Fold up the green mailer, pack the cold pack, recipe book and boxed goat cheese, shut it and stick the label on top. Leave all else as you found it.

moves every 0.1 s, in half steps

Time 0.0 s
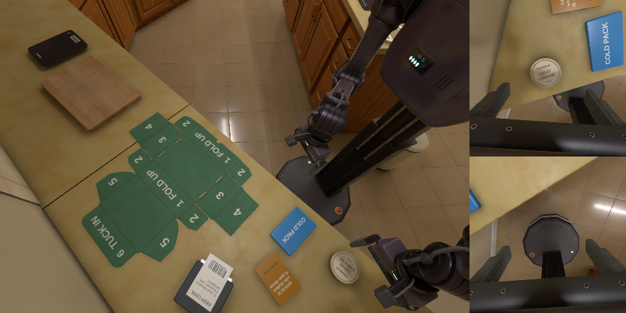C563 R567663331500600500464500593110e615642401 L589643246500600500464500593110e654538237

R500498503 L502498504
B501498501
B504492505
R502500504 L500498503 B509484511
B514475516
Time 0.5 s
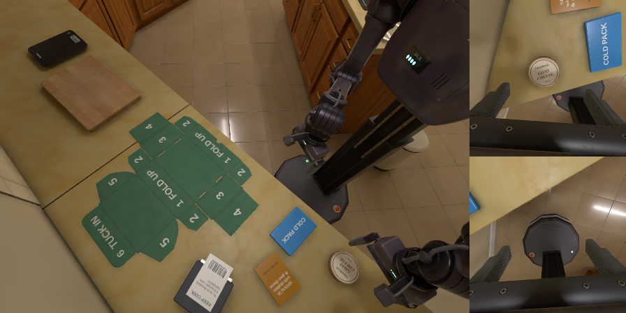C563 R565663332500600501461499592110e611642402 L588643248500600500461499592110e653538240

B519468520
B522462524
B525456528
B528451532
B531448534
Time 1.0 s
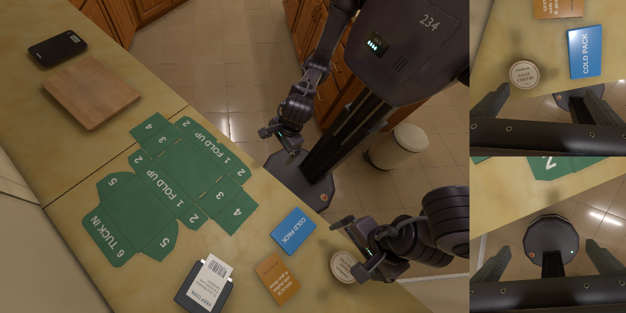C563 R546663340500600500452500588110e587642414 L579643259500600500452500588110e644538256

B533445536
B534443537
B534443538
B534443538
B534444537
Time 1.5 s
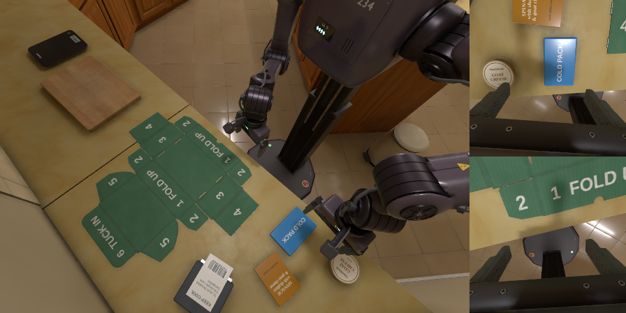C563 R520664346500600500440500580110e551642425 L564643270500600500439500580110e631538277

B532446535
B529450532
B527454530
B524459527
B520465522
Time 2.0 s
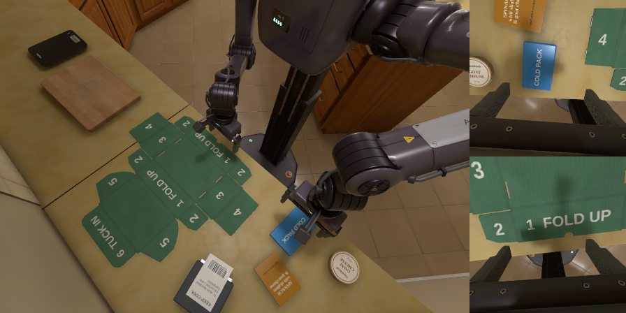C563 R499664348500600500431500572110e519642430 L552643278500600500431500572110e617538293

B515473518
B511480513
B507487508
hold
hold
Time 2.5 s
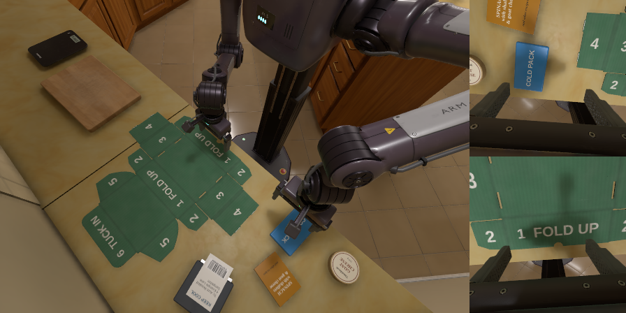C563 R493663348500600500428500570110e507642431 L548643281500600500428500570110e611538299

hold
hold
hold
hold
hold
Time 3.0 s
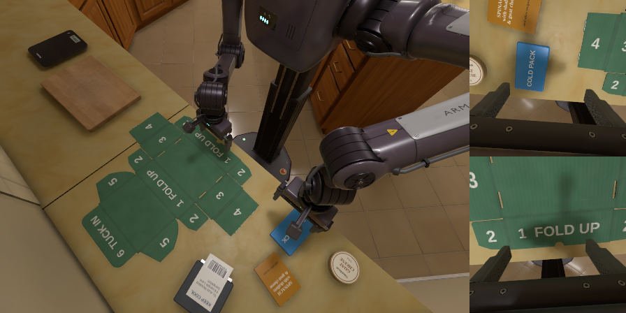C563 R493664348500600500428500570110e508642431 L548643280500600500428500570110e611538299

hold
hold
hold
R500510503e498510496 L500508503e494510498
R497524503e498524496 L499522504e494524498
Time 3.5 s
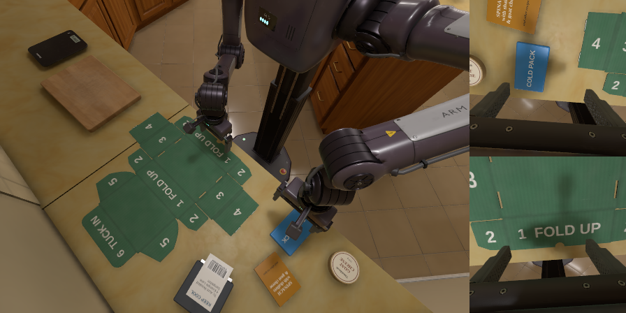C563 R493665348500600500428500570110e508642431 L548645280500600500428500570110e611539299

R499532504e501534496 L499532504e496534499
R500528503e501532496 L499528502e496532499
R500516503e500518494 L500514503e497518500
hold
L502498504
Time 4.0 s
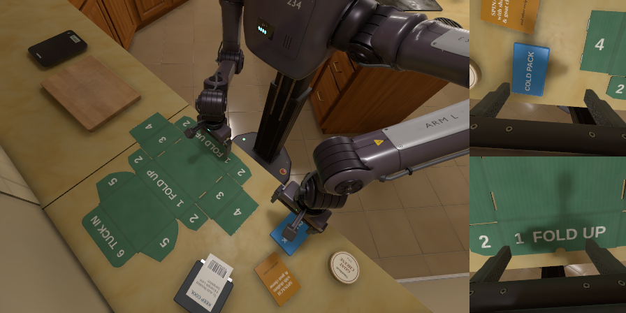C563 R493670348500600500428500570110e508649431 L548650280500600500428500570110e611545299

hold
hold
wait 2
L503496500
L507494495497502500500
L511494491496504502500
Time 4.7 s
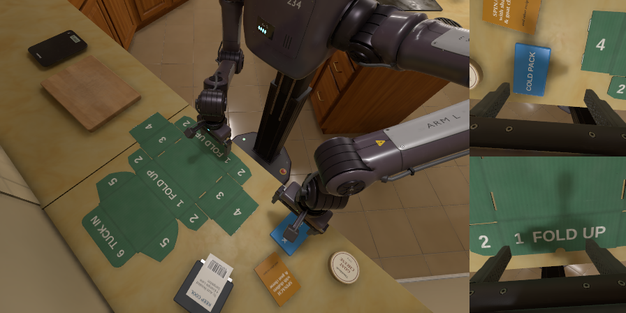C563 R493670348500600500428500570110e508649431 L549650279500600500429500570110e612545299

L513492488496504502500e513496506
L517490483495504503500e513494509
L520488480495506503500e518496510
L521488478493506505500e524498512
L524488478493508505500e528500513
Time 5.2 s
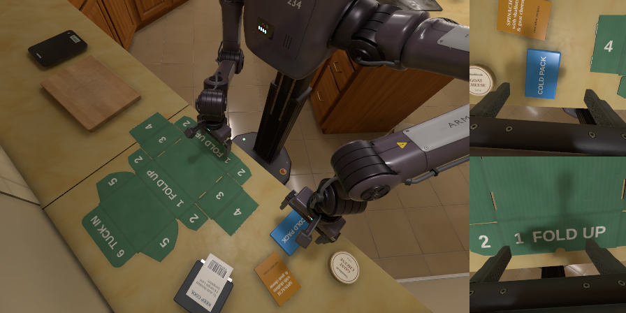C563 R493671348500600500428500570110e508649431 L554648274496600495432501573110e618544302

L527488478493510505500e530504515
L528490477492510506500e531506516
L527492478492512506500e534508516
L524494481492514506500e534512516
L521498484492514506500e534518516
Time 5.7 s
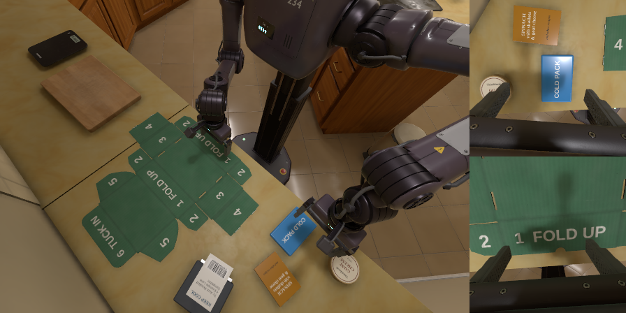C563 R493670348500600500428500570110e508648431 L561646267489599489441502581110e628546307

L518500489492516506500e532522514
L512502492491518508500e532526514
L507506495492520509500e531532513
L498508499492524509500e526538509
L492510501491526508500e523542507
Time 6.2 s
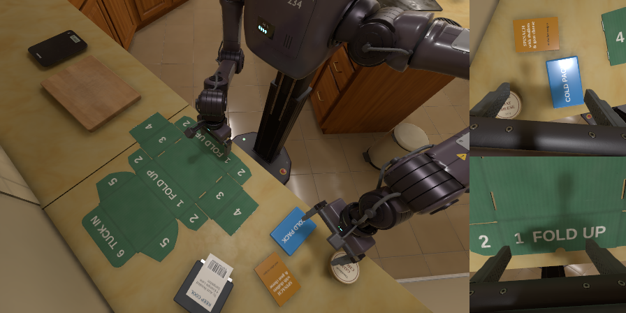C563 R493670348500600500428500570110e508648431 L563647264479597485457505590110e637554311

L483512504491528508500e520546504
L475512508491528508500e513546500
L467512508491530508500e508544497
L461512512488532508500e502544494
L454508514488534508500e499544492
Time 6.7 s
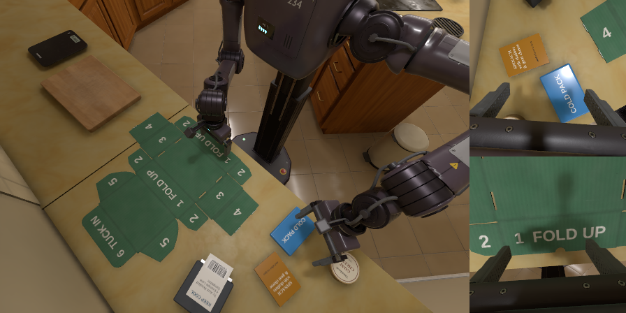C563 R493670348500600500428500570110e508648431 L555651265467593484484511598110e641565312

L450506515486534507500e495542488
L447504515486534507500e489536485
L444500516485536505500
L446498517483536504500
L446496517483534504500
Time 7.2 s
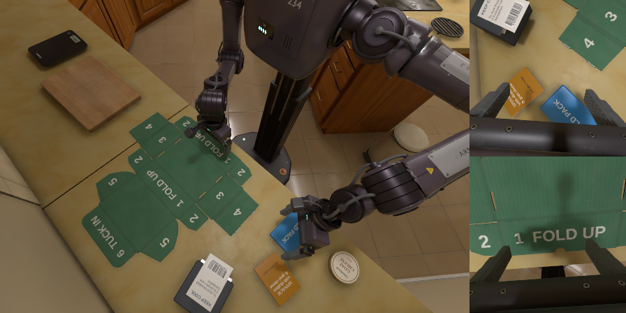C563 R493670348500600500428500570110e508649431 L540653268456589485517525595110e638575308

L449494517485532503500e477524481
L452492517483532501500e477518481
L454490514483530501500e477512481
L457490513483528501500e477504481
L464488511483524501500e480498483
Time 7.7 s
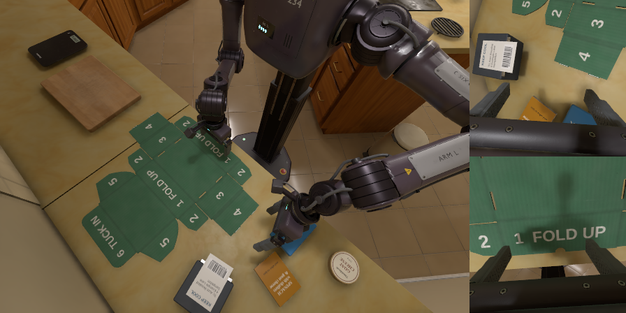C563 R493671348500600500428500570110e508648432 L527651272450585485544539581110e632578304

L468488512484522500500e479498485
L472490511486520498500e480500486
L478492507488518498500e483502489
L484492507490514499500e487498491
L486492507493510499500
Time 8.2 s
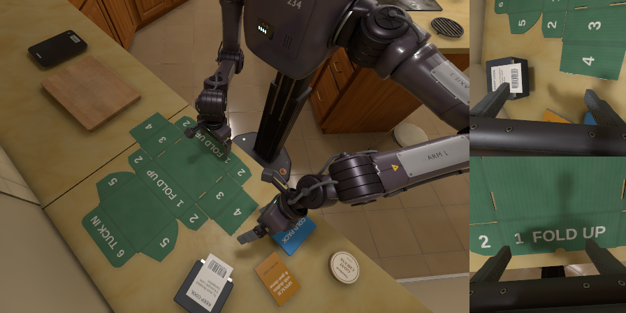C563 R493670348500600500428500570110e508649431 L520649273448584484558548566110e628578301

L489494507494508500500
L493496505
L497496503497502500500
hold
L500498503500500500500
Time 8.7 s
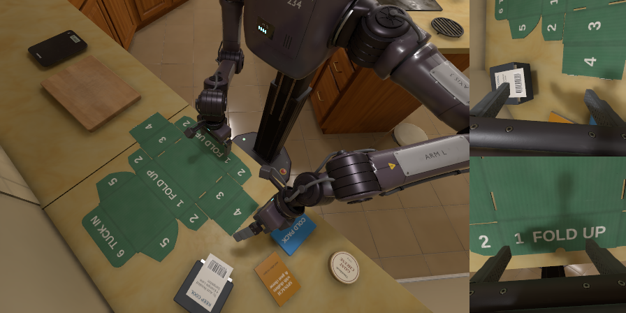C563 R493670348500600500428500570110e508649431 L518648274448584483560550562110e627578300

hold
hold
hold
hold
L500496506
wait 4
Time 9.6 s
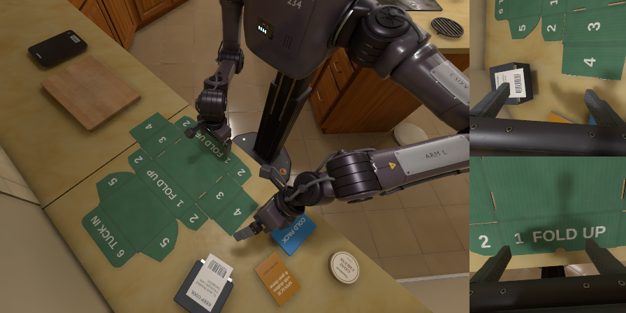C563 R493670348500600500428500570110e508649431 L518648274448584483560550562110e627578300

R497498497497498503500
R489494485494494508500
R480490475488488514500
R471486460482482521500
R463480448479476527500 L499498504
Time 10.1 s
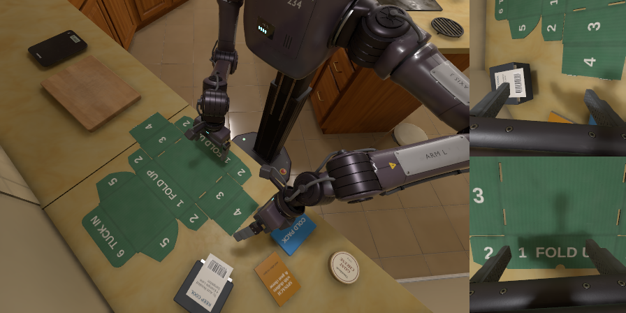C563 R488668340487599489421496561110e502648431 L518648274448584483560550562110e627578300

R460474439476470532500
R458470432472464536500
R458466430472458539500
R459464428473452540500
R461466432476448543500
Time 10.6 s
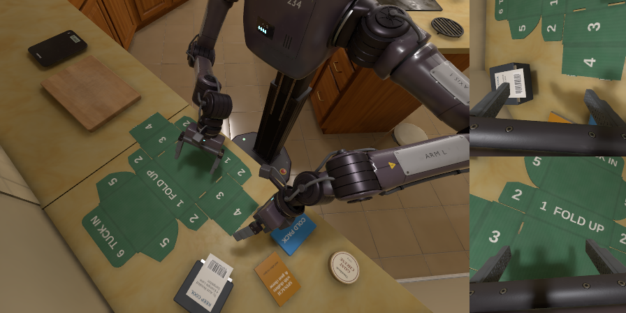C563 R476660320464582456408476529110e479643428 L518648274448584483560550562110e627578300

R461472441481446541500
R459478452487446539500
R456486468493446539500e404428508
R449496486500446534500e406416514
R436504504507450529500e417412521
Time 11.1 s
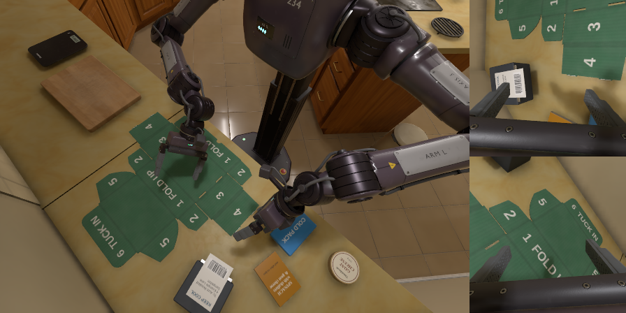C563 R463656310467566432418444485110e451624430 L518648274448584483560550562110e627578300

R426510521512456526500e428412528
R418514538517462520500e440414533
R413512552520468514500e452414538
R411508564521474510500e462420541
R415504572522480505500e472426542
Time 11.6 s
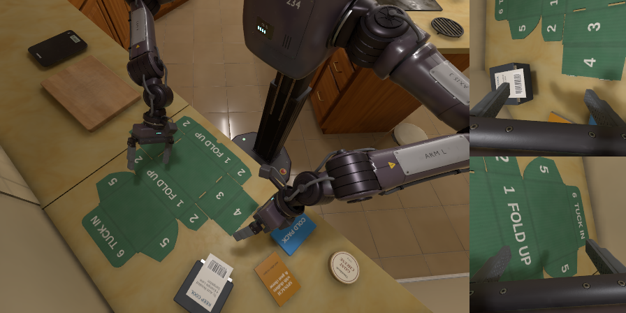C563 R440660323478573436438438452110e436600441 L518648274448584483560550562110e627578300

R421500574520486501500e482438540
R429496574517492499500e487444539
R442496568514496496500e493454533
R452492559511496496500e497464529
R464492551510498495500e499474523
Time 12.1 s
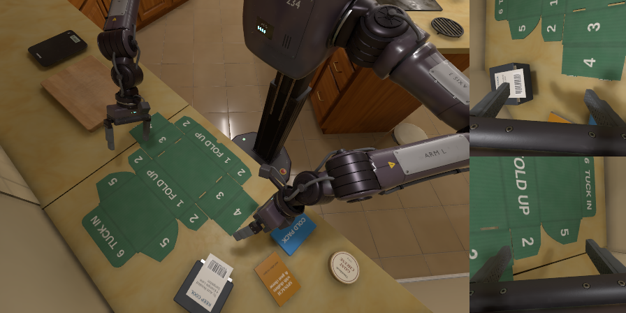C563 R422659341484582445440447439110e433585452 L518648274448584483560550562110e627578300

R476494537507500495500e500482513
R486496522504500498500e499488504
hold
R500498503
hold
hold
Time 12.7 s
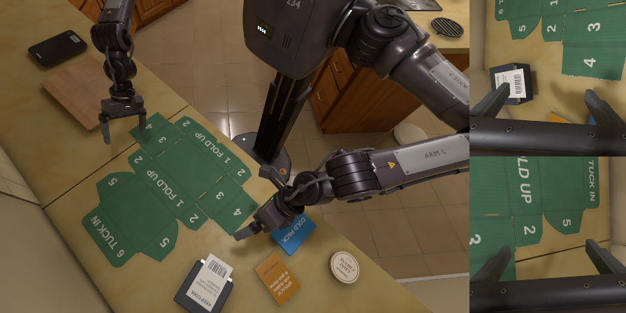C563 R420658345485584447440450438110e433582455 L518648274448584483560550562110e627578300

hold
hold
R503498503
hold
R502498504
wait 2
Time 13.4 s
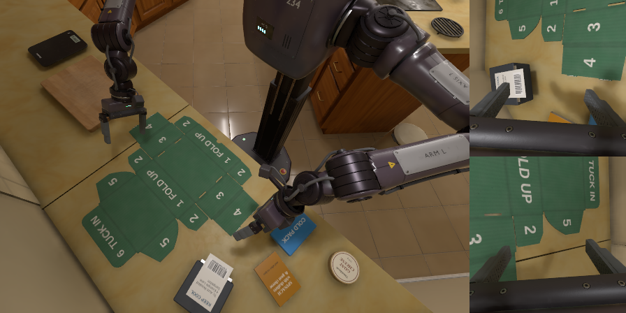C563 R420658345485584447440450438110e433582455 L518648274448584483560550562110e627578300

R493500499518502494476 L464530496507498482477
R484500497537504487460 L428558489513496464460
R477500490543504487460 L409550483515496458460e308512441
R480506493543506487460 L411532484514494459460
R487524500537506487460 L426530492511494462460
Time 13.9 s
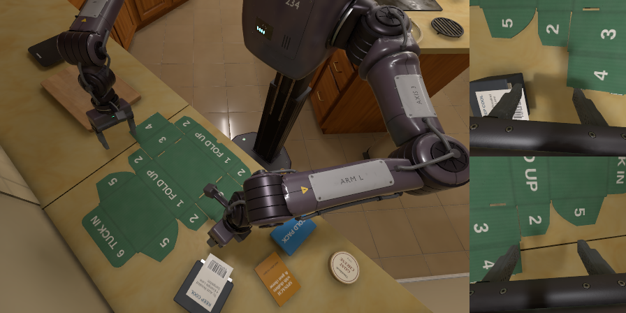C563 R415660343494597478433480429079e432579434 L498660270478597493569520569067e590581289

R495546506532504490460 L445546500510496467460
R499570507529504491460e531510390 L465570504509496471470
R500580503525502492460e541520388 L482588503508496475500e367520542
R497550497515502497500 L494558498505498485500
L498514496
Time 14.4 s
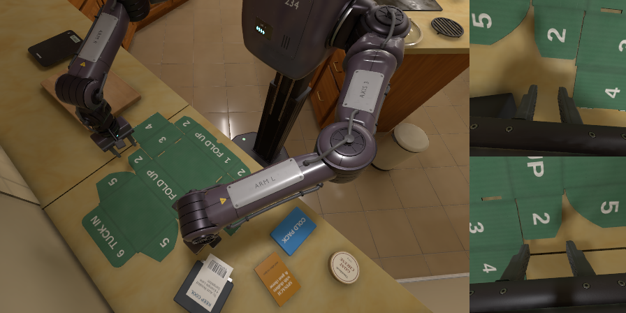C563 R414676343501600500430501428046e439582410 L490676269500600501570499572030e556584296

L506498502
hold
hold
hold
R502502501
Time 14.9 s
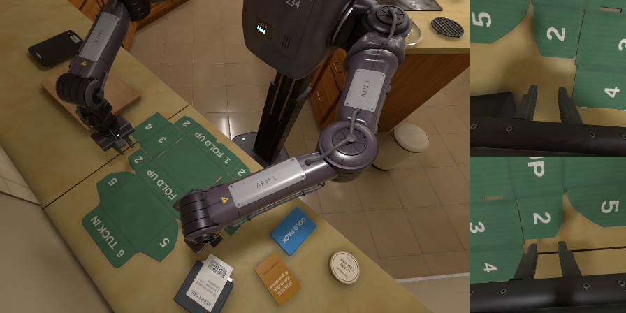C563 R414676344500600500430500428030e439582409 L490676270500600500570500572030e556584296

hold
hold
hold
hold
R505496504
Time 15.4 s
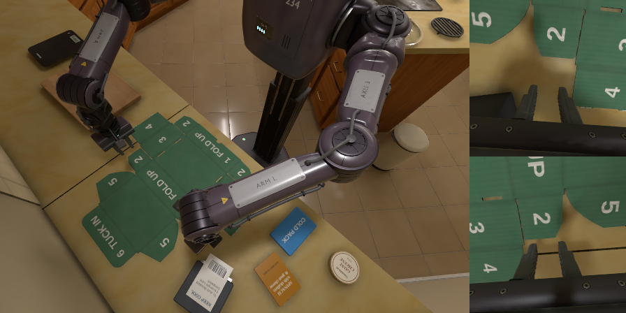C563 R414676344500600500430500428030e439582410 L490676270500600500570500572030e556584296

L506498502
hold
hold
hold
R499512523500498500500 L494508526e481498507
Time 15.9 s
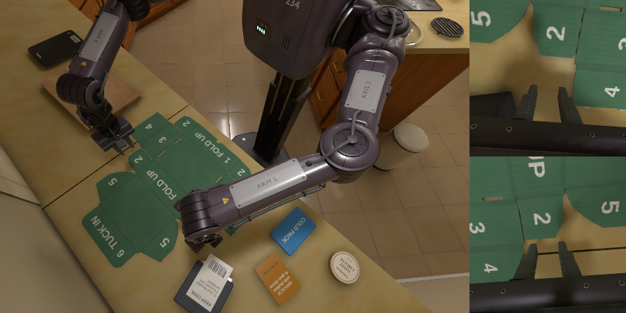C563 R414676344500600500430500428030e439582410 L491676270500600500569500572030e557584295

R496526539500494500500 L487522546500502500500e478502510
R495540530500488500500 L487540539498510499500
R500546513500484500500 L493550523498518499500
R507532498501484498500 L495534509501518498500
R508512491501484498500 L496514505503516500500
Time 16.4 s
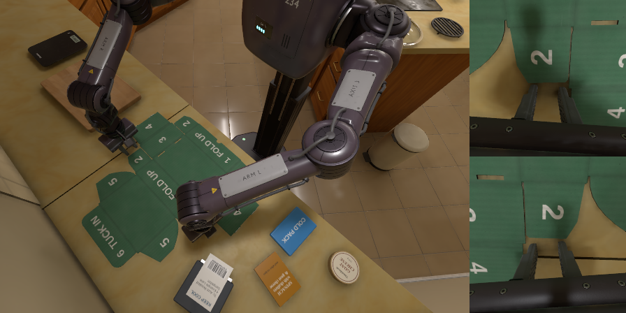C563 R413686348501600501440501420030e439586412 L487686277501600501578499563030e552587298

R512500492 L496500507502512501500
R513498498499494502500 L497498510499506502500
R510498498488496508500 L497498510491504511500
R508494497477498515500 L497494510485502521500
R511492496478506513500 L495492512487492521500
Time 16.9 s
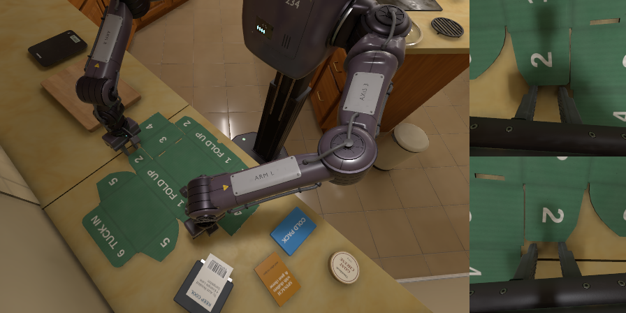C563 R414685348493599492443489419030e436586418 L487685277492599492579511560030e558587295

R512494495486516507500 L494494513493482515500
R511496493493528502500 L494496510498472506500
R510496495497534495500 L497496510505466504500
R508496497493526484500 L498496509516476509500
R511492493487510473500 L495494509527490515500
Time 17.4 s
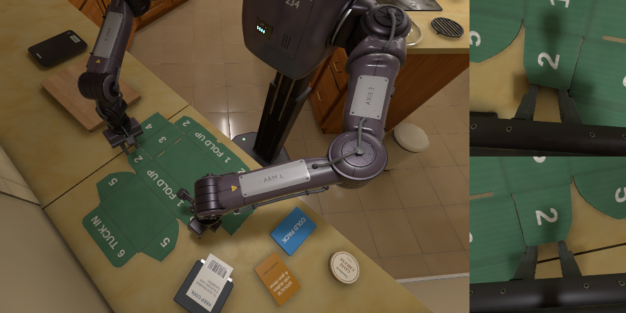C563 R415685348495599488425489435030e435588423 L487685278488599494562512577030e563588294

R513488490486494467500 L494490510534506516500
R516488487486482464500 L490488515535518514500
R517486486485480469500 L485486514532520514500
R520482480484486473500 L480482520527514515500
R534468469487494481500 L469468534517506514500
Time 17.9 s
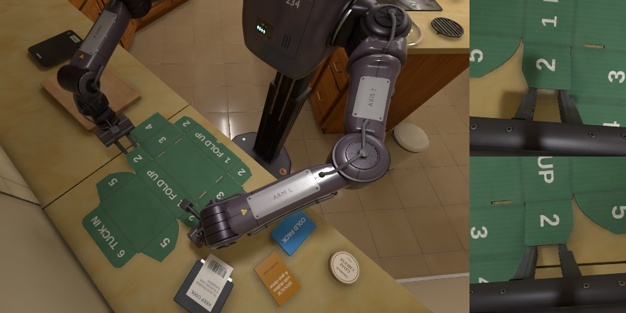C563 R417681345524594477432500427030e435589423 L484681281477594523571500571030e565590294

R549458461492502491500 L460458547511498509500
R552464458498504499500 L457464550502496501500
R553480456506502505500e512488455 L453478552494498495500
R553500453511500509500 L451500551491500489500e430492530
R547516454511500512500 L455518546489500488500e422494536
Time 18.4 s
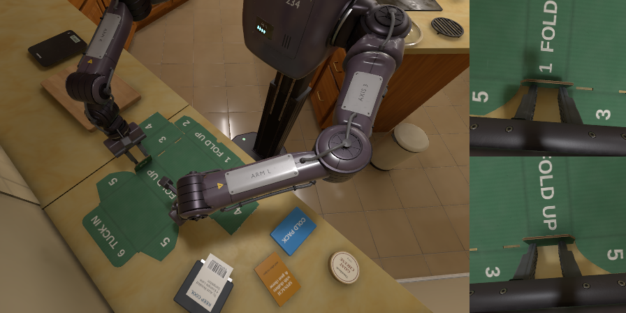C563 R431677332521596480431500428030e437586416 L471677294479596520569500572030e556588296

R544534461514500515500 L461534540486500485500e419506549
R535544472515500516500 L471544533485500484500
R521528484509500511500 L485528521
R507500501 L500500506497500497500
R489452522502500501500 L523452488498500499500
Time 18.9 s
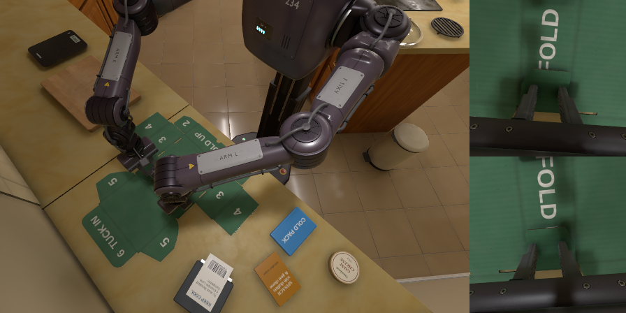C563 R436682327513599488430500428030e443588404 L465682299488599512570499572030e542589305

R474412543503500503500 L543412474497500497500
R464408567505500507500e468438549 L568408466492500494500e554438459
R467432588509498511500e472432555 L591432470489500491500e561428463
R495472604509500508500e474454567 L605472497492500491500e570454465
R530506610508500506500 L610506531495500493500e577488468
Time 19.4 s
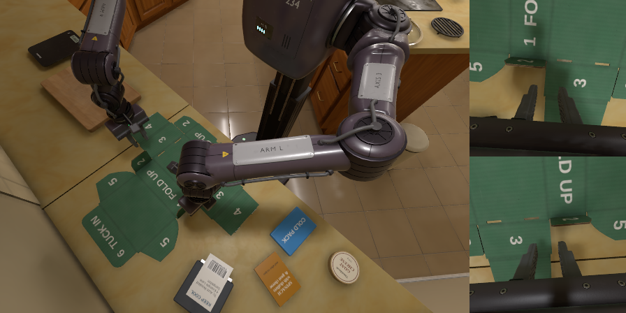C563 R431666349506600494430500428030e434574421 L488666294494600505569500572030e560574293

R547524611506500505500 L609524551495500493500
R554528609505500504500 L607528557497500495500
R555530608506500502500 L605530558497500495500
R557530606506500502500 L605530558497502495500
R557532606505500504500e503508568 L605530558498502496500
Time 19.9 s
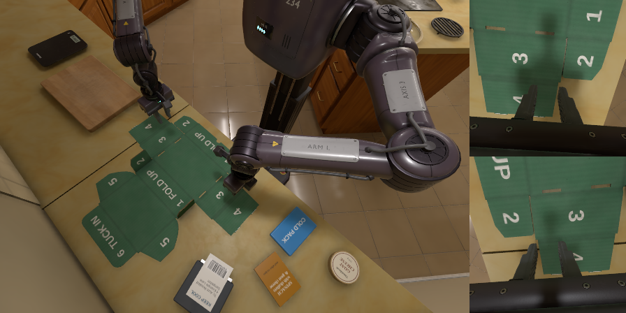C563 R445674379501600499430500428030e431577445 L517674310499600501570500572030e582578289

R550528598 L598528555497500497500e555512500
R533516560502500501500 L561516534e527504502
L519506511500500497500
hold
L497500497
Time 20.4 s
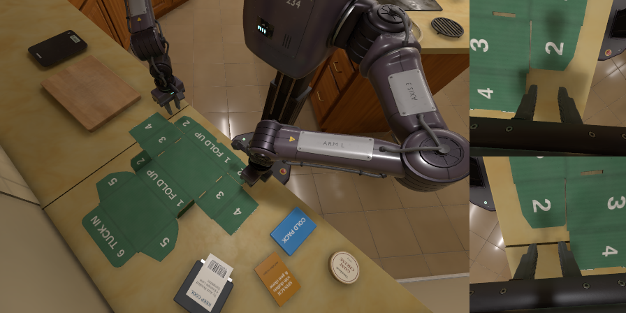C563 R451677389500600500430500428030e432578454 L527677315500600500569500572030e589579289

hold
hold
R507528501500496500500 L501530508499504502500
R510558495500490500500 L495558512500508500500
R508546491501486498500 L491544508501512498500
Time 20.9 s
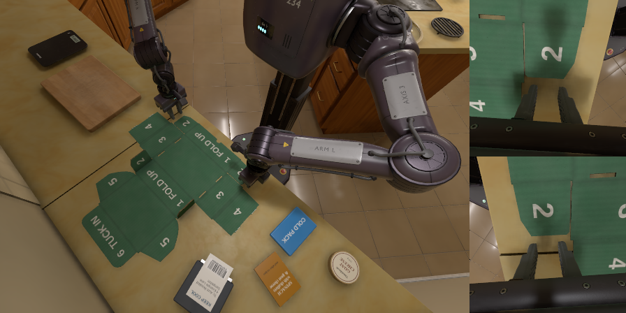C563 R452685389501600500434501425030e432580451 L527685317501600500572499569030e587583289

R506516490501486498500 L489516507501514498500
R509500492500490500500 L492502509500510500500
R512498495499494502500 L496498507499504502500
R510496498488496508500 L498496506491504513500
R508492497477498515500 L496492507483502523500
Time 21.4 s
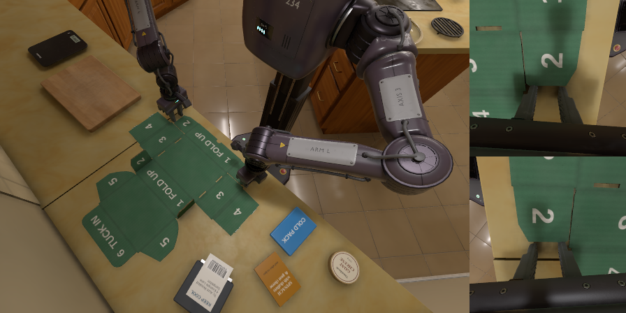C563 R452686387496600496439494421030e432581450 L525686317496600495577506564030e585584289

R510492495480508514500 L497492510486492520500
R511494496488518508500 L495494512492482512500
R510496495493528502500 L495496509498472506500
R507496495495534496500 L496496507505466504500
R508496497493526484500 L495496506516474509500e527496499
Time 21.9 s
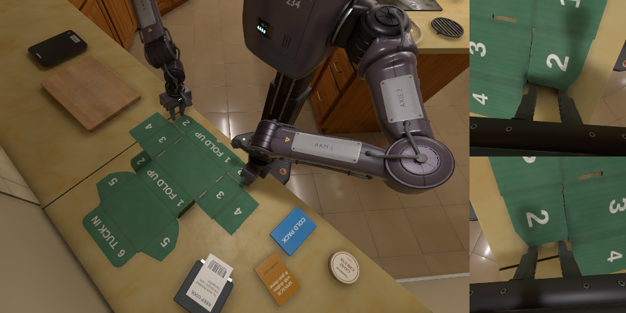C563 R453685388490599490424486437030e433583454 L525685318492599489560514579030e588585289

R512494495487512473500 L495494509527488515500
R513490490483494467500 L491490513533506517500
R516486487483482464500 L487488515534518519500
R517484483483482467500 L481486516533518520500
R521482478482486472500e504492514 L477480517528514519500
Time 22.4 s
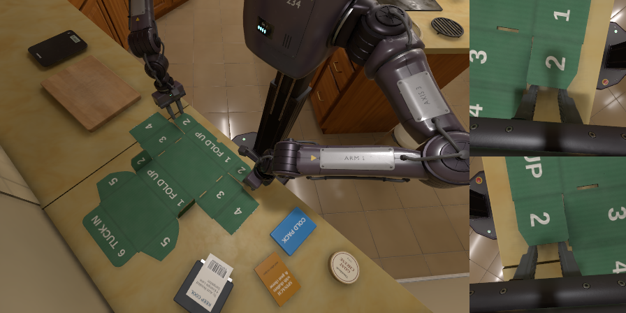C563 R455682386519596479427499431030e435581466 L524683319478596518566500575030e603583291

R534470466484490481500 L466468531518510516500
R541462461492492491500 L461460540508506509500
R548466457498496499500 L453464546502504501500
R550480453505500507500 L453480549494502495500
R553500453509500511500 L450500549491500492500e401504492
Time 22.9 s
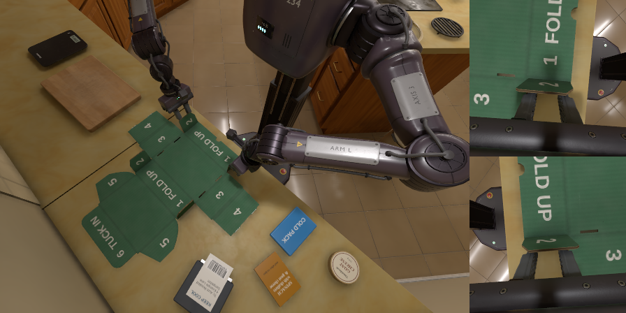C563 R466676375523595478431500428030e433581459 L512675331477595522570500572030e595583289

R550518453511500512500 L453518546489498488500
R542536460514500515500e494512387 L461536540486498485500
R534544469514500515500e504516390 L469544534486500485500
R520526486509500511500 L485528521489500491500
R507500501 L500500506
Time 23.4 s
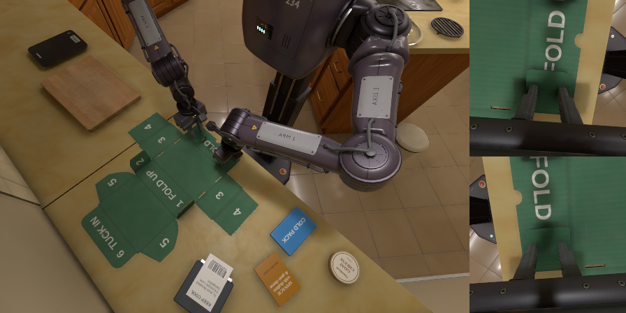C563 R475683366513598488431500428030e432584433 L503684339488599512569500572030e568587292

R486454517 L519454487498500499500
R467416530502500501500 L530416468
R445414537506500505500 L540414444494500495500
R422434542511500509518 L547434424491500489518
R407468539511500509500 L542468407492500491500e548468493
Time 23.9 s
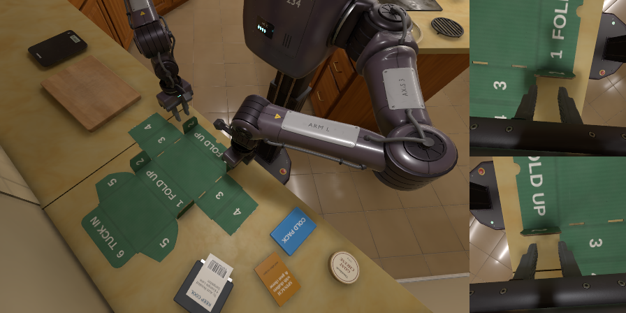C563 R460665375508599493431500428030e431575444 L512665325492599507569500572030e579577289

R397500531508500506539 L535500398494500492539e544480495
R396520527506500505500e500494524 L531520395495500493500
R400528525505500507540e500496513 L528528400494500495540
R403530525503500505527e500502506 L528530403494500495537
R404532523503500505533 L529532404495500496540
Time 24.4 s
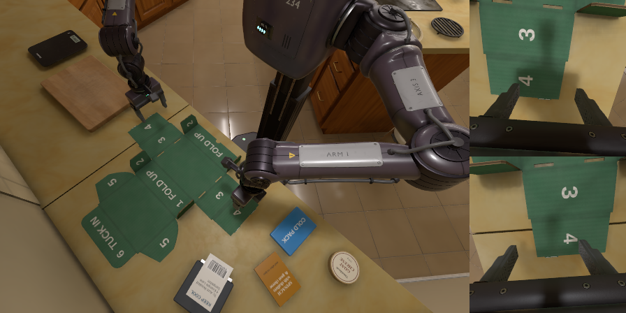C563 R431672382503600498431501428096e432574451 L520672296498600502569500572089e589575288

R402530522503500505500 L528532403495500496529
R410528523503500505500 L527530407495500496500
R446516514 L516516445
R485504505502500501500
L503498503
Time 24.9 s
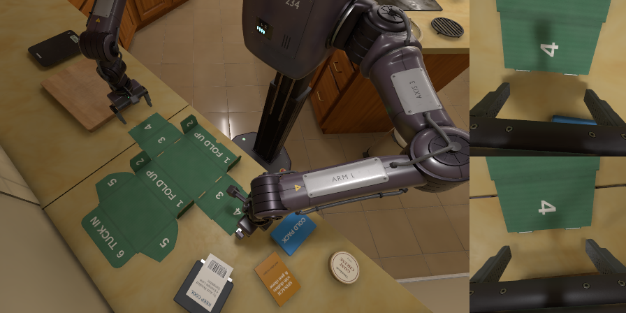C563 R415677385501600500431501428110e432576450 L524677280500600501569499572110e591576289

hold
hold
hold
R500500497 L497500500
R500500497 L497500500
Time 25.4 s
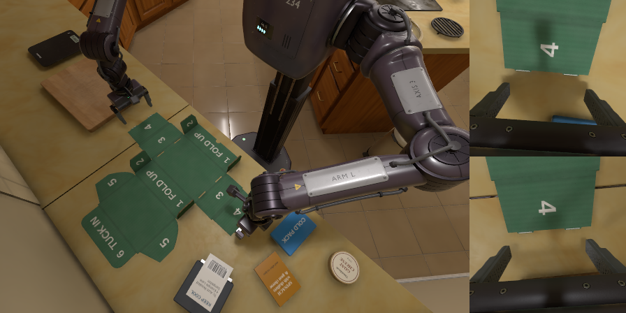C563 R415677385501600500431501428110e431576450 L524677280500600500569500572110e591576289

hold
hold
R501530498499498502500 L500530503500502500500
R500558494500494500500 L497558503500504500500
R502544494501494498500 L496546505500506500500
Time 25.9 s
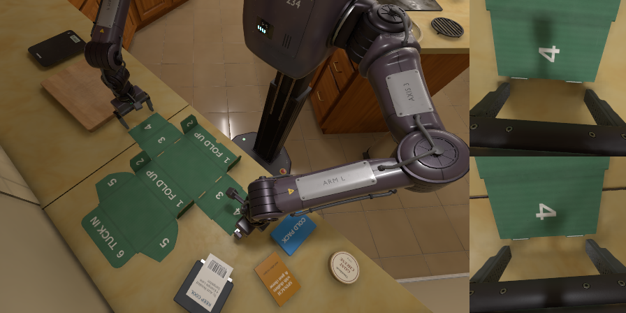C563 R415685384501600500433501426110e431579447 L523685281501600501571499571110e588579289

R506516492500496500500 L492516506500506500500
R511502493499496502500 L494500508
R514500493 L494500510500502500500
R510496495496498502500 L496498507497502503500
R508494494493498505500 L496494507495502506500
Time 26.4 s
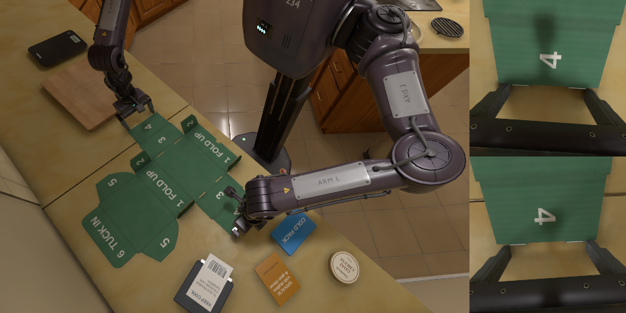C563 R416686383498600499434498425110e431579446 L522686281500600498572501570110e587580289

R509494492493500505500 L495494509495500509500
R511494493493504502500 L495494509498496506500
R510496495496508499500 L494496510500492503500
R507496495495510496500 L494496508503490505500
R508494494489508488500 L494496508512492513500
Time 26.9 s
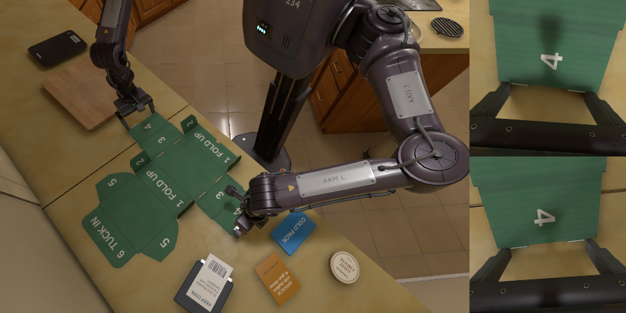C563 R416685383498600496429496429110e432580449 L522685282496600497567504574110e589580289

R511492491483504477500e501498514 L494494510521496518500
R513490488479500472500 L490490512526500522500
R515488486478496473500 L487488512527504523500
R517486483478496473500 L483484514526504522500
R521480478478496476500 L480482520524502521500e512500502
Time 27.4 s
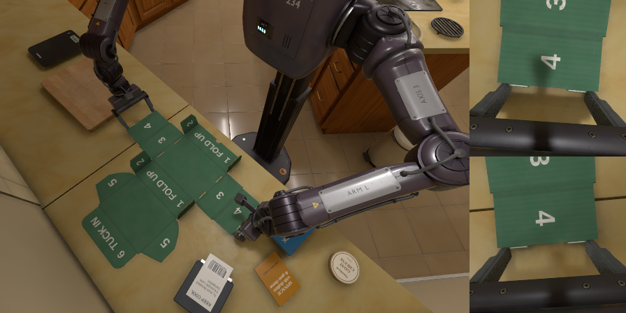C563 R417683382520596480430500428110e432580455 L521683282480596519568500573110e598581290

R529470472480498477500 L473472529522502521500
R540460466481498479500 L463460537520502520500
R554450452485498484500 L449448551517502517500
R561446444488498490500 L442444558511500512500
R553450448489500491500 L445450553508500509500
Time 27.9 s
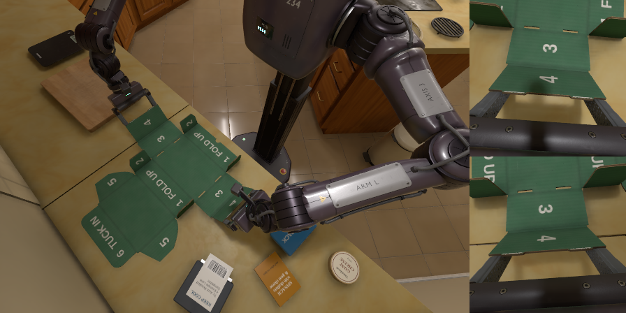C563 R427670372533589468431500428110e433579458 L511670292468589531569500572110e601580290

R552458455491500489500 L450458549509500511500
R541474467 L466474540
R523488483 L485488521
R492502512503500505500 L513504490494500498500
R463514540509500511500e498488496 L542514463488500490500e501488496
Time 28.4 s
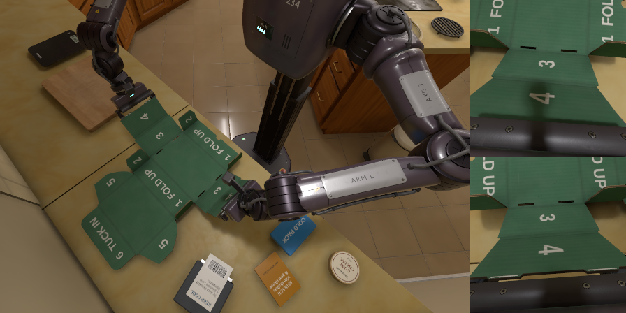C563 R432667368534589468431500428110e433579457 L507668296467589532569500572110e599580290

R445520555517500517500 L558520447482500482500e495484496
R439520559523500525500 L562520443478500476500e488488495
R445506555528498529500 L558506447474500472500e483484496
R455482546531498532500 L549484455471500470500e474476496
R483442520528500529500 L529456478474500472500e467470496
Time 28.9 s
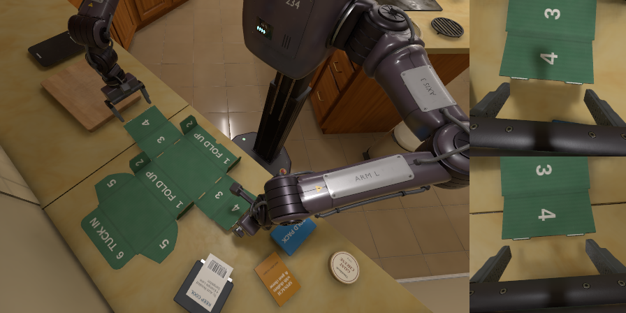C563 R417667382511599491431501427110e432573455 L522668282490599510569500573110e598574289

R517414486523500525500e496446452 L507434504480500480500e463458497
R552432452515500516500e498440425 L491436532486500485500e457450498
R577470429508500506500e500462411 L489454553492500488500e451446502
R586492418503500503500e504480406 L485476566e454454505
R588498415e511480401 L483490575500500497500e459472505
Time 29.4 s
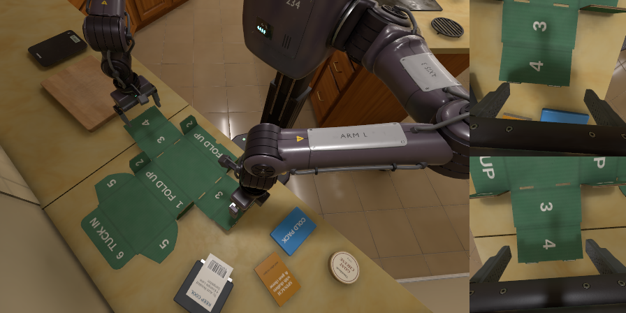C563 R434656365500600500431500428110e432562437 L518656294500600501569499573110e588562290

R588500415e516488401 L484496581e461490503
R588502415e522500403 L485498582501502498500e459498502
R587508419e528510403 L485500582e455504504
R585518422 L484500581503500500500e454502505
R574546429 L482502579
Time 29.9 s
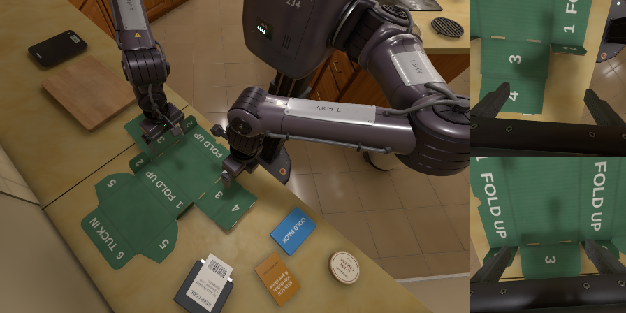C563 R458659341500600500431500428110e439562410 L514656316502600502569498572110e578560290

R562576443 L482508577501500498500e444494510
R556592450 L483524575e433494517
R546590458 L484534565501500498500e441508513
R528554477 L490524539e469512505
R508516494
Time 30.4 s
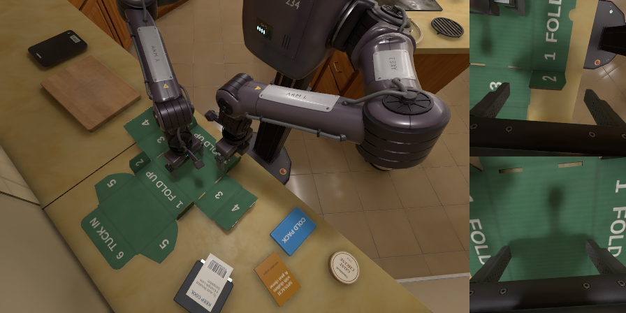C563 R470679330500600501431501428110e449575393 L510662331503600502569496572110e564561293

L502498504
hold
hold
hold
R499500504
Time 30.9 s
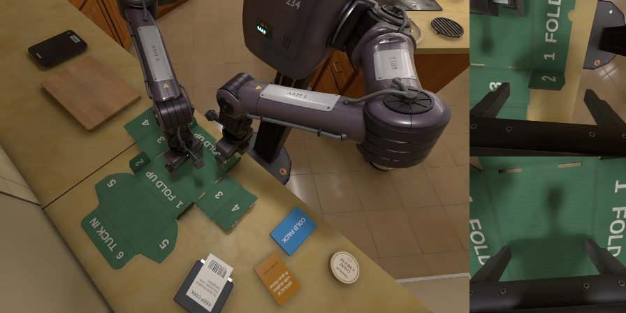C563 R469679330500600500431500428110e449575393 L510662331503600502569496572110e564561293

R498500506
hold
hold
hold
R502510501 L500538500
R501524498 L501576498
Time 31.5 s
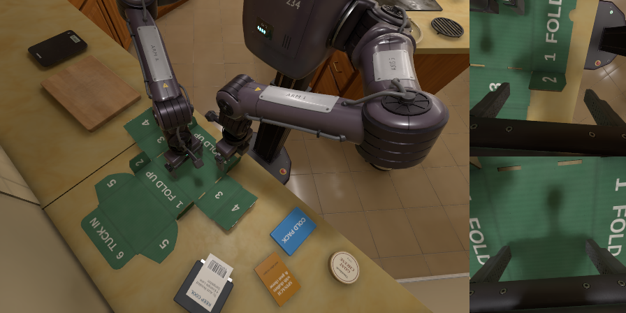C563 R469680331500600500431500428110e449576393 L510665331503600502569496572110e563563293

R500530497 L503590497
R500530497 L500582494
R500528500 L492548491e487526502
R505524504 L485508487e493502502
R503526505 L485484487e496486502
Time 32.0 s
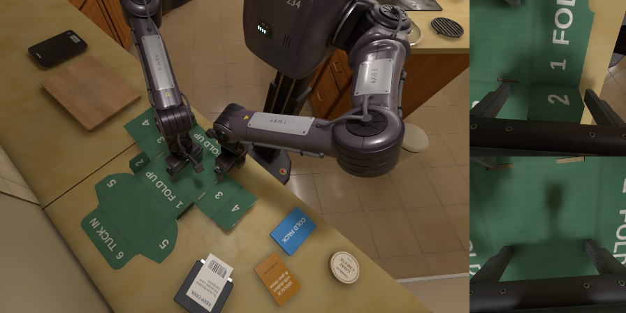C563 R469685329500600500431500428109e451580392 L508681329503600502569496572110e559572294

L486472485
R503528505 L485464484499500502500
L483460480497500503500
L474458472496500505500
L465458464496500505500
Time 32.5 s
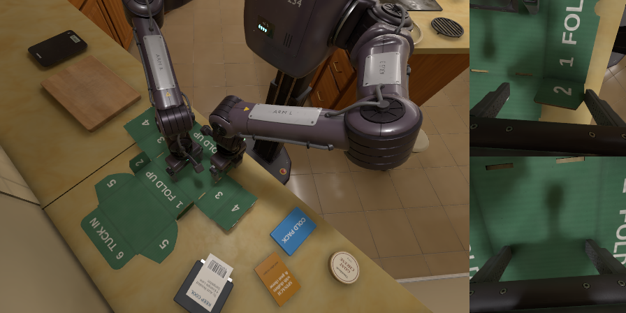C563 R469685329500600500431500428109e451580391 L505672325502600502569498572110e560566294

L458464456495498506500
L457474452493498505500
L455486451492500506500
L455494451491500508500e486492507
L460504455492500509500e486496507
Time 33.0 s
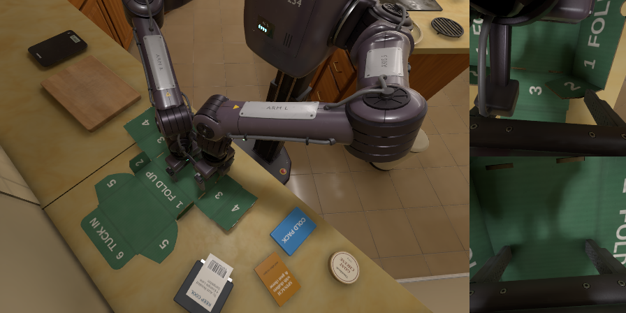C563 R469685329500600500431500428109e451580391 L494665314499600498569502572110e558562295

L466512463494500508500
L477518475
R503518505 L486520483
R503478505
R503428505500502500500 L501512498
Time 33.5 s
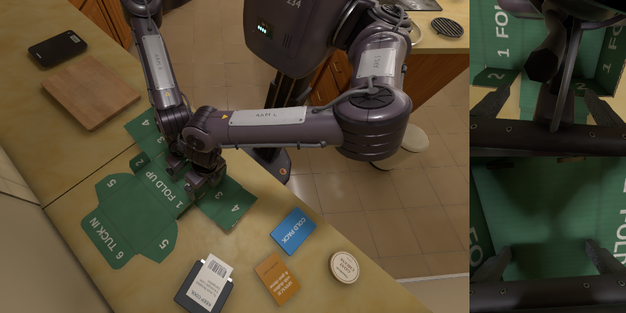C563 R469684330500600500431501428110e450579392 L487667307496600497569505572110e555563296

R500388506500516500500e480436520
R501384517500532500500e481438526
R505416528500546500500e486446525 L507508504
R514456539500558500500e490460521
R531488553500562500500e486478525
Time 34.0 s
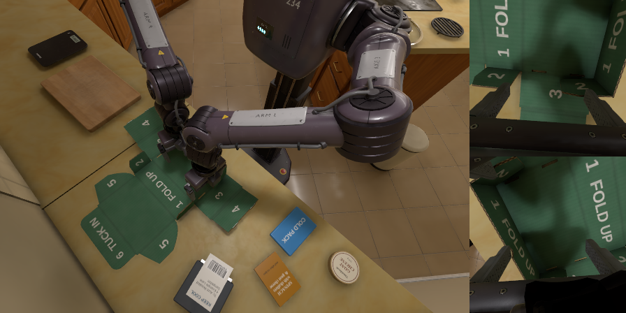C563 R470660335500600499411500455110e445564399 L488666307496600497569505572110e555563296

R542512559500560500500
R530548542501544498500
R511580518501526498500
R497592500
R492584491500502500500
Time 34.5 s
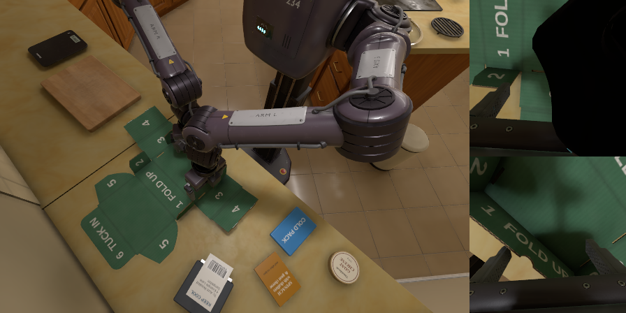C563 R476675343500600500401500489110e443573401 L488666307496600496569505572110e555563296

R492564491
R495544493
R498530499
R502522501
R502522501
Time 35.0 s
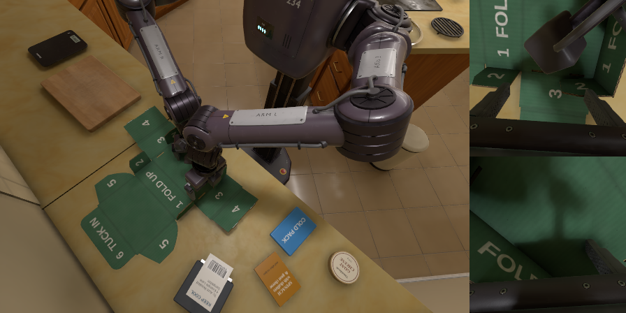C563 R474686342498600499401498489110e445579398 L488666308496600496569506572109e555563296

hold
hold
R500520503501500496497 L489488485
R499520502 L475468471
L452472451500500500500
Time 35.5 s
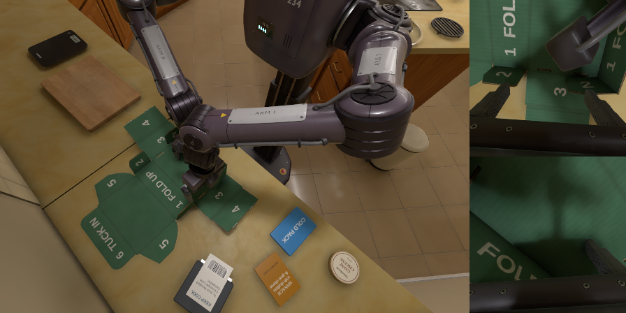C563 R474686342498600500401498489110e446579398 L485663304496600496569506572110e554562297

L438492437503500497500
L439508440
L451522450501500498500
L475546474e459532526
L495568493
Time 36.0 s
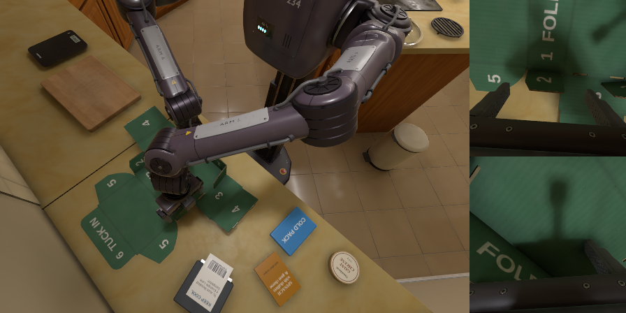C563 R474686341498600500401498489107e446579398 L472667291498600498569503572110e541568305

L502578501
L503574503
L511544509
L517508517
L515482516
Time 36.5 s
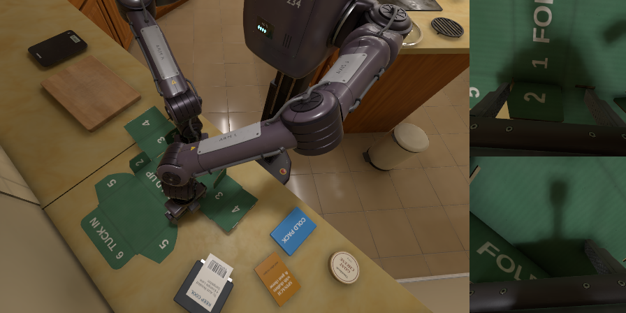C563 R474686341498600500401498489107e446579398 L474681293498600498569503572110e541576304

L512472513
L516466519503500497500
L520462523504500495500
L529462527505500494500
L534464534506500492478e514474493
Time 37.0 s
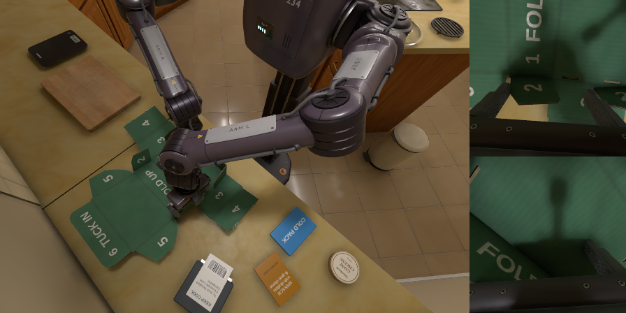C563 R474686341498600500401498489107e445579398 L477671296497600498569504573110e546569301

L535470536508502491500e512476495
L532478533509500489460e507484498
L531488532512500489460
L532498533515500486465
L534508534515500486500
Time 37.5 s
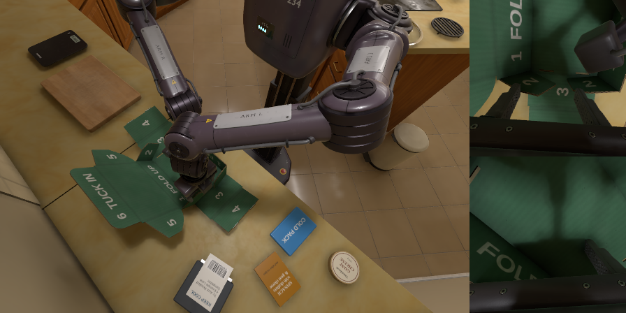C563 R474686341498600499401498489107e446579398 L485664304504600504569495572072e550564299

L534514534510500488500
L531518529497502500500
L523520522487500512500
L515522513490500512500
L508522506
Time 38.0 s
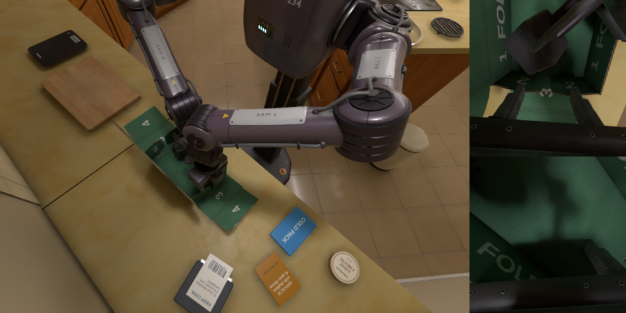C563 R474686341498600499401498489107e446579398 L491667310499600499569501572066e555565296

L502518501
hold
hold
R505498507501500496503
R508472509
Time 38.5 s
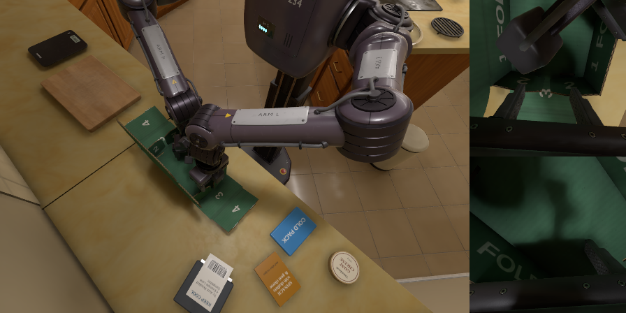C563 R474685342498600500401498489107e445579398 L491667311499600499569501572065e556565296

R509430508500500494500
R506400508
R497388513500508500500e488432524
R485396521499518502481e487422534
R463440528485528503500e470448572
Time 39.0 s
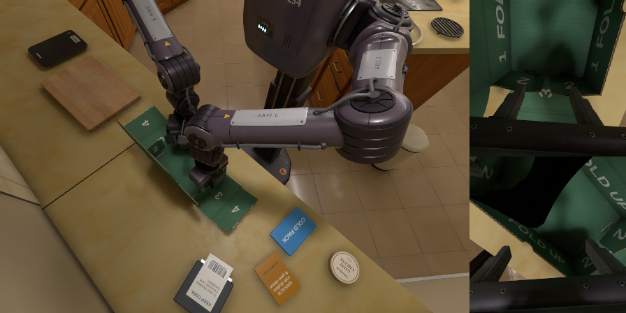C563 R474660345499600498400499495110e441564406 L491667310499600499569501572065e555564296

R443486536469538505461
R434502541462544507500
R434504541459544507460
R436504538458544509460
R439510532462544510467
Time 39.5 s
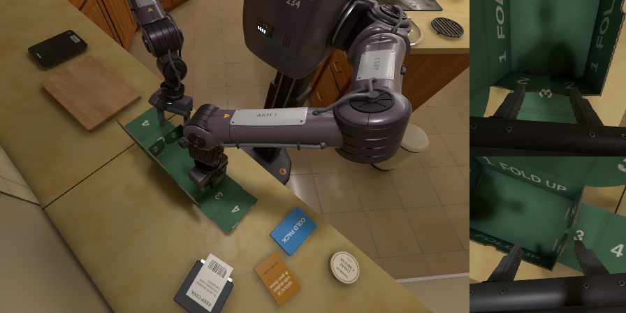C563 R456659356486593466407498536069e432567438 L491667311499600499569501572065e556565296

R454540508479544506500e498526524
R466570481493544502490
R475578465499538502500
R480574467502528501482
R485556477502514501500
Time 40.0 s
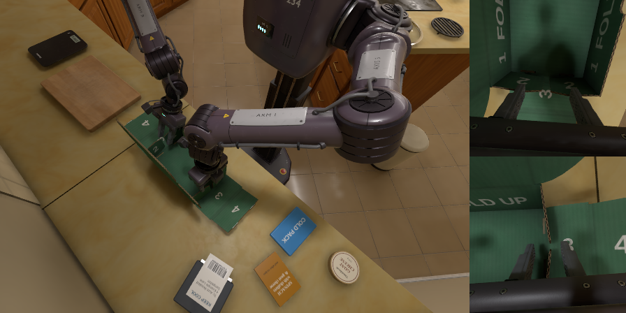C563 R446675352469589466426500568030e432577432 L490667311499600499569501572065e555565296

R490540484500504500477
R497520492e502504486
R501506496500500500488e501498490
R503500497
hold
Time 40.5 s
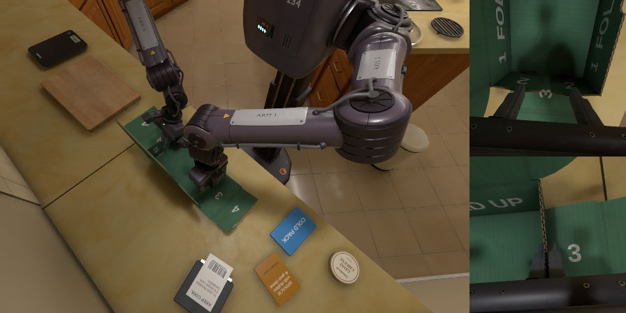C563 R445681350468589467428500569002e433580428 L490667311499600499569501572066e556565296

hold
L510482501501500498494
L517450499503494500480
L532448488507466511500e565478479
L551470475510436522467
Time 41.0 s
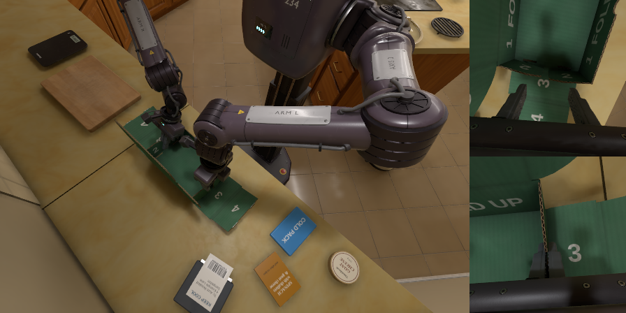C563 R445681350469589467428500569002e433580428 L495659309494600502555502584054e564561293

L559480468513424527500
L558484463515422529474
L556488459513422527500
L553494450513422527492
L552504434513422527500e620528523
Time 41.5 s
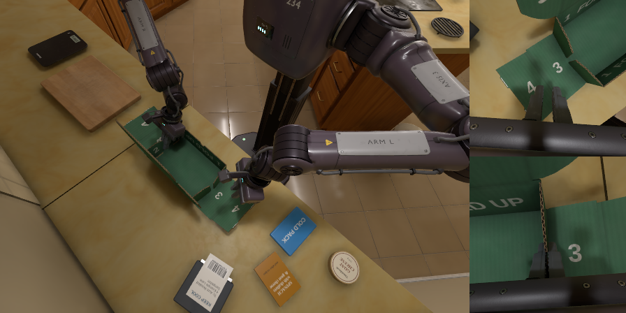C563 R445681349469589467428500569002e433580428 L511656296465594499482494598012e602569290

L550518417513424527496e602528529
L547538411515430526500e581528532
L540562419515440526500
L521592454511466518500
L499608492507490511500
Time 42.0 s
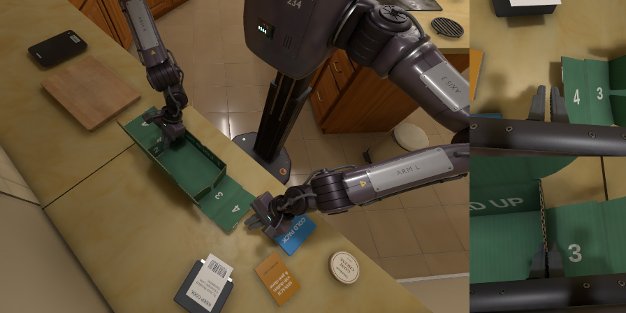C563 R446681350469589467428500569002e433580428 L520674277450586489440474575007e621577297

L491572508503502505500
hold
hold
hold
L502500504500500500500
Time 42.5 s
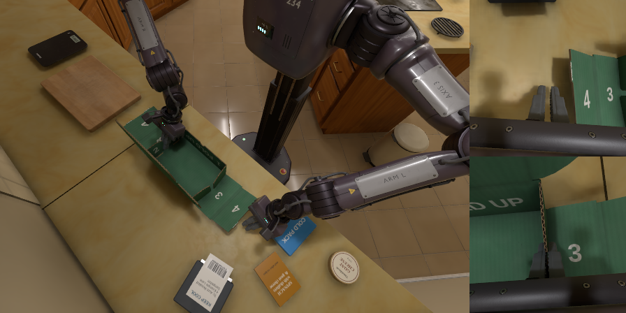C563 R445681349469589467428500569002e433580428 L519679278448585490441472576007e619579296

L500500503
L488492514502502501500
L468480531503504503500
L459466542502502504500e479492490
L459452542e477486490
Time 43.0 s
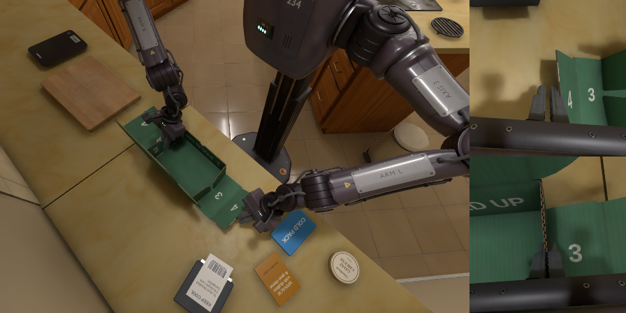C563 R445681350469589467428500569002e433579428 L513674283446584492442470576006e617579295

L461448540500500500514
L464450535498498496500
L467454532495498493529
L467458532494496492500
L463462537491494489540
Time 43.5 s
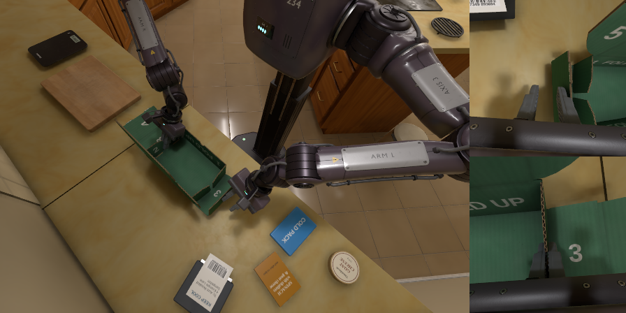C563 R445681350468589467428500569002e433580428 L504661292451586487438476575033e610575292

L462466538486492488530
L462474538486490485539
L465482538486490485500e391478489
L466494537486490485534e382480497
L471510533485490484500
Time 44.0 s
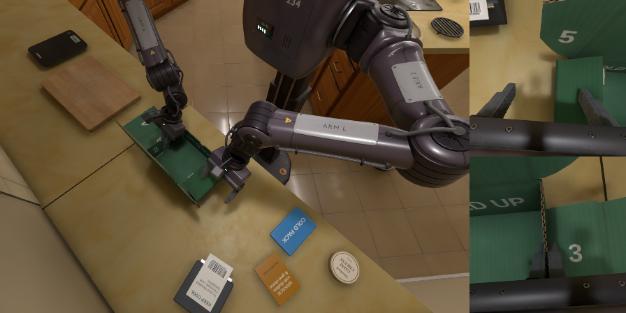C563 R445681350468589467428500569002e433579428 L494657302464589471430494571101e584570289

L477532530489492488516
L479554524495496493500
L487566515
L495568509e474534506
L498562506500500500492e481532507
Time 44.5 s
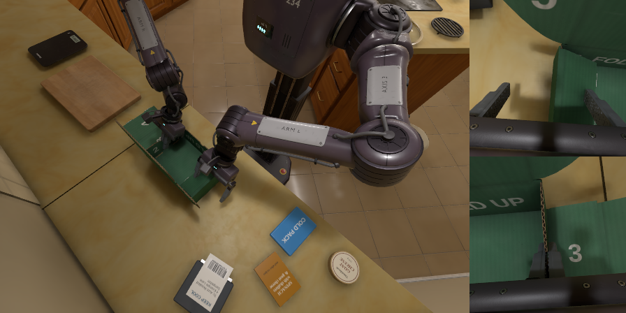C563 R445681350468589467428500569002e433579428 L489672306469589467427500569109e568576291

L499554504e485528505
L499538504500500500474e488520505
L499518504
L499506504498502499473
L498502506
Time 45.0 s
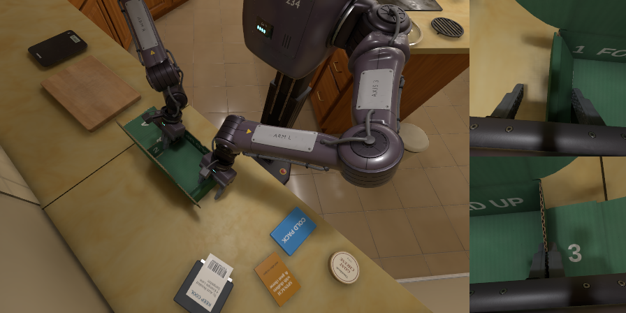C563 R445681350468589467428500569002e433580428 L488679308469589467428500569066e565581292

L497498503500500500479
L497496503
L500496503500500500480
L500496503
L501496498498498499482
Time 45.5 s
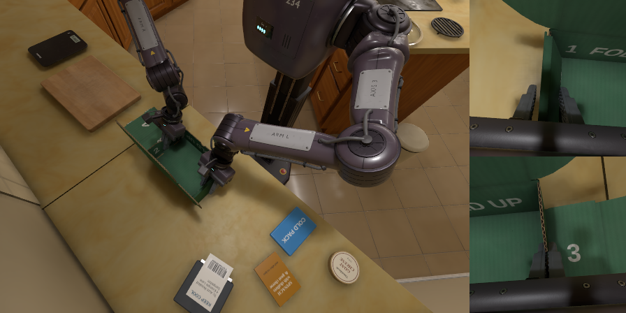C563 R446681349469589467428501569002e433580428 L487679309468589468428499569027e564581292

L503496497
L505496497498500499490
L504496498497500497490
L503496500497500497490
L501496498498500499492
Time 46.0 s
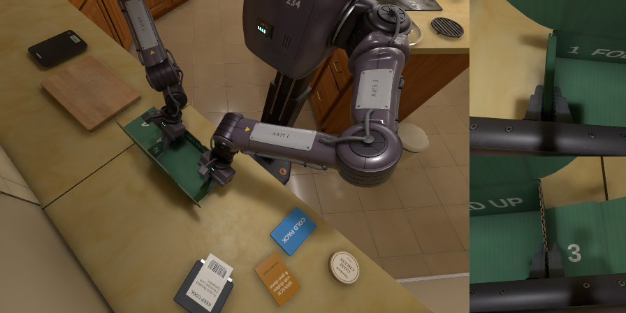C563 R445681349469589467428501569002e432580428 L487678308469589468428499569011e564581292

L500498500498500499494
hold
L502498501499500502495
L502498501499500502495
hold
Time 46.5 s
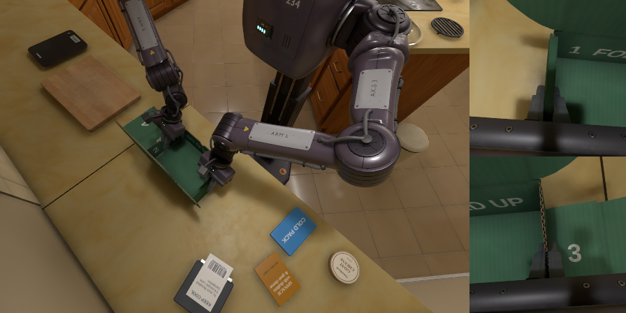C563 R445681349469589467428500569002e433580428 L487678308469589467428500569009e563581293

hold
L500502503499500502508
L500508503
L502514501
L502520501e502522501
L504528501500500500508e507530501
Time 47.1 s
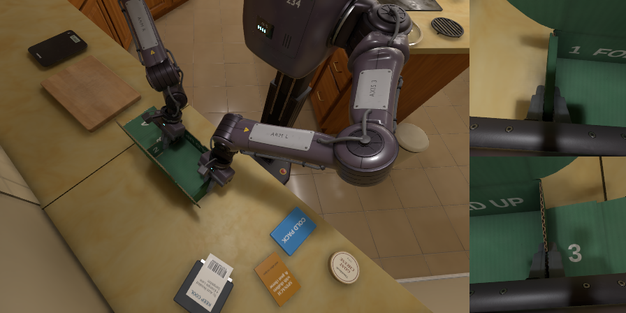C563 R445681350468589467428500569002e433580428 L487680308468589467428500569010e563583293

L504534501e505532504
L503530500e499522504
L503530500
L503532500
L503536500
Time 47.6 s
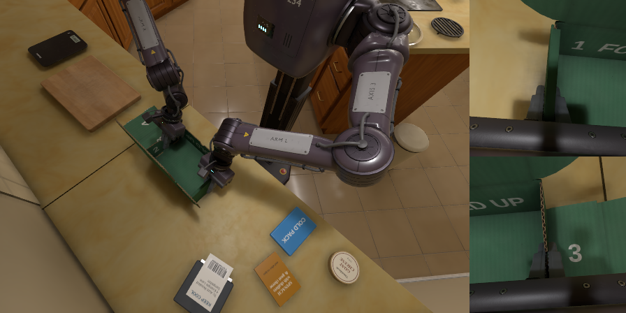C563 R445681350468589467428500569002e433580428 L487683309469590468428500569010e564586293

hold
hold
hold
L501518498497498503490
R501500498500498500528 L501506498
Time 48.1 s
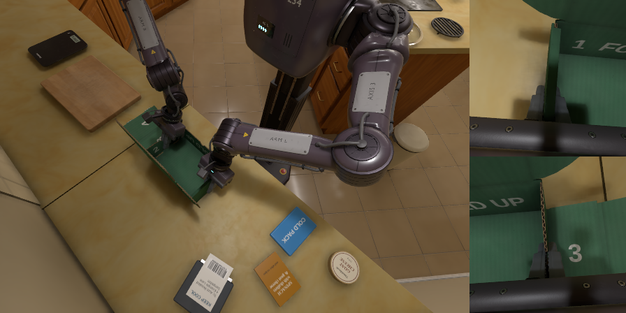C563 R445681350468589467428500569002e433580428 L487683309470590469428500569010e564586293

L501504498
L501504498
L501504498
hold
R500500500
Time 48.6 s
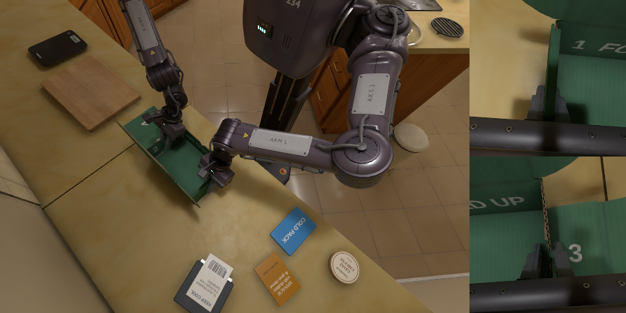C563 R445681350469589467427500569025e433580428 L487683309470590469428500569009e564586293

hold
hold
R502490501500500500496
R505454507
R510416513500500500492e496460520
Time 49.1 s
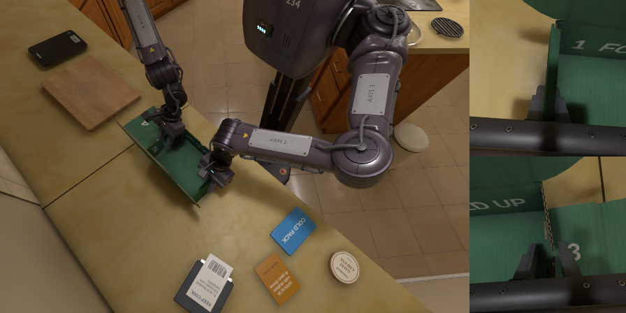C563 R446677350469589467427500569030e432578430 L487683309470590469428500569009e564586293

R511400515e497448519
R504402520498500499490
R478434547495496493500 L501504498497500503500
R451468576491492489500
R434488586488492487500
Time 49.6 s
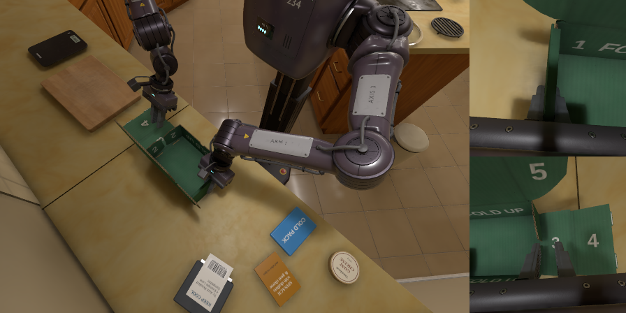C563 R441657361474589462425506566020e432570453 L487683308470590469427500569009e564586293

R427496580488492487491
R417508563491492489500
R409520545491494492497
R412540535491494492500
R428560528492492491500
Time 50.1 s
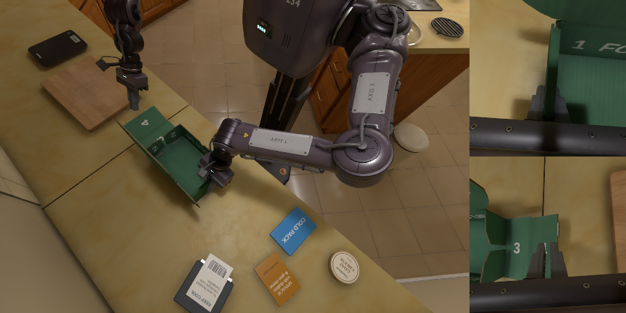C563 R418661377486587452422521560007e441575480 L487683309470590469428500569009e565586293

R464582514492494491500e487512478
R497592497492496494500e480514462
R510560495
R508518497
hold
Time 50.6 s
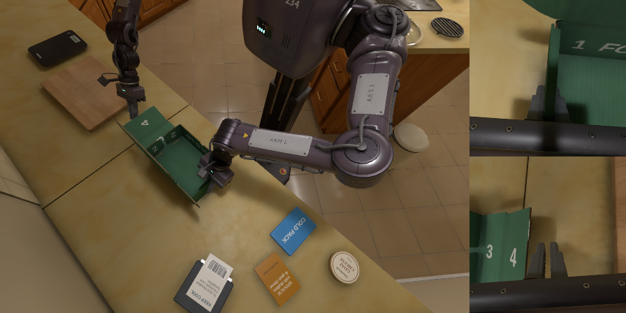C563 R413678378492585447422527556007e439577475 L487683309470590469428500569009e565586293

R506498500500500500500
R505496497
R517492486497498497500
R532484472495496496500
R537468466
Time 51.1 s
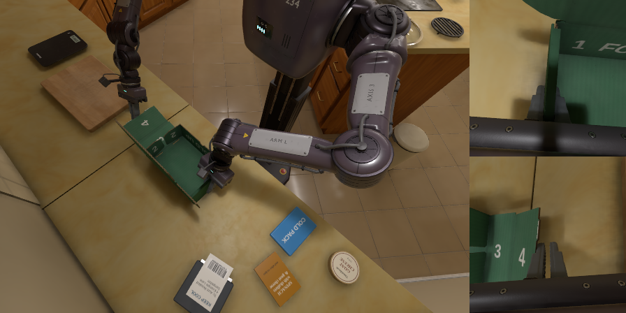C563 R416677375494584446421530554006e439577475 L487683309470590469428500569009e565586293

R541454464498498499514
R540448466502500501500
R536450467506504505530
R536456467508504506500
R537462466508504509528e483482459
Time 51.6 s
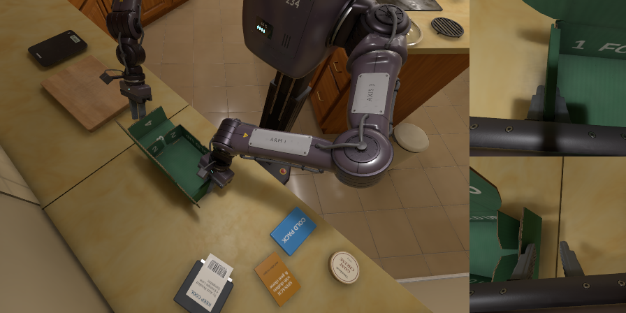C563 R425664366491585448422526556036e437575472 L487683309470590469428500569009e565586293

R537466466511508512500
R541470464514510515530
R541476464514510515500
R539486467514510515535
R536504470515510516500
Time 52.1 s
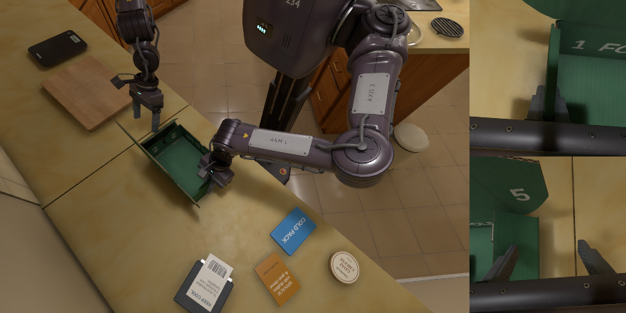C563 R435657357476588460425510565094e432570453 L487683309470590469428500569009e565586293

R533520473514510515516e494492393
R529542478509506508500e501506416
R521560484e500522442
R512568492
R508566497502498501492
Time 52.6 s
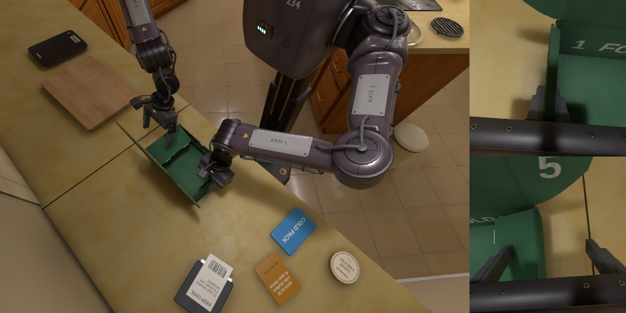C563 R442669351469589467428501569110e431573434 L487683309470590469427500569009e565586293

R507560498
R504548498500500500474
R504528498
R505508497502500501461
R505500497
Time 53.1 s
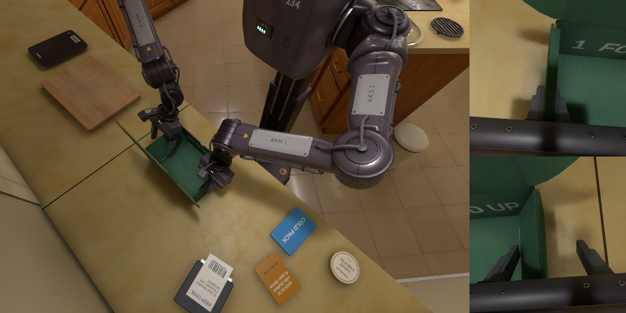C563 R443679350469589467427500569076e432579430 L487683309470590469428500569009e565586293

R505500497500500500473
R504500498
R503498500500500500480
R503496500
R500496503500500503482
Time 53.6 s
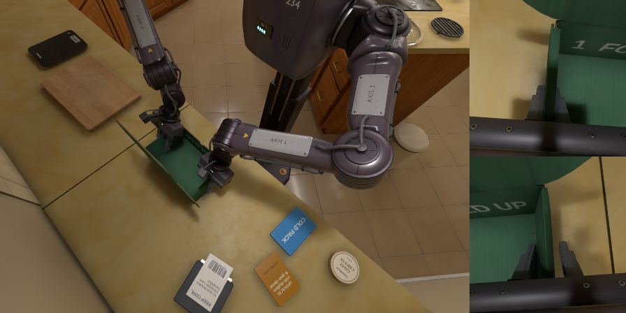C563 R444679349470589467427501569033e432579429 L487683309469590469428499569009e565586293

R500494503
R496494505502502501486
R497494503
R503494500
hold
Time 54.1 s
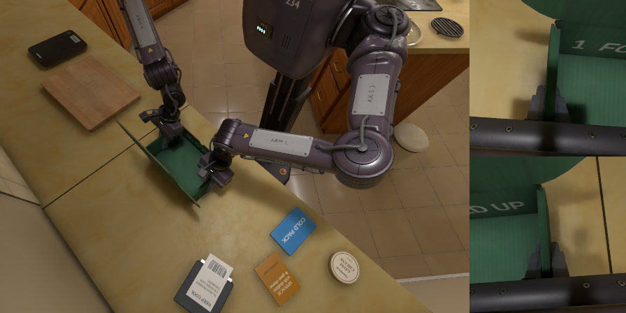C563 R444679349468589468428499569009e432579429 L487683309469590469428499569009e565586293

hold
hold
R503496500498498499495
hold
R504496501
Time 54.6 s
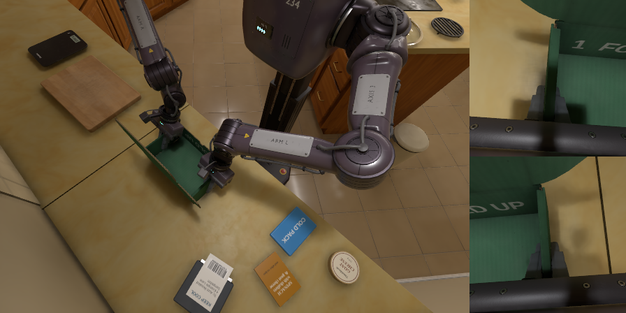C563 R444679349467589468428498569009e433579428 L487683309469590469428499569009e565586293

hold
hold
hold
R504500501495498496508
R504506501e499498507
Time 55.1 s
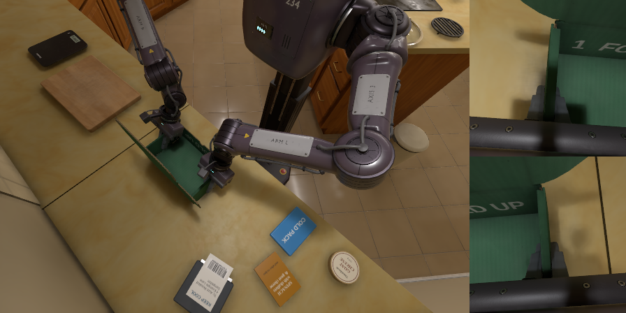C563 R444679349467589468428498569008e433579428 L487683309469590469428499569009e565586293

R504512501
R503516500
R503522503500500500508
R503528503
R503532503
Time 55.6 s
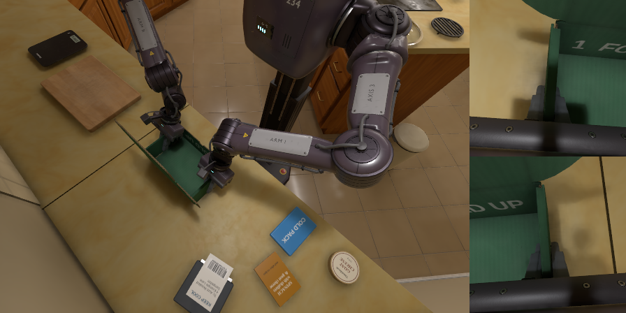C563 R444682349468589467428500569009e433580428 L487683309470590469427500569009e564586293

R503536503
R503538503
R502538501499498502508
hold
hold
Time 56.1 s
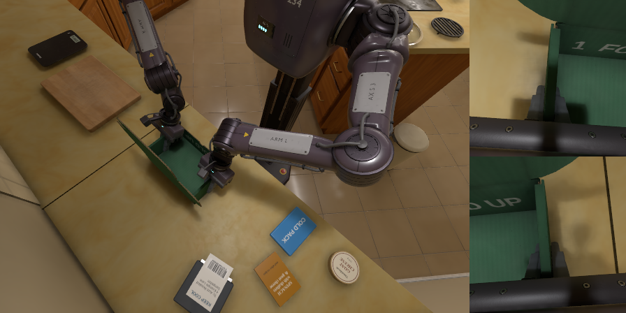C563 R444683349470590469428500569010e433581427 L487683309470590469427500569009e564587293

R500524500496500505510 L500500497496502505510
R500514500496500505518 L500496497496502505519
R500502500 L500494497
R498492499495500506505e497494503 L503490497496500505524
R500494500e498492499 L504492498497500503500
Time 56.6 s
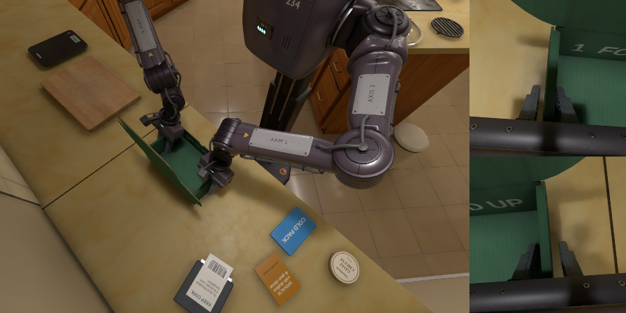C563 R444682349470590468427500569032e433580428 L487682308469590468427500569030e565586293

L503496503
R505498504
hold
hold
R503492503 L503492503
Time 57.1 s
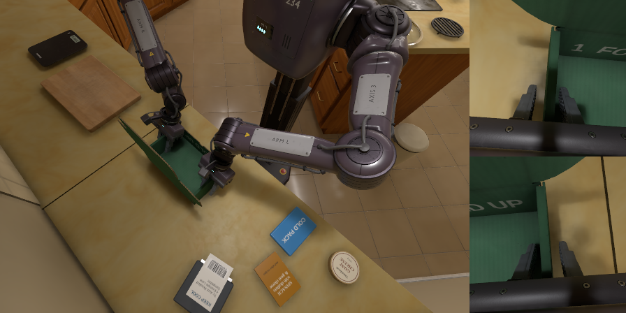C563 R444682349469589467428500569032e433580428 L487682308469589467427500569033e565586293

R511458512 L512458513e501480498
R520420523 L520422525e503462497
R523410528 L523412528e505458494
R522418527 L525418524
R517426523500498500500 L526424519498500499523e512490495
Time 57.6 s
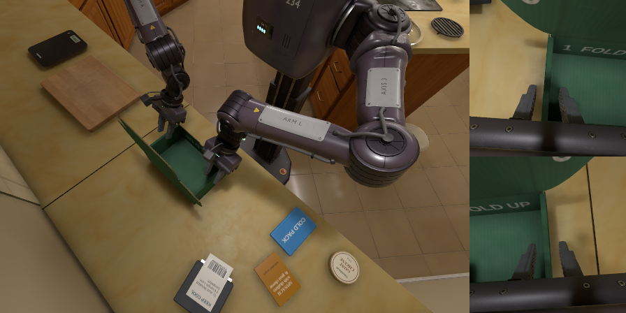C563 R449664355469589466427500569032e432571434 L492664314468589468428499569033e567577291

R499446523490484499500e499472575 L539448504501500496500
R481468523479466497500e505494641 L559478487506500492500e556486487
R472476526470456498500 L569490480508502491540e571476487
R470476529467452498500 L577494481509502489533e580480492
R465474528464448499500 L582494478511502491500e590486496
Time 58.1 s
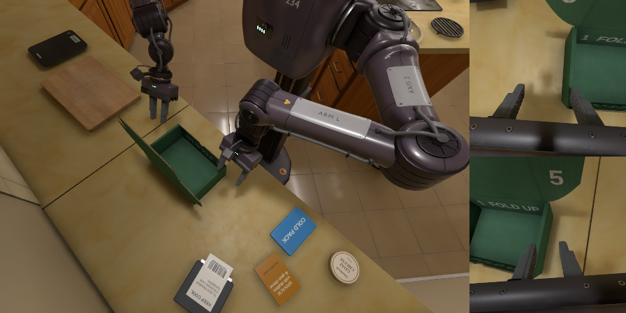C563 R444653361485580442410513542032e437571471 L508656311474593473428501570074e584573288

R462472526460444500500 L591498467512502489524
R459472526457440501500 L603504454513504485500
R455470522457438501497 L607512442514504483513
R453470518456436499500 L605526432516502485500
R453472502454434498500 L598536426516502485500
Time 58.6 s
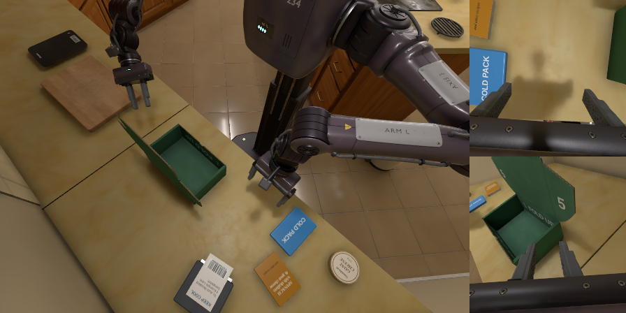C563 R431645368526551418404518480032e446576487 L535658298486598486430500572105e615574294

R450474478454434498500 L590540422514504483500
R453480457460442500500 L583540424513504485500
R460486442469452500500 L570536433512504486500
R467490437474460499500 L565532442510502488500
R480494456482474500500 L548520462506502492500e498496496
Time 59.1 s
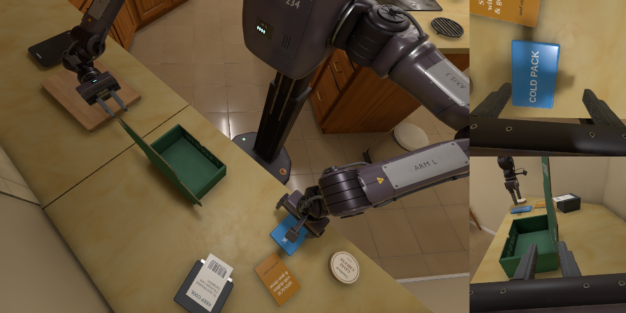C563 R419641355568524430428502431029e433583455 L556669278499600499433500574105e624576298

R495496485490490499500 L522508487
hold
L502496507
hold
hold
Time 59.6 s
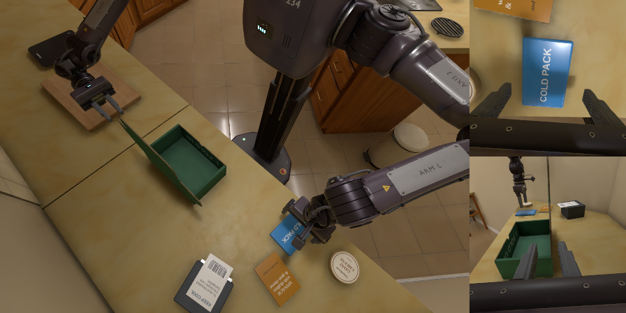C563 R418640353571520433431499427029e432586450 L559670276500600500433500575105e625575299

hold
R503500497 L500500497
hold
hold
L500504503
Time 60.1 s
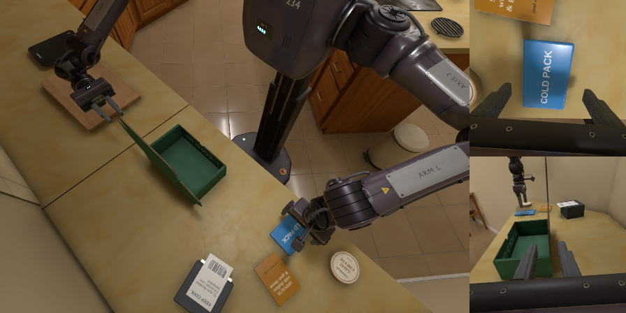C563 R418641353571520433431500427029e432586450 L559670276500600500433500574105e624575298

L505532504
L506560505
L505562504
L503550503500498500497
L502532501
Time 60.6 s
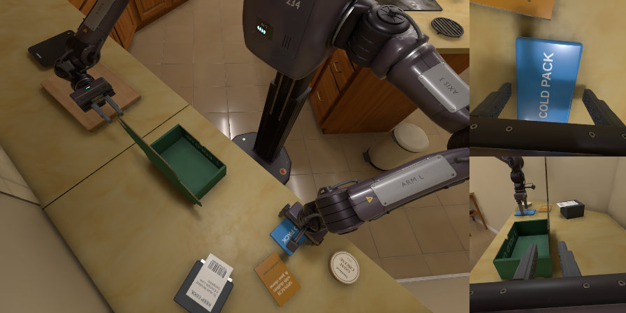C563 R418641352571520433431500427029e432586450 L559683276500600500433500574105e621578297

L502518501
hold
L500500503
L500498503500500500497
hold
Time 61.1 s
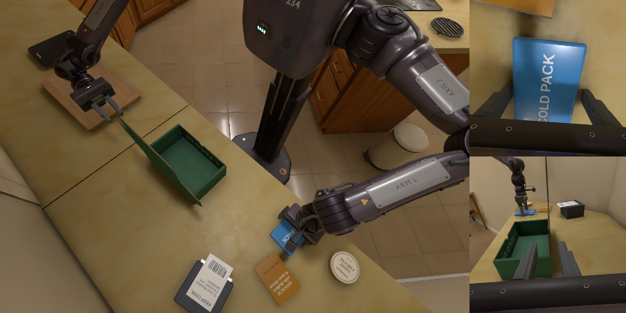C563 R418641353571520433431500427029e432586450 L559686276500600500433500574099e620579296

L502498501500500500497
hold
L502498501499500502497
hold
L502500501500500500497
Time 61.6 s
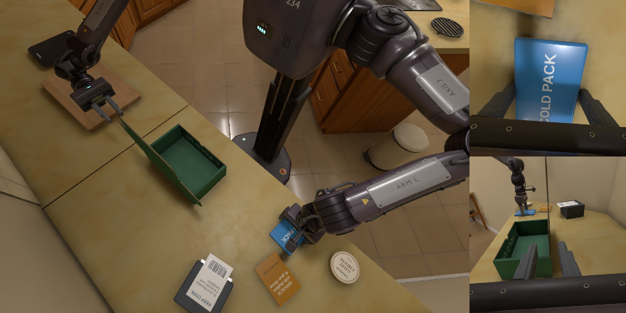C563 R418641353571520433431500427029e432586450 L559686276500600500433500574093e621579297

hold
L502498501500500500497
hold
L500498503500500500497
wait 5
L505496504
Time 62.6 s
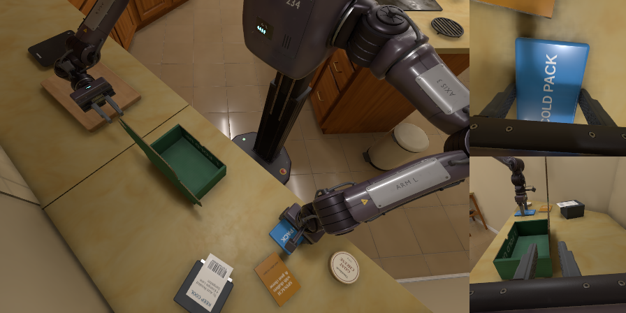C563 R418641353571520433431500427029e432586450 L559686276500600500433500574090e620579296

hold
hold
hold
L500474503
L499444504500504500500
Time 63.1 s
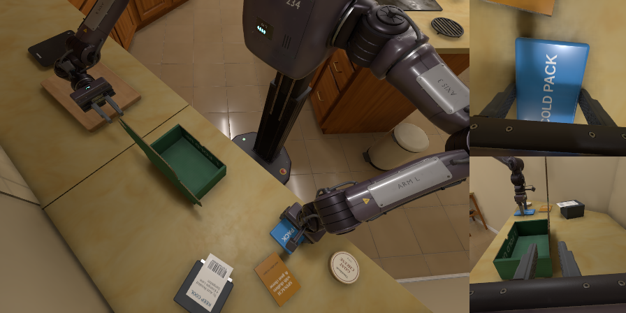C563 R418641352571520433431500427029e432586450 L559684276500600500433500574090e621578297

L485412514500524500500
L468394525500546500500
L448410530500562500500e472476484
L431438528500572500500e443478475
L421460527500576500500e425472470
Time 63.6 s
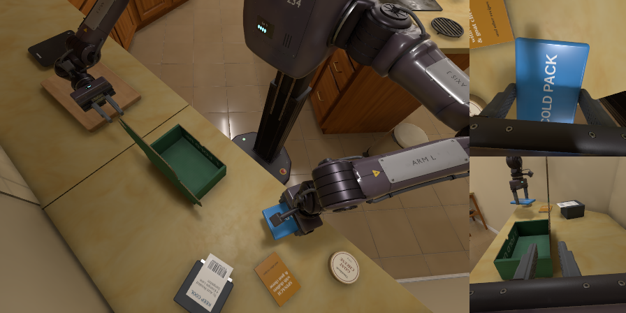C563 R418641353571520433431499427029e432586449 L548661282500600500472500596090e618573295

L418474528500574500500e411460472
L416478528500574500500e407456476
L412480535500572500500e399454482
L406484549500568500500e390462490
L395486558499560502500
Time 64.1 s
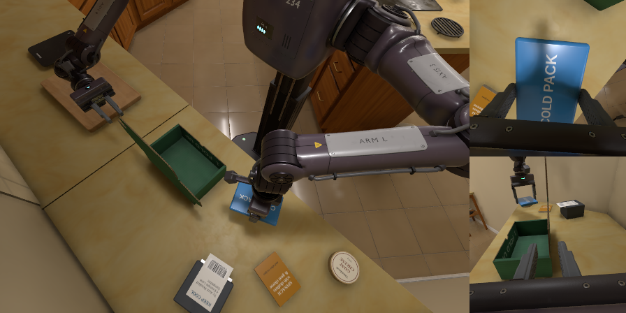C563 R418641353571520433431500427029e432586450 L523656291501600500541499591090e593562290

L393492569499546502500
L397494578500532500500
L400498580502522501500e381496525
L403500580500514503500
L404502581499510502500e387494546
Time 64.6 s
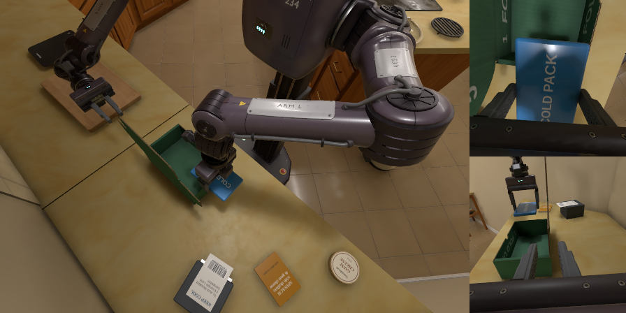C563 R417641353571520433431500427029e432586450 L494655312500600500567500575090e561560294

L404504581500506500500e387492559
L404504581e393504567
L412504578e406518567
L448502548e444514544
Le481506516
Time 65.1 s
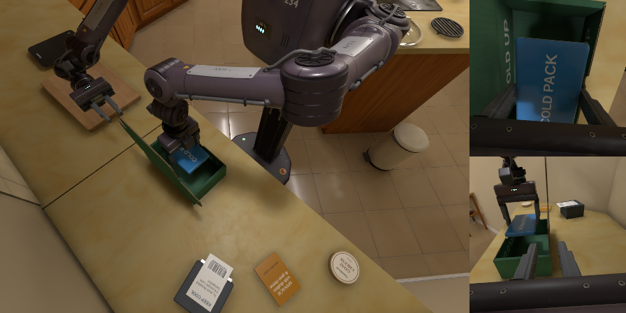C563 R417641353571520432431500428029e432586450 L470657332501600500569499573090e536561310

hold
L508496497
hold
hold
L500530500
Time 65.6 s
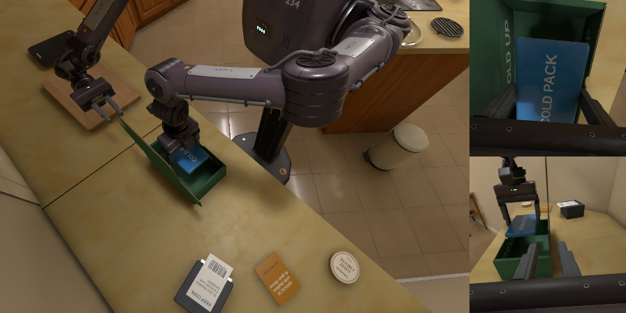C563 R418641353571520433431500427029e432586450 L470657331501600500568500573090e536561310

L501560498
L503572497
L503568497
L504568498e484540513
L504566498e483538514
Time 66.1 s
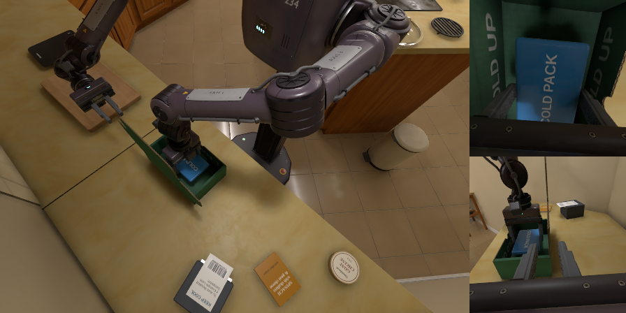C563 R417641353571520433431500427029e432586450 L470676331501600500568500573090e533572311

L503550500e488532514
L503532500e491522511
L503516500
L503508500502500501512
hold
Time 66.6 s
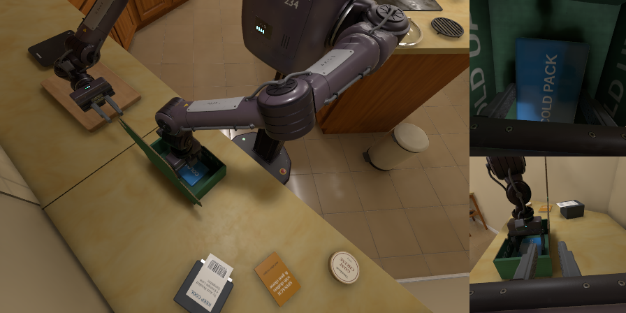C563 R417641353571520433431500427029e432586450 L469685331500600500569500573090e531577313

hold
hold
hold
hold
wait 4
L506498500
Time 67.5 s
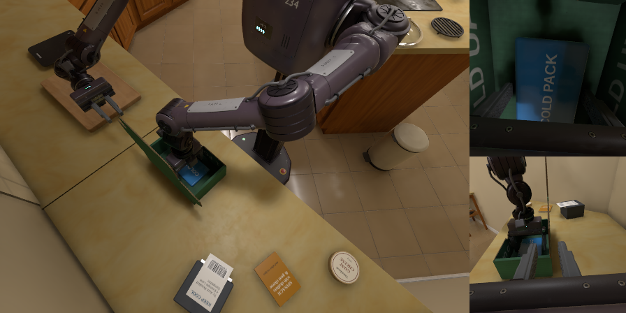C563 R417641353571520433431500427029e432586450 L469685331500600500568499573102e531577313

hold
hold
hold
L503464500
L506428500
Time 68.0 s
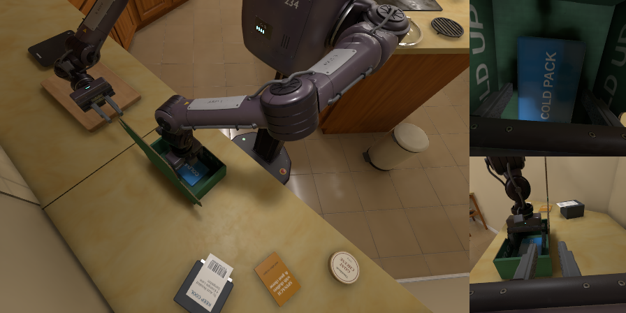C563 R417641353571520433431500427029e432586450 L469680330500600500568500573102e532575312

L508398499
L518388494
L549408471e546442468
L582442447500502500500e573454452
L598464434
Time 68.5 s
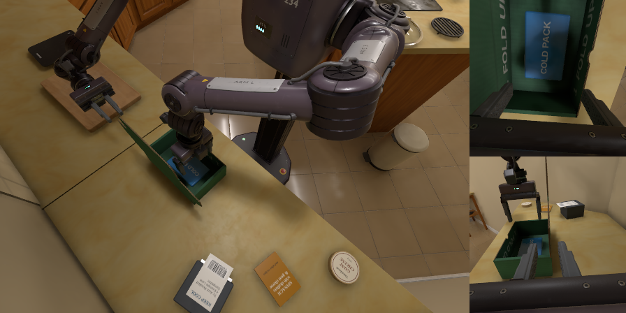C563 R417641353571520433431500427029e432586450 L482657323500600500569500572102e545560303

L599476430500504500500
L598484428
L596492427500506497500e591488470
L593498425498508499500e589490479
L590502422500506500500e591500483
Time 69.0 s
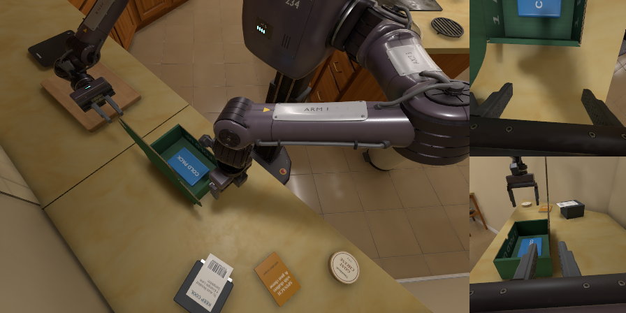C563 R417641353571520433431500427029e432586450 L508654302500600500573500569102e574556292

L586508415500506500500e580506489
L579514407500506500500e565510495
L568520402500506500500e549512498
L559526398498506499500e534518497
L554528396498506499500e522530495
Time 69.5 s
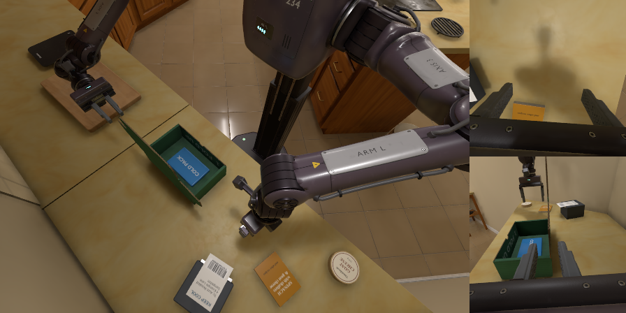C563 R418641353571520433431500427029e432586450 L527660275500600500577500564102e593558290

L551530397
L550530395500504500500e504532495
L549530397500506500500e490536494
L550530398497506500500e484538494
L546526406497506500500
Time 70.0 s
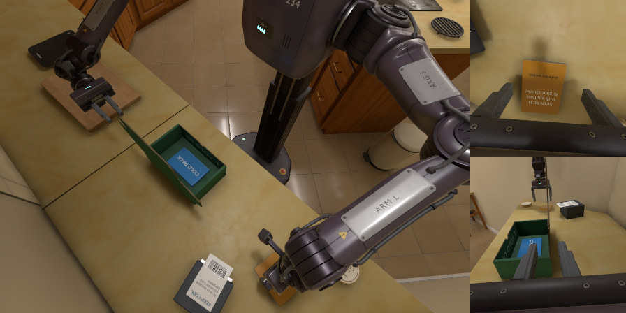C563 R418641353571520433431500427029e432586450 L541669246500600500580500560102e595568289

L528516442
L507502482
hold
hold
hold
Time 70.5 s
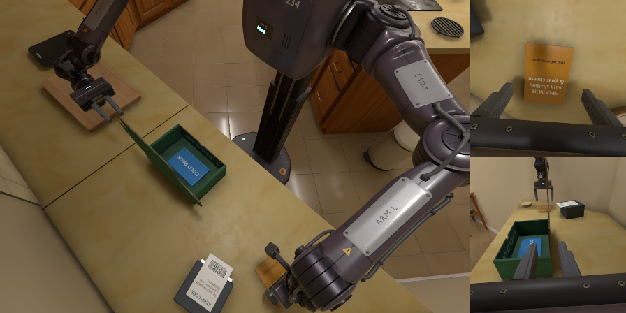C563 R418641353571520433431500427029e432586450 L543670241500600500580500560102e592570289

hold
L500500503
hold
hold
L500498503
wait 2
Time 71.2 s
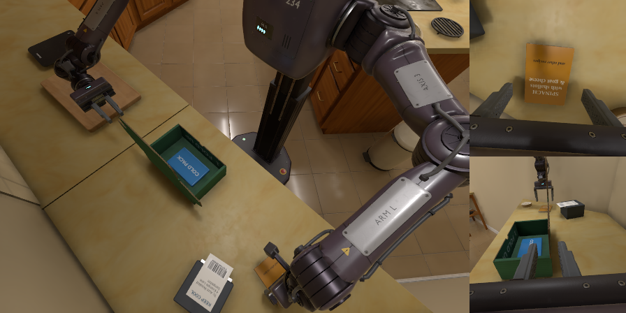C563 R418641353571520433431500427029e432586450 L543670241500600500580500560102e592570289

L500532503
L500564503
L500566503
L502550501500502500497
L503532503
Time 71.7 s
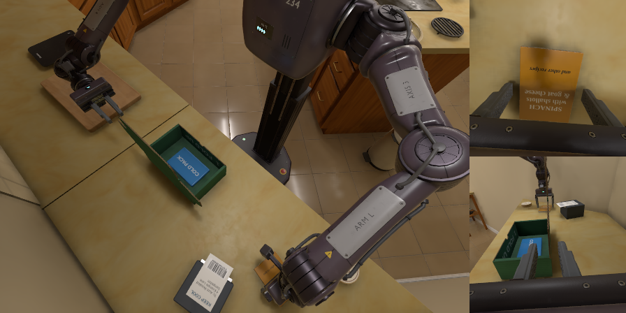C563 R418641352571520433431500427029e432586450 L542683241500600500581499559102e588577288

L502516504
L502506504
L503500503499500502497
L502498501
L502498501500500500497
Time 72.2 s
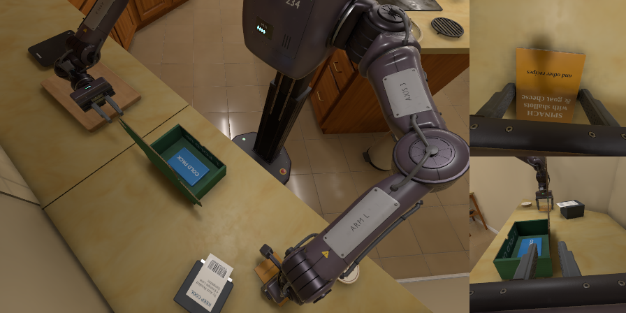C563 R418641353571520433431500427029e432586450 L543686241500600500581500559096e588578289

hold
L503498503500500500497
hold
L503498503500498500497
hold
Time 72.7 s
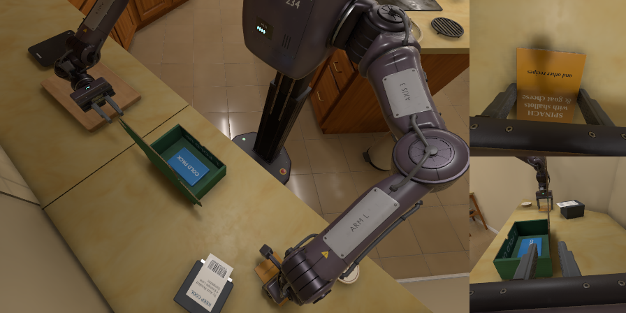C563 R418641353571520433431500427029e432586450 L543686241500600500580500559087e587578289

L500498503500500500497
hold
L500498503500500500497
hold
L503498503
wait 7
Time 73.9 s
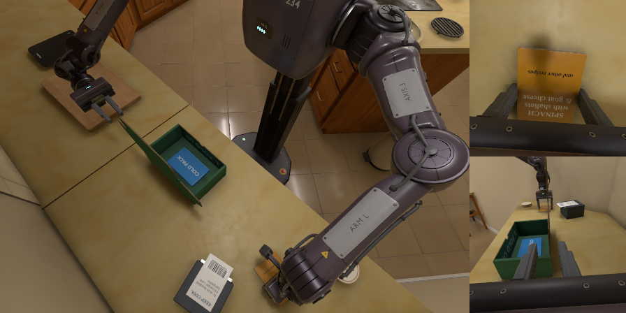C563 R418641353571520433431500427029e432586450 L543686241500600500580500559085e587578289

L503472503
L502444507
L498414524500498500500
L491396550500496500500e539448504
L476408577500492500500e532456506
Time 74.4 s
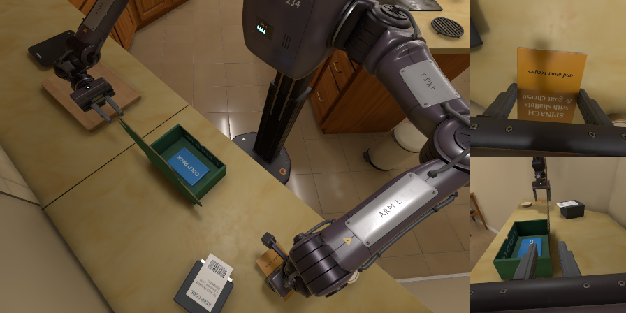C563 R418641353571520433431500427029e432586450 L541666248500600500579500561085e596569289

L462434599500490500500e522474505
L454458613501490498500e502490501
L447472615501490498500e486492498
L444482615500490500500e469492497
L439482614502492501500e453488497
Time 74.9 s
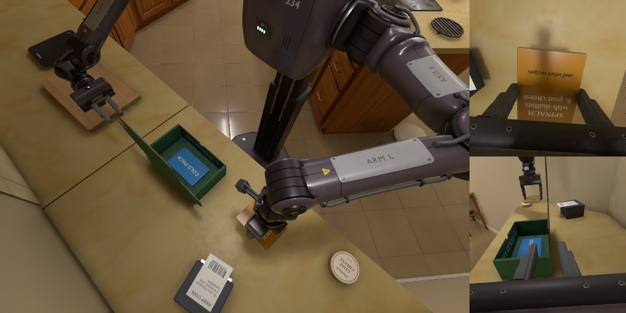C563 R418641353571520433431500427029e432586450 L527657279500600499573500569085e597565290

L431484609503494500500e432480497
L421488601502494501500e409480501
L411494592500494500500e394488507
L403498586e384488516
L401500582502498501500e384482528
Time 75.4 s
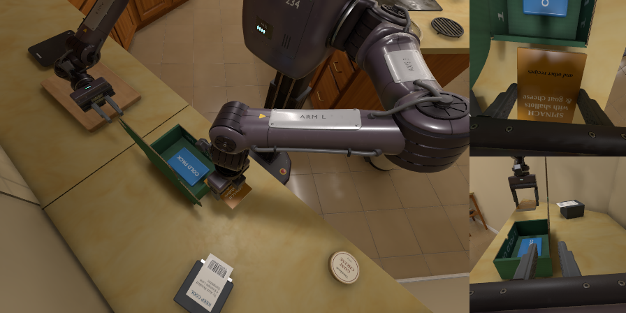C563 R417641353571520433431500427029e432586450 L502655305501600500570500572085e573560291

L403500580502498501500
L404502581
L406504583
L406506583e397512562
L412506575
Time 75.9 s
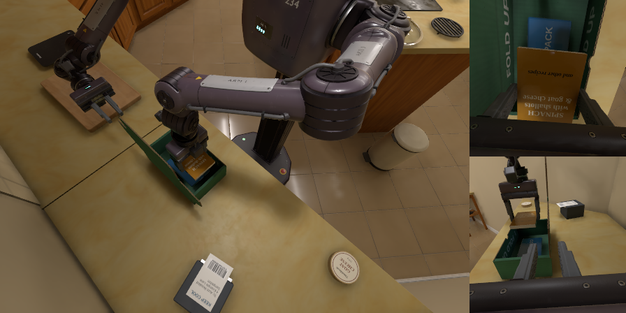C563 R417641353571520433431500427029e432586450 L474657327501600500569499572085e543561304

L448502545
L487498515
hold
hold
hold
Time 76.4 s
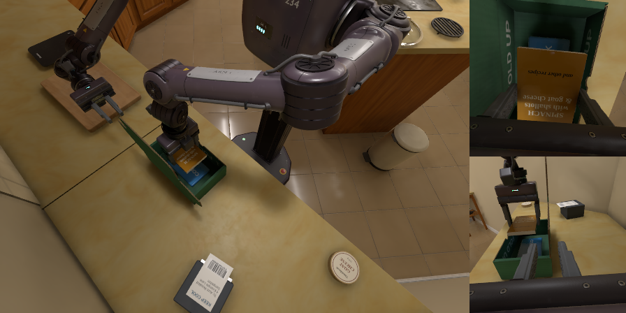C563 R418641352571520433431500427029e432586450 L470657331500600500569500572085e536562309

hold
L502538501
L503578500
L504592498
L504584498
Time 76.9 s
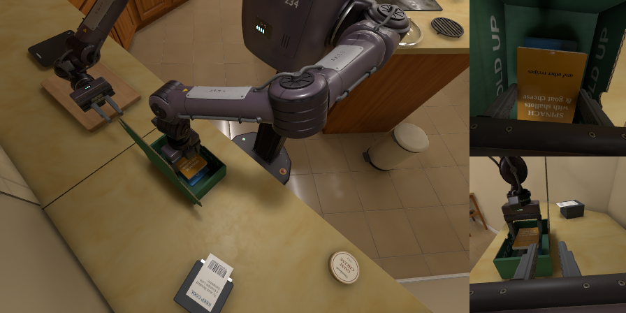C563 R417641353571520432431500428029e432586450 L469674331501600500569499572085e534570310

L504560498
L504536501
L503516503
L504508501500500500512
hold
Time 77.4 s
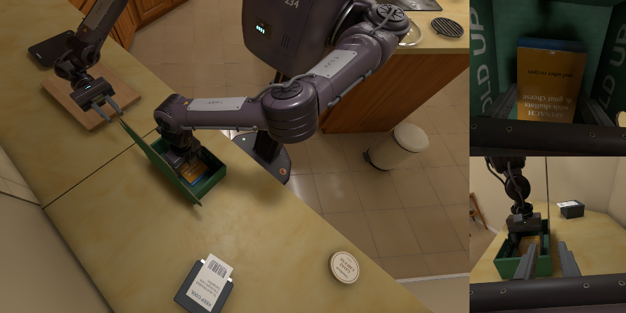C563 R417641353571520432431500427029e432586450 L470682331501600500569500572085e533577312

hold
hold
hold
hold
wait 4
L504500498
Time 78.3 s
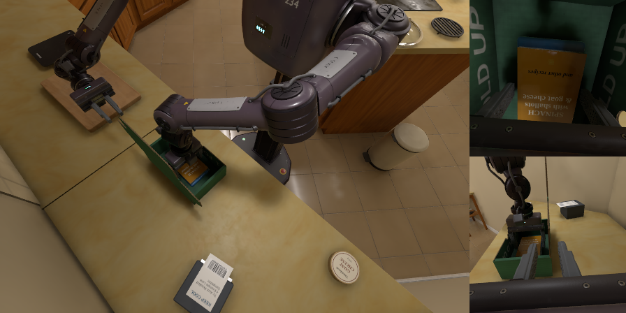C563 R417641353571520433431500427029e432586450 L470681331501600500569500572097e533577312

hold
hold
hold
L504464501e498478499
L506430500e506456492
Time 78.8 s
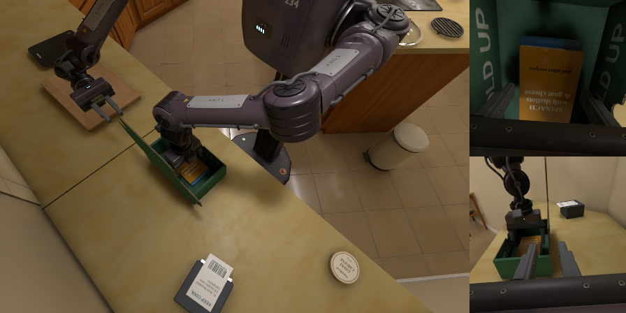C563 R417641353571520433431500427029e432586450 L470676330500600500569500572097e533575311

L507412498e513448488
L518410494500500500506e520450486
L550426472e548454465
L588448449500500500509e581464445
L609462443e596472443
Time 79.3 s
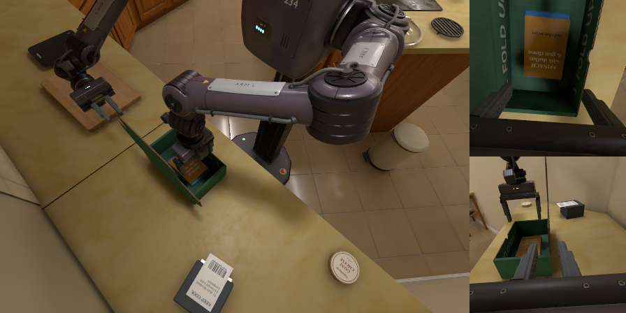C563 R417641353571520433431500427029e432586450 L483657323500600500569500572106e546561302

L617474450e605482448
L620486458e607490458
L622492465e609494467
L622498468e612500477
L622500465e617506487
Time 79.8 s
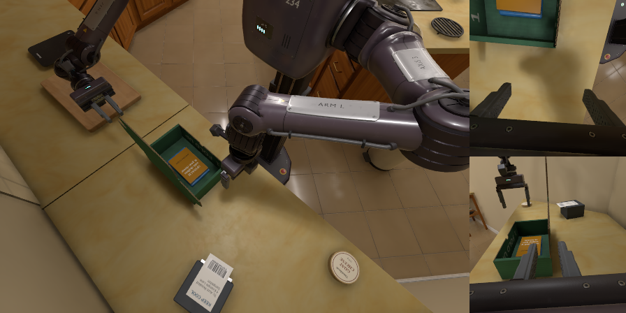C563 R417641353571520433431500427029e432586450 L516654312500600500569500572106e579558291

L620504455e625512496
L615510446e620518508
L607514436
L602516427
L597518420
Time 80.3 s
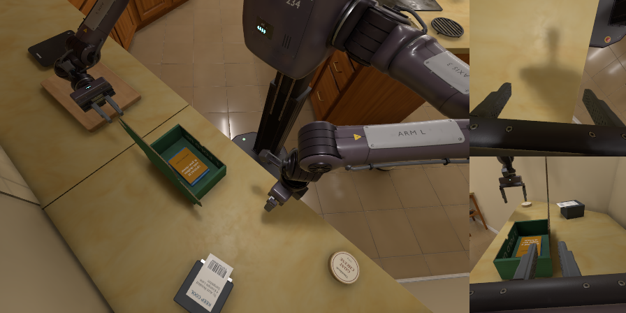C563 R418641353571520433431500427029e432586450 L546658294500600500569500572106e613564294

L593520416
L593522416
L590522416
L590522416
L590520416
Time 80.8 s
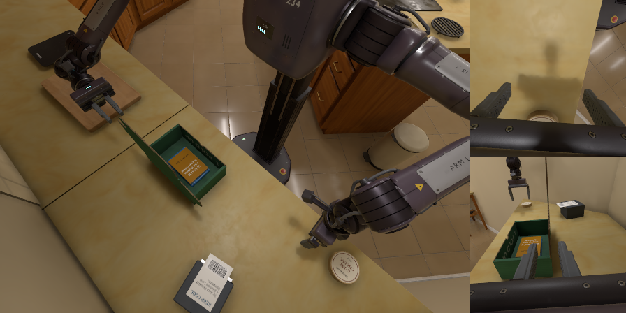C563 R418641353571520433431500427029e432586449 L571664270500600501569500572106e632573304

L591520418
L590520416
L590520416
L582518423
L549510455
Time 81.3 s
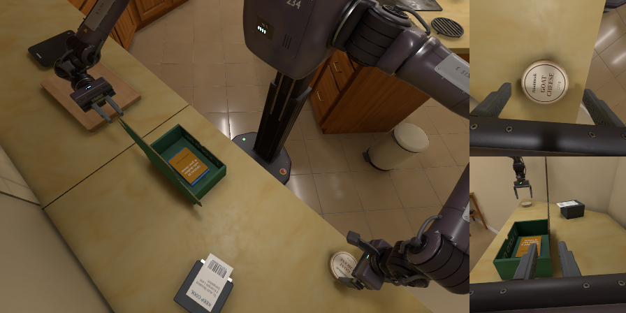C563 R418641352571520433431500427029e432586449 L595670248500600501569500573106e635575306

L515500486
hold
hold
hold
hold
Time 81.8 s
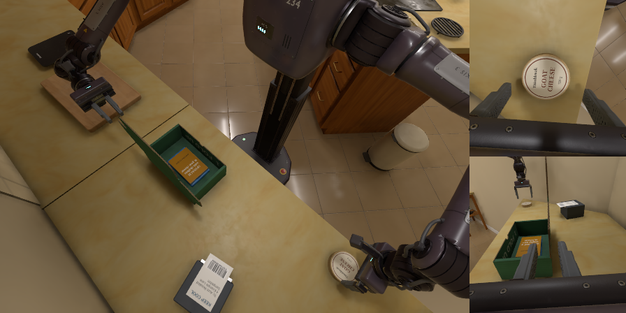C563 R418641353571520433431500427029e432586449 L596670248500600500569500572106e634575305

L497500503
L496498505
hold
hold
L500504503
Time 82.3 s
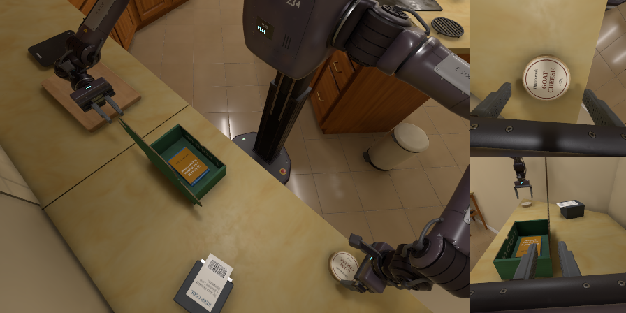C563 R418641353571520433431500427029e432586449 L595670248500600500569500572106e634575305

L500532503
L497560503
L497562503
L500548503500500500497
L502532504
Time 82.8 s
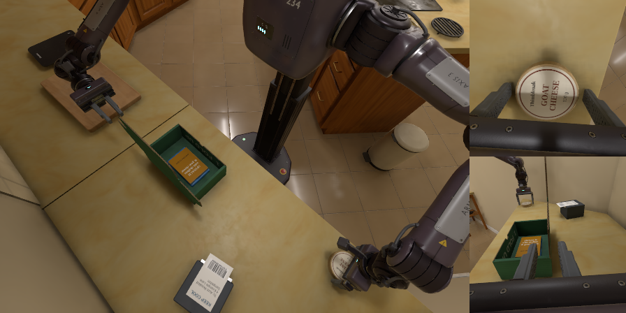C563 R418641352571520433431500427029e432586449 L595684248500600501569499572106e630575302

L502518504
hold
L500500503498500499497
hold
L500498500500500500497
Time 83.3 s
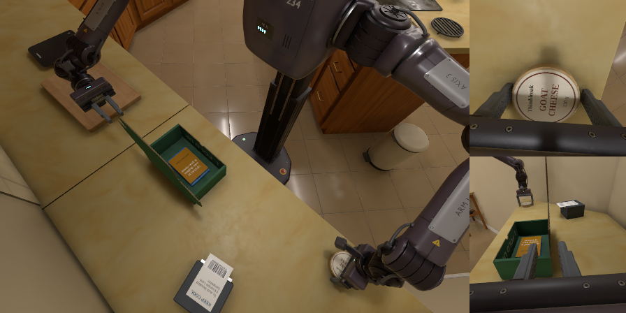C563 R418641353571520433431500427029e432586450 L595686248501600500569499572096e628576301

hold
L500496503499500502497
hold
L500498503500500500497
hold
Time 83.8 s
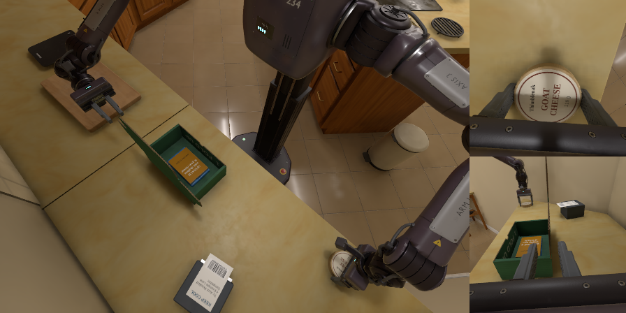C563 R418641353571520433431500427029e432586450 L595686248500600500569500572091e629576301

L500498503500500500497
hold
hold
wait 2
L502474501
L499444504
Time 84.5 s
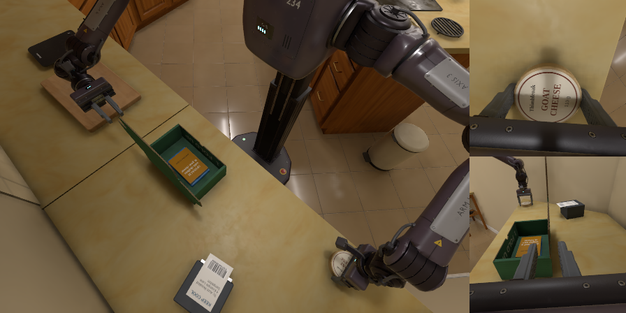C563 R418641352571520433431500427029e432586450 L594684248500600500569500572089e630576302

L484412518
L464394533
L434410546
L405440559
L389466563
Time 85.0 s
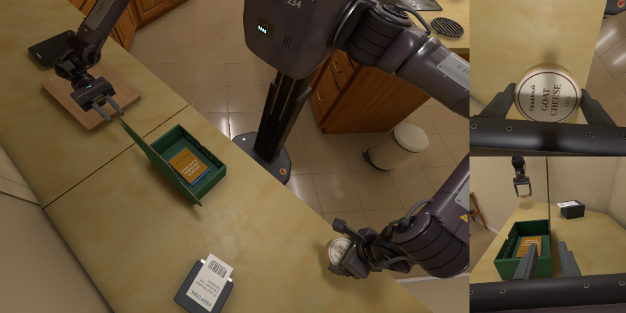C563 R418641353571520433431499427029e432586449 L581662257500600500569501572089e634574305

L386480566
L386486566
L388486567e424482459
L388486567e416480460
L386486566e405470464
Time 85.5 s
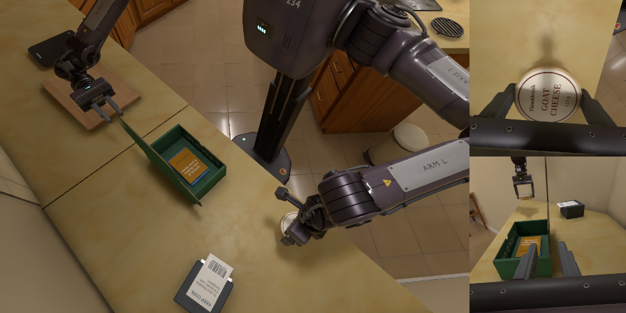C563 R418641352571520433431500427029e432586449 L549658274500600500569500572089e617570295

L386488566e393468469
L388486567e388466478
L391490570e385470486
L394492572e386480495
L397494578e384492503
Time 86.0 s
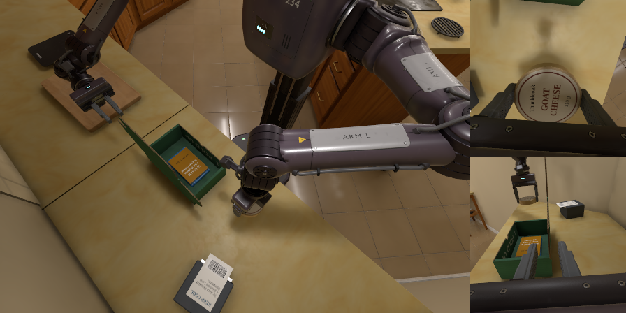C563 R417641353571520433431500427029e432586450 L517656293501600500569500572089e586561290

L397496580e382488515
L399498582e379482528
L400500580e382492536
L401502582e386508544
L403504583e392514552
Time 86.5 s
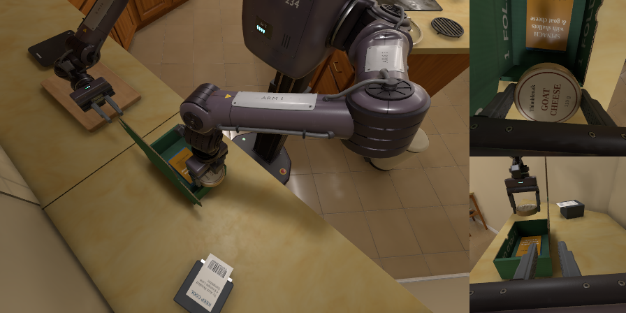C563 R417641353571520433431500427029e432586450 L488656315501600500569500572089e554559297

L403504583e397514562
L412506578
L447502550
hold
hold
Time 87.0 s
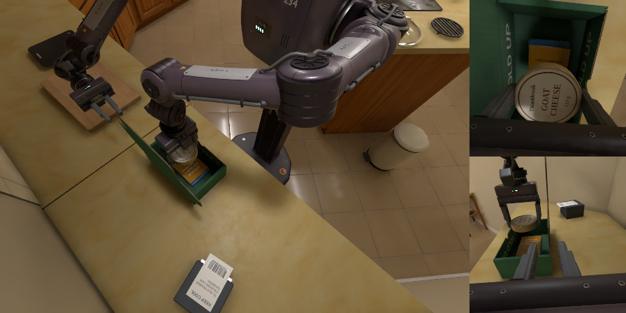C563 R417641353571520432431500428029e432586450 L469657332501600500569500572089e536562310

hold
L504498498
hold
hold
L506498500
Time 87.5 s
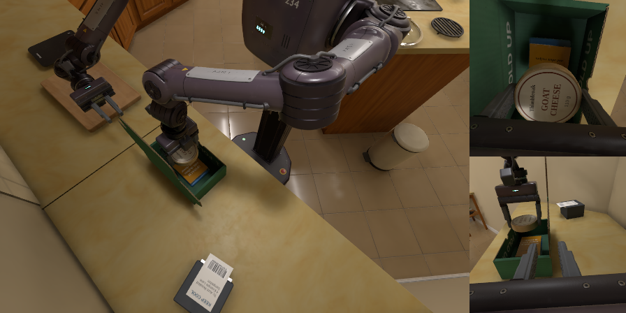C563 R417641353571520433431500427029e432586450 L469657331500600500569500572089e536562310

hold
hold
hold
hold
L504532501
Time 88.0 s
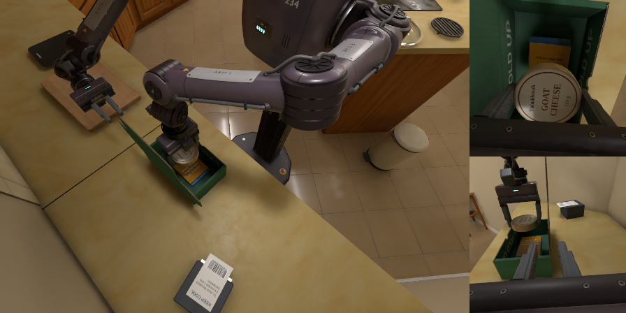C563 R418641353571520433431500427029e432586450 L470657331500600500569500572089e536562309

L504564501
L504576498
L504572498
L506554500
L504532501
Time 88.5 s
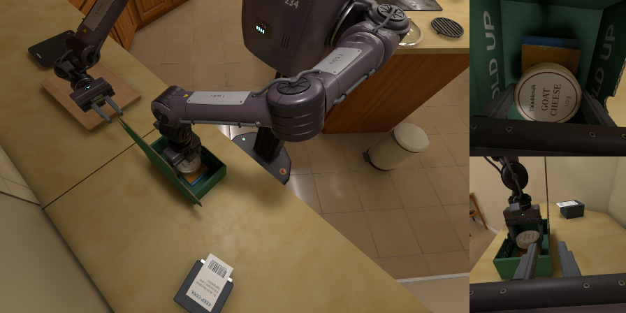C563 R417641353571520433431500427029e432586450 L470676330501600500569500572089e534573310

L504516501
L504508501500500500512
L503502500
hold
hold
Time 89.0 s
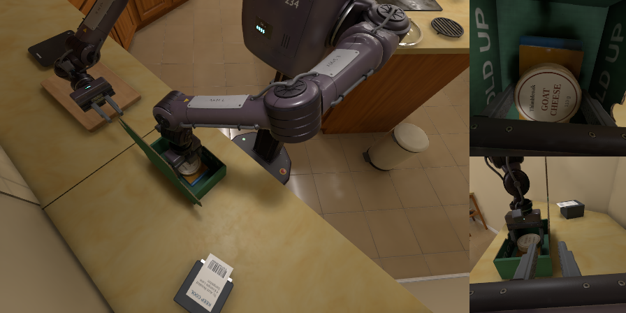C563 R417641353571520433431500427029e432586450 L470679330500600500569500572093e533575311

hold
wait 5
L506498500
hold
hold
hold
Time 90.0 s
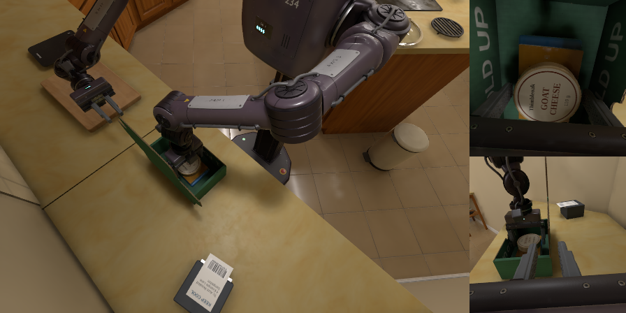C563 R417641353571520433431500427029e432586450 L470678330501600500569500572101e534575311

L503464500e499476502
L503430500e504456498
L507414498e512452492
L516416493503500503483e524452484
L543432474512500513500e574456447
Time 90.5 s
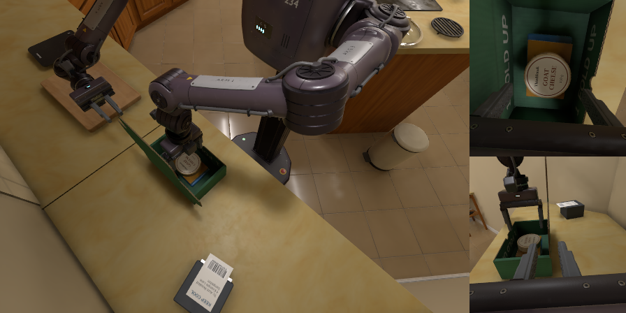C563 R417641353571520433431499427029e432586450 L472660329498600502569500572101e538564308

L572454456523500522466e628478418
L584460445528500529500
L586462442529500530460
L584464438534500534469e679520463
L577466434538500538470e680526486
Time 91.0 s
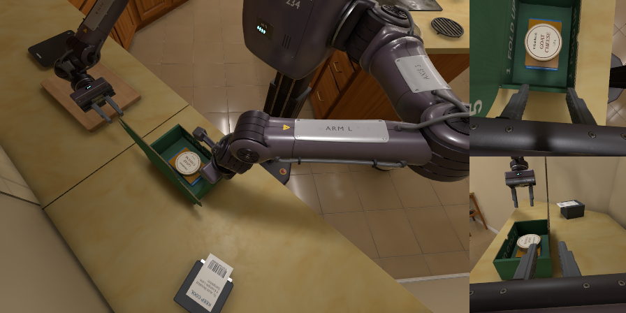C563 R418641352571520433431500427029e432586450 L494649313469590530569500572047e583563289

L570470428543500545500e662540507
L565472418548498549490e629546521
L538474412551498551500e569542514
L503476410551500554500
L458482417548500552500
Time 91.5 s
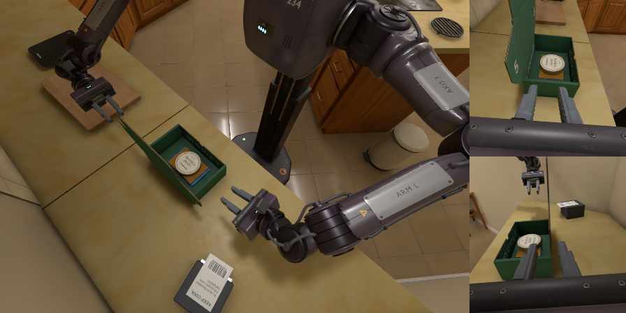C563 R418641353571520432431499428029e432586450 L503641290435544562569500573030e611574292

L421488430543500545500
L432494460529500527500
L469498490
R505496507500500500500
R508494506
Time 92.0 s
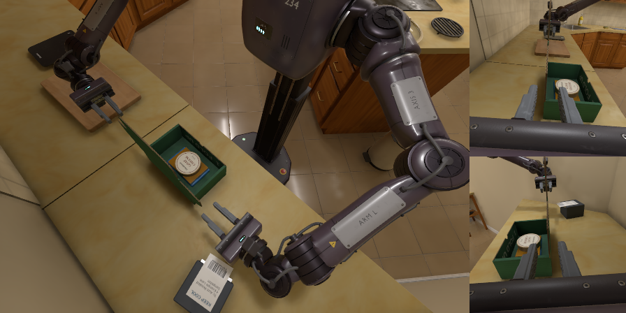C563 R418641353571520433431500427029e432586450 L492640282429521567569500572030e598587290

R506496502
hold
hold
L494502500
L496500502
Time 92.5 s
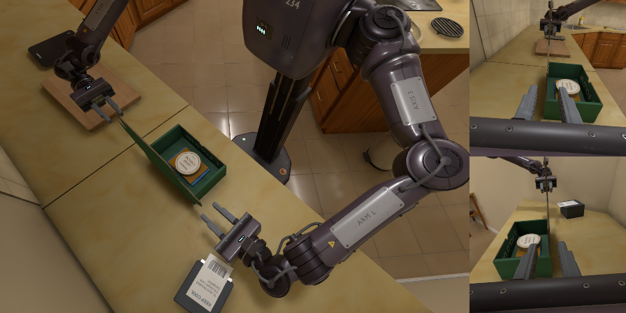C563 R418641352571520433431500427029e432586450 L491641282429521567569500572030e598587290

hold
hold
hold
hold
R524496475494500495494 L478498523505500507494
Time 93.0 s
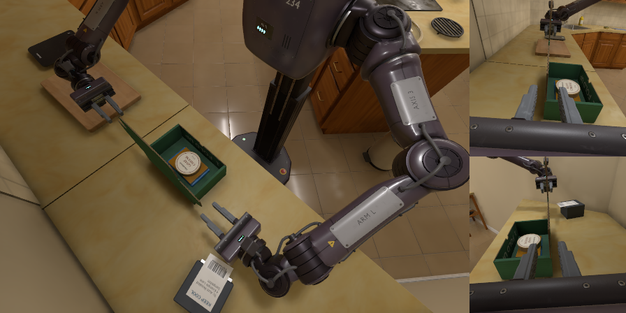C563 R418641352571520432431500428029e432586450 L491640282429521567569500573030e597587290

R543494453491500489480 L455498546511500512480
R549496452489500488500 L453500549511500512500
R541498464489504491500 L463498540509496511479
R534500485494526495500 L483500533505472507500
R525498505498552499500e515496597 L505500525502446501500
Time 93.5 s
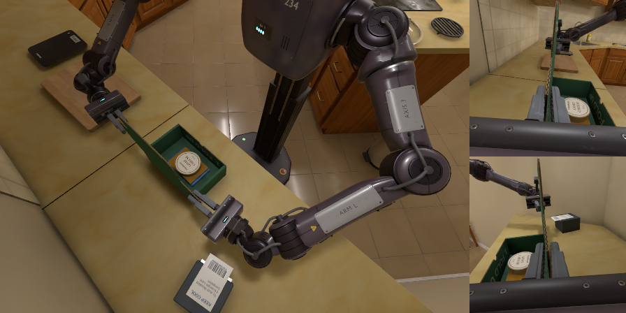C563 R428641342562509422422500438009e434593452 L480641292419509558558500582008e599597293

R524494518499570502500e524484613 L518494526499430502500e609510533
R527492518499580502513 L516492527499422502513e592500534
R526496509500582500500 L508494525502420501500e556508527
R523500504498576499536 L502498523502424501537
R513500500498548499500 L501500511502450501500
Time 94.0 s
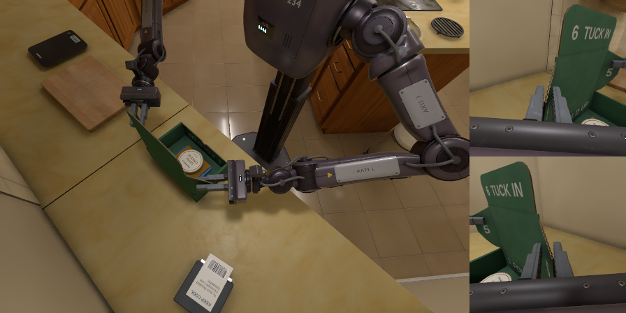C563 R435640345498508400400500502024e441590476 L483640300401509493493500600019e620600301

R503500500501518498500 L500500503500480500500
hold
L503500503
hold
R505498504499498502524 L503498503500504500524
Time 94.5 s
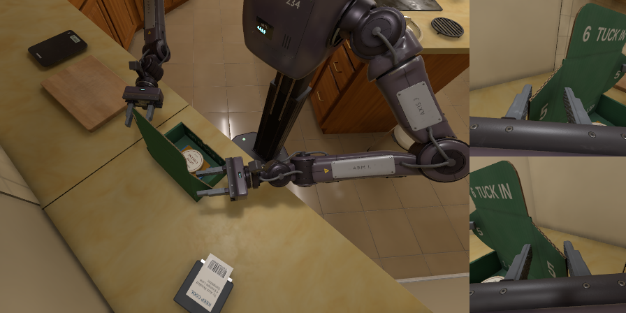C563 R435640345495509401400500505046e441591476 L483641299401509489489500599046e620601302

R498498499499480502500 L497496497500522500500
R494498492500456500540 L492496491500542500540
R490496484498440499540 L486498488500560503540
R491498479497432497540 L481500492502568504540
R498498477494430498540 L476498498502570504540
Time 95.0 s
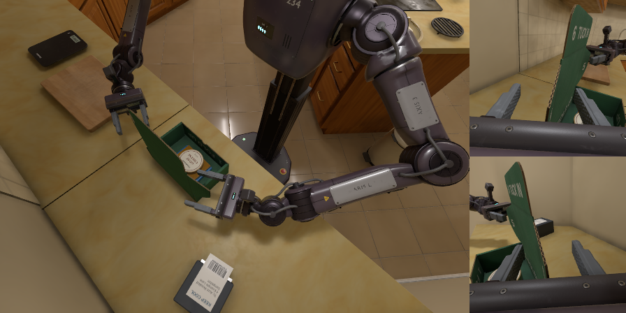C563 R433640341542506410409500458077e438592468 L479640297407507537537500593085e613600298

R509494474493432496540 L475496508503568505531
R526494467494446495500 L466492524506554508500
R542494460494462495500 L458492540506538508500
R552494479494480498500 L476494550502520504500
R550494503497494500500 L501496551499506502500
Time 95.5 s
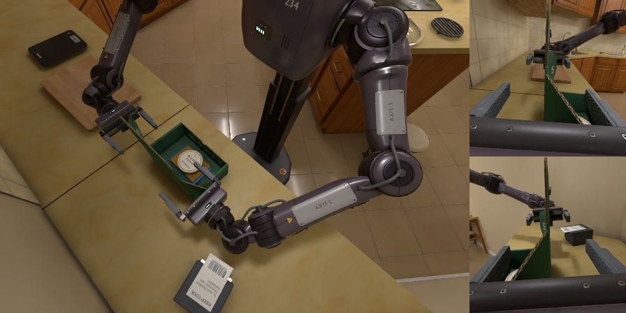C563 R441639333573500432432500427110e435598445 L471639304428501569569500572109e590602294

R556498506 L506498555
R554498499500502500482e499496502 L498500551500500500482e500502503
R547500491 L491500545e493502502
R541500485500502500460 L485500540502498501460e490506502
R537500484 L483500535e487510502
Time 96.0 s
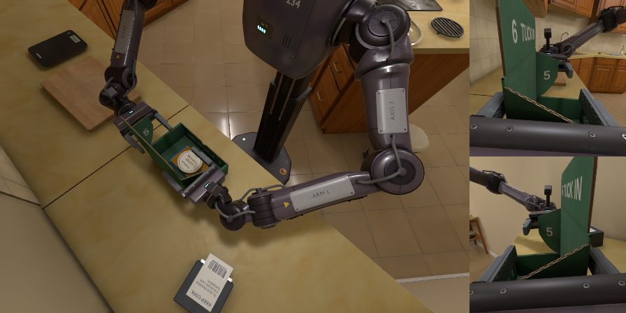C563 R454639331573500431431500427086e434596447 L469640317428500569569500572087e591603294

R529498485500500500467 L482498530500500500466
R516498485 L484498515
R505498485 L486498501
R506498490
R510498495496498502500 L496498507497502503495
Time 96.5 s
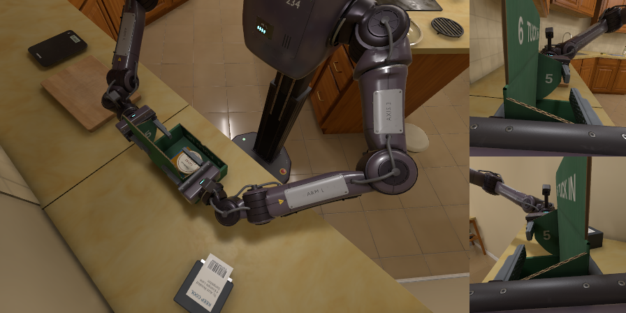C563 R455639328572500430430500428065e435597445 L466640318427500568568500573065e589604294

R522504511484496515500 L510504522484502515500
R538514527468496531500 L526514538470504529500
R544524535459496539500 L533524547459504539500
R545532536456496542519 L533532547456504542500
R539536531456496542500 L529538540456504542500
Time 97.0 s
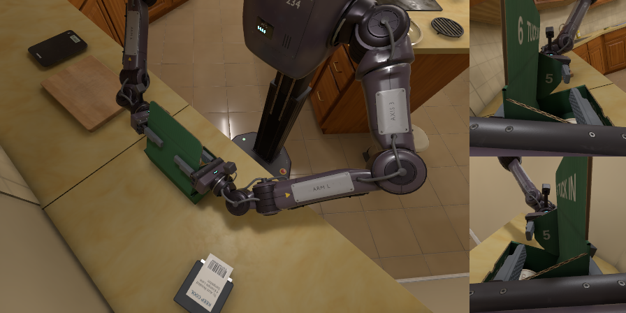C563 R463646336571500430437456436065e434596449 L473646326427500568561544566065e593603295

R535538524460496537523 L524538534460504537500
R522526514475496523500 L515526523475502523500
hold
L502502507498502499500
R503498503
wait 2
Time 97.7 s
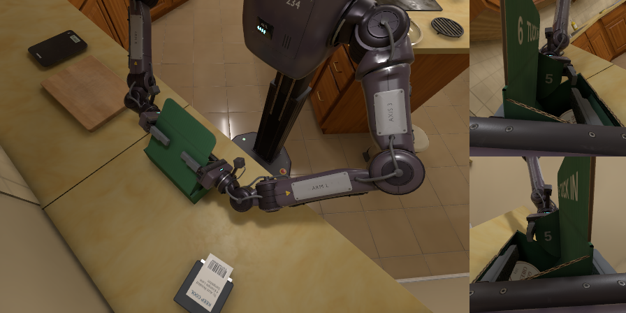C563 R466650339573500431446438443088e435597448 L475650329427500568554562558065e594604295

R469498536
R433498572502500501500e502488538
R412496591505506504500e500470552
R413488589510508506495e502460562
R438460560531510500500e505438568
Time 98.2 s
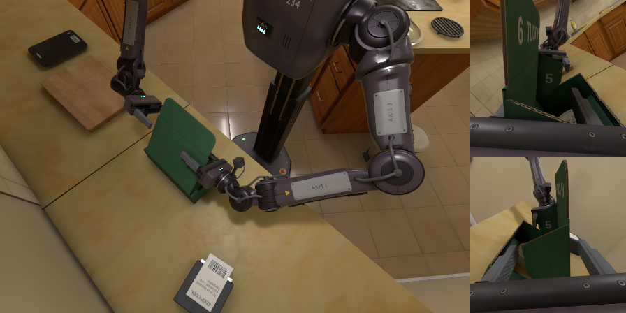C563 R449649356570505429446439442088e435590461 L475650330427500569554562557065e594604295

R467432527553510490491
R483414504566510488500
R492404491570512486497
R506406468566512488500
R525420443556508490500
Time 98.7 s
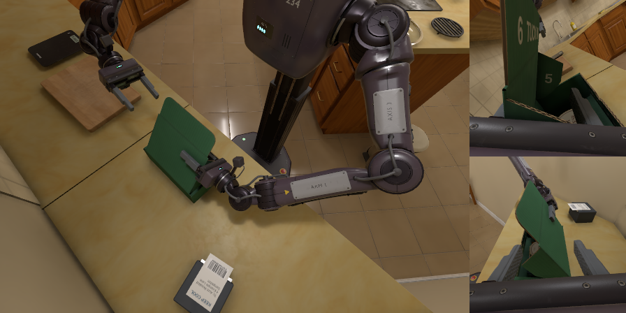C563 R443627356564538434433486427076e437571471 L475650330427500569554562557065e593604295

R549454421536504494500
R570494412515502497500e480488422
R573522436507500504500
R563530475512500513500
R557536498522500524500
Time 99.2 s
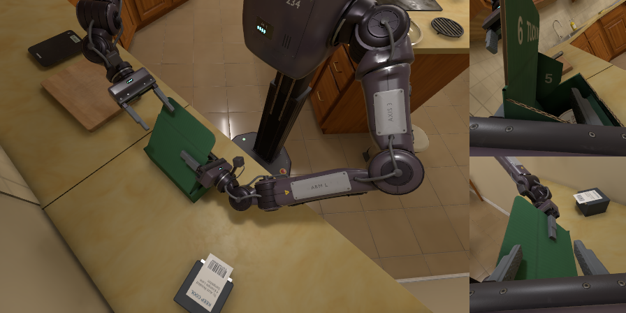C563 R459625339562553442432501427076e433566455 L475650330427500569554562557065e593604295

R554540501530500533500
R551552502539500541500
R546566505545500549500e509442394
R530568499547500553500e523438365
R516558487545500552494e541446348
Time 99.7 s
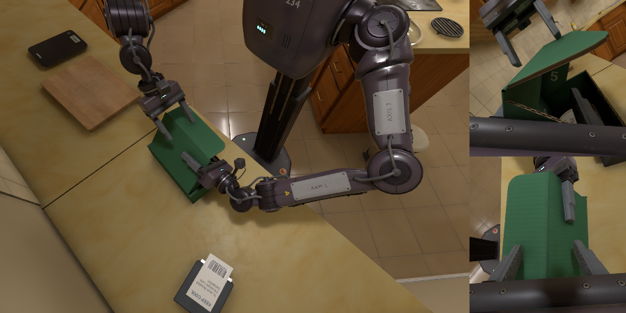C563 R470639340533589470432501427076e435552432 L476651330427499569553563557064e593604295

R503550481534500540500
R491544479520500525500
R488532487510502513500
hold
hold
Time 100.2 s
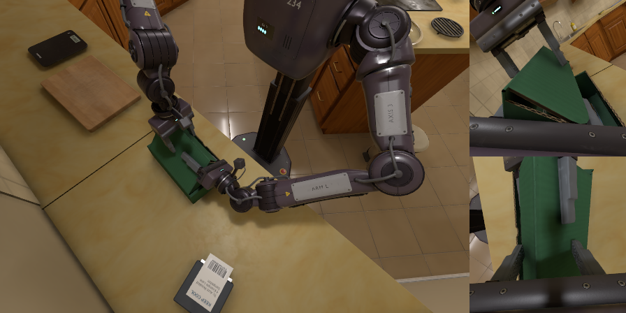C563 R469648336513599489431501427070e443549411 L476650330427499569554561558064e593604295

hold
hold
hold
L500496503499500502523
hold
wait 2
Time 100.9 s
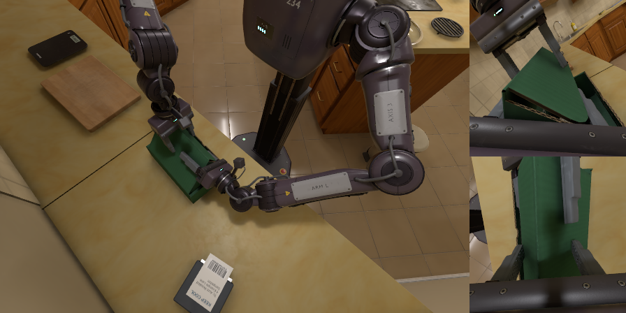C563 R469648336513599488431500428070e443549411 L476650330427499569554561558081e594604295

L499500504498500499500
hold
L508500497498500499500
R506500505500508500500 L537498472494502495500
R511500509500514500500 L568496445489502491500
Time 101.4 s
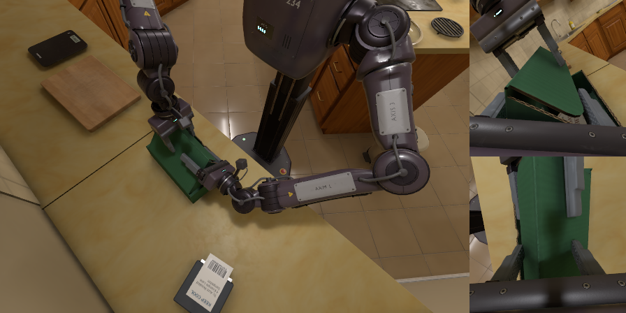C563 R469648336512599488429501429070e442549411 L479650327428503569556562556087e596601294

R509498505 L585496425485492484500
L586494418480482480492e582432502
L578488424483480477500e574436508
R502504504496500502500 L563484433483476477481
R507518511485500514500 L546488437474462475500
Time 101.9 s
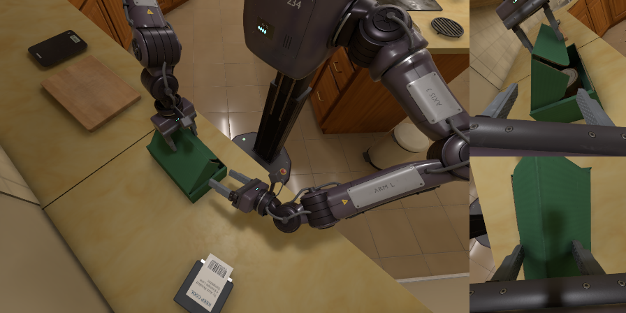C563 R471648336511598487427499432070e442549412 L500648306421527555558560555079e618585296

R514532517476500525500 L535492438464448474479
R517540520471500531500e500510494 L528494437460442473500
R516542519470500532500e504510483 L522500432460440473490
R511542515473500529500 L511508425460440473500
R508538512482500521500 L502514420460442473491
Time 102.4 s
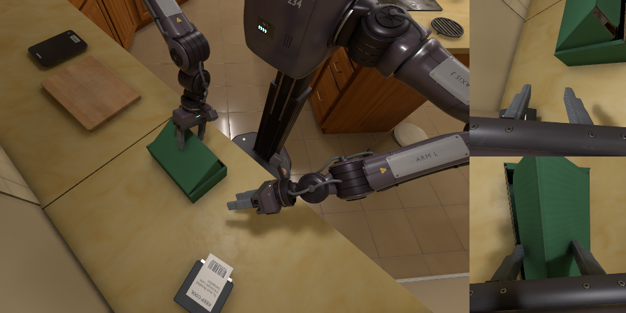C563 R474657340485591462432462437070e442552411 L508647287418557493543568559048e633578304

R508526512503500497500 L496518418460440473500
R510518513521500476500 L492520417458440475491
R508514512530500468500 L492522420458440475500
R508516512531500466500e497512497 L494518430463446476500e390526453
R507518511529500469500e501516490 L497508461478468486500
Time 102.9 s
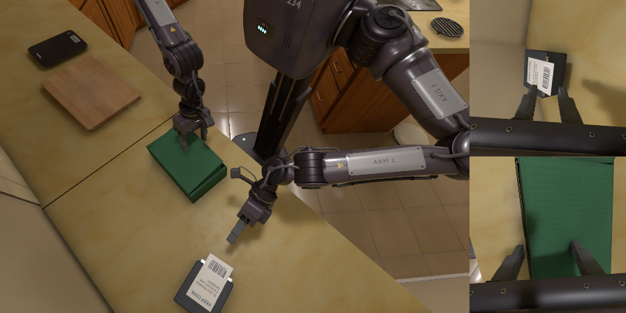C563 R476662342500597477427484433069e441555411 L507653264454559434530580551030e614583294

R505520510522500474500e502522486 L499498489491488495500
R506518508512500486500 L503500503
R505518507
hold
hold
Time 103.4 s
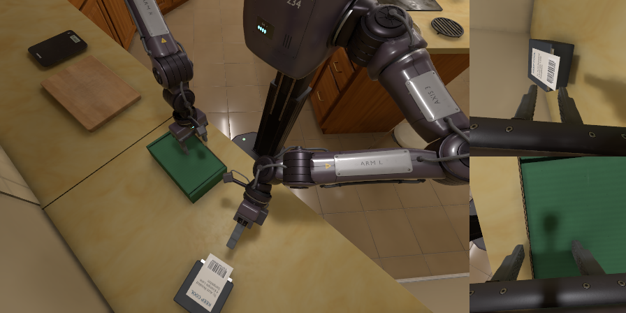C563 R477666342511598486426499432070e441558409 L507653262459558429529582550030e610584293

hold
hold
hold
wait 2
R500506506503500497500 L500496506
hold
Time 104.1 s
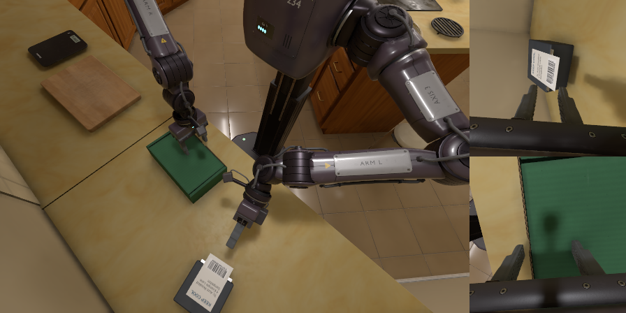C563 R477666342511598486426499432069e441558409 L507653263459558429529582550030e610584293

hold
L502498501
hold
hold
R500486506 L493512496490502505497
R500466506501498498488 L488526490482502511496
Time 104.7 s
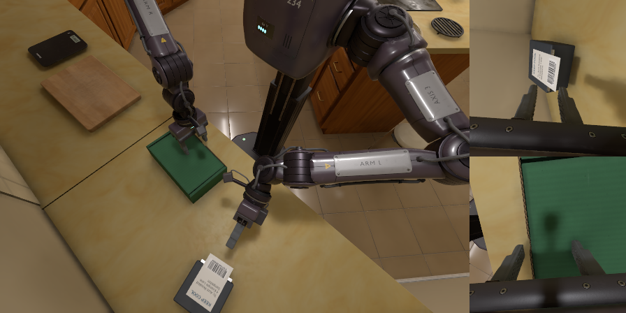C563 R477665343511598487426500432069e441558409 L506654262457555428528583547030e610584293

R488462508502478501500 L490532487477500515500e451496487
R470474517500444506476 L493532484474500515500e428502483
R455480519501424508500 L490532478470502517500e413520488
R451482521499420510467 L485532474467502520496e400548496
R451482521499418510500e501488508 L481522470473500516500e428556507
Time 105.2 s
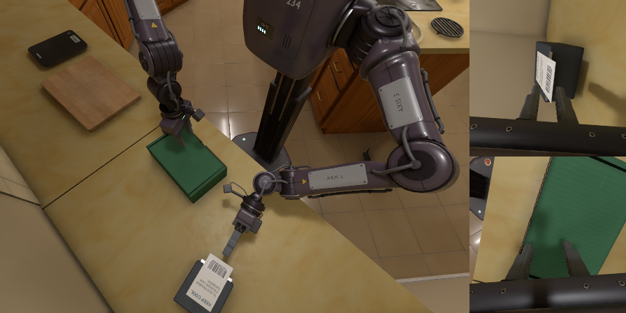C563 R468658346511599493470497405037e442549412 L503664256450529418515596524022e591588290

R453482521501418511484e494502510 L478508468485498511500e472546511
R454482524501418511500e495502509 L484500476e496526507
R455482522499418510488e498496509 L495500490499500502500
R455482522499418510500e498494512
R453482521501420511500e497500510 L500496503500500500478
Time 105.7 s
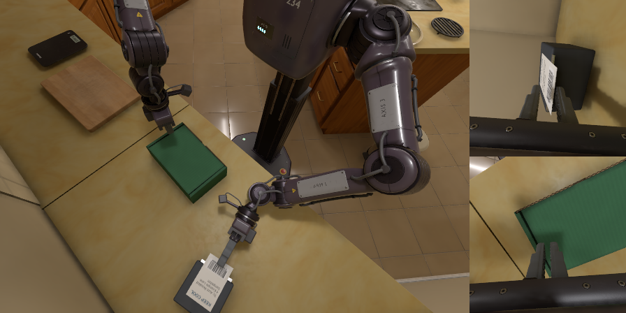C563 R455653351504600499547498412007e441548417 L500666250449521416511598518022e587595291

R463488516502440507500 L500496503
R485496508500474503500
hold
hold
R503498503500500500500 L502498504
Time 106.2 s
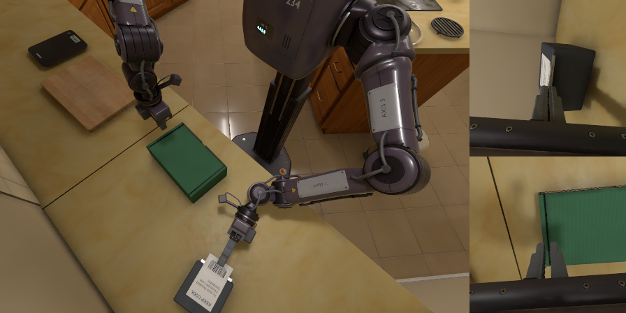C563 R450652353500600500568500427007e440547419 L499666250450521416511598518000e587595291

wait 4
R500498506
hold
hold
R502498504
hold
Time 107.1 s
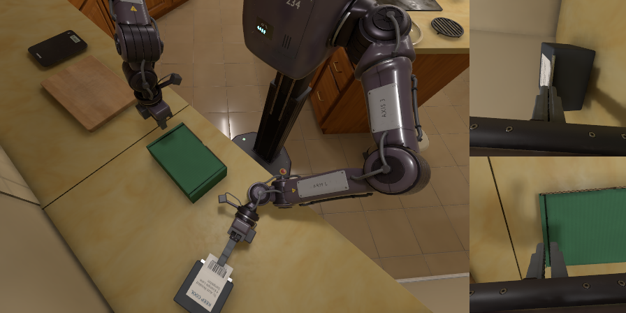C563 R450652353500600500569500427007e440547419 L499666250450521416511598518000e587595291

hold
L503476505e514496499
L503452508500502500500e535492499
L508430528500514500500e570484502
L509418547500528500500e596476508
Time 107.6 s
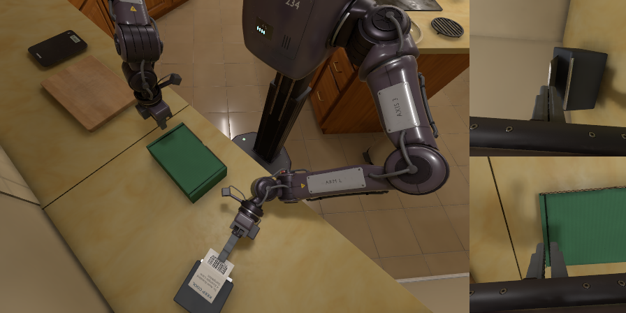C563 R450652353500600500569500427007e440547419 L500654254444522420513598518000e596592291

L501438567498550499500e596470514
L492470583498568499500e592468521
L487490592500576497500e576472522
L486496593500578497500
L485496592501578498500
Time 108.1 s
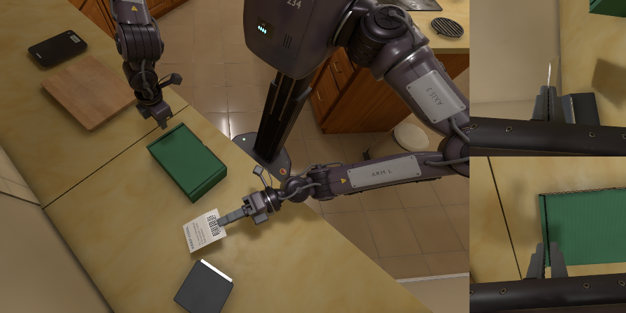C563 R451652353500600500568500427007e440547419 L498647277407523471522597505000e620584297

L487498592501578498500
L486498593500578497500
L483498594501576496500
L472502600501574496500e438492471
L459504604500568497500e409494465
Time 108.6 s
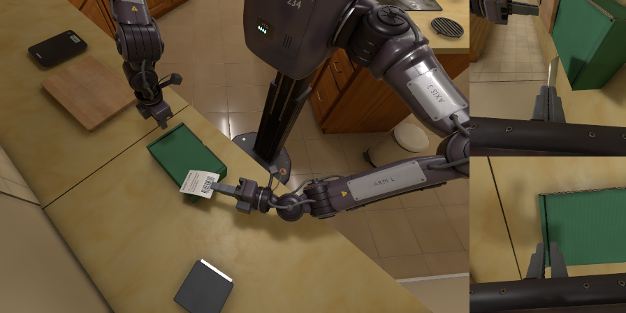C563 R451652353500600500569500427007e440547419 L492647303411525538522597489000e615581294

L443508604500556497500
L433510600500544497500
L431510599500538497500
L436510593501534498500
L462506557500520500500
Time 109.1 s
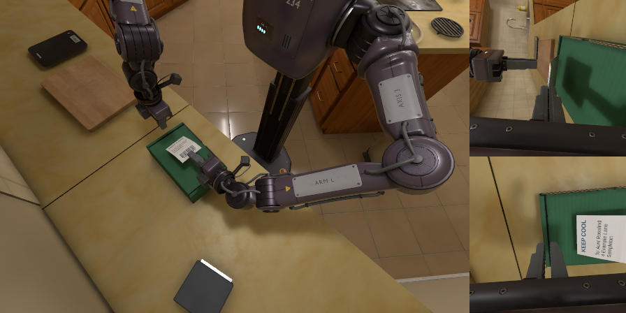C563 R450652353500600500569500427007e440547419 L474650329433525570518597482000e587584289

L490500518
hold
L506498500500500500500
hold
hold
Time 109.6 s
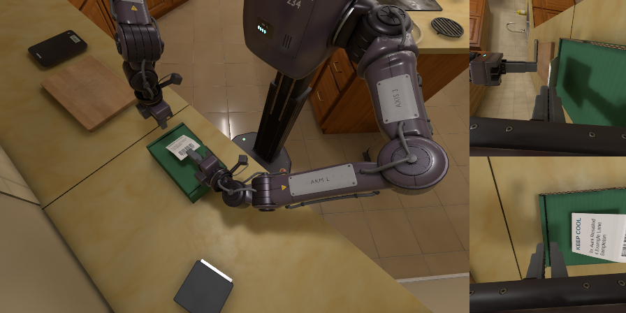C563 R451651353500600500569500427007e440547419 L474650329434526570518597481000e585584289

hold
hold
hold
L502498501
hold
hold
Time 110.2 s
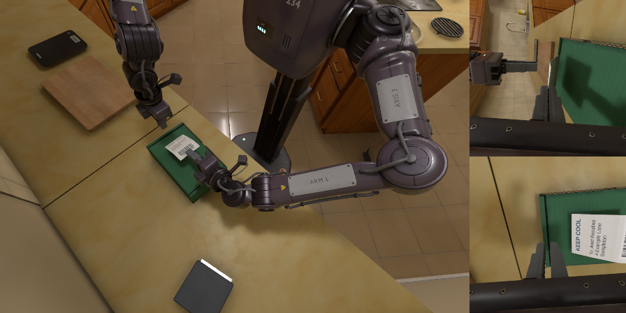C563 R450652353500600500569500427007e440547419 L474650329434526570518597481000e585584289

hold
R522510477 L505524494
R543522453 L510548488
R551532444 L512550486
R550538448 L510536488
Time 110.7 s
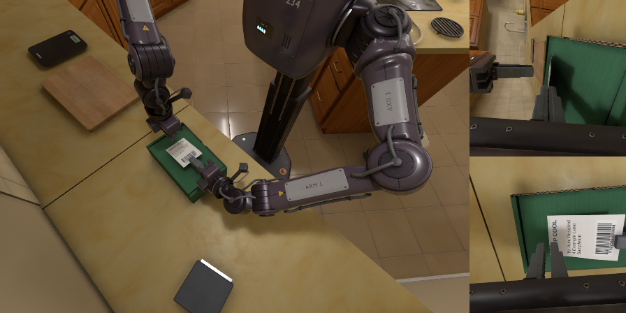C563 R459657343500600501569500427007e443550409 L475659326434526570518597482000e583589290

R536542467 L507518495
R518544489 L502504504498500499510
R506536500
R500526503 L500498506500500500514
R499514504
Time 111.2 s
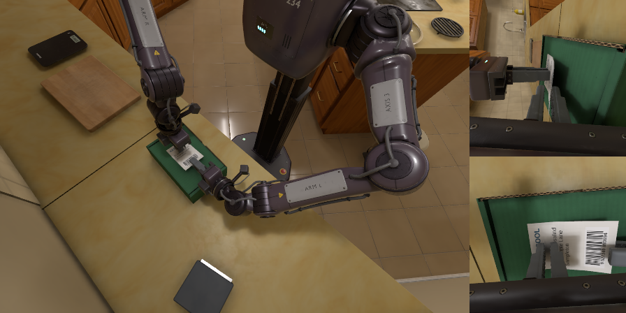C563 R463666340500600500569500427007e445557401 L476661326434526570518597481014e583590290

L502500501
hold
hold
hold
hold
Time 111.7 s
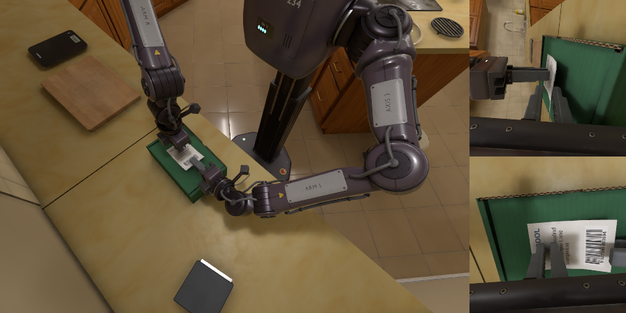C563 R463666340500600500569500427007e445557401 L476661326434526570518597482014e583590290

L516494485e505488497
R499504504500500500507 L537486463500500500506
R498486506e505490497 L555474442
R500466503500500500521 L567466431499500502511
R519460484500500500500 L566456435
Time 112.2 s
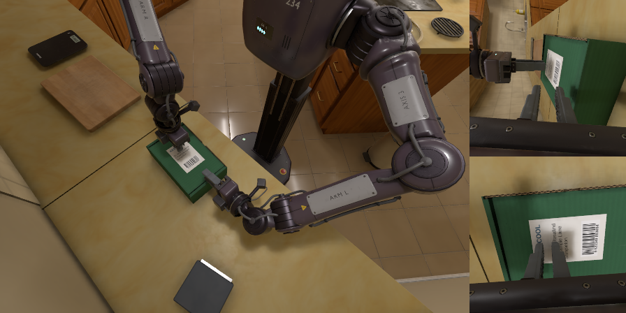C563 R463662339500600500568500427018e446555402 L489655311433526570518597481025e593584289

R537472469 L557450449500500500509
R544492458 L550452451
R541512458 L545456454
R525526474 L526472472
R509530492
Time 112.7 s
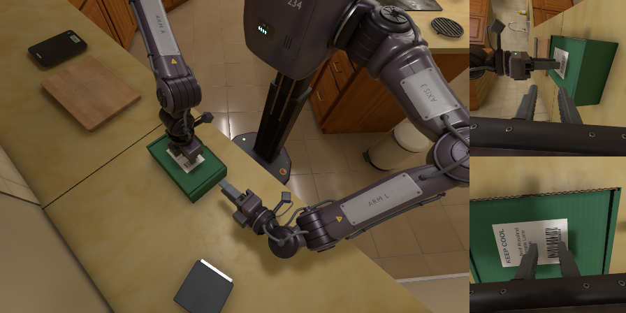C563 R473664329500600501568501427028e452557392 L500645300433526570518597482030e605577291

R499526504
R498522506
hold
R500510503
hold
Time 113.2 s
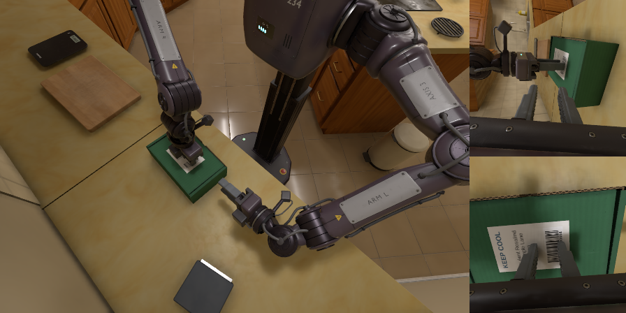C563 R472666329500600500568500427028e453559391 L500645300433526570518597481030e604577291

hold
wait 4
L500498500
hold
hold
hold
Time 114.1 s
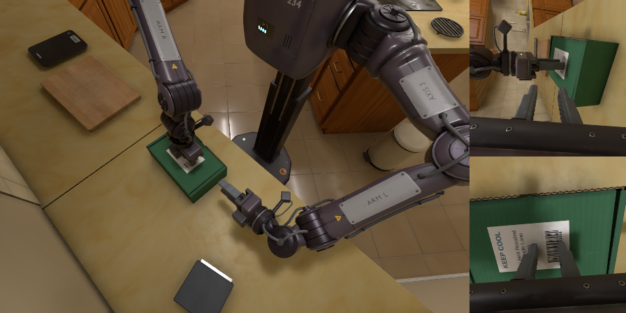C563 R472666329500600500568500427028e453559391 L500645300433526570518597481030e604577291

R500490503 L501494498500500500524
R499466504501500498524 L503490497500500500540
R491428513e496456520 L506488500500500500540
R484406525500500500540e491440535 L509486502498502499540
R476416535500500500540e487452539 L507484504498502499540
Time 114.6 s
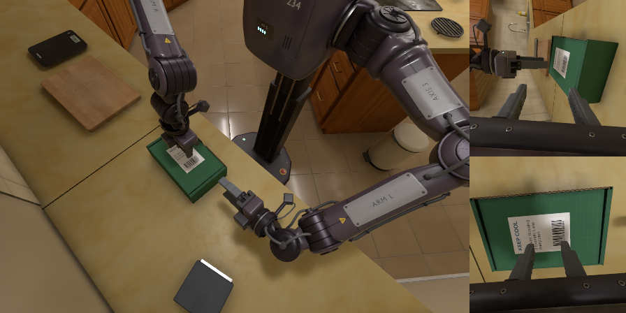C563 R470651332500600500568500427045e451551397 L501642298434526570518597481068e606576291

R469440539500500500540e485464542 L504486501500500500539
R465450538500500500540 L501494498
R467454535500500500533
R481472523
hold
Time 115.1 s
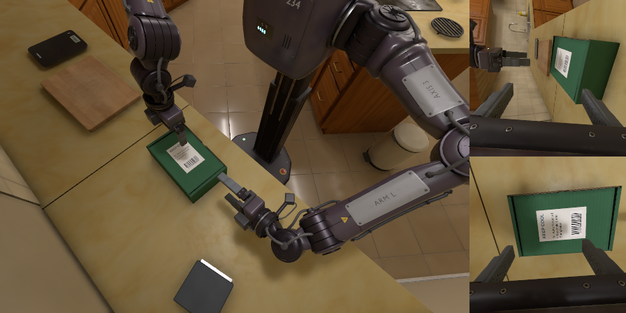C563 R462640340500600500568500427100e447542409 L501641298434526570518597481100e606575291

R502498504
hold
hold
hold
R499500504 L500498506
R499500504 L499498507
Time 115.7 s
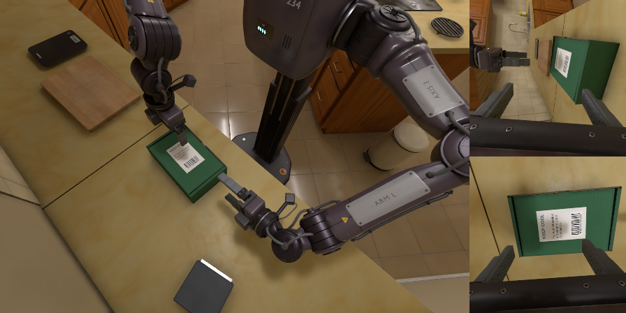C563 R462640340500600500568500427100e447542408 L502641298434526570518597482100e606575291

R499500504 L500498506
hold
hold
hold
hold
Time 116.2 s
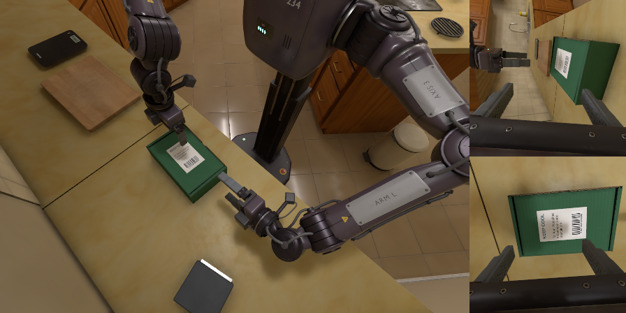C563 R462640340500600500568500427100e447542409 L502641298434526570518597482100e606575291

hold
hold
hold
hold
hold
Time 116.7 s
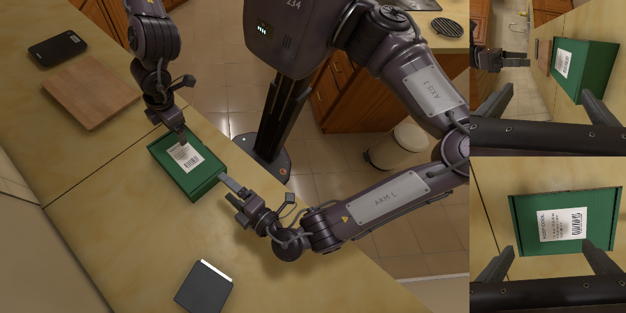C563 R462640340500600500568500427100e447542409 L502641298434526570518597482100e606575291

done
